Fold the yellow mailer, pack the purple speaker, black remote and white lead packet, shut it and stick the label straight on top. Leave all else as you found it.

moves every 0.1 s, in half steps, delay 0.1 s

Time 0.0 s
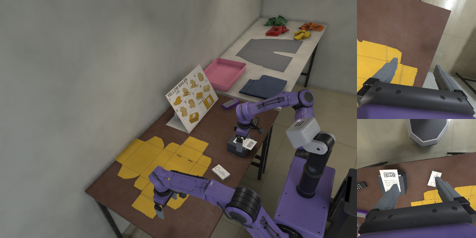C541 R560748475500600500448500414094e637707506 L463757398500600500448500414094e533686355

hold
R500496500 L500496500
R500488500e500490500 L500488500e500490500
R500476500e500476500 L500476500e500476500
R500464500e500462500 L500464500e500462500
R500452500e500452500 L501452498e500452500
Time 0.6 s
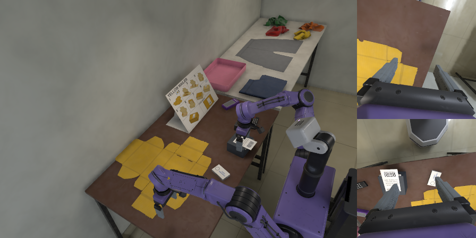C541 R560746475500600500448500414094e637706506 L463756398500600500448500414094e533685355

R500442500e501446498 L501442498e501448498
R500436500e501442496 L500436500e503446499
R501440498e501444498 L500440500e500448500
R501446498e500446500 L500446500e500448500
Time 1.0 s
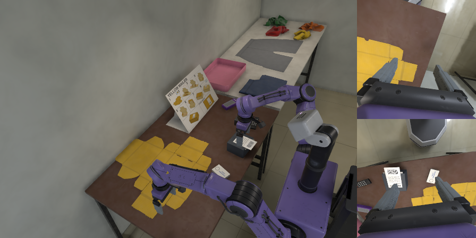C541 R560735475500600500448500414094e637695505 L463745398500600500448500414094e533674355

R500448500e500448500 L500448500e500448500
R500448500e500448500 L500448500e500448500
R500448500e500448500 L500448500e500448500
R500448500e500448500 L500448500e500448500
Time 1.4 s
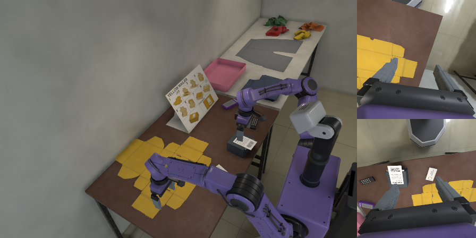C541 R560726475500600500448500414094e637686505 L463736398500600500448500414094e533665355

R500448500e500448500 L500446500e500448500
R500450500e500448500 L500450500e500448500
R500448500e500448500 L500448500e500448500
R500448500e500448500 L500450500e500448500
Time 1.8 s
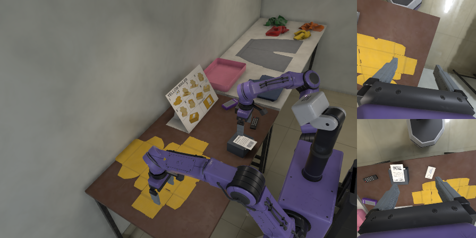C541 R560717475500600500448500414094e637677505 L463727398500600500448500414094e533656355

R500448500e500450500 L500448500e500448500
R501448498e500448500 L500448500e500448500
R500448500e500448500 L500448500e500448500
R500448500e500448500 L500448500e500448500
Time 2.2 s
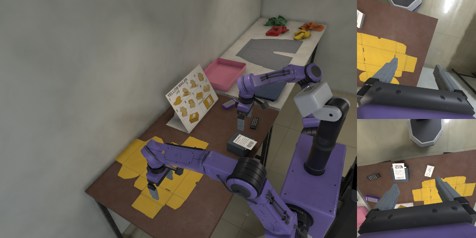C541 R560709475500600500448500414094e636670505 L463719398500600500448500414094e533649355

R500450500e500450500 L501450498e500448500
R500452500e499450502 L501452498e500448500
R501458498e501452504 L500458500e500448500
R500466500e501460504 L500466500e497456501
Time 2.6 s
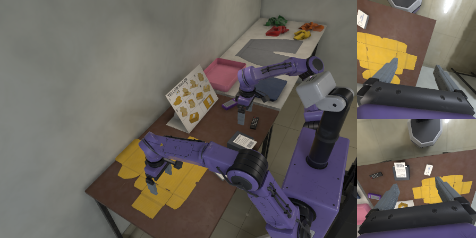C541 R560699475500600500448500414094e636659505 L463709398500600500448500414094e533638355

R502480501 L500480500e497472501
hold
hold
hold
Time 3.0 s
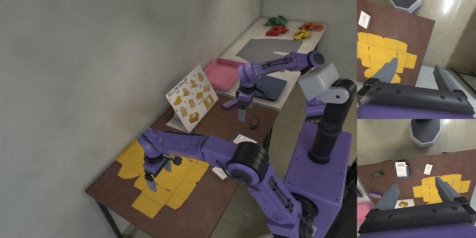C541 R560696475500600500449500414094e637656506 L463706398500600500448500414094e533635355

B501500500
B509500499
B522500498
B537500496
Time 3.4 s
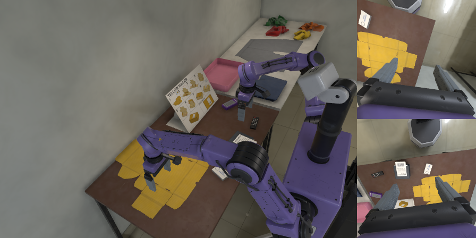C541 R558695477499600501448500414094e634656508 L461705400500600500448500415094e530635357

B549500494
B558500493
B562500493
B561500493
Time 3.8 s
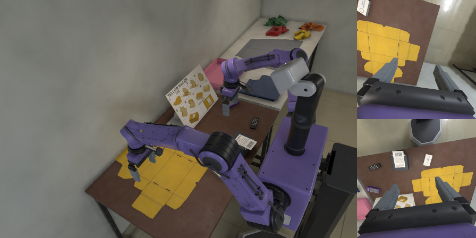C541 R539696490500600500447500415094e616656519 L441706415500600500447500415094e510635370

B556499493
B548500494
R503498497 B536500497
B521500499
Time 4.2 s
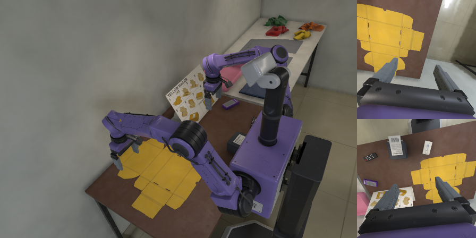C541 R523696503500600500446500416094e601656530 L423706429500600500445500416094e493635382

hold
hold
hold
hold
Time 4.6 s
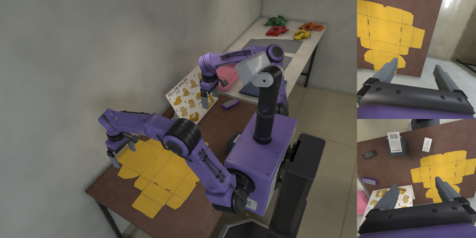C541 R523696502500600500445500416094e600656530 L423705429500600500445500416094e491635384

hold
hold
L500500500
hold
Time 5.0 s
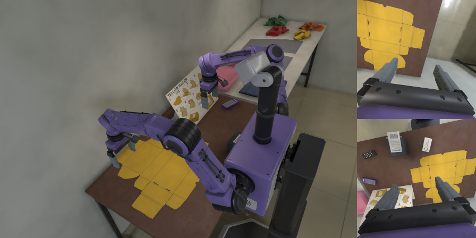C541 R522696503500600500445500416094e600656530 L422706429500600500445500416094e491635383

hold
hold
hold
hold
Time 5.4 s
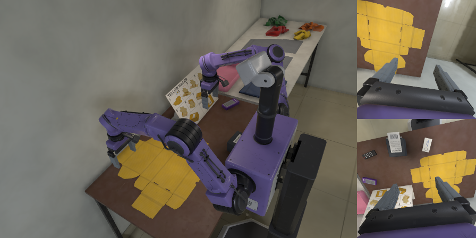C541 R522696503500600500445500416094e600656530 L423706429500600500445500416094e491635383

R498500499
R495504502
R485512507503498499500e483506507
R475522512504498499500e470514513
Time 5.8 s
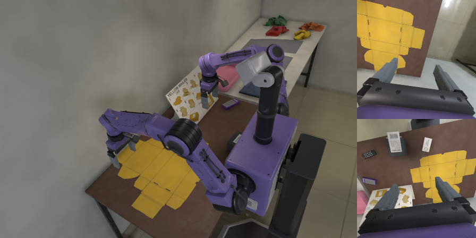C541 R521697503500600501446500416094e599656531 L423706429500600500445500416094e491635383

R462530517507496498500e458520517
R454538518506496500500e451526519
R447548519506496500500e444534521
R440556521504496499500e439546523
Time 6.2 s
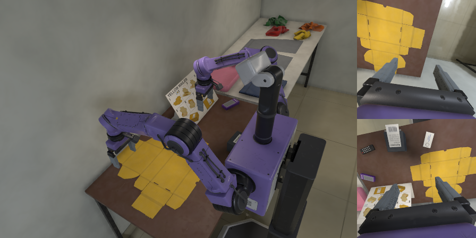C541 R514703506501600504448504415094e591660534 L423706429500600500445500416094e491634383

R436566520504494501500e432558525
R431576521504494501500e432568525
R431584516e433578523
R431592514501498503500e436590520
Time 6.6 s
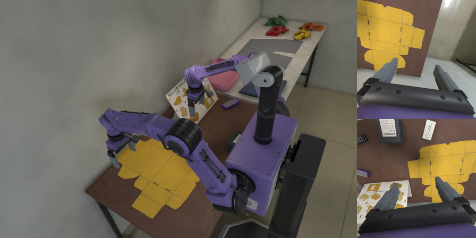C541 R502715509501600506450506414094e579670538 L423706429500600500445500416094e491634383

R437596512499500504500e443598516
R442600509497502503500e452598511
R451600508497504503500e460598505
R458600506495504502500e468598501
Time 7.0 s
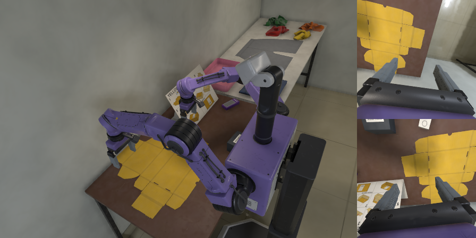C541 R492732511500600505449504414094e569687539 L423706429500600500445500416094e491635383

R466596505495506502500e477598498 Le500500500
R475588504495508502500e484586497
R484578503496508501500e491578495 Le500496500
R489566502496506501500e494566492
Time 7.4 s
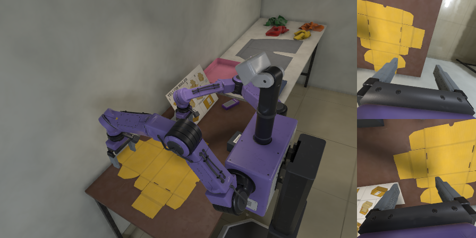C541 R487747512500600501446501416094e565702539 L423706429500600500445500416094e491635383

R493550502e498548493
R497536501498504499500e499530496
R498518499e501516498
hold
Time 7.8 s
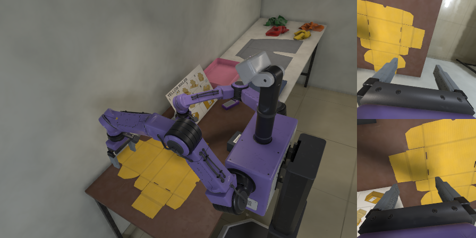C541 R486755512500600500444500417094e565709538 L423706429500600500445500416094e491635383

hold
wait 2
L504510501499502497500
L513528507496504494500e485508501
L526552511489506488500e470518502
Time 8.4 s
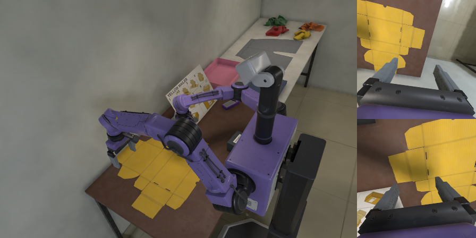C541 R486755512500600500444500417094e565709538 L423706429501600500445500417094e491635384

L540578518485510482500e455528501
L554598521480516478500e444540504
L568612524479520474500e432550502
L580618526479522474500e424562499
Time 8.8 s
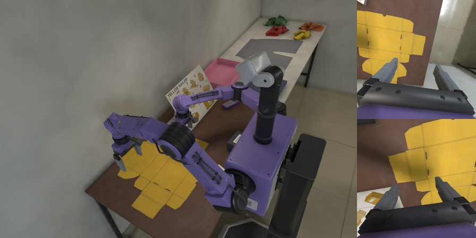C541 R486755512500600500444500417094e565709538 L430720432511599490439499421094e482641384

L586616526481524476500e417574494
L588610527484526480500e417588490
L584600527489526483500e417600484
L575586528498522489500e421608477
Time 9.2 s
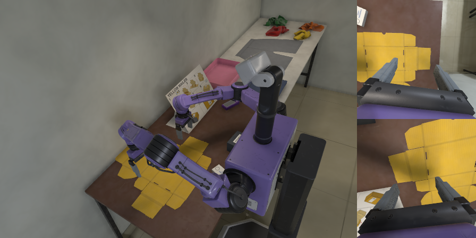C541 R486755512500600500444500417094e565709538 L443738437521595478429499429094e471651383

L560570529504516495500e429612467
L541554529510508501500e440612460
L518540527516500510500e450612455
L497530522521492514500e461608448
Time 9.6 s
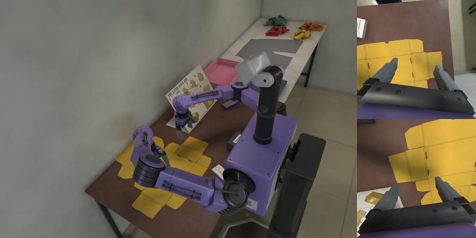C541 R486755512500600500444500417094e565709538 L455752442522594476422502438094e456674377

L475518517521484518500e471602443
L459510507521478520500e481594440
L447504501520472522500e489582447
Re500502500 L443502493518470521500e495570447
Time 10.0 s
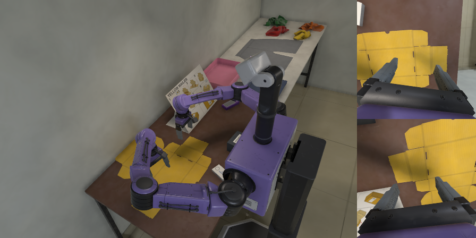C541 R486755512500600500444500417094e565709538 L450755445514598489428502431094e453691367

Re500500500 L443498487514472520500e499558453
L448496484511474517500e502546463
L459496484508480513500e503530467
L472498488505486510500e503522480
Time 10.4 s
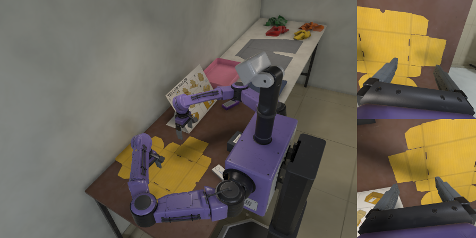C541 R486755512500600500444500417094e565709538 L441755443503600498440501420094e453699360

Le501510490
L494498498
hold
hold
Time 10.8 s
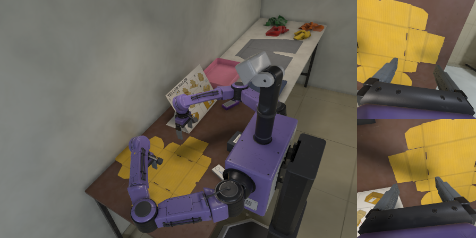C541 R486755512500600500444500417094e565709538 L438755441500600500444500417094e453701359

L500500500
R499502502500500500492 L499504502500500500492
R480532514499500502500 L482532515503500499500
R456572529499500504493e477542481 L459572532503500497485
R434606543497500503500e464562469 L439606548503500497500
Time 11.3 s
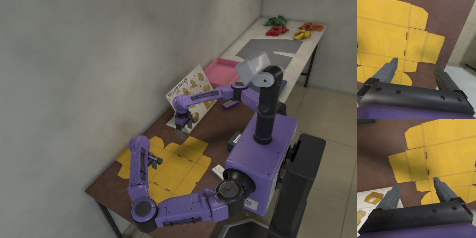C541 R484757513500600500444500417079e563711536 L437757443500600501444501417094e453703361

R423620550496500505492 L428622555505500498479
R423622551496500505500 L428624555505500498500e513566577
R428620547496500505500 L431620552507500498500e518560582
R443610535498500506500 L449612542e522556576
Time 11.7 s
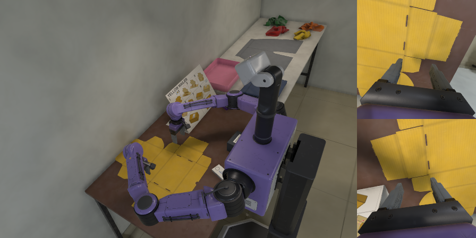C541 R471777521499600497444496417071e555721529 L424777452503600502444504417071e454713375

R461600520 L468600531e524548559
R477576507 L489576519
R487550495 L502552513
R489526488 L508526513
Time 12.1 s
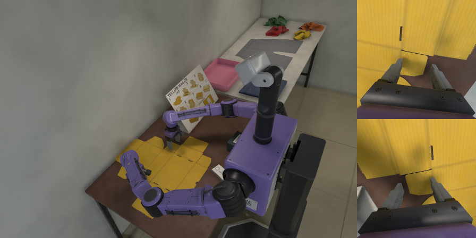C541 R465792524498600495444495417071e549725523 L419792456504600504444505417071e457719383

R489510483 L511512517
R487508483 L512508519501500498497
R487504483 L511504517
R491502490 L507502511503500497500
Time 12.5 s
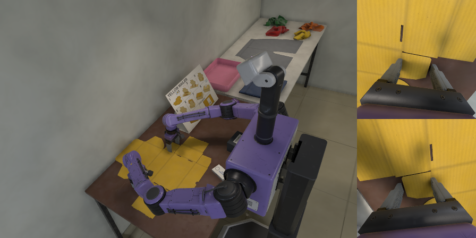C541 R464794523497600497444496417072e547726521 L420795458502600503444504417073e458720385

R494498494 L504498508
R494494494 L506494508
R494488494 L506488508
R493474491492500506500 L505474510508500494500
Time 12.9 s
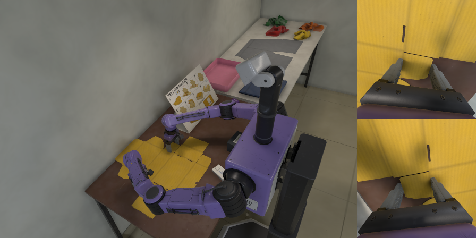C541 R463794522498600497444496417073e548725521 L420794459503600503444504417071e458720385

R491462488486500510497e516498514 L507462511514500490500
R489448483478500515500e525500519 L511450517522502485500
R485440478472498520500 L515440522527502482500
R477438469469498523500 L520438533533502480500
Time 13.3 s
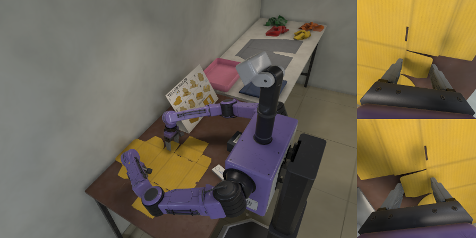C541 R463788522493599490444488418072e551725524 L421788459507599510445513418071e456718381

R473440461466500524500 L527438539533500478500e496502475
R466448452464500525500 L532448547536500475500
R462458446464500525483 L536458555536500475483
R460478444470498519500e500518489 L538478556529502478500
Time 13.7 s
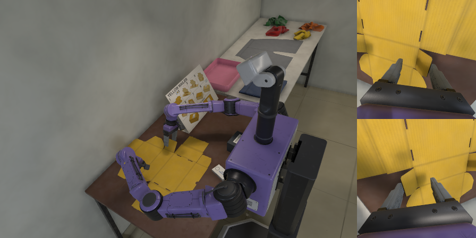C541 R459776516480594472447466422071e553724527 L425777465519594528447534422070e456717377

R462500446482500510466e486520480 L538500556517502487480
R465524450 L533522550
R469546455497500503461 L527534543503500497492
R473550463 L524548536
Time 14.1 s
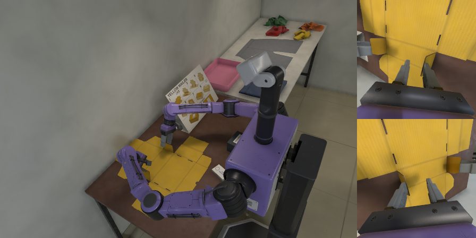C541 R453776507475590463450456426028e550727523 L431776474525589537450545426027e457720381

R480554472499500502500 L520554528
R485552478 L517552523e517526525
R489550483 L513548517
R491540488 L507540511
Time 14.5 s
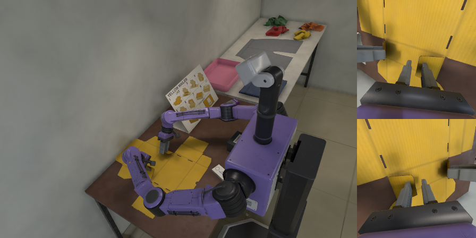C541 R450785502474589463450455426028e547729519 L434785479526589538450546427028e459723386

R494530492 L506530506
R500498500e501504498 L499500497
R507464509500500500521e511496512 L493466489500500500521
R517434525 L483436477
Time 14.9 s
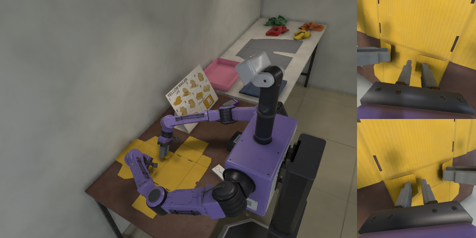C541 R449788501474589463450455426028e547730518 L435788480526589538450546427032e460724386

R527422533500500500532 L478422465500500500514
R558432529 L496430437e478478423
R595450512501500498505e594498565 L522448406499500502506e481486383
R628478492506500496500e615506564 L552478382494500504500e491492363
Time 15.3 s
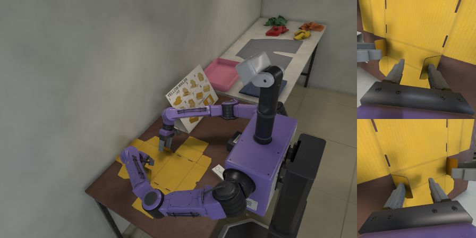C541 R455776506474589463450455426067e556727527 L432776472525589538450546426067e456720374

R641500477512500489500e615502553 L569498376487500508500e499486368
R643522467520498484500e601496539 L580520380479500512500e507484390
R640538462524498479500e583494529 L583536383473500516500e511486408
R637546461527500478500e569492522 L584546387468500519500e514488424
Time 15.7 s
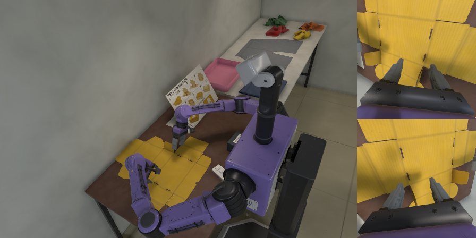C541 R479776503478593471448464422067e574727535 L444776452519593531448537423067e457717353

R635548458529500476503e560492517 L584548387467502520503e514490435
R635548458529500476500e551494511 L586548386467502520500e515492444
R633546459529500476500e542496506 L586546388467500520500e515494450
R599534471523500483500e528498504 L563534416476500515500
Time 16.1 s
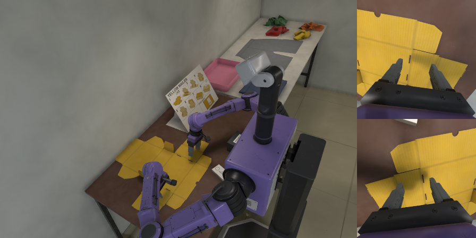C541 R502784496490599488445485418067e584726538 L458784433508599513444515418070e460716342

R557520484 L535520455
hold
hold
L500500500
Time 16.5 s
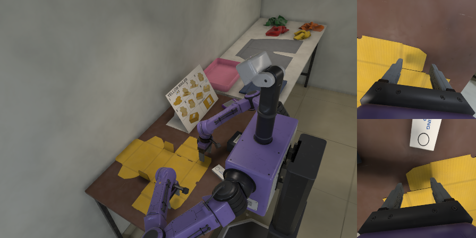C541 R511788493496600496444494417070e586726538 L465788425503600505444506417070e461715340

hold
hold
hold
hold
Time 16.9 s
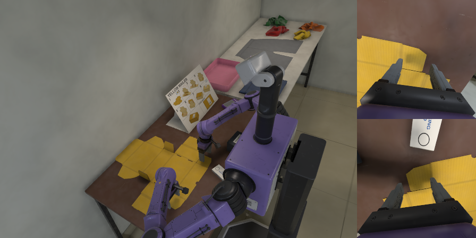C541 R512788493496600496444495417070e586726538 L465787425503600505444506417070e461715340

R498524499 L503524503
R499544497500498500500 L506546506
R498552495 L510552508
R494540492 L509540510
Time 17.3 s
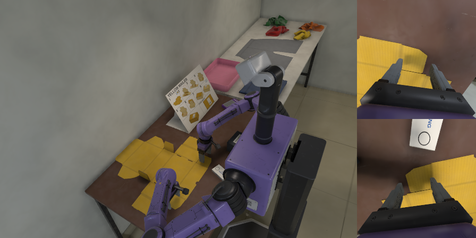C541 R511792493496600496444495417070e585728537 L465792425503600505444506417070e460718342

R490520486 L510520514
R487512483e484516490 L513510517
R487508483e490516492 L513508517
R488506485 L509504516
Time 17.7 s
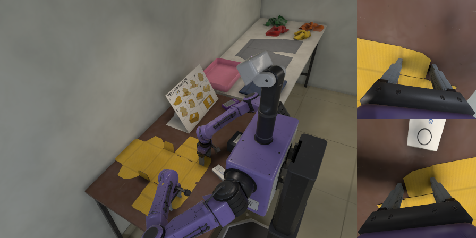C541 R510794492497600497445496417071e583729536 L467795427502600503444504417071e460719345

R493504491 L505502510503498497500
R494500494 L505498510
R494494494 L505492510
R496486494495500502500 L506486508505500498500
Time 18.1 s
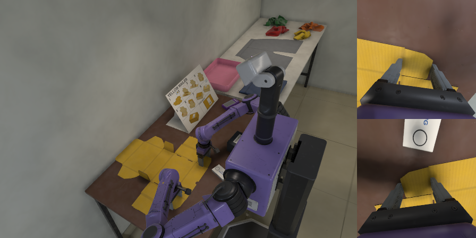C541 R510794491498600497445496417072e583730536 L467795427502600503444504417072e460719345

R494472492491500507500 L505472510511500493500
R491460488483500511500 L506460513517502489500
R487448483478500515500 L510446518522502485500e509484463
R483440475472500520500 L515440524527502482500e511486462
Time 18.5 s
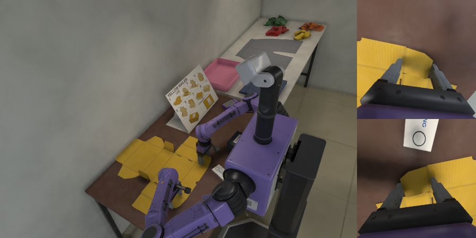C541 R509790491495600493444491417073e585727537 L467790428505600508445509417073e460716341

R478438467467500522500 L520438533533500478500e513486462
R474442459464498524500 L526442541536500476500e512488466
R467450450462498525500 L533448550538500475500e510494476
R462462444464500525482 L536460555536500475482e508506488
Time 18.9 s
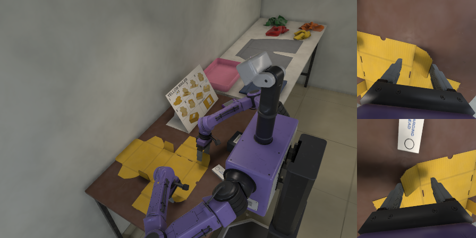C541 R507779487483596477447471420072e590724539 L470779432516596524447529420072e462714336

R460482444472500520500 L538482556528502480500
R462506444482500510477e480534485 L536506555515500486481
R467528450 L532526547508500494500
R472538458496500501493 L528536542503500499493
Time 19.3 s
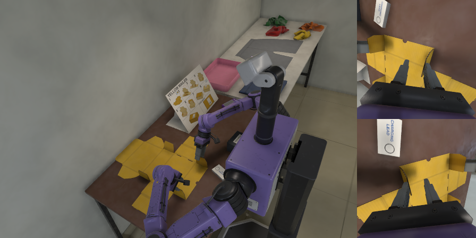C541 R501775477475590463451456425035e588728537 L476775441525590537450545426035e461716338

R476548466 L524548534
R482550473499500502500 L520550528
R486550478 L514552520
R491548484e493528483 L510548514
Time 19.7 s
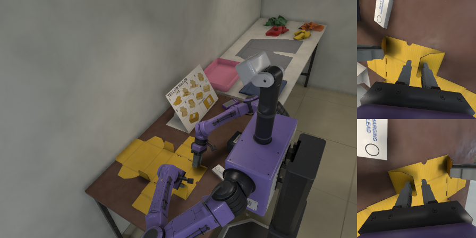C541 R497783472475589463451455426028e583733534 L480783447525589537450545426028e460721344

R493538489 L507538511
R496526494 L504524508
R501492503 L499492497e503502492
R509458512500500500520 L492458487501500498520
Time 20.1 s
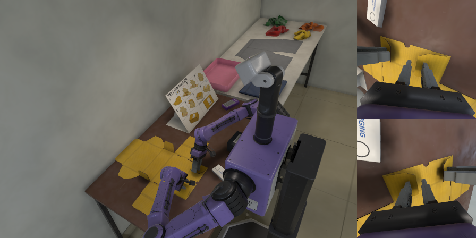C541 R496789470474589463451455426028e583736532 L481789449525589537450545426028e461723346

R519432526 L482432473
R520424539500500500531e527460524 L471424467500500500528
R502436566 L439436474
R480454593501500498506 L407454489499500502506e498476487
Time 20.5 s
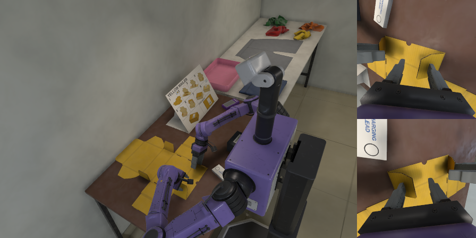C541 R498779475474589463451455426061e587730536 L478778444525589538450545426061e461717340

R472480617506500496500 L380480486494500504500e496484501
R481502627512500489500 L374502473487500508500e495492507
R501522630522500485500 L379524451478500514500
R518534629527500482500e504482508 L387536435472500520500
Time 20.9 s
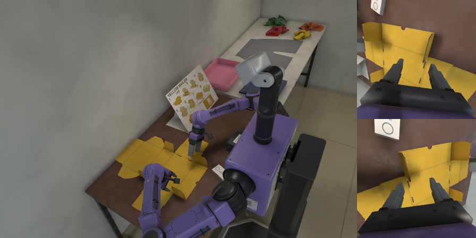C541 R494775494477591466449460424067e587725538 L458775441523591534449541424067e460715340

R530544627531500479500e504488506 L392546426469500523500
R534548628533500478503e503492503 L391548424469500523503
R536548629533500478500e499494502 L391550424467500522500
R531544623531500479500e497496501 L396544428469500523500
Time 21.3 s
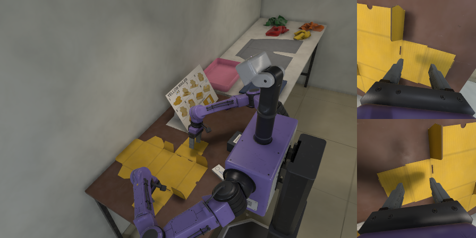C541 R499783516489598483446480418070e588723539 L440783428512598517445521419070e460714341

R523532586522502485500 L427532447477500517500
R512516544
hold
hold
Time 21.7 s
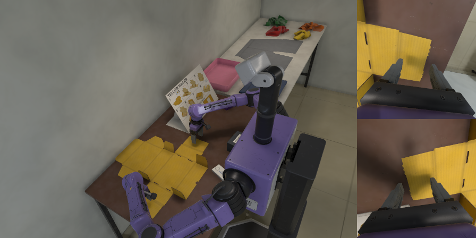C541 R502787530497600495444494417070e587723539 L428788420503600505444506417070e459714342

hold
L500500500
hold
hold
R499524497 L501524503
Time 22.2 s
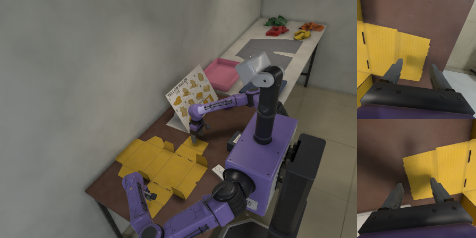C541 R502787530497600496444495417070e587723539 L428788420503600505444505417070e459714342

R498544495 L504544506
R496552492 L506552508
R494540492 L506538513
R491522488 L510522514
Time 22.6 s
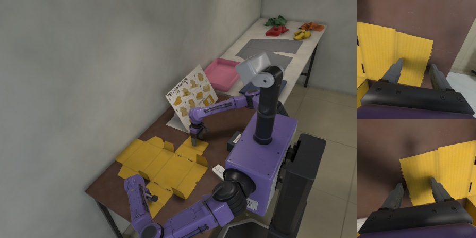C541 R501794529497600496444495417070e586725538 L429794421503600504444505417070e459716344

R489510483 L514510515
R490508482 L513508517
R489506483 L511504517
R493502489 L507502511
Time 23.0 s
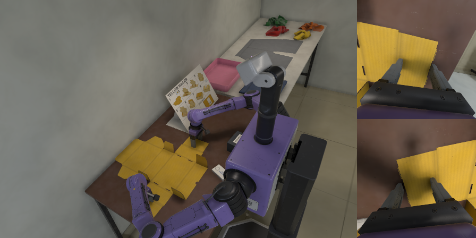C541 R501794528498600497444496417071e584725538 L430795422502600503444504417071e458717346

R494498492e503508497 L506498508
R496492494 L504492506
R496484494497500503500 L504484506503500497500e502500494
R494468492494500506500 L506468508508500494500e505498487
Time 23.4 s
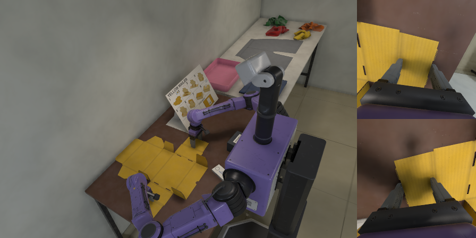C541 R500794527498600497444496417071e584726538 L430794423502600503444504417071e458716346

R493456489488500511495 L507456511514500490495
R491444484480498514500 L509444516520500486500
R485438478475498517492 L515438522525500483492
R479436469473498518500 L521436531527502482500
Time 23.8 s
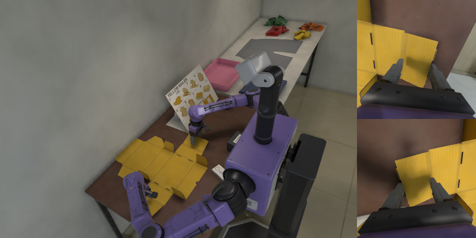C541 R500785527492599489445486418064e588722539 L431785424508599512445514418064e459714342

R471440460472500520492e511492504 L529440540527502482492
R466450452478500515500e498502499 L534450548522502486500
R462466444e480508497 L540464556514500490500
R458478439e466510494 L542480561
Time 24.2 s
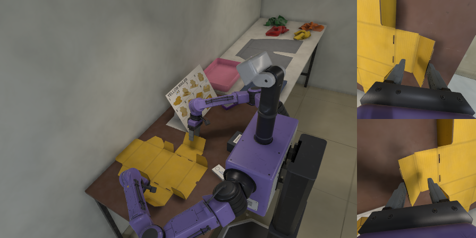C541 R496775520484596478446473420057e588721540 L435775430515596523446527420057e459712341

R462490444 L538490556
R486492480 L512492519
R517492525495500502500 L481492474503500497500
R546490567487500508500e569486507 L454490433512500489500e520496443
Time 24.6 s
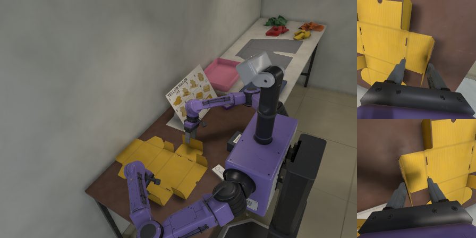C541 R493773516484596476447471420056e585721540 L438773434516596524447529420056e458711343

R560492584480500516500e589486506 L443492414522500485500
R557514579480500514500e580492500 L447512420520500486500
R544532562e552498497 L458532439
R524534536 L474534465
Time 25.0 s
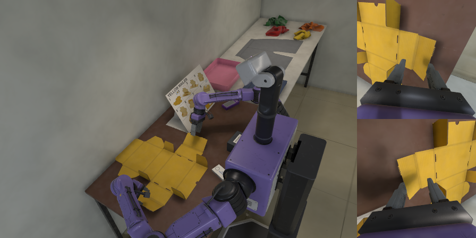C541 R502774529477591467449459424056e598719540 L429774421523591534449540424056e462711334

hold
hold
R502500501 L501500498
hold
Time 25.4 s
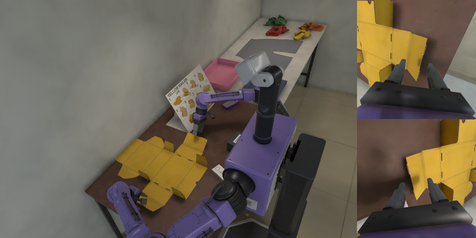C541 R503776531477591466449459424056e599719540 L428777419523591534449541424056e463712333

R500504500 L502504501
R496526492 L504528506
R491552484 L509552512
R486564474 L516564520
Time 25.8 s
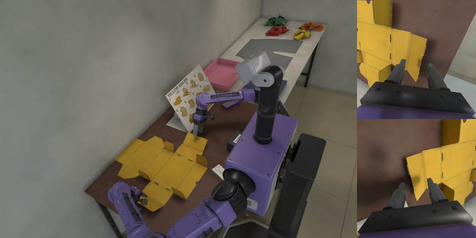C541 R502780530477591466449459424056e598721540 L428780420523591533449541424056e463713334

R481556470500500500496 L520556528502500501496
R476520464499500502500e481520493 L525520536
R472482458499500502492e482510498 L528482542503500499492
R470460458504500499500e476498502 L530460542497500503500
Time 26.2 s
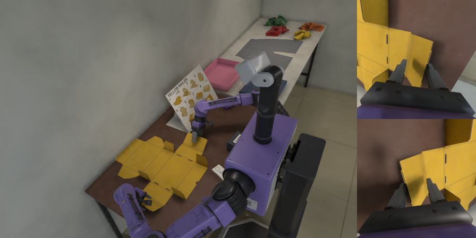C541 R499785525477591466449459424045e595724539 L432786425523591534449541424044e462715337

R471460456513500492487e461496503 L532460543488500509488
R472476458526500481500e441496500 L530476542474500519500
R475490464537500473486e423496496 L525490536462502525486
R487498483545500467500e417490494 L512498519453502530500
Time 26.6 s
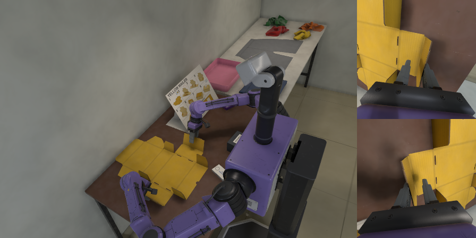C541 R494780517485596477446473420018e586723539 L437780432515596522446527420019e459714343

R500502500547500468482e426486493 L500502500453500532481
R506502508536500476500 L494502492465500526500
R501500503 L499500497
hold
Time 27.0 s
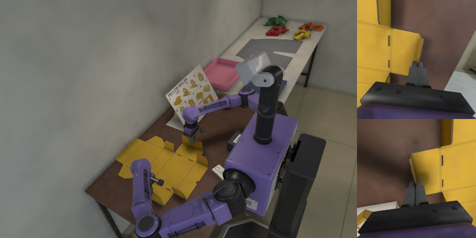C541 R494780518500600500444500417003e576721538 L436781432500600500444500417002e456712351

hold
R499496497 L501494503
R499488497 L501488503
R498470495 L502470505e499494496
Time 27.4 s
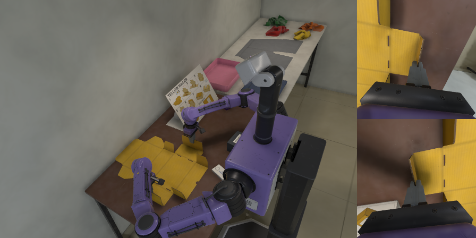C541 R494780518500600501444501417002e576721538 L436780432500600499444499417002e456711352

R493452489 L507452511e497490501
R486430478 L515430522e495482509
R476416464 L526418535
R463416447e451470494 L537416553
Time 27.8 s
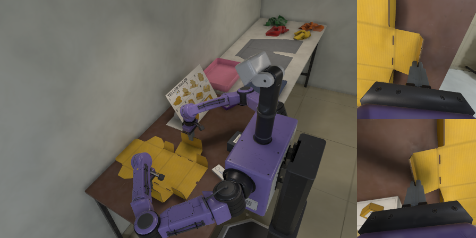C541 R493770515500600501444501417002e573716539 L438770435499600499444499417002e455708353

R454426433 L546424567
R447446422 L553444578
R444464419e425482472 L556464581e492486571
R451484428e434494471 L552484571e498498565
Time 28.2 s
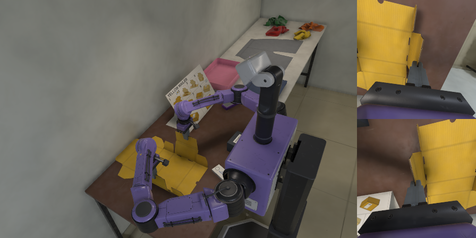C541 R484759503500600501444501417002e561712535 L446759447500600499444499417002e453703363

R459496441e447504471 L541498559
R472504458 L529504540
R484506473499500502524 L519506526503500499524
R492504487
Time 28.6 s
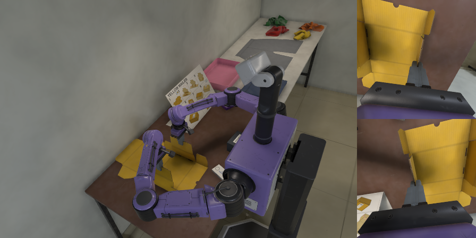C541 R479759495500600501444501417002e555712532 L452759455500600499444499417004e453704371

hold
hold
R500498500 L500498500
R504486506 L496486494
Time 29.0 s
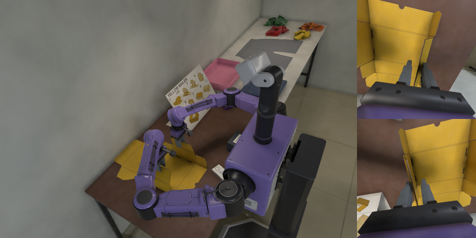C541 R478760494500600501444500417026e554712531 L452759456500600500444500417026e453704372

R509470512 L493472489
R507452509 L493452489
R503444503e500470506 L498444495e501474498
R501456498 L500456500
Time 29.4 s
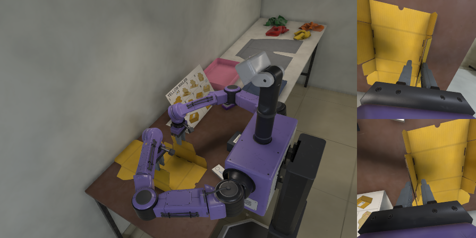C541 R479753495499600500444500417026e554708532 L451753454500600500444501417026e452700370

L502476501
hold
hold
hold
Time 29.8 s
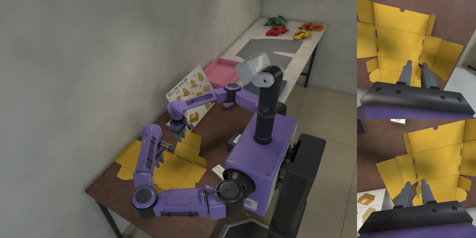C541 R479750495500600500444500417026e554706532 L452750454500600500444500417026e452699370

R488526481498462506515 L526518475500500500495
R474552459497426509530e485566476 L549536449500500500489
R464574441495396513500e481588464 L570552427e502522433
R462578434495390515515e481590457 L574554420500500500495e505526430
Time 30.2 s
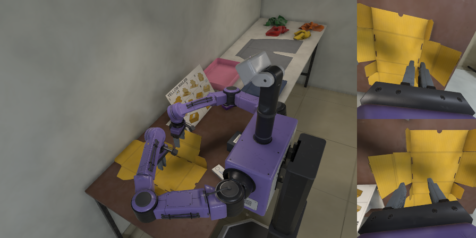C541 R476757490496600498475497403056e552715529 L458755448500600500444500417015e452700364

R462578434496388518500e484584454 L576554421e509526431
R463580436496388518514e486578450 L578554421e510522436
R463584436496388518500e485574446 L578552423e514520437
R462592434497390516505e482568441 L576554423498500499490e517522440
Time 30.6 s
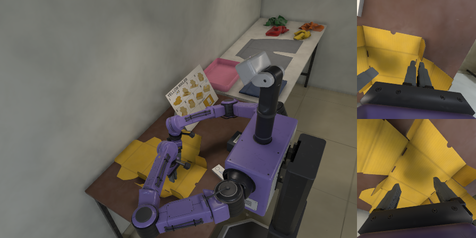C541 R470771479491599490541494409085e549728521 L472764435500600500444500417010e454705352

R458610432499400516500e481564434 L570558427e517524446
R459620437501416515500e481558432 L560562436e518528455
R471600456502446513500e489544447 L540568459
R485568476 L520574479
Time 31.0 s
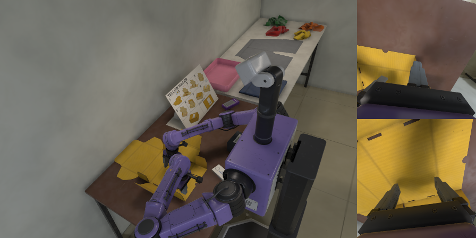C541 R463789468490598484581499441090e546738510 L482775423500600500444500417000e457709344

R494538492501492504500 L504576495
R498526499 L497572501
R498520499 L497550503
R498524499 L495524502
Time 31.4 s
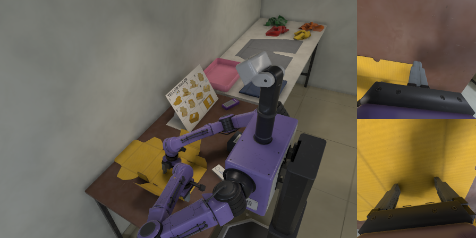C541 R462794467489598484583500444090e546739508 L483787423500600500444500417000e458714345

R498528499 L487502508
R498532499 L476488513
L468474519e497494503
L461462520
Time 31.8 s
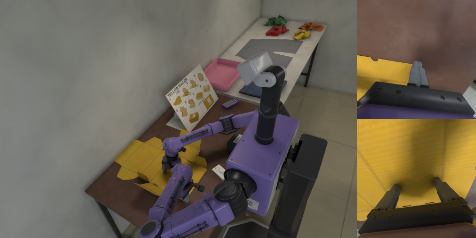C541 R462794467489598484583500444090e545739508 L481785424500600500444500417000e458713346

L453454526
L444452533
R499532497 L432458542
L429470545
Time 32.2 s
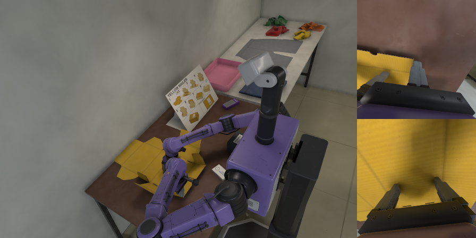C541 R462794467489598485583500444090e545739508 L474777428501600500444500417000e456710348

L424484548e491496531
L427496546e493506532
L434506543
L446514534
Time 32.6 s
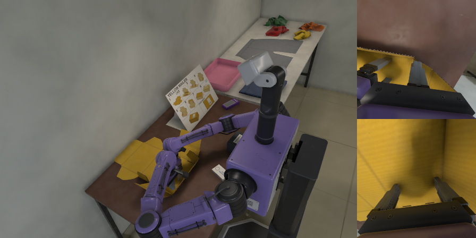C541 R462794467489598485583500444090e545739508 L463774436500600500444500417000e455709353

L460514524
L468508519500500500510
L457486525502500501506
L437466540502500501506
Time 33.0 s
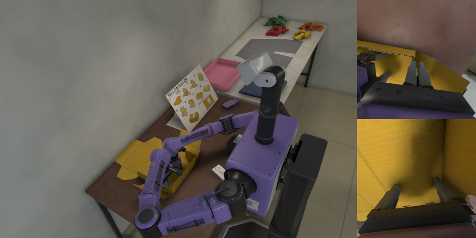C541 R462794467489598485583500444090e545739508 L457774440500600500444500417003e454709357

L409466561e493490557
L390484578499500502523e496502579
L378498589501500503500e501512596
L375506590503500503511e506510604
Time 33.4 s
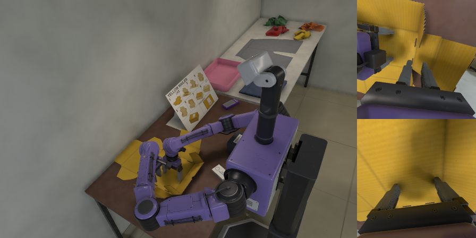C541 R462794467489598485583500444090e545739508 L440770451499600500444500417027e453709369

L376516588503500503500e514510611
L384528582503500503500e526516615
L412556563
L443578542503500503486
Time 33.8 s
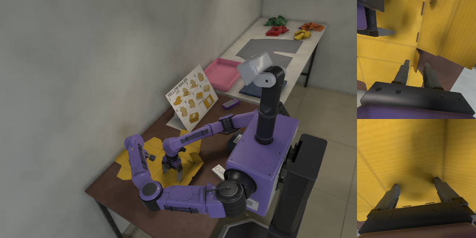C541 R462794467489598485583500444090e545739508 L421773465499600501444500417038e456711388

L473572522
L488544515501500503474
L495520509501500503500
hold
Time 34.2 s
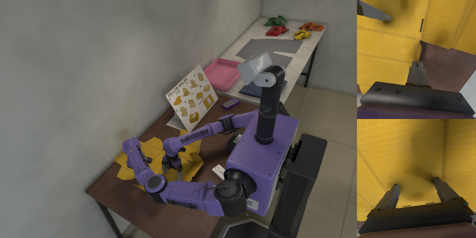C541 R462794467489598485583500444090e545739508 L419781468498600502444500417002e459714394

hold
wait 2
L497504501503500503504
L503496497506500508500
L511488493515500522500e475502419
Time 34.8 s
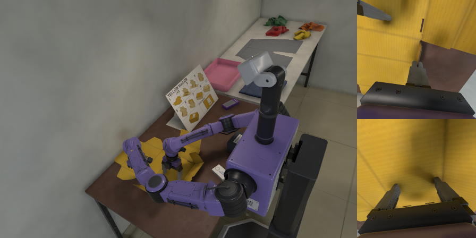C541 R462794467489598485583500444090e545739508 L419781468497600502444500417002e458714392

L518480485527500537500
L529476476536500549500
L540476470537500551500
L553480463526502535500e495498399
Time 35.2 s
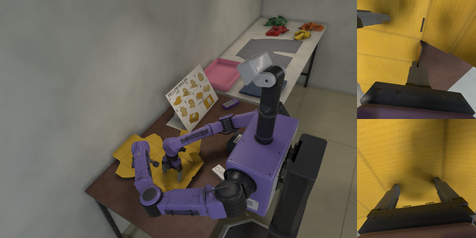C541 R462794467489598485583500444090e545739508 L423778465471594519445500417002e454713371

L561490458e501500430
L566504457495500490504e501498460
L564516457485500478500e500496481
L560530462477502469500
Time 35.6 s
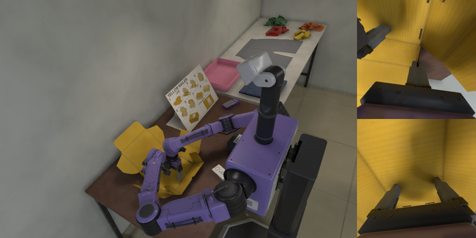C541 R462794467490598485583500445090e545739508 L431775459460588527444500417003e454713362

L552540465476502466500
L545548469478502467500
L536550476481502470500
R498532499 L522546485483502475500
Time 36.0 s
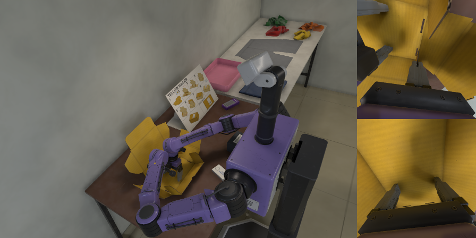C541 R462794467489598485583500445090e545739508 L442779452476596516445500417003e454713361

R501524503 L513538492
R514488515506500496500e510498514 L503528497493500489500
R527446531513500492500e508480530
R539402545517502489500e503458546
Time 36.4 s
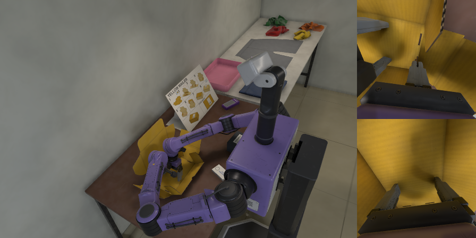C541 R464793468491599486583500445090e546738510 L445783450484598511445500417003e454713362

R544374549518502490500e501438553
R559378550520502492500e511434561
R573394551519500494503e529438567
R595422554518500502500e562454577
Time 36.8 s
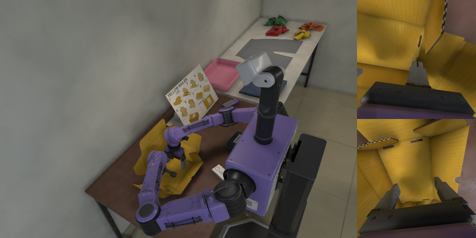C541 R472773476495600497583503444092e548728520 L444784451485598511445501417002e454713363

R612452556516500508500e588474575
R618492552513500511500e610496568
R609522546509500510500e614512550
R574530530
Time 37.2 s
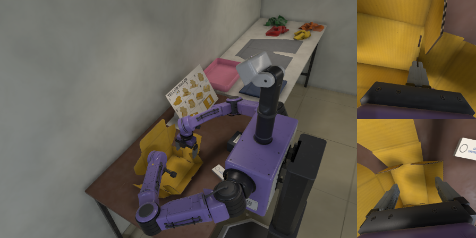C541 R490766485489599506582512445093e565726532 L444784451485598511445500417002e454713363

hold
R511506504
hold
R499502502
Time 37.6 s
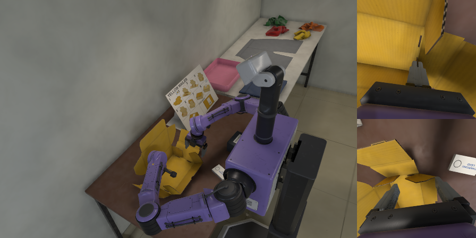C541 R497768488488599508582515445093e570727534 L444784451485598511445500417002e454713363

R499506502
R496524505
R490542509500502500500
R477536517e500522489
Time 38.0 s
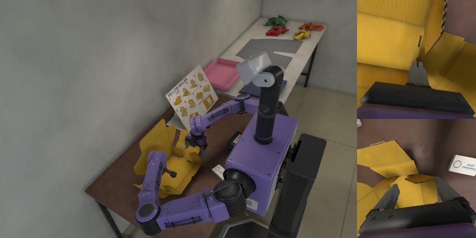C541 R497770489488599508582514445093e571728533 L444784451485598511445500417002e454713363

R464518525
R453500530
R451496532
R449502531497500497500e472498490
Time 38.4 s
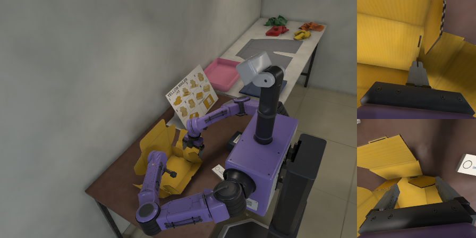C541 R492773492489599508582514444094e568729532 L444784451484598511445500417002e454713363

R449508531494500492500e465502484
R455516527490500486500e460504480
R460522522487500483488
R470522519490502486500
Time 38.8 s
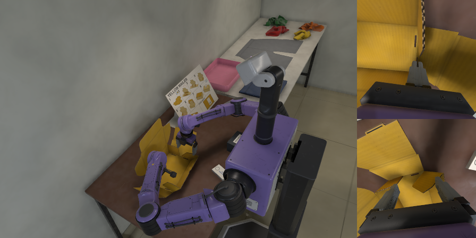C541 R484774497495600503583506444094e561729529 L444784451485598511445500416003e454713363

R476524521498502493489
R483522517
R489522513
R496522511
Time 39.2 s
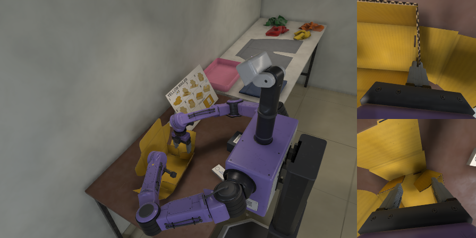C541 R479774499501600499582498443075e557727527 L444784451485598511445501416003e454713363

hold
hold
R494520511503498503482
R487520514503498503474
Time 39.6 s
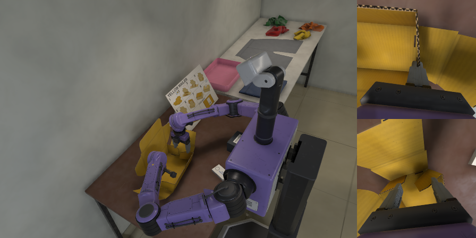C541 R479774499501600499582499443073e557728527 L444784451485598511445501416003e454713363

R482518515
R485516512504500501500
hold
hold
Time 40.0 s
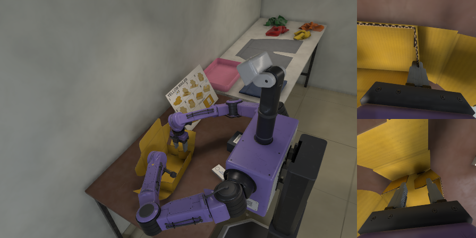C541 R477775501501600499583499444051e556727527 L444784450485598511445500416003e454713363

hold
R491514507504496506500
R487512512507492511508e510516497
R484512516507486511500e510518497
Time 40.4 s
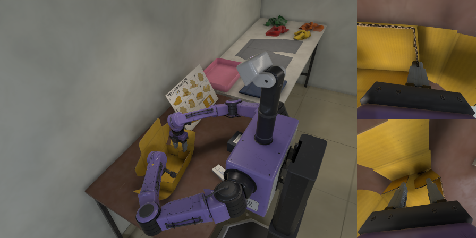C541 R476775501499600500584501446058e556728526 L444784450485598511445501416003e454713363

R485514514506484508515
R486512516504484506500
R489516513504484501512
R492516512501490498500
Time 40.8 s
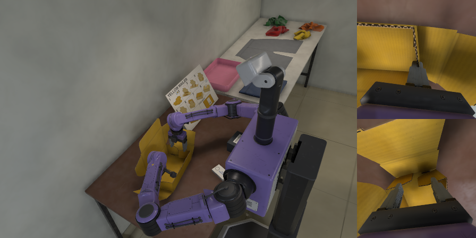C541 R473774503496600501588504452083e556729526 L444784450485598511445501416003e454714363

R497522508499494496500
R501522504498498495500
R504520501499498496497
R504520501501498496500
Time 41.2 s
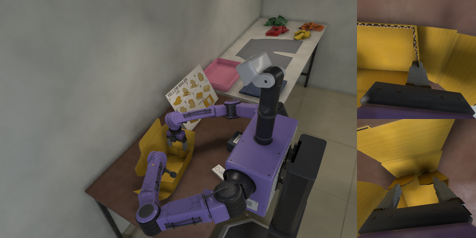C541 R473775503500600499589500455084e554728525 L444784450485598511445501416003e454713363

hold
hold
hold
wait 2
R503520503500498500500 L502508507499490497490
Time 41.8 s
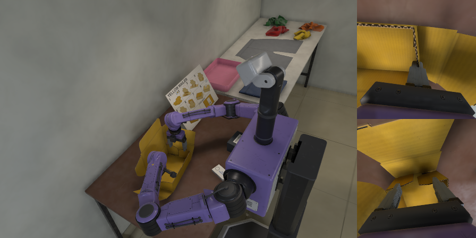C541 R473775503501600499589499455081e553727525 L444784450485598511445501416003e454714363

R501520503499498497500 L503508510499480497500e501506515
L504508512499478497500e500504517
L503508510498484499513e501506515
L500508506498492499500
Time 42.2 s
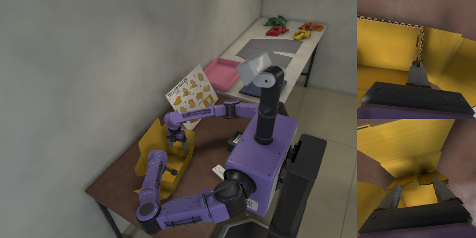C541 R473775503502600499590498456081e553727524 L445784452484598509455501411010e454714365

R501520503 L499508504
hold
L500498500
L503460497
L502416488501500498503e493462477
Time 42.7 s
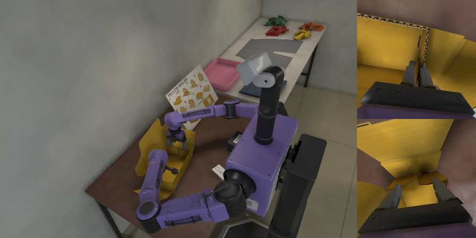C541 R473775503502600499590498456081e553727525 L445784452484598508456500410015e454713365

R499520502 L486398461505500491500e497458442
R499520504501500498496 L467412429508500484507e506466409
L449436404512502477500e519472379
R499520504501502498495 L440452392515502476500e530480379
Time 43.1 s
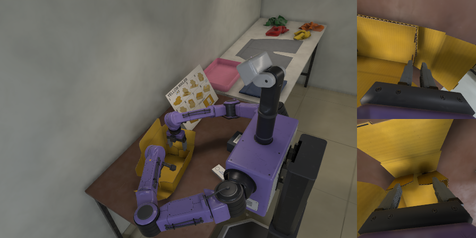C541 R473775503501600499590499457077e553727524 L443768444489599512456506410022e455707351

R499518504499502497500 L436472387516502474500e539488382
R501518503 L438492385516502474500
L439518383516502474500
L443532391515502476503
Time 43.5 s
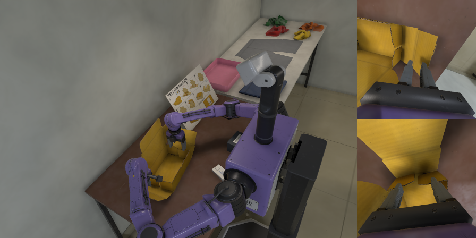C541 R472775503500600500590500456073e553727524 L434763424504598522456521413022e462705333

L459528424510502482500
L477516462
hold
hold
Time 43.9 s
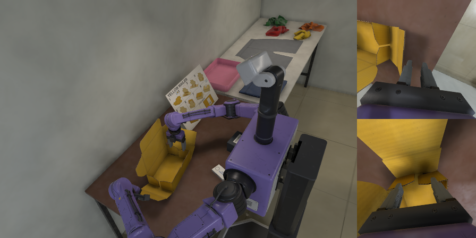C541 R472775503500600500590500456073e553727524 L427767411513595528458531415025e465704327

hold
hold
hold
hold
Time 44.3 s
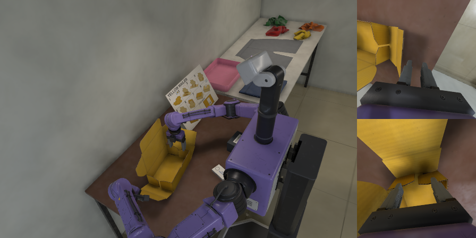C541 R472775503500600500590500456073e553727524 L427767411513595528458531415025e465704327

hold
L496504505
L495506507
hold
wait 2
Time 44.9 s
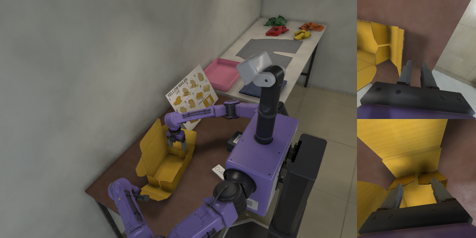C541 R472775503500600500590500456073e553727524 L427768412513595528458531415025e465704328

L512538515500498500500
L526566528498496499500
L535552544495496502500e487522525
L531508551490498505509e482514532
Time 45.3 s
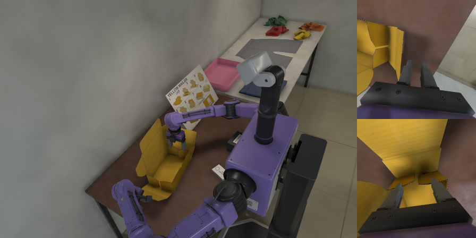C541 R472775503500600500590500456073e553727524 L431775415513595527459530414025e464706330

L525470551482500509500
L520458545477500511510
L517458542475500512500
L516464544474500514507
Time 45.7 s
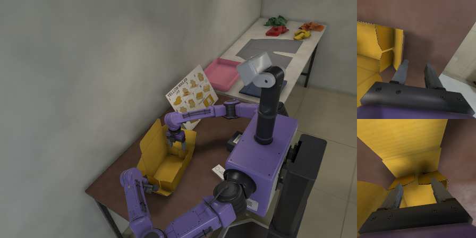C541 R472775503500600500590500456073e553728524 L435769423507599516458517411044e460706337

L522472559475500512500
L531480574475500512500e468490597
L540490592e473494603
L544498600490500503503e480500599
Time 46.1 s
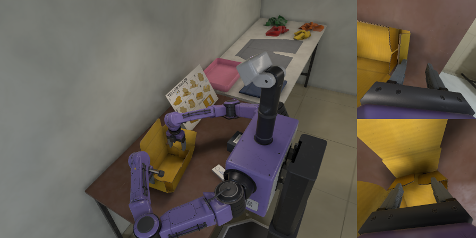C541 R472775503500600500590500456073e553727524 L440764434500600502458502409050e454704352

L540510592e488506589
L534516578500500500505e495512570
L527528562
L521536550502500501505
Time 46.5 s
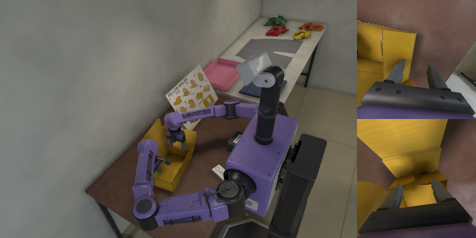C541 R472775504500600500590500456073e553728524 L447766448500600500458500409057e453705365

R501518503 L512544538502500505500
L505548529505500510503
L498552525509500518500
L494550523512502521496e505530498
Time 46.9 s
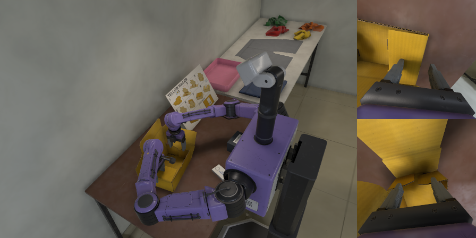C541 R472775503500600500590500456073e553728524 L448774454495600502458500409065e453708370

L488552517514502526500
L483550511514500528495
L483548507515500531500
L483546507514500528494
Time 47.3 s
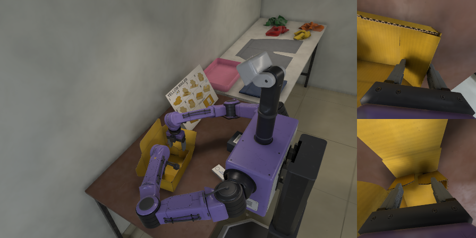C541 R472775503500600500590500456073e553728524 L446782456478597510458500409056e454713368

L486544504510500520500
L488540498506500513491e505522491
L490532492e505518487
L491526490501500503489
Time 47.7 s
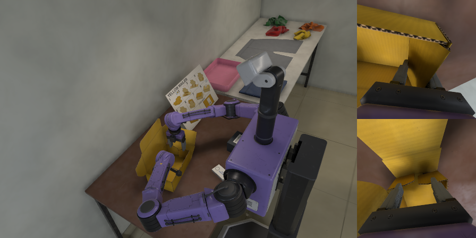C541 R472775503500600500590500456073e553728524 L445788456469594515457500410042e455716367

L489516488500500500500
L491512490
hold
hold
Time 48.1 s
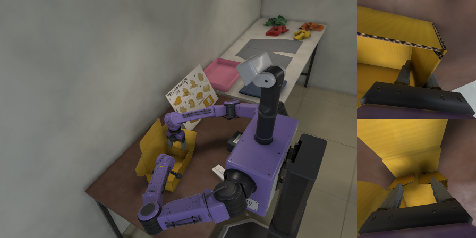C541 R472775504500600499590500456073e553728524 L444789454469594516457501410031e455717365

hold
L494506498498500499489
hold
hold
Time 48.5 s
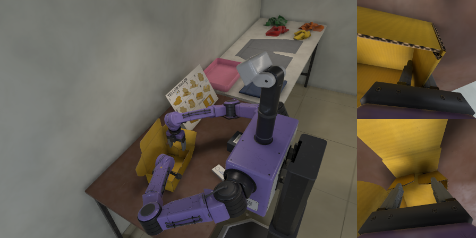C541 R472775503500600499590500456073e553728524 L444790454469594516457501410023e455717364

L494502498497500501496
L494502498496500501490
L494502498497500501490
L497502501498500499491
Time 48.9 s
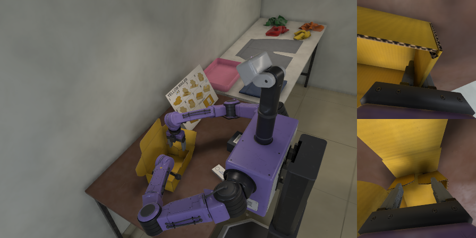C541 R472775504500600500590500456073e553728524 L443790453469594515457501410017e455717364

hold
L499502504
hold
L499504504
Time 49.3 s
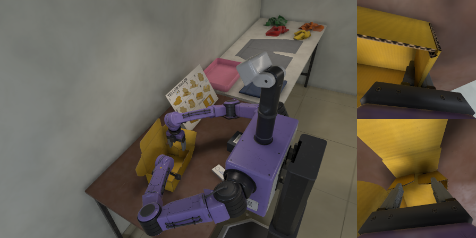C541 R472775504500600500590500456073e553728524 L443790453469594515457500410014e455717364

L499506504
L499510504
L499514504498500499507
L499522504
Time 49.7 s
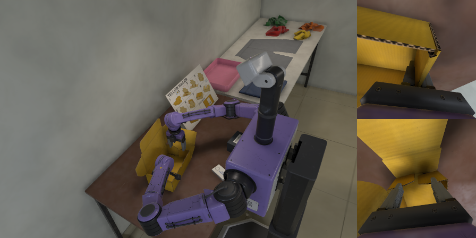C541 R472775503500600500590500456073e553728524 L443790453469594515457500410015e455717364

L499530504
L499538504
L499538504
L499542504
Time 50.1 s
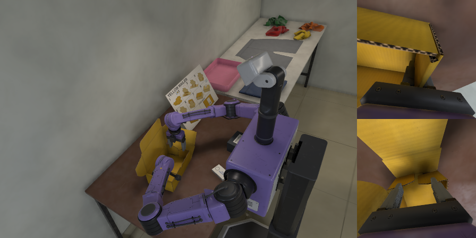C541 R472775503500600500590500456073e553728524 L443792453469594514458500409015e455717365

L498542506502500501510
L498542506
hold
hold
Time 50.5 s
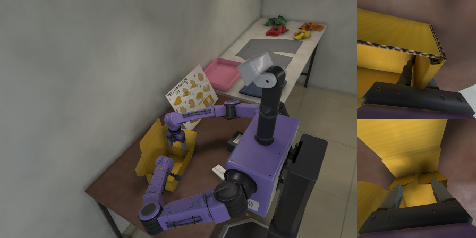C541 R472775503500600500590500456074e553728524 L444793453471595515457501410025e455717365

L495530502498500506487
L495516502e504512501
L494510504500500506500
hold
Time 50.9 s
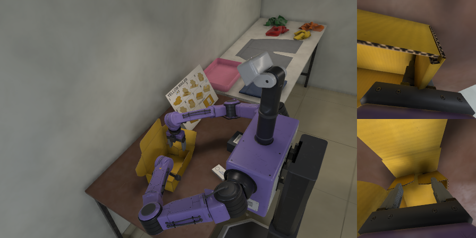C541 R472775503500600500590500456073e553728524 L444793453472595513458500409016e455718365

L495510507
L495512507502500505506
L495512507502500505505
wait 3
L494506506502502505500
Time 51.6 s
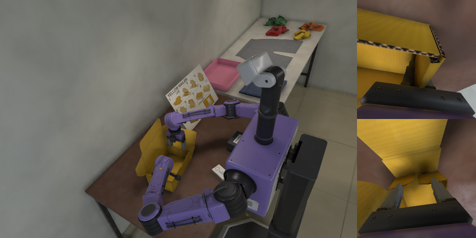C541 R472775503500600500590499456073e553727524 L444792453471595514458500409015e455718365

L492502506502502505490
L492500506
L492502506501502504493
L494504506
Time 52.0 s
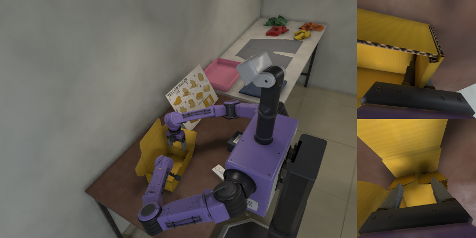C541 R472775504500600500590499456073e553727524 L443792453471595514457500410013e455717365

L494508504
L494512504
L494518504503500503507
L494524504
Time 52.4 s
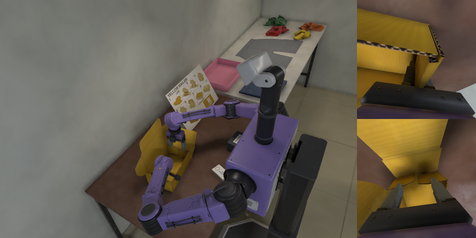C541 R472775504500600500590499456073e553727524 L443792453471595514457500410013e455717365

L494528504
L495530502
L495532502
hold
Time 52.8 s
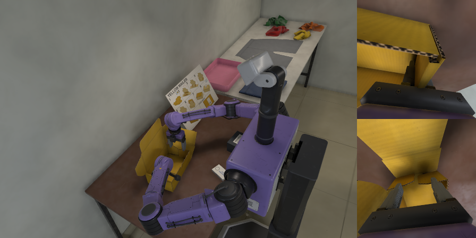C541 R472775504500600500590499456074e553727524 L443792453470594515457501410014e455717365

hold
R511484512495514496492e511494512 L494526504501502503500
R523454525493532495477e520476528 L494520506
R532438549489558494500e535464540 L494516506
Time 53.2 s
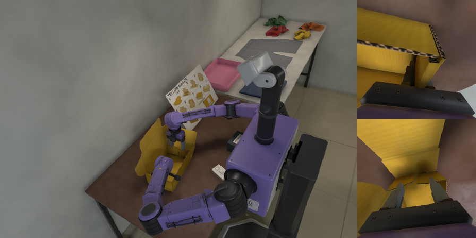C541 R474773505501600498586498450051e554726526 L443793453470594514457500410014e455718365

R534442567486576493486e542460542 L494514506501502503500
R534456578481590493500e549462542
R535462582481594493487e554468540 L494514504
R534468584481596493500e558472535
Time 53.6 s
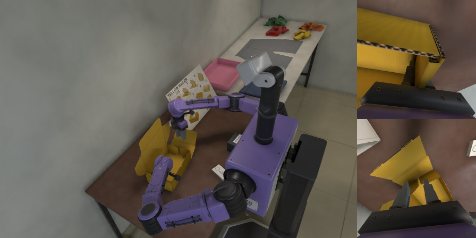C541 R480764515501599489558491419025e560721532 L443792454471594515456500410014e455717365

R534476584483594494500e557476531
R534496586483594494500e561484526
R537514587483594494500e562494522
R537528587481594493500e564502516
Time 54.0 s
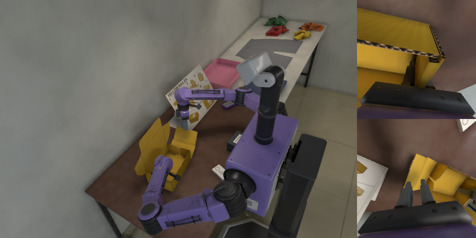C541 R487761531495598479498479402024e573717538 L443792454471594515456500410014e455717365

R537532583483590494500e561502513
R524524559489564496500
hold
hold
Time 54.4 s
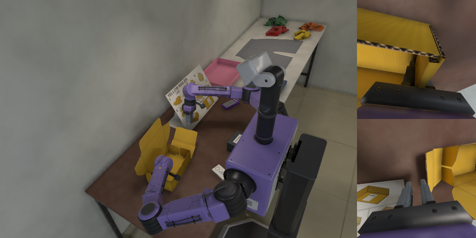C541 R492765543487596475458472414024e581717540 L443792454471594515456500410014e455717365

hold
hold
hold
R495504502
hold
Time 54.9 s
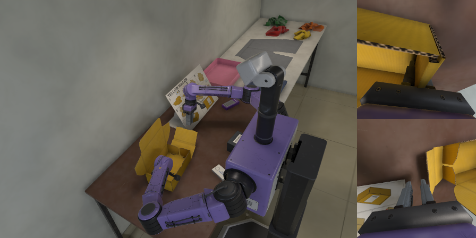C541 R492765542487596475458472414024e581717540 L443792454471594515456500410014e455717365

R495504502
hold
hold
R496546488497502501500
R493580472497504501500
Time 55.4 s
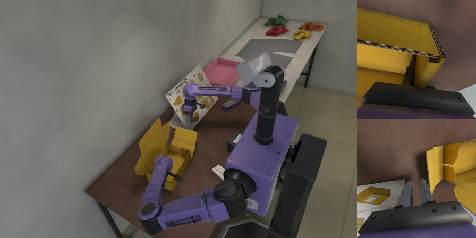C541 R491766542487596475458472414024e580717540 L443792454470594515456500410014e455717365

R485568457501504498500e495530490
R477516452508504496510
R473474455515502493500
R476460460523500489510
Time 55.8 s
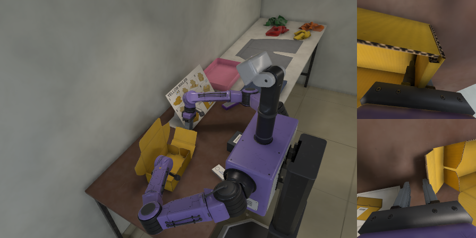C541 R489773534488597478456475414034e579720539 L443792454470594515456500410014e455717365

R476460464526500486500
R475464462526500486507
R468472446524500485500e439482487
R459480430522500486500e427486479
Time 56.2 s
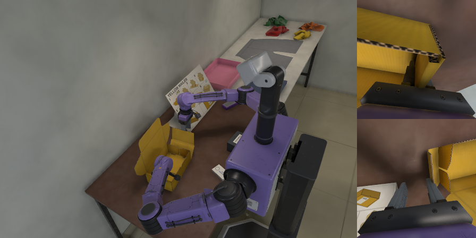C541 R486767528495599492454490412050e573717539 L443792454470594515456500410014e455717365

R451490415516500491500e423496471
R446500407508500496503e428498469
R449510415503500499500e439504468
R458518426500500500505e449504471
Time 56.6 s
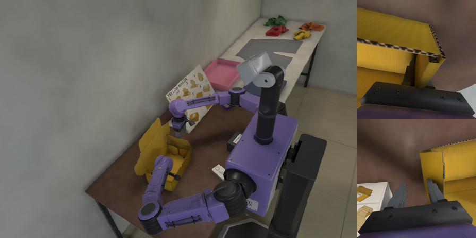C541 R477764512499600501454500411053e558715533 L443792454470594515456500410014e455717365

R467528444e461514474
R473538457500500500505
R476544471502500505500
R479548480505500510503
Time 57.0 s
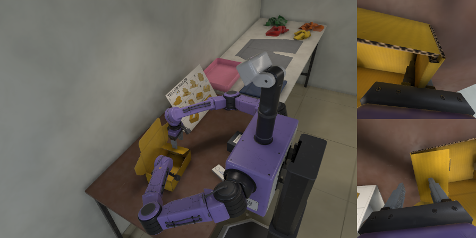C541 R473770503499600501454501411062e552717529 L443792454470594515456500410014e455718365

R479550486509500518500
R479550493511500523496e518538496
R481552500512500527500
R482550509514498528495
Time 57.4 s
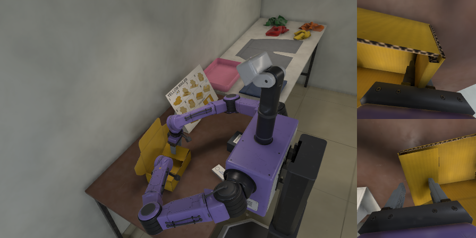C541 R469778501487599507454500411061e555723528 L443792454471594515456500410014e455717365

R483550511515498529500
R485548514514500526494
R490544511510500520500
R495540513506500513491
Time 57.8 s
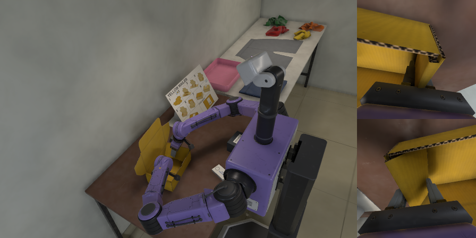C541 R467786503472595514454500411050e559727529 L443792454471594515456500410014e455717365

R501532515e517518500
R504526514501500503490
R505516517
R504512514
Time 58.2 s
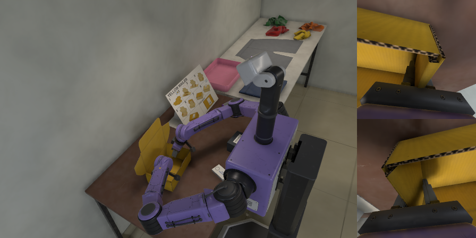C541 R468789504469594515454499411032e561729529 L443792454471594515456500410014e455717365

hold
hold
hold
R499506508501500498488
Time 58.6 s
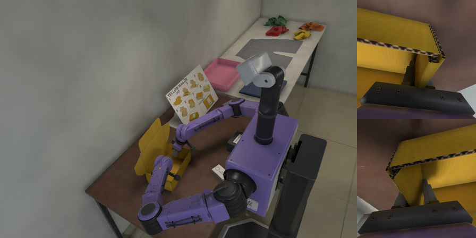C541 R468790505468594515454499411032e562729529 L443792454471594515456500410014e455717365

hold
R501504509
hold
hold
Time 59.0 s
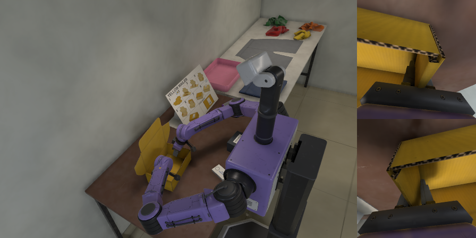C541 R468790506468594515455499411022e563730529 L443792454471594515456501410014e455717365

R500502506503500499497
R498502506503500499490
R498502506503500499490
R497502501501500498492
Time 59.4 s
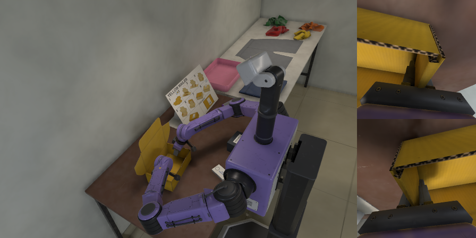C541 R469790506469594515455499411016e563729529 L443792454471594515456500410014e455717365

hold
R497504501501500498492 L496514501
hold
R496508501
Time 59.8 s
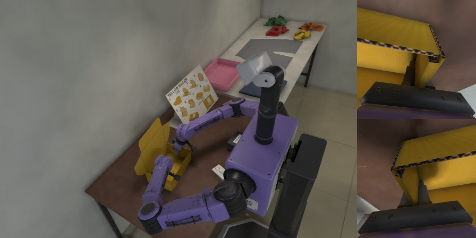C541 R469790506469594516455500411014e563729529 L443792454471594515456500410014e455717365

R496510501
R496516499
R496520499
R496526499
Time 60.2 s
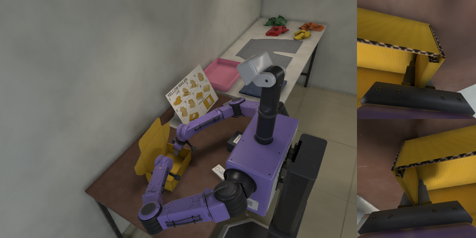C541 R469790507469594516455500411013e563729529 L443792454470594515456500410014e455717366

R496532499
R496538499500502500507
R496544499
R496542499499502497505
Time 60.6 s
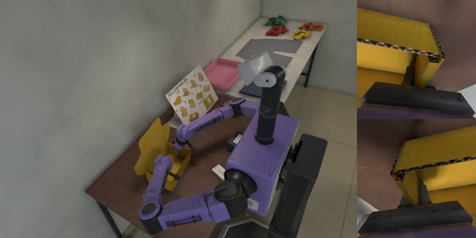C541 R469791507469594516454500411014e562729529 L443792454471594515456500410014e455717366

R496542499
R494542498500500500500
hold
R494530500
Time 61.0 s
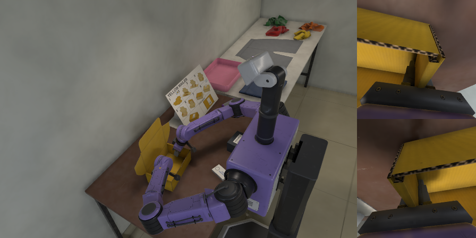C541 R469792506470594516454500411014e562730529 L443792454471594515456500410014e455718366

R494520500e506512496
R494514500
R494512500
hold
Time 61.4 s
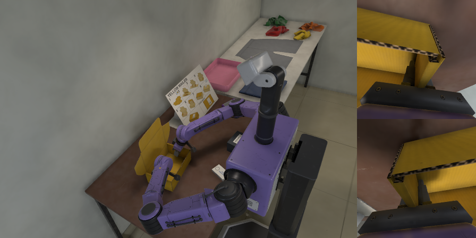C541 R469792506470594516454500411014e562730529 L443792454471594515456500410014e455717365

hold
R494506500 L494508500
R494500500501502503500 L493502502501502503500
R496498501501506503500 L487500506501506503500
R498498499501510503500 L481500512501510503500
R502500501501512503500 L480500516501512503500
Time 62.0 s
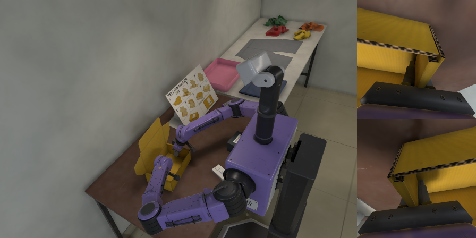C541 R468792506471594516453500412014e562730529 L441792454471594515454500411014e455717365

R503500499501514503500 L480502516501512503500e502508505
L483502513501510503500
R501502498499508502500 L488502509
hold
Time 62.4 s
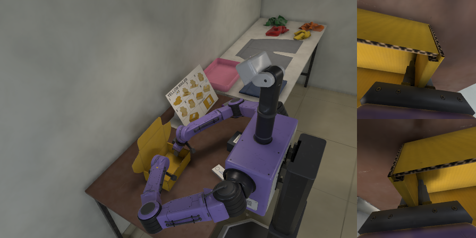C541 R469792507471594518447500415014e562730529 L438792457471594518448500415014e455718366

L497504503
L497504501500500500500
hold
hold
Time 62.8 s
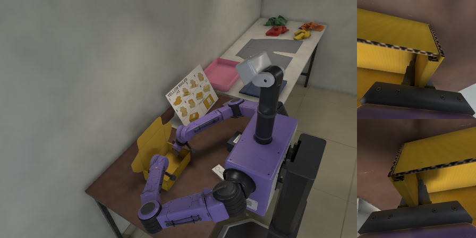C541 R469792507471594518446500416014e562730529 L438792457471594518447500415014e455718366

R498502499502500501500
hold
hold
R498502499501500503516 L499502502502500501516
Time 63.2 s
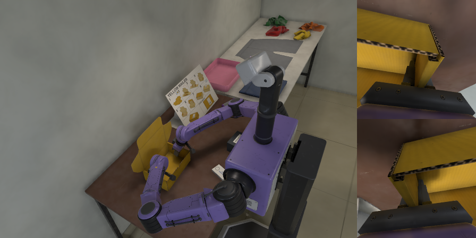C541 R469792507472594519446500416014e562730529 L438792457472594518447500415014e455718367

hold
hold
L498504499
R503496499499500497500 L501496498498500499500
R513454494491500484500e492482506 L509458493491500488500
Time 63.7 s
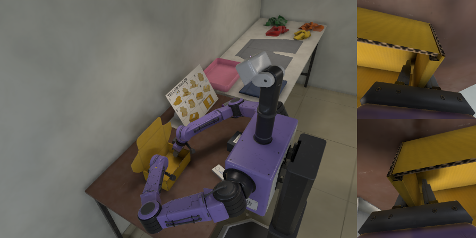C541 R469792506471594519446500416030e562730529 L438792457472594518447501415030e455717366

R523404489481500470503e479456512 L517412487481500474503
R536366489474496459500e473434516 L529372483475502462500
R549360500471492456507e478426520 L544366484472504458505
R569398539478482465500e521446531 L577394493476508464500
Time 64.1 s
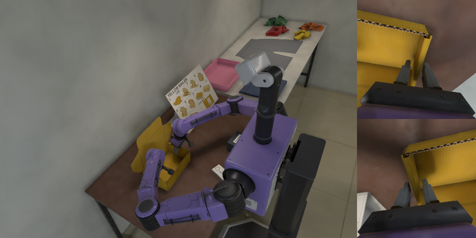C541 R472779505484598510446500416033e559724530 L440781455483598511447500415033e454712367

R589444580488474479505e564468541 L609434504483512477507
R602484610495468490500e601490544 L635472513489516488500
R606500620498466495504e613494540 L647494517495516496506
R608504622499466497500e618494531 L649506516499518497500
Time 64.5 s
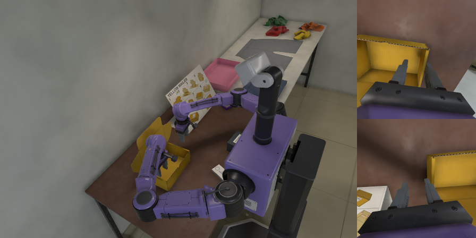C541 R487766518498600500460500409046e572717538 L459766456499600500441500419051e453704373

R606504622501466498504e615488523 L645514515501518498507
R605504619501466498500e611486515 L645522517501518498500
R605506619501466498505e603482508 L644528518498518499507
R606506622501466498500e599480503 L643530520498520499500
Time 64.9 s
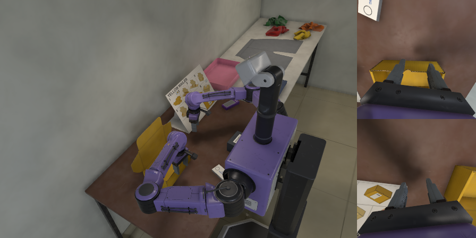C541 R505767539499600500479500402055e592715542 L484769459500600501433500426065e454705383

R606504622501466498504e590476497 L641530520500520500507
R604504621500466500500e580476494 L643530520501520498500
R603504618500466500504 L643528522501520498507
R603506618502466501500 L642526524501520498500e556526596
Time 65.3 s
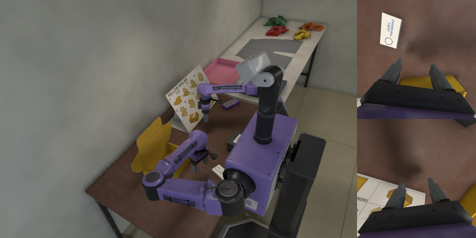C541 R523768560499600499499499400063e606711541 L509774463500600500424500435079e460709399

R605506619503466499504 L634522523501518498500e561522591
R604506621503466499500 L595516514501514498500e545518560
R605504619503466499505 L549508506e524508529
R603504618500466500500 L513502500e506504506
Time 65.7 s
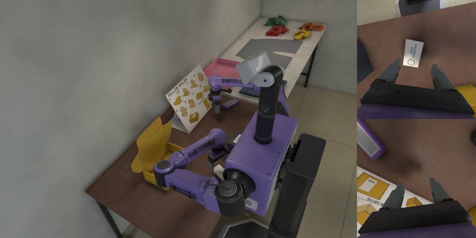C541 R538769578499600500517500401067e613708540 L528778467500600499419500442079e467711410

R601502618500466500504 L500500500502500501500e500502500
R603504618502466501500
R604506621503466499504
R604506621503466499500
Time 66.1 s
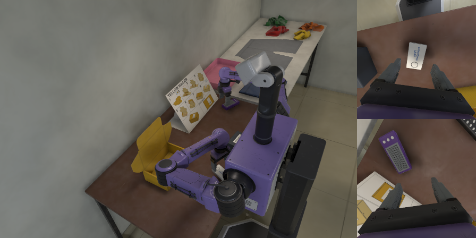C541 R558770602499600499539500408080e614707540 L530778467500600500418500443079e468712411

R596504612503468499500
R567504576503478499500
R533502539503488499500
R507500511
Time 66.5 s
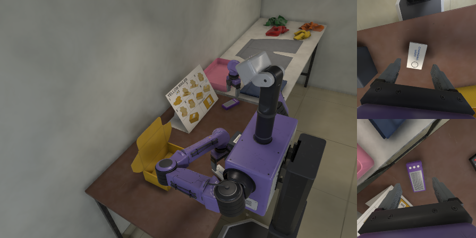C541 R573771619499600499554500416080e605709542 L530778467500600500418500443079e468712411

hold
hold
hold
hold
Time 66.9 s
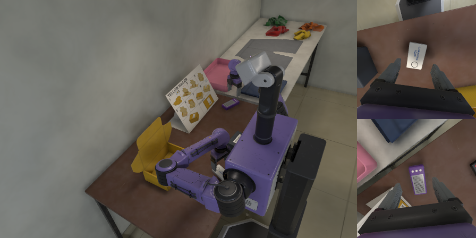C541 R573771620500600500555500416080e604709542 L530778467500600500418500443079e468712411

R501498498 L501498496
hold
hold
hold
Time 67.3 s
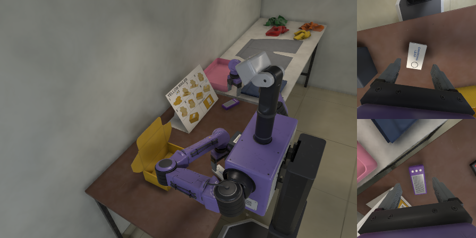C541 R573771620500600500555501416080e605709542 L530778467500600500418500443079e468711411

hold
R483532488
R468564476500502500500
R465590473
R475592481
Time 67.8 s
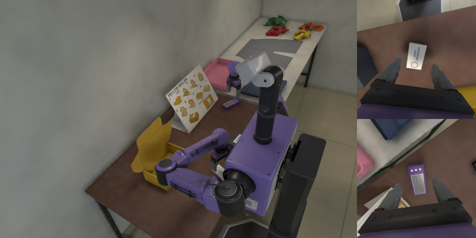C541 R570777617500600500554500416080e605711542 L530778467500600500418500443079e468711411

R486584491
R495572496500500500493
R498548499
hold
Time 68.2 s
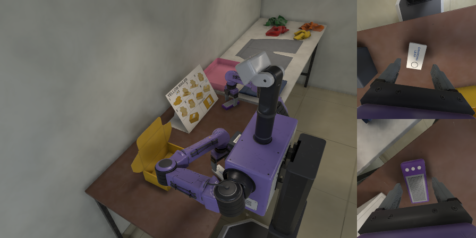C541 R568791616500600500554500416073e600716541 L530778467500600500418500443079e468711411

R500508500
hold
hold
R500498500500500500475
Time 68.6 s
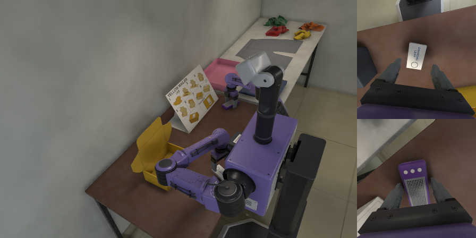C541 R568793616500600500554500416073e600716541 L530778467500600500418500443079e468711411

hold
hold
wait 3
R501498498500500500490
R497492497500502500500
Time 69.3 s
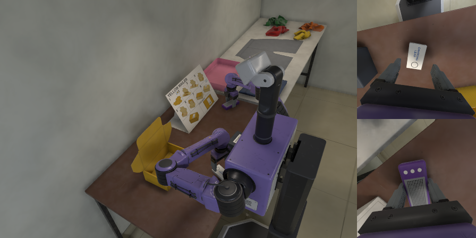C541 R568793616500600500554500416056e600716541 L530778467500600500418500443079e468711411

R489458483500504500500
R474422465500508500500
R453418435500516500500
R432440404499524502500
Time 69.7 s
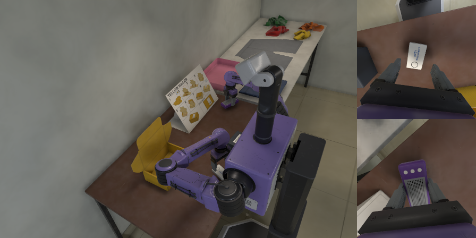C541 R564784611500600501550501413056e608711541 L530778467500600500418500443079e468711411

R415466386497528501500e546478491
R409478379497530501500e527486495
R409480379497530501500e514496496
R409478379498532499500
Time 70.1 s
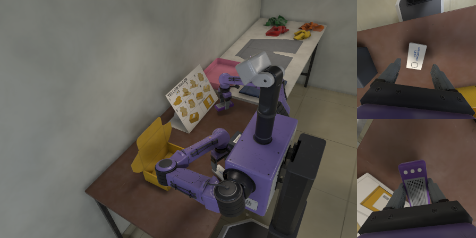C541 R549779591500600501534501406056e615707540 L530778467500600500418500443079e468711411

R409478377498532499500
R407478379498530499500
R407478379497530501500
R407478379497530501500
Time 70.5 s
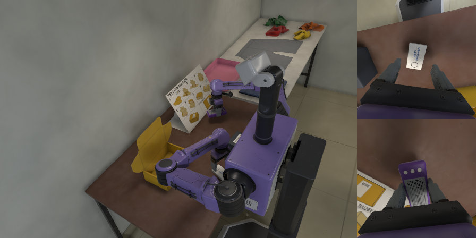C541 R534776571500600501517501401056e612708541 L530778467500600500418500443079e468711411

R409478379499530502500e451524508
R407480379500530500500e440526509
R409480379500530500500e430526507
R408478381500530500500e420520506
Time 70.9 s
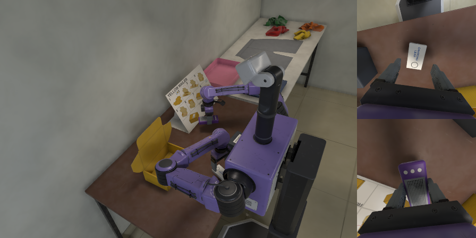C541 R521773552500600501501501400056e606711542 L530778467500600500418500443079e468711411

R409478379498530499500e412516503
R409478379499530502500e405514499
R409478379499530502500e398508494
R410478382499530502500e396508487
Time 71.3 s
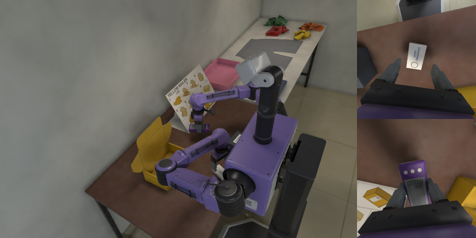C541 R503769529500600501480501402056e586714542 L530778467500600500418500443079e468711411

R410478382500532500500e388502480
R410480382500532500500e385496472
R411480380500530500500e383492464
R410478382499530502500e388488457
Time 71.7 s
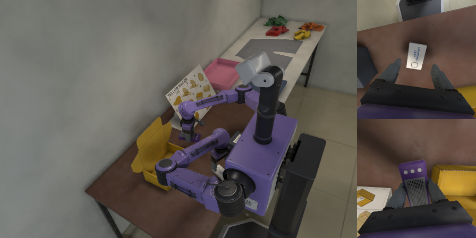C541 R488765508500600501462501407056e566714537 L530778467500600500418500443079e468711411

R411478380499530502500e388486446
R414478387499530502500e394484440
R439484419499520502500
hold
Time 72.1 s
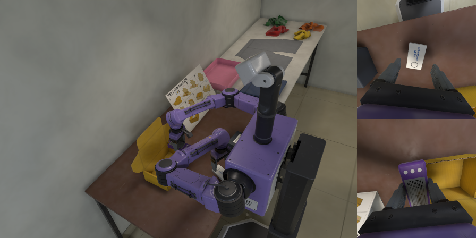C541 R474762489500600501448501415056e548711527 L530778467500600500418500443079e468711411

hold
R502500501
hold
hold
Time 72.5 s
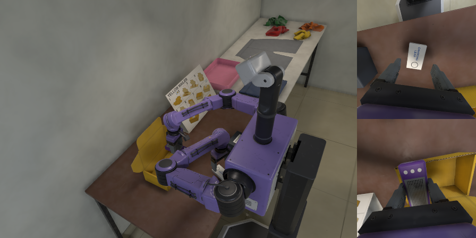C541 R473762488499600500447500415056e547711527 L530778467500600500418500443079e468711411

hold
hold
L501500498
hold
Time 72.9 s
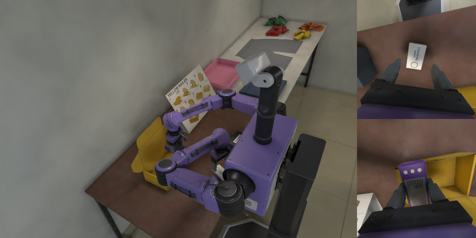C541 R473762488500600500447500415056e547711527 L530778467500600500418500443079e468711411

hold
hold
R477514517
R457534534
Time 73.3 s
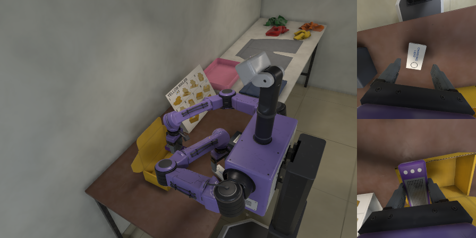C541 R473762488500600500447500415056e547711527 L530778467500600500418500443079e468711411

R453566537e482538473
R468590525e490548475
R485610512e500558477
R497614503e503554480
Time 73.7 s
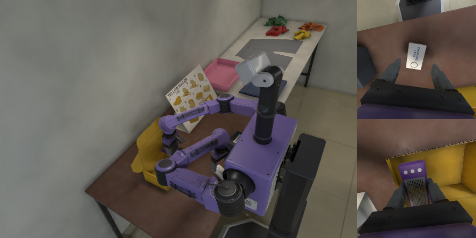C541 R465776493500600500447500415056e544718522 L530778467500600500418500443079e468711411

R502602501e505550480
R502582501e503538484
R500552500
R500526500500500500510
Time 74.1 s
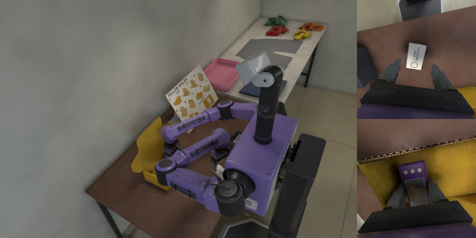C541 R466792493500600500447500415056e545725519 L530778467500600500418500443079e468711411

R501508498500500500507
hold
hold
R500500500
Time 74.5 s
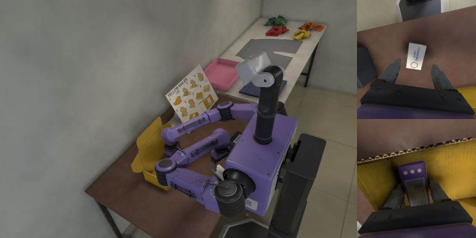C541 R466793493500600500447500415063e545726518 L530778467500600500418500443079e468711411

hold
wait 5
R503446499
R504392499e503454527 L502498501
R513352507499496502500e510438539 L502498501
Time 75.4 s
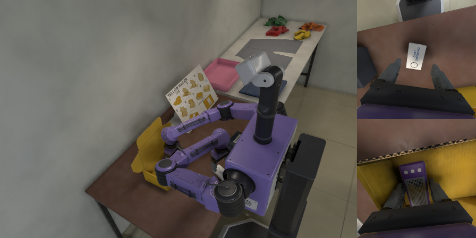C541 R466785493500600500447500416063e545722520 L530778467500600500418500443079e468711411

R530358517500490500500e523440544
R570400537500478500500e557458560
R607450557501466498500e595484569
R634488572501456498500e627502572
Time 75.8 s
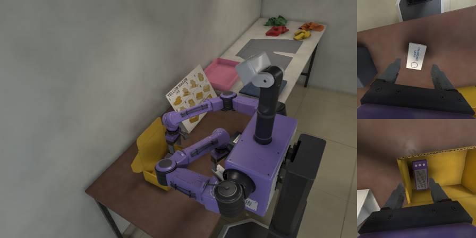C541 R472767497499600500453499412063e549715527 L530778467500600500418500443079e468711411

R642504577501452498500e641502564
R644508578501450498500e649500552
R645510576501450496500e654494539
R645510576501450496500e657488525
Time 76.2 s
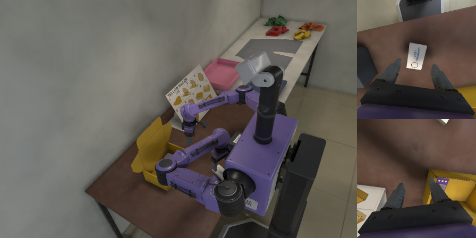C541 R496767510498600500480500402063e572715539 L530778467500600500418500443079e468711411

R645508576501448496500e659478511
R645508576501446498500
R645508576499444497500 L500500500
R645508576499444497500
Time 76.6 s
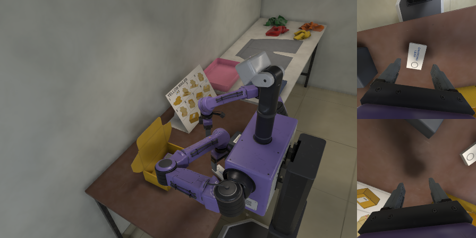C541 R523769525498600500515501401063e606710541 L530778467500600500418500443079e468711411

R645508576501442498500
R645506576501442498500
R645508576501444498500
R642506577501446498500
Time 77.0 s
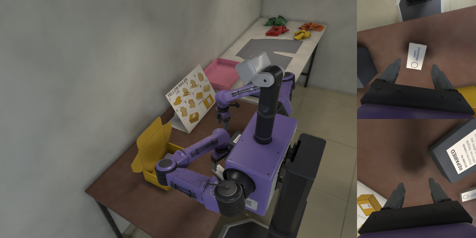C541 R548770538499600500547500412063e630696533 L530778467500600500418500443079e468711411

R643508575501448498500e585424426
R641508575501450498500
R643508575501450498500
R641508577500452500500
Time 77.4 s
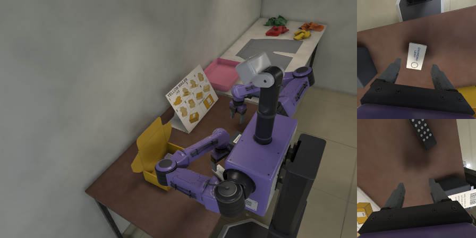C541 R572772552500600500571500430063e644684521 L530778467500600500418500443079e468712411

R641508575502452501500
R641510575502452501500
R634508570503454499500
R595506550501468498500
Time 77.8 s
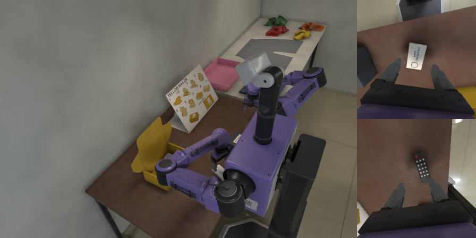C541 R594773564499600500586501449063e649682513 L530778467500600500418500443079e468711411

R548502525
hold
hold
hold
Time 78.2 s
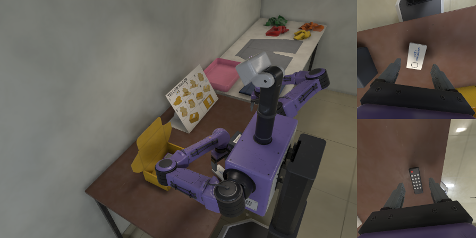C541 R603774569499600500591501459063e652682510 L530778467500600500418500443079e468711411

R501500498
hold
R494516492 L502520501
R482546479 L504556499e508534496
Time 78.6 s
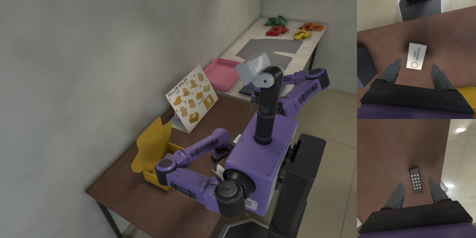C541 R603774568500600500591500459063e652682511 L530778467500600500418500443079e468712411

R476572471500498500500 L504584499e514552496
R478584471 L504588499e515556493
R484582480 L503568499500498500493
R491572488 L501538498
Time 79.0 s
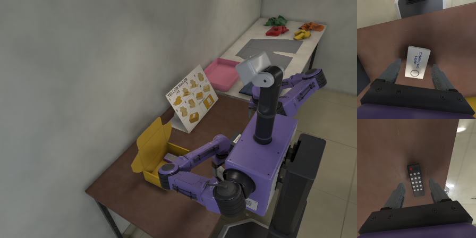C541 R599787564500600500591500459063e649685515 L531792467500600500418500443072e471720411

R498554495500500500492
R501530498
R500512500 L500500500
L500500500
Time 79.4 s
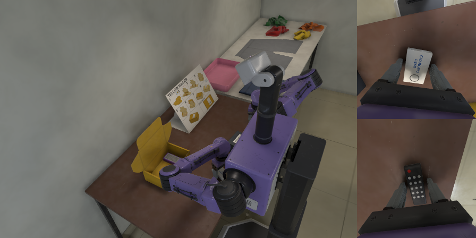C541 R599794563500600500591500459055e647687518 L531794467500600500418500442072e471721411

hold
hold
R500500500500500500475 L500500500500500500475
hold
hold
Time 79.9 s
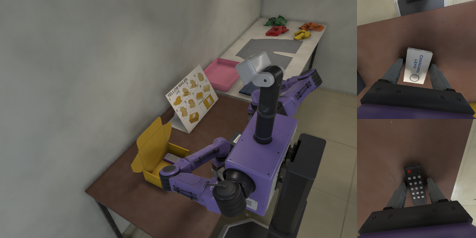C541 R599794563500600500591500459046e647687518 L531794467500600500419500442057e471721411

hold
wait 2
R480454495500504500490 L500456500500500500490
R456416491500510500500 L500420500e484456503
R415412483500518500500 L501422498e486456504
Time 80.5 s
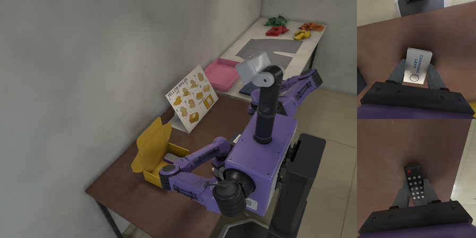C541 R596789563500600500590500457037e648686517 L531788467500600500419500442053e470717411

R380442475500524500500 L499456496
R352472469500530500500
R343484471500532500500
R341486470500532500500
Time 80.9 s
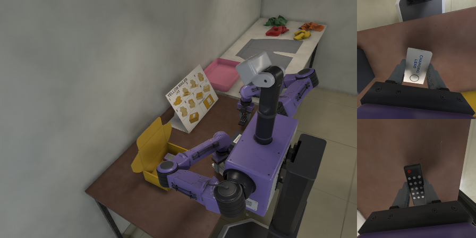C541 R573781558500600500582500443037e642689524 L531783467500600500419500442053e469715412

R342484468499532502500
R343482464499534502500
R344480460499536502500
R347480453500538500500
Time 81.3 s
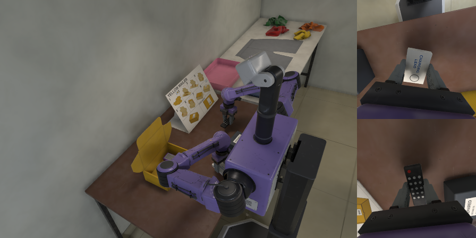C541 R547778552500600500570500428037e626700536 L531783467500600500419500442053e469714412

R351478448502540501500e384556542
R357474437502544501500
R363470425502550501500
R376462406499556502500
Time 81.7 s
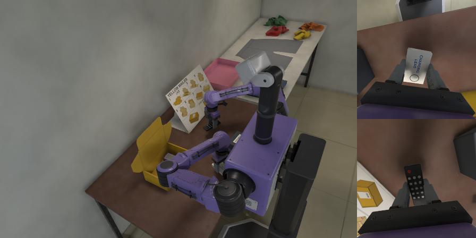C541 R522774541500600500549500413037e605708542 L531783467500600500419500442053e469715412

R391460392499560502500e387514507 L500500500
R402460379499562502500e390510500
R408464375500562500500
R407470372500560500500
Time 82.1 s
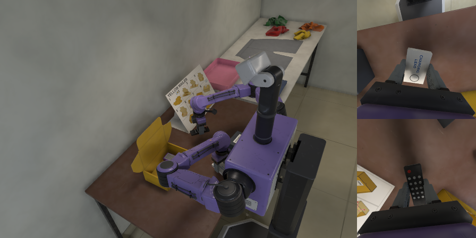C541 R506768524500600500520500402037e590710543 L531783467500600500419500442053e469715412

R404476373500558500500e373488477
R401482377499556502500e369492463
R399486378499554502500e371494451
R396490379499552502500e371488438
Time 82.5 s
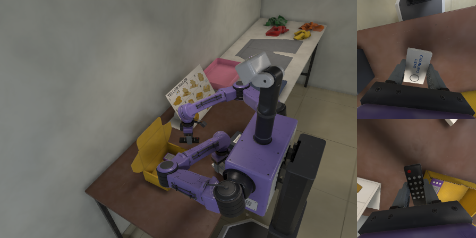C541 R487764500500600501481501402037e562708537 L531783467500600500419500442053e469715412

R394494378499552502500e372488424
R391496381499550502500e382486414
R397496388499548502500e394488408
R428496422499534504500
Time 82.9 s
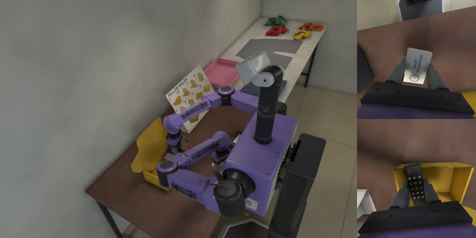C541 R469763479501600501453501412037e541705522 L531783467500600500419500442053e469715412

R464498458
hold
hold
hold
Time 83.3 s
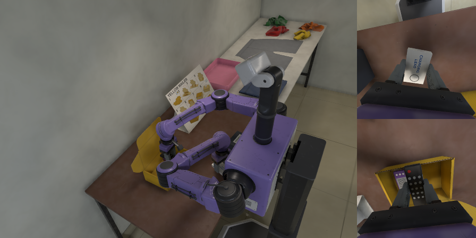C541 R465763474499600500446500416037e537705517 L531783467500600500419500442053e469715412

hold
hold
hold
R499500502 L500500500
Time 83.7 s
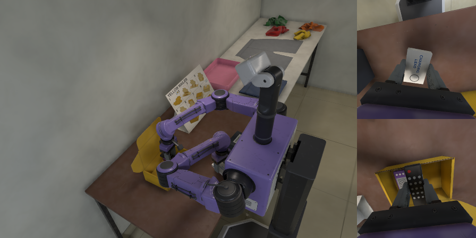C541 R465763474499600500446500416037e537705517 L531783467500600500419500442053e469715412

hold
L498500499
hold
hold
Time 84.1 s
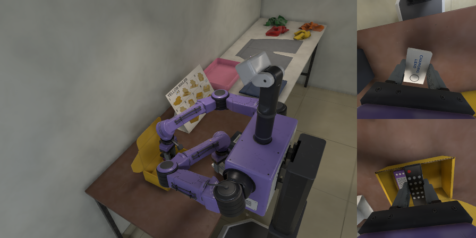C541 R464763474499600500446500416037e537705517 L531783467500600500419500442053e469715411

hold
R475514517
R452534530
R448566533e480538466
R465592522e487550470
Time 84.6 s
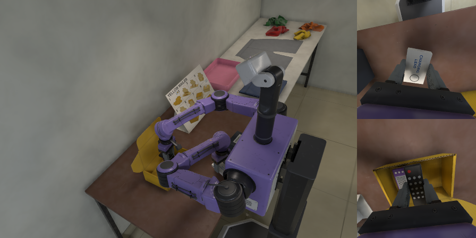C541 R460766477500600500446500416037e534707514 L531783467500600500419500442053e469715411

R486610510e496562475
R496616505e500560477
R500604500e500554477
R500586500
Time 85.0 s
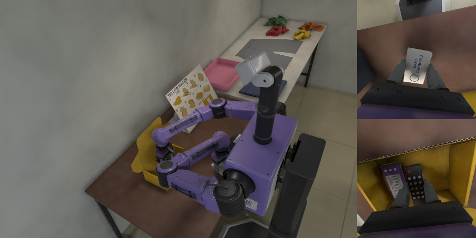C541 R456784479500600500446500416037e534717509 L531783467500600500419500442053e469715411

R501554498
R500528500500498500510
R502508501500498500508
hold
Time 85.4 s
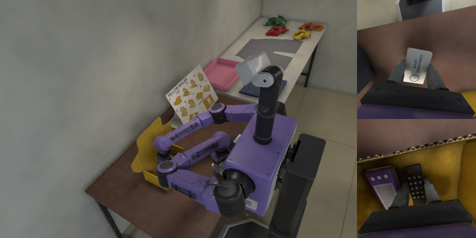C541 R456793479500600500447500415046e534720507 L531783467500600500419500442053e469715411

R500500500
hold
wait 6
R502500501
hold
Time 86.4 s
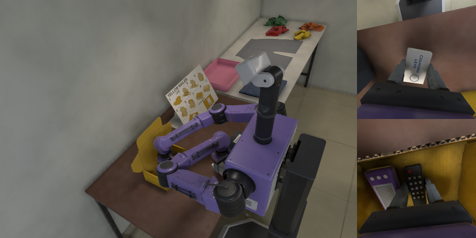C541 R456794479500600500447500415045e534720507 L531783467500600500419500442053e469715411

hold
hold
R501452498
R501406498e502458524
R502368501e500442530
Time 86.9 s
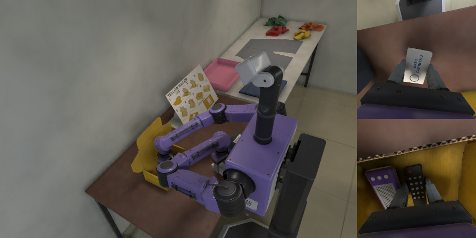C541 R456790479499600500447500415045e534717509 L531783467500600500419500442053e469715411

R509366505e506442532 L493496495
R534390525 L457482479500494500500
R562422547 L412466461500488500500e442472425
R591458568 L378452449500480500500e429460395
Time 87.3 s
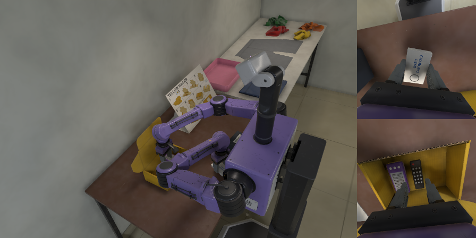C541 R460769481499600500447500415045e538708518 L527781465500600500419500441053e465712406

R604482579 L366446447498478499500e433460381
R613494584 L362442458498474499500e447454386
R608500580 L361440473498472499500e462458398
R578500557 L355446492499472502500e474460417
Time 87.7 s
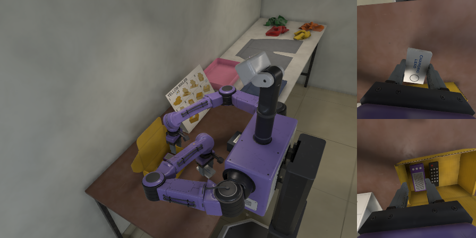C541 R476765495498600500447500415045e555707533 L504772456501600501428501430053e455705386

R541502529 L351456507499474502500e485474440
L345470520499478502500e491484459
L343478526500480500500e496494475
L344484528500482500500e498494489
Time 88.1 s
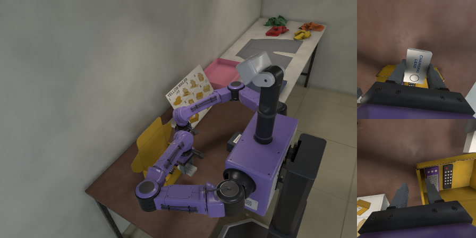C541 R484765500499600500447500415045e560707536 L479765457500600500439500421053e453702377

L355486526500484500500e500500500
L399490518
L448494509
L486500504501498503500
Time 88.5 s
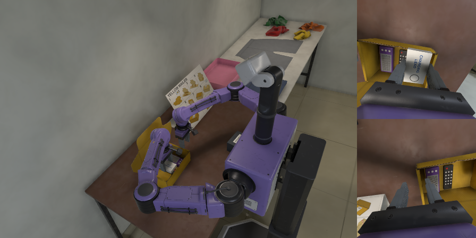C541 R484765500500600500447500415045e560706536 L458763461501600500446501416053e453702377

L500500500
hold
L497502503
L475516517
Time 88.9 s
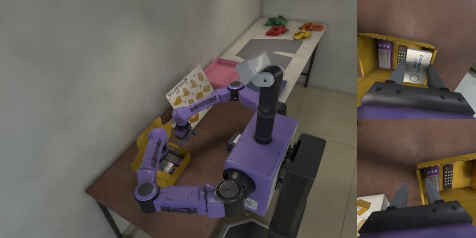C541 R484765500500600500447500415045e560706536 L456763461500600500447500415053e453702377

L454534528
L454564528e509536535
L469592521e511552523
L487612508e512560515
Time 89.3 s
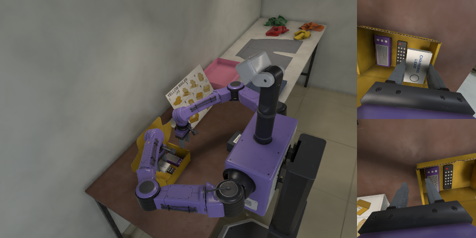C541 R484765500500600500447500415045e560707536 L449770465501600500447500415053e454707382

L495616502e514560509
L500602500e514552509
L502582501e512542508
L502552501
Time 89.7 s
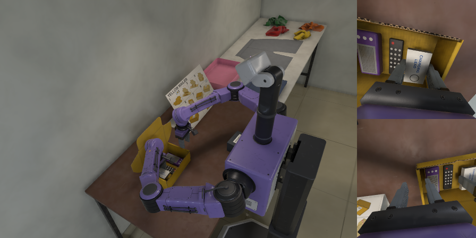C541 R484765500500600500447500415045e560707536 L448788466501600500447500415053e457716384

L502528501500500500510
L501510498500500500509
hold
hold
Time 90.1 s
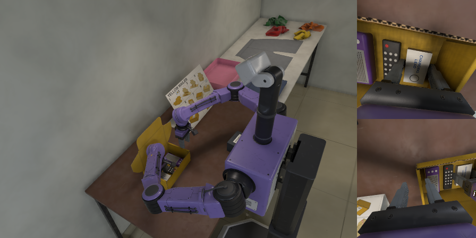C541 R484765500500600500447500415045e560707536 L448794466500600500447500415062e457717385

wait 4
L502498501
hold
hold
hold
R485464518500472506503 L500448500
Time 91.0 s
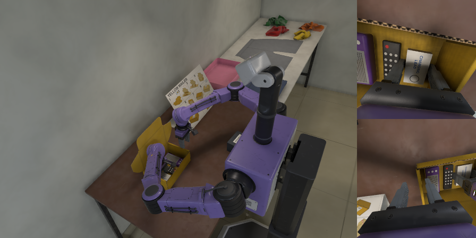C541 R484765500500600500447500415045e560707536 L449793466500600500447500415062e457717385

R470430536499442515505e513490507 L500396500e486452487
R461404550499420521500e518488510 L497352497e482432479
R463406551501414522500e516494508 L496354486500500500482e483432475
R465414545500414523500e513496507 L481402447e483452445
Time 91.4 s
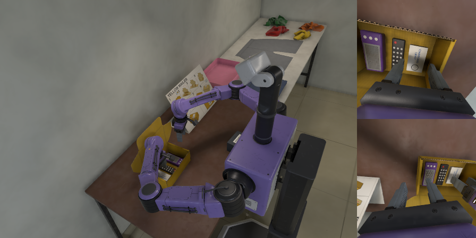C541 R478752507490599497484496401050e562705537 L448773465500600501447501415046e454708382

R467420539501414522505e509498503 L467458412e485478414
R469426536501414522500e504502501 L470496417
R467428533501412522500e494500498 L481504451
R464426536500412523500e485496495
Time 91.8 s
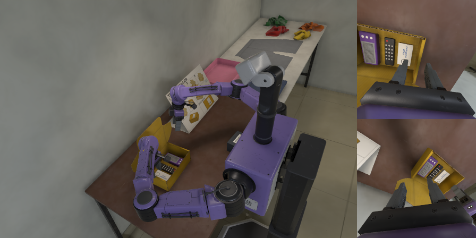C541 R472739513481598490535497406055e563705537 L444768453500600501447501415044e453705370

R461422544500412523505e472492488
R456418548500414523500e458486481
R455420544499418521500e448482473
R467444527501442515500e460482480
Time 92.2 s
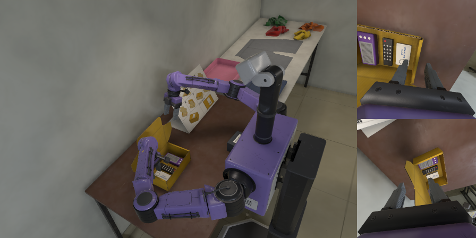C541 R465725521476594477577504436060e557703534 L444768453500600500447500415044e453705370

R483470513
hold
hold
R502500501500500500500
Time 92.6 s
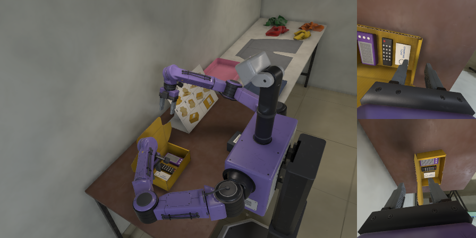C541 R463721523476594475585507447060e554701533 L444768453500600500447500415044e453705370

hold
hold
R479502463503502503497 L499522502
R457504430504502508492e467506480 L499542504500502500497
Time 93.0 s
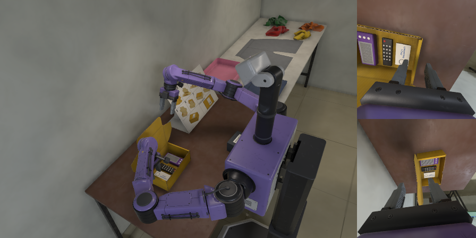C541 R463721522476594475584507447058e554701533 L444769453500600500447500415044e453705370

R434504403e449502465 L499558504
R425506404502500505490e438502453 L496556501500500500491
R433506419e442498452 L498542499
R447504439503500503478 L500522500501500503488
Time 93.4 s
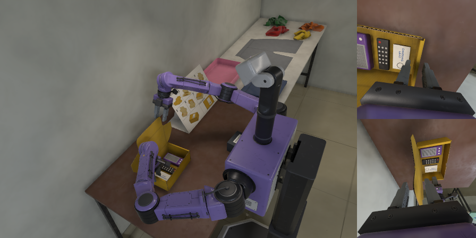C541 R451722506473593477584511447042e544701525 L443778453501600500446500416032e453709371

R467504461
R481500481501502503480 L502502501500500500488
L502500501500500500500
hold
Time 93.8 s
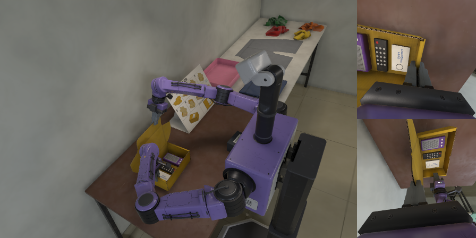C541 R447723501473594478584512447002e540700522 L444779453500600500446500416009e453710371

hold
R498500499502500507500 L500500500500500500497
R496506501514500522500
R490512505526502541500e546544537
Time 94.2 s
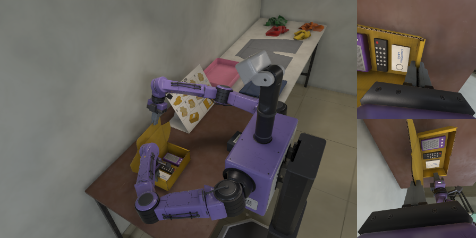C541 R447723501470593479584515448002e541701523 L443779453500600500447500415009e453710371

R478524514535502557500e559564542
R467538520543502566500e562580534
R460556524546502569500e565590525
R462568525547502572500e566594517
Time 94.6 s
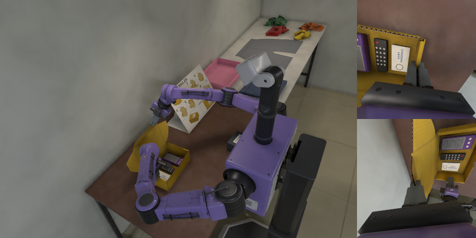C541 R442727504437578499570556455002e551713529 L443779453500600500447500415009e453710371

R467574520545500566500e563590507
R473572516539500558500e556582498
R482562510529500544500e541566491
R495544502519500530500
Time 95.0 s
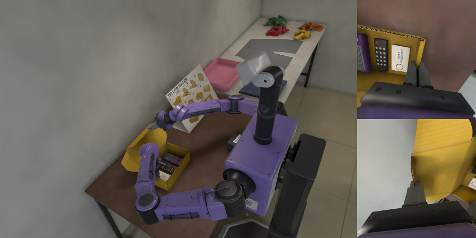C541 R437738507413547515542587473002e561727530 L443779453500600500447500415009e453710371

R522502485506500508500
R552462465494500492500
R580442447486500478500e516474520
R591444441483500475500e514474520
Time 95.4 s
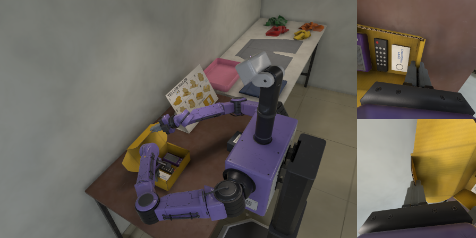C541 R444734503413546516541587474002e565727532 L443779453499600500447500415009e453710371

R575460450486500480500e511482512
R550478465488498485522 L502500501501502498517
R526490481
hold
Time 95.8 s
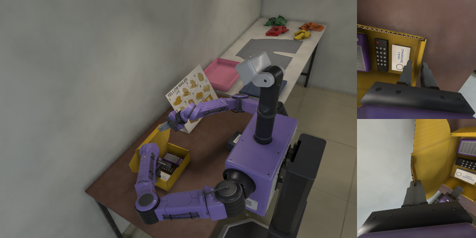C541 R454728496418556512550580468024e566724533 L444779453500600500446500416026e453710371

hold
R508496503499500497516 L498492499500502500513
R534480529492500487500 L494452494502506501500e496484486
R564462558485500476508 L486408485506518500505e494468468
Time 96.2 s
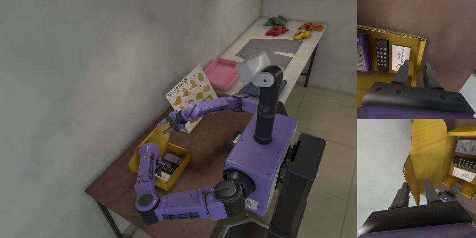C541 R456728497419558511552579467040e567723534 L443777453500600500445501416039e453709371

R580456592479500469500e571430544 L466390465519548500500e496470427
R580462611476500464507 L446400441530580500505e505484394
R562476625471502456500 L431416425538602501500e515498378
R538496628462502446503 L423424422542610500505e520504393
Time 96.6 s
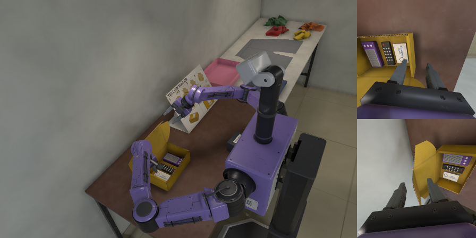C541 R468722512430571504564565459055e576714540 L438761447502599512423509437049e453706361

R514538611449504440500 L415428453542612500500e513506443
R497580588437506438500 L406434490542612500506e500508506
R486606563433510438500 L403442530540608501500e486508571
R482610551436512442500 L403448553537600502500e482502619
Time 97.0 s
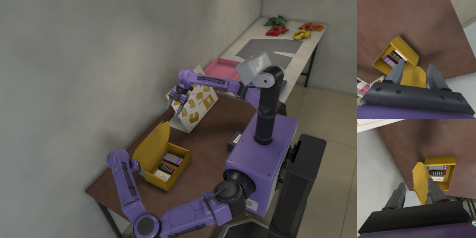C541 R470732531463590476580517442058e569709539 L421748440519593532402517510060e455707352

R486586533452510456500 L425462550531576502500
R494548517473506476503 L460478530518544502500
R500516506 L488492511
hold
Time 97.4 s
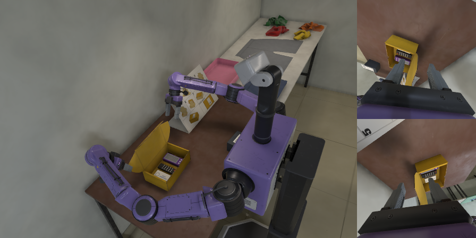C541 R467743535480588457578488439061e558708534 L411743447531588536411513545060e453706367

R503498499
hold
hold
hold
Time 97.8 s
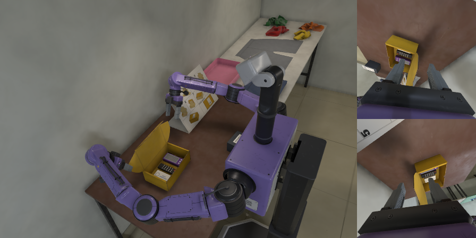C541 R468743535480588458578488438061e558708534 L411743447530588536411512544060e453706367

hold
hold
hold
R481518476499490502500 L517518525502506501500
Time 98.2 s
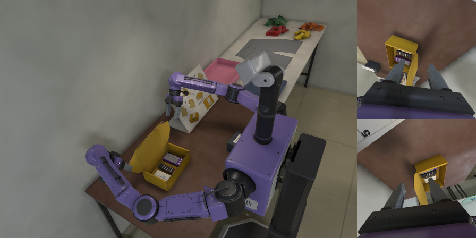C541 R468743535479588458578489438061e558708534 L411743447530588536411512544060e453706367

R463534455499484502493 L532534547502512501494
R458538445499484502500 L540538556502512501500
R468528457501492503470 L530528542502506501476
R486516472503502503500 L522514522503498503500
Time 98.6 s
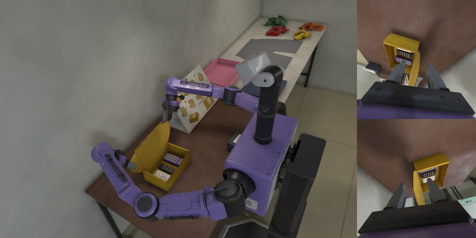C541 R462748527482588456582489445030e553710531 L416748454532588535414511549030e453708371

R501506484505506504470 L516504508502494505470
R507500492503506503500 L511500500502494505500
R504498495501504503500 L505500498
L502500501500498500500
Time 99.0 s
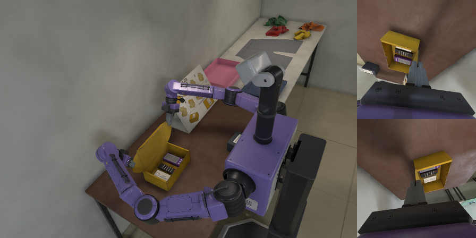C541 R462749525479588458581492442002e555711532 L418749455528588537412508547002e453709368

R501500498500506500500e508510503 L503500499500494500500e503510492
R513498488504532501500e546516520 L519500494499468502500
R526498473507564505500e586516539 L536498487499434508500
R537498456509594505500e609508545 L554498485500406511500
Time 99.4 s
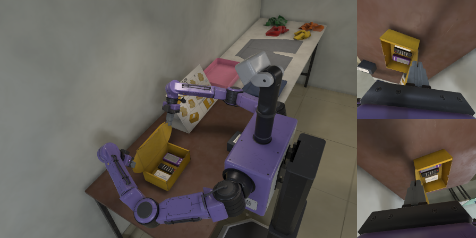C541 R464749524472589464571494429002e562713535 L420749454520589541405507532002e454711361

R538498446509610505500e594498535 L565500489500390511500
R529500440507616505500e559490520 L568500498500386506500
R519502439505616504500e514486507 L565502508501384504500
R507502439503616503500e470480496 L559502519501384503500
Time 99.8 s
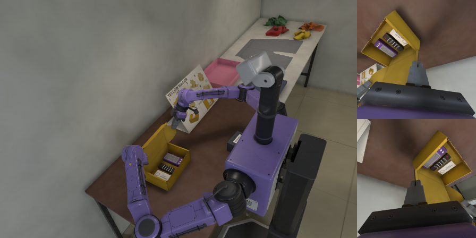C541 R469749514454589495510500401002e574712540 L431749453485589543406501465002e456708348

R496502439501614503500e432478483 L553502529501386503500
R489502447502604505500e417478475 L546502533505396504500
R488504456503590510500e418482469 L538504530508410507500
R502512465510558520500e454500480 L533512514517442519500
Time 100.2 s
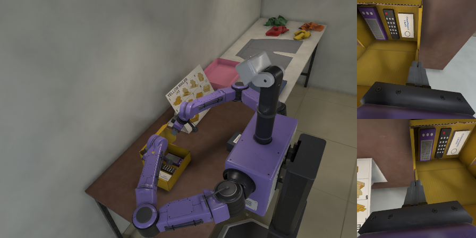C541 R469749505458587525448500415002e562708536 L439749458459587525447500415002e453705361

R518522472518528534500 L533522497524472529500
R533532478527504543500 L534532480528498542500
R541540480532492547500 L537540473530508548500
R539544484535488546500 L533544471528512552500e516550455
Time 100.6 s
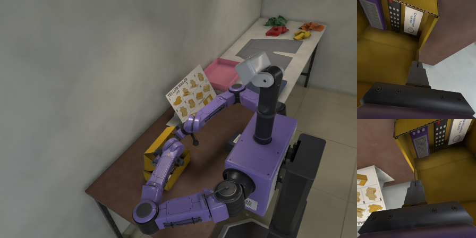C541 R473754501443571541440497420002e565712537 L445754456438571533455502411002e454709358

R535544485535488544500 L528546474527512550500e518554460
R523532489525492532500 L521534482520508534500
L512520489510504518500
hold
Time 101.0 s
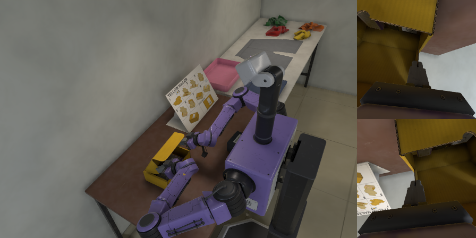C541 R478760499427550547445498417002e570718537 L449760453426550544450502414002e456716353

R500500500 L500502500
hold
R500498500500500500528
hold
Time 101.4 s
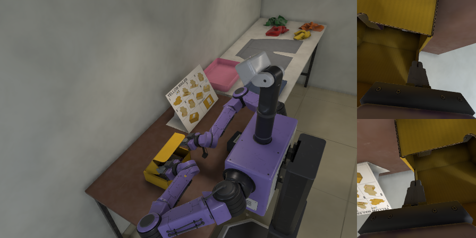C541 R478760499427550547445498417017e570718537 L449760453426550544450502414002e456716353

hold
hold
R503502499
R513514494496496492500
R525528488493492483500
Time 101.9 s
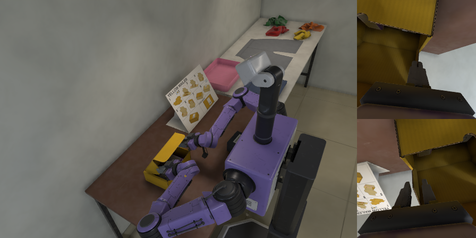C541 R478760498427551547445498416030e570718537 L449760453426550544450502414002e456716353

R539536486489492477500
R544536490488494475500e528498510
R549524513487498476500
R549512542488496479505
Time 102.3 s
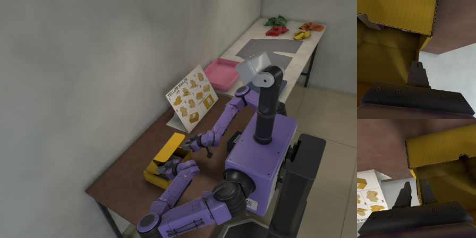C541 R485766497434563540449500414030e575718539 L449760453426550544450502414002e456716353

R541488570497478473500
R534468584504452463504
R514438569509432456500e591418519
R497416544510422453504e546430508
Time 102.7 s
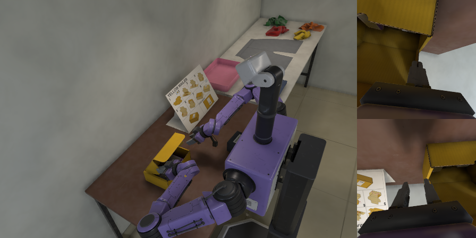C541 R491762510440575527469510405039e591706543 L449760453425550544450502414002e456716353

R480400516510420453500
R470390500511418451504
R465386490511418451500
R464386483511418451506e408438489
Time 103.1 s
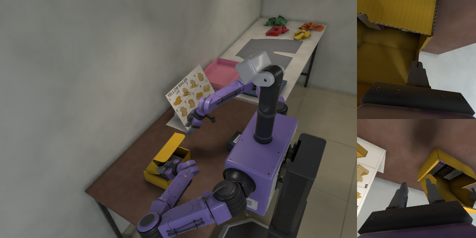C541 R488745511456589508520518404047e587695544 L449760453425550544450502414002e456716354

R452406460510420453500e380442475
R439430432509422455506e352448457
R425458406509428456500e332454435
R417478391510434459503e332466416
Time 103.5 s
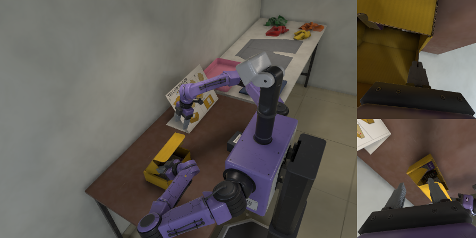C541 R478731502481598498565511425059e565686537 L449760453425550544450502413002e456717353

R416496384509446467500e342480400
R418508382507458475500e362492392
R421520386505474485500e386504395
R428532390503486492500e411516403
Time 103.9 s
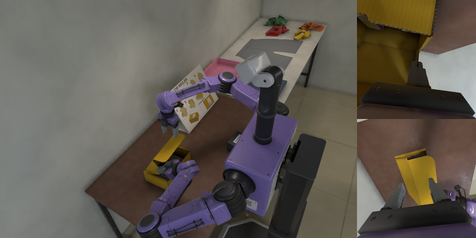C541 R464732482499600500584501446062e540683519 L449760453425550544450501414002e456716354

R442552412
R459572437499498502494
R476576466
R490570486
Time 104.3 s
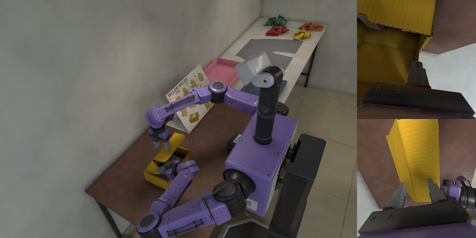C541 R456742469501600500586499449056e530688508 L449760453426550544450501414002e456716354

R497546497
R500526500 L500500500501500498528
hold
L499496504
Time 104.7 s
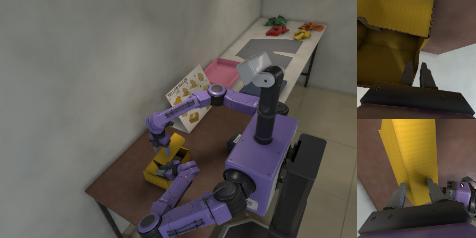C541 R456746469500600500586500449056e530690508 L449760452426550545450502414029e456717353

hold
L501498503
L511508493494502494500
L524524481488502485500
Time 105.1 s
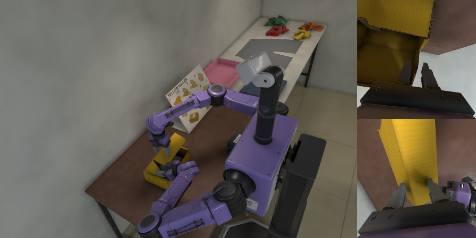C541 R456746469501600500586499449056e530690508 L450761452426551545449502414030e456717353

L531532471482502479500
L530536462483502477500
L511524451485502478500
L483514439488500479493
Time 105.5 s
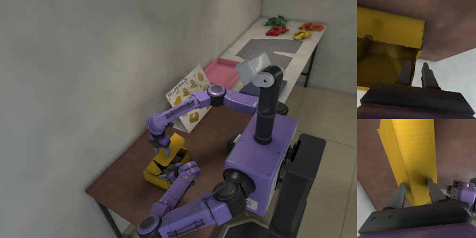C541 R456747468500600500586500449056e530691508 L455766447434563540448500415030e457715349

L443512440494506468500
L415518451499514453493
L394524493506520441500
L391526538510522436493e499480496
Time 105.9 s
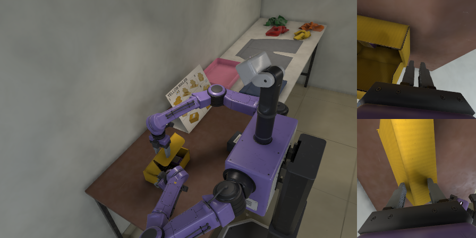C541 R456747468500600500586500449056e530691508 L443770438454578542444511418016e461707334

L389528576512522434500
L392528591512520434492
L398526592513520439500e464524615
L406522586512518443500e473542631
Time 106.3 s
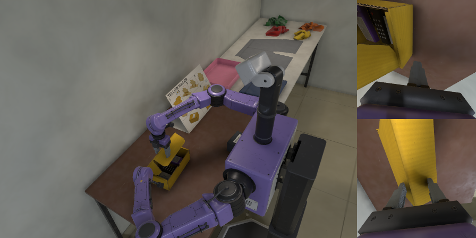C541 R456747468500600500586500449056e530691508 L427774449487586549444535425000e458706341

L439522591511516451500
L485524603509514461500
L532524602507510475500
L560520584503506486500
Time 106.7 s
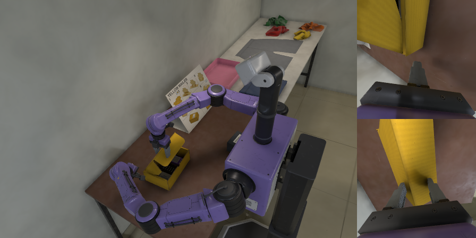C541 R456748468500600500586500449056e530691508 L418779467518582555450555434000e454714369

L555512555
L537506528
hold
hold
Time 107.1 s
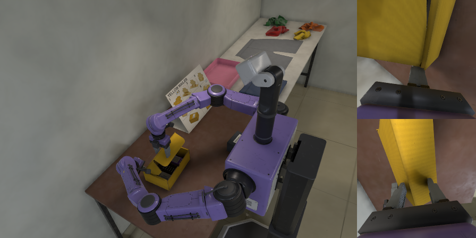C541 R456747468500600500586500449056e530691508 L425780474520581555451557434000e455715373

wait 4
L499502502
hold
hold
hold
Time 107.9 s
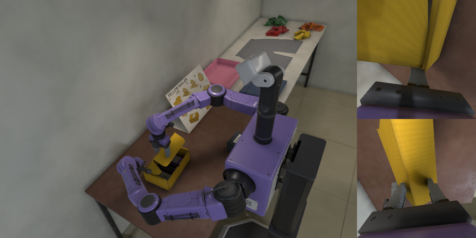C541 R456747468500600500586500449056e530691508 L425780474520581555451557434000e455715373

R504508501e502510505 L502500501500498500500
R508518503502498501504e502518507 L504500499500496500500
R510534501e507520511
R511546500503498503493e505520510
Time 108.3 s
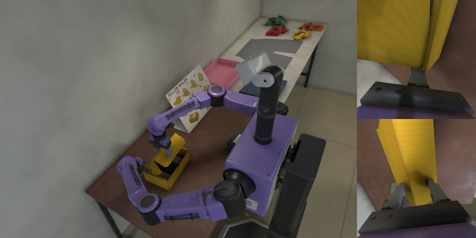C541 R457750468500600500586500449060e531693509 L426780474519581555452557433000e454715372

R511552498514498520500e517516525
R512552496523500538493e524514536
R508544496528500546500
R504534499525500545497
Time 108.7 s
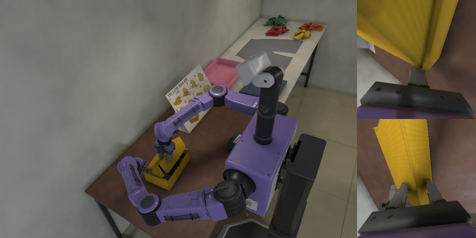C541 R459758468483598510585520451049e534695514 L426780474519581555452557433000e454715372

R503528499521500537500
R505528498519500532500
R508530496519500530500e504508506
R510534497519500530500e501514503
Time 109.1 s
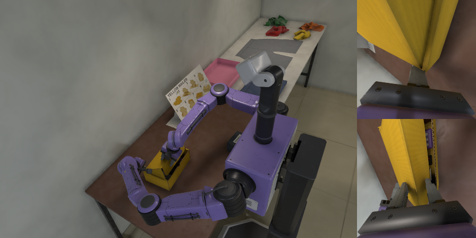C541 R460762467463591521578542454047e535695516 L426780474519581555452557433000e455715372

R510536497517500529500
R508536496513500524509
R513528494498500495500
R515516493479500463508e498508499
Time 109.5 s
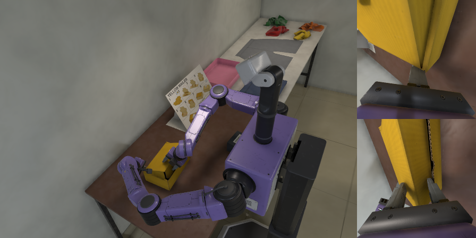C541 R462768466452583528572555458057e535697516 L426780474519581555452557433000e455715372

R518506491464500439500e497512497
R518504490458500432504e493516491
R517506487462500438500e489522483
R515512488468500451500
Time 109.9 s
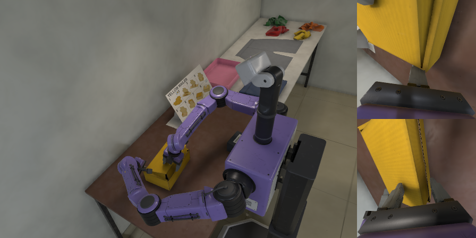C541 R465769465486599509585517450068e534699515 L426781474519581555452557433000e454715372

R512522491479500469500
R506528494
R504528495
R503524497
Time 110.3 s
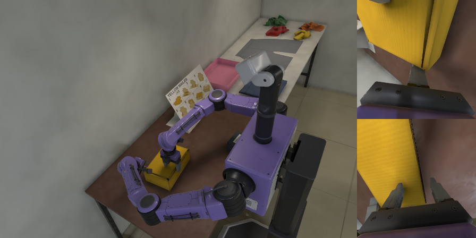C541 R466773464499600500586501450068e533702513 L426781474519581555452557433000e455715372

R503516499
hold
hold
hold
R500464517 L476460485e496492488
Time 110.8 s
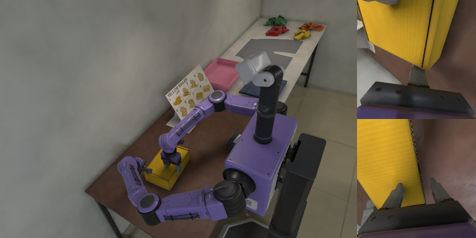C541 R466774464499600500586501450068e533703513 L426780474519581555452557433000e455715372

R501430540 L456420470499500502510e491472478
R498426580 L468394463492506512507e488448466
R499452612501500498500 L509400469482514528507e487430470
R499480635 L555426494466522548500e491426495
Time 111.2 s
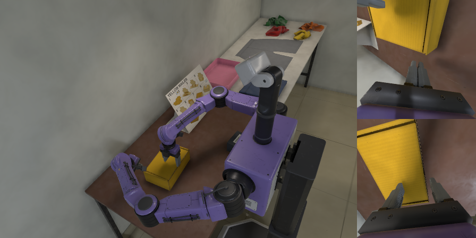C541 R466765474499600500586501450068e537699518 L422766469515584552446551433009e453708368

R500490646 L578452514458526559500
R500494646e543504540 L565476521466522549500
R498494645e541508535
R497494643e534510529 L510498501e497488508
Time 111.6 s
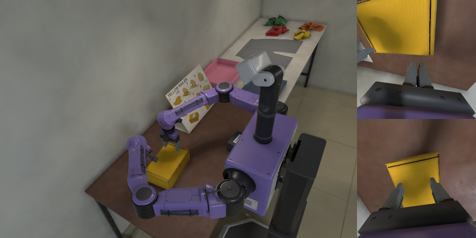C541 R466763496500600500586500450068e543698524 L432760471496594534428521433009e452699370

R496492634e529506521 Le497494501
R497494594
R502498549
hold
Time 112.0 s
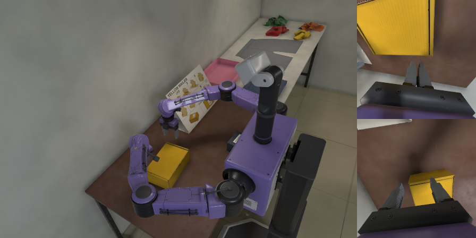C541 R465762517500600500587500450068e548700528 L432760471495594533428519434009e452697371

hold
hold
hold
L500500500
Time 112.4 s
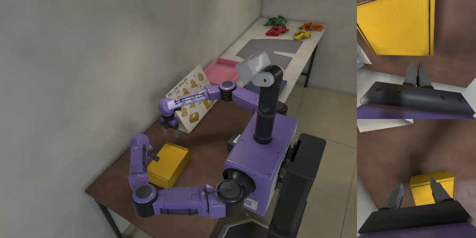C541 R465762518500600500586500450068e548700529 L432760471495594533428519434009e452697371

B498500497
R500500500 B494500489
B487500477
R504498501 L504498501 B479501463
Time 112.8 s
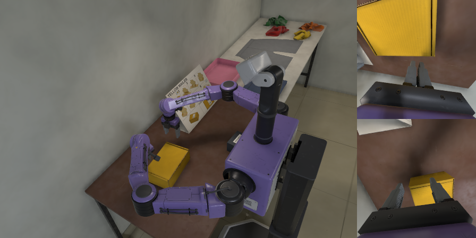C541 R469763519500600500585500447068e553700528 L435760473496594533426520436009e453697373

B472501451
R508498501 L508496503 B467502441
R506498500 B462502434
L502498501 B458503426
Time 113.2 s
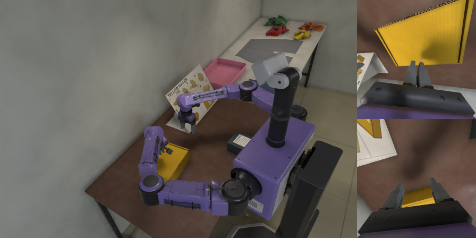C541 R499762527500600500575500434068e583700522 L458760487502594533416519449009e459697386

B455503422
B454504419
R503498499 L503498499 B453504420
B454503421
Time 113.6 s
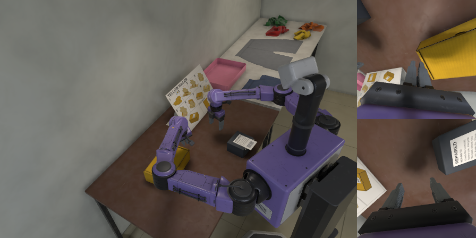C541 R543762529500600500558500419068e623700505 L494760500509594532407519469009e471697401

B456503426
B459503430
B463503436
B469502447
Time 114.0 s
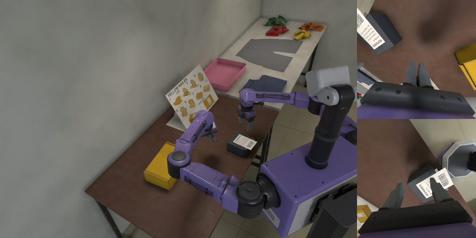C541 R582762521500600500540500408068e655700481 L528760503515594529402519489009e485697411

R496500501 B475501458
L494502500 B482501470
B489501481
hold
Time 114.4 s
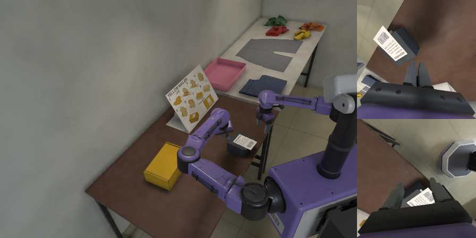C541 R598762515500600501531501405068e668700468 L543759502518594528402519498009e492697414

R497502503 L496502501
L497502501
hold
hold
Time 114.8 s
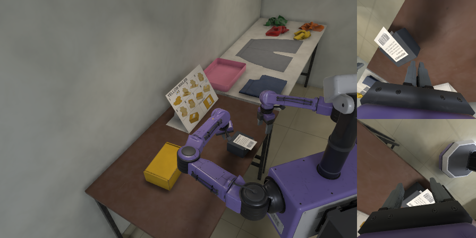C541 R598762515500600500531500405068e667700468 L542760502518594528402519498009e492697414

L536506483503510529505
L569514471506522555511
L597518460511530578500e588454569
L600514456513532585505e613458576
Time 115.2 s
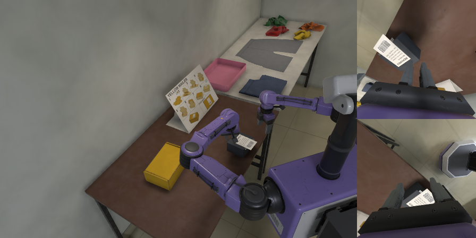C541 R598762515500600500531500405068e667700468 L551762498497596529401495509020e499692420

L597510453512532587500e632458571
L592510454512532587506e653464566
R496500499 L592514456513532585500e673476556
L592518460513532585505e689498543
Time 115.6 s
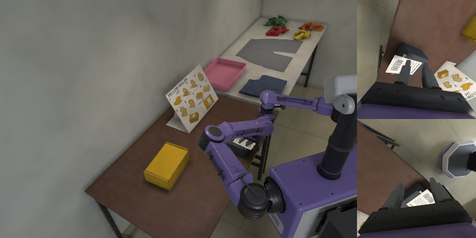C541 R598762515500600500531500405068e667700468 L568764491458581540419446524031e523686432

L597524466513530585500e697524524
L593526471510530580500e675558508
L569518479508522556500e619560499
L536508489505512529500e556538496
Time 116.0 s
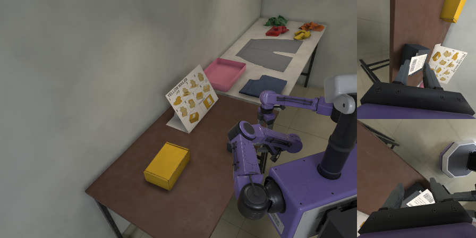C541 R598762515500600500531500405068e667700468 L584768486434553553457415531036e553693436

L510502497
hold
hold
R529500525 L498510525
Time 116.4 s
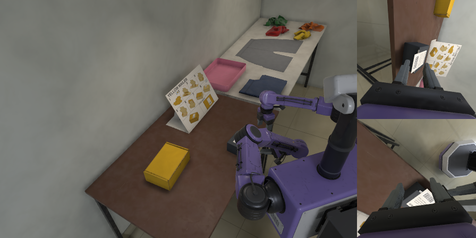C541 R598762515500600500531500405068e667700468 L585768485433550555461413531036e555695435

R559498550 L494520547500502500500e485550501
R581500571 L485530561e483558500
R579500570 L480532557498504499500e483550500
R557500550 L473528548e487528500
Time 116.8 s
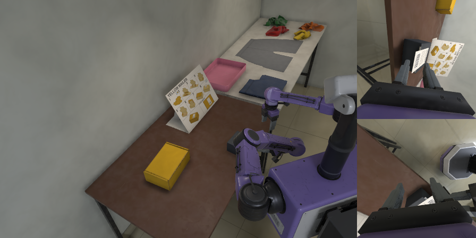C541 R609762525500600500531500405068e670700468 L583773494433550555462413532036e553702435

L471524534500502500486e485520499
L476512521
L486498510501500498482
L494488506
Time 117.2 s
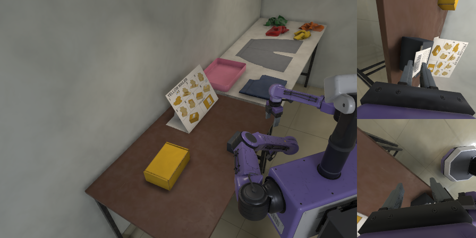C541 R612762528500600500531500405068e671700468 L579775498433550555462413532013e551705435

L497486503
L497490501
hold
hold
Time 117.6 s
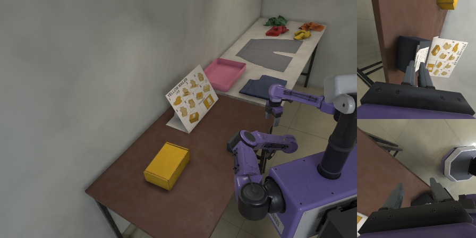C541 R613762528500600500531500405068e671700468 L578773499434550556461413532013e550703436

L500500500500500500487
hold
hold
hold
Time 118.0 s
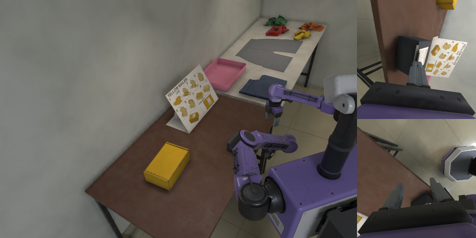C541 R612762528500600500531500405068e671700468 L578773499434550556462413532000e550703436

L500498500
L499482502500500500500
L496462505
L494446506e478470503
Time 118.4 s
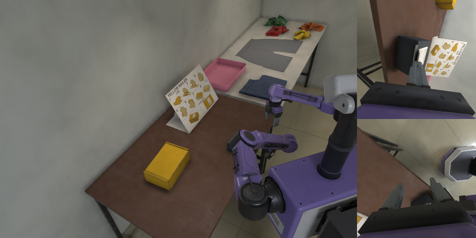C541 R612762528500600500531500405068e671700468 L578771499433550556462413532000e550701436

L491442507
L492442506
L491438507
L494430504
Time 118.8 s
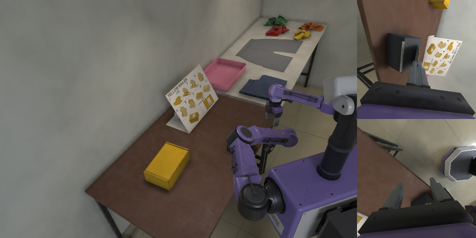C541 R612762528500600500531500405068e671701468 L577761500434550556462413532000e546695436

L495424502e482456498
L497442501
L500468500
hold
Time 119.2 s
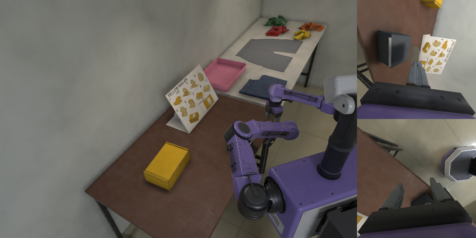C541 R612762528500600500531500405068e671700468 L576750501434550556462413532000e544689436

hold
hold
L449498493500498500500
L401494487500496500500e416476492
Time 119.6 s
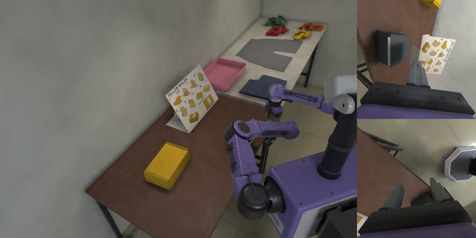C541 R613762528500600500531500405068e671701468 L575750501433550556462413532000e543688436

L360492481500494500500e383468483
L351492478500492500500e378474474
L349492477500492500500e379474464
L354490476500492500500e385480458
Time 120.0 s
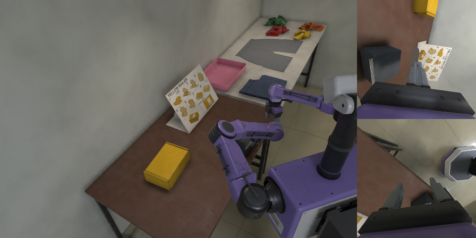C541 R612762528500600500531500405068e671700468 L551749497432550554461413530000e522683432

L354490475500490500500e389480448
L354490475500490500500e393486442
L351490471500490500500e398490435
L354490470499490502500e400494427
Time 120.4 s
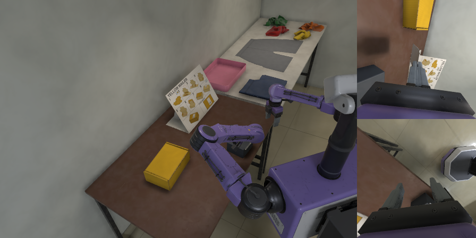C541 R613762528500600500531500405068e671701468 L525747492429550550459413528000e503681422

L354494468499490502500e408500423
L356496471500490500500e416504420
L356504471500490500500e425508419
L356508471500490500500e432512417
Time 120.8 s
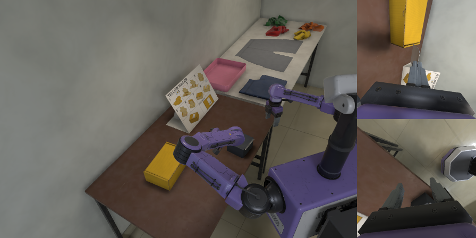C541 R612762528500600500531500405068e671700468 L500746487427550546457413526000e488681408

L356514471499492502500e440516418
L356516471500492500500e446520418
L357520471500492500500e454522420
L366518472500492500500
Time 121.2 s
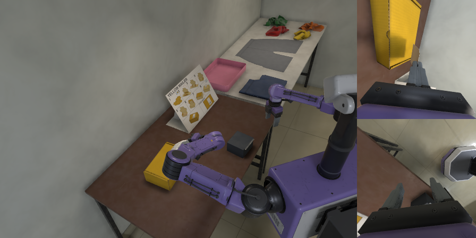C541 R612762528500600500531500405068e671700468 L475749482424550542456413524000e479684394

L405514480
L451506489
hold
L500498500
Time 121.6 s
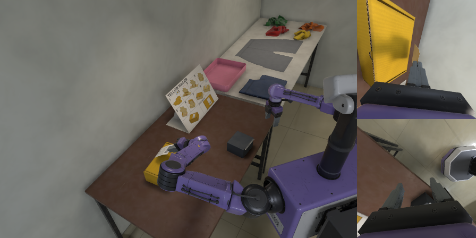C541 R612762528500600500531500405068e671700468 L463751479424550541456413523000e476686388

hold
hold
hold
L504516512500502500500
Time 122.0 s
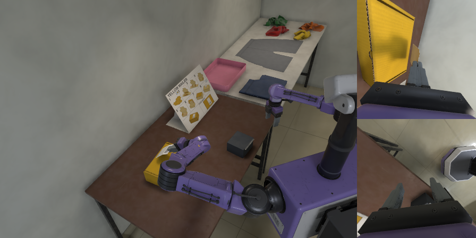C541 R612762528500600500531500405068e671700468 L463751479423550541456413523000e476686388

L509530522500504500500
L509536522
L506532513
L503526503
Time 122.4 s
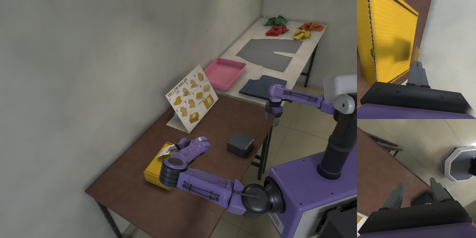C541 R612762528500600500531500405068e671700468 L464756482424550542456413524000e478687392

L503522499
L504522495
L508526494
L510530495
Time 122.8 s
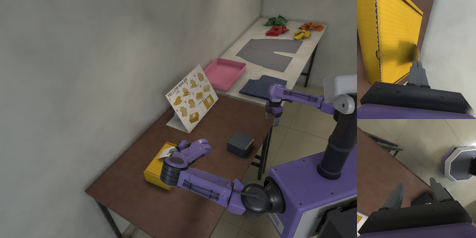C541 R612762528500600500531500405068e671700468 L465760482424550542456413524000e478688394

L513532494
L511532493
L511532493
L508528496
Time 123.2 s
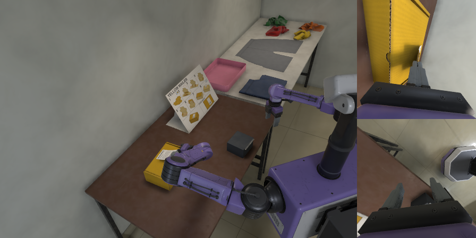C541 R612762528500600500531500405068e671700468 L467765481424550542456413524000e479689395

L505522498500500500514
L503512499
hold
hold
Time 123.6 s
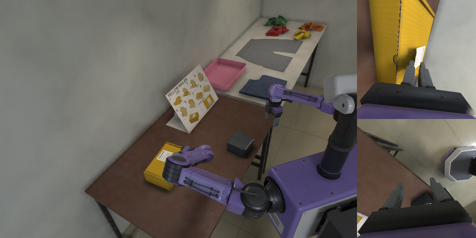C541 R612762528500600500531500405068e671700468 L468769481424550542456413524014e480691397

L503498497e498504495
L512490491e496500492
L522482486e495498490
L531476483e495492490
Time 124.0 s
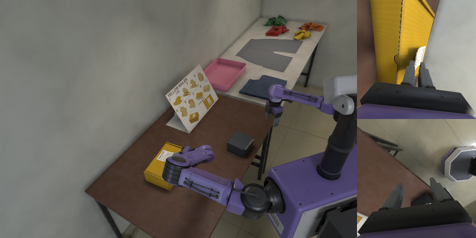C541 R612762528500600500531500405068e671701468 L469767480424550542456413524014e479691396

L532476481e495494490
L524482487
hold
hold
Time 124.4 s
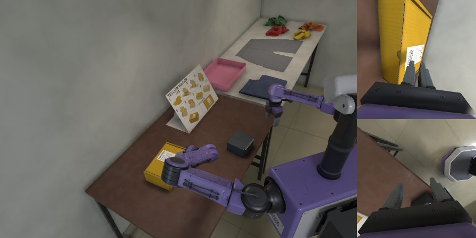C541 R613762528500600500531500405068e671701468 L474764477424550542456413524014e479690395

hold
L485498507488502475500
L469498515478504448503
L459492522471504426500
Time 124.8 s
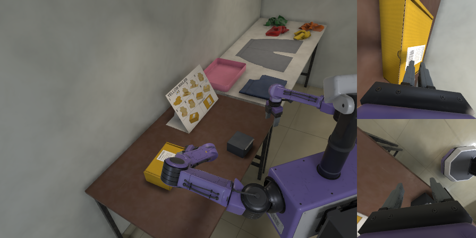C541 R613762528500600500531500405068e671701468 L471764478431561539447421529015e477688392

L460490522468506421503
L462486525469508419500e495496485
L464484525469508419500e504504512
L464482524468506421500e515516541
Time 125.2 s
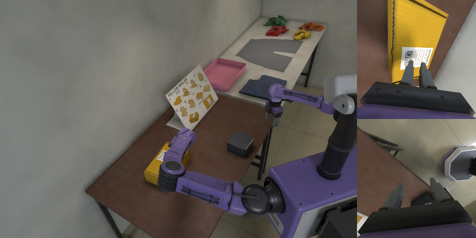C541 R612762528500600500531500405068e671700468 L464763482469591526419460542018e476687388

L469480521471506424500
L482484515481506445500
L495490509492504470500
hold
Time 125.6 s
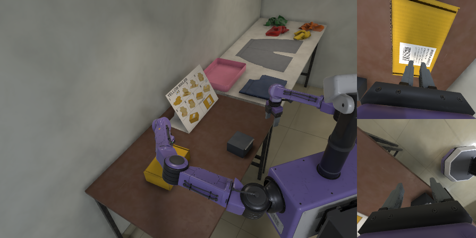C541 R612762528500600500531500405068e671700468 L460760485503599514412496548018e480690397

hold
hold
L498500499
hold
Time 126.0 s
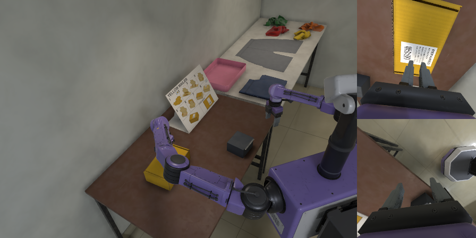C541 R612762528500600500531500405068e671700468 L460760485504599514412497548018e480690398

L498510499
L498532499
L498552499
L498566499
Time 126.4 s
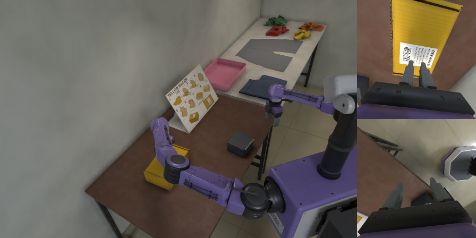C541 R612762528500600500531500405068e671700468 L460764485504599514412497548018e480691398

L498562499
L499552497
L500538500
L500526500
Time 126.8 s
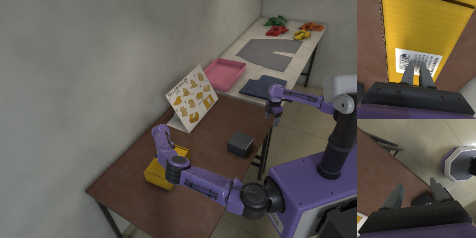C541 R612762528500600500531500405068e671700468 L460774485504599514412497548018e481695400

L500510500
L500494500
L500482500500500500503
L500476500
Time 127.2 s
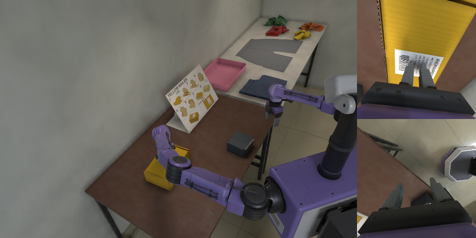C541 R612762528500600500531500405068e671700468 L459773485504599514412497548021e481695400

L501478498500500500521
L501490498
L501508498500500500534
L500522500
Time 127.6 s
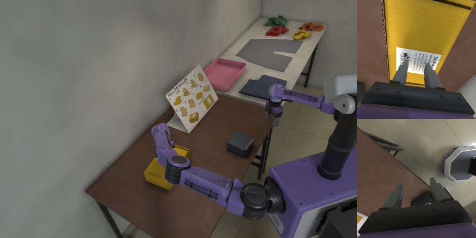C541 R613762528500600500531500405068e671700468 L460771484504599514412497548072e481694400

L500528500
L500524500
L500506500
L500480500e496498494
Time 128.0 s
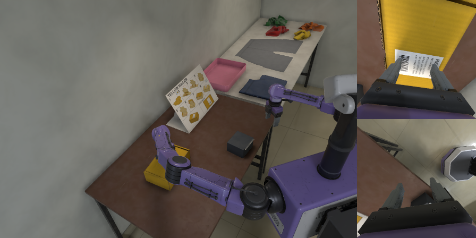C541 R613762528500600500531500405068e671700468 L460774484504599514412497548075e481695400

L491450495
L473418486
L452404473
L436408465
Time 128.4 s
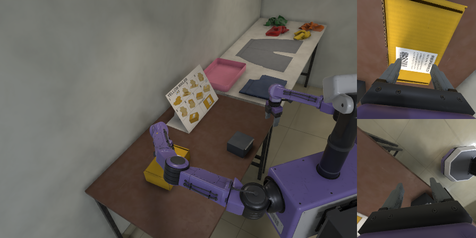C541 R612762528500600500531500405068e671701468 L456763482504599514412496548076e479691396

L421422460
L409440458
L401452455
L398458454
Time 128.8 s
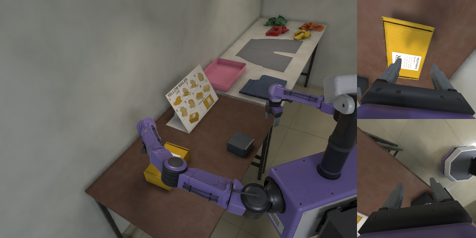C541 R612762528500600500531500405068e671701468 L443752476504599514412497548076e478689394

L413466459
L445478475
hold
hold
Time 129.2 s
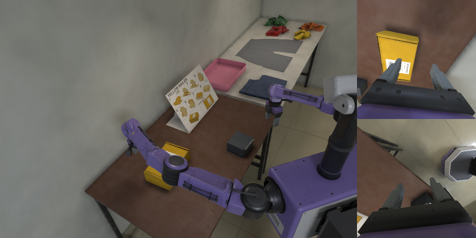C541 R612762528500600500531500405068e671701468 L430747470504599514412497548076e479689395

hold
hold
hold
hold
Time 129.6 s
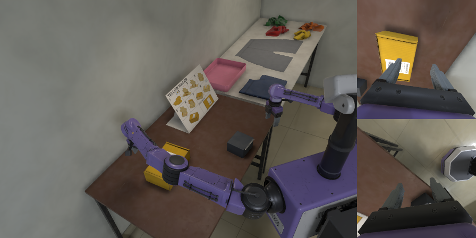C541 R612762528500600500531500405068e671701468 L430747470504599514412497548076e479689396

hold
hold
hold
hold
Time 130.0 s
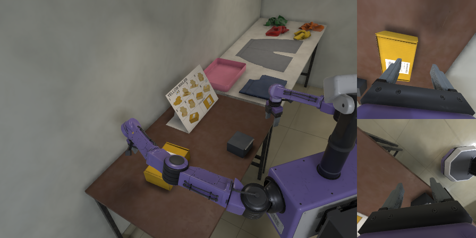C541 R612762528500600500531500405068e671701468 L430747470504599514412497548076e479689396

hold
hold
hold
hold
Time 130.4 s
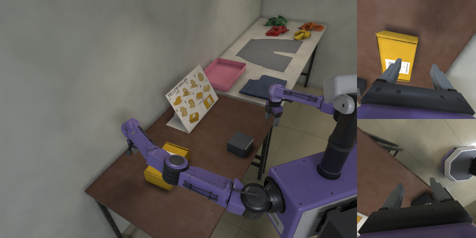C541 R612762528500600500531500405068e671701468 L430747470504599514412497548076e479689396

done
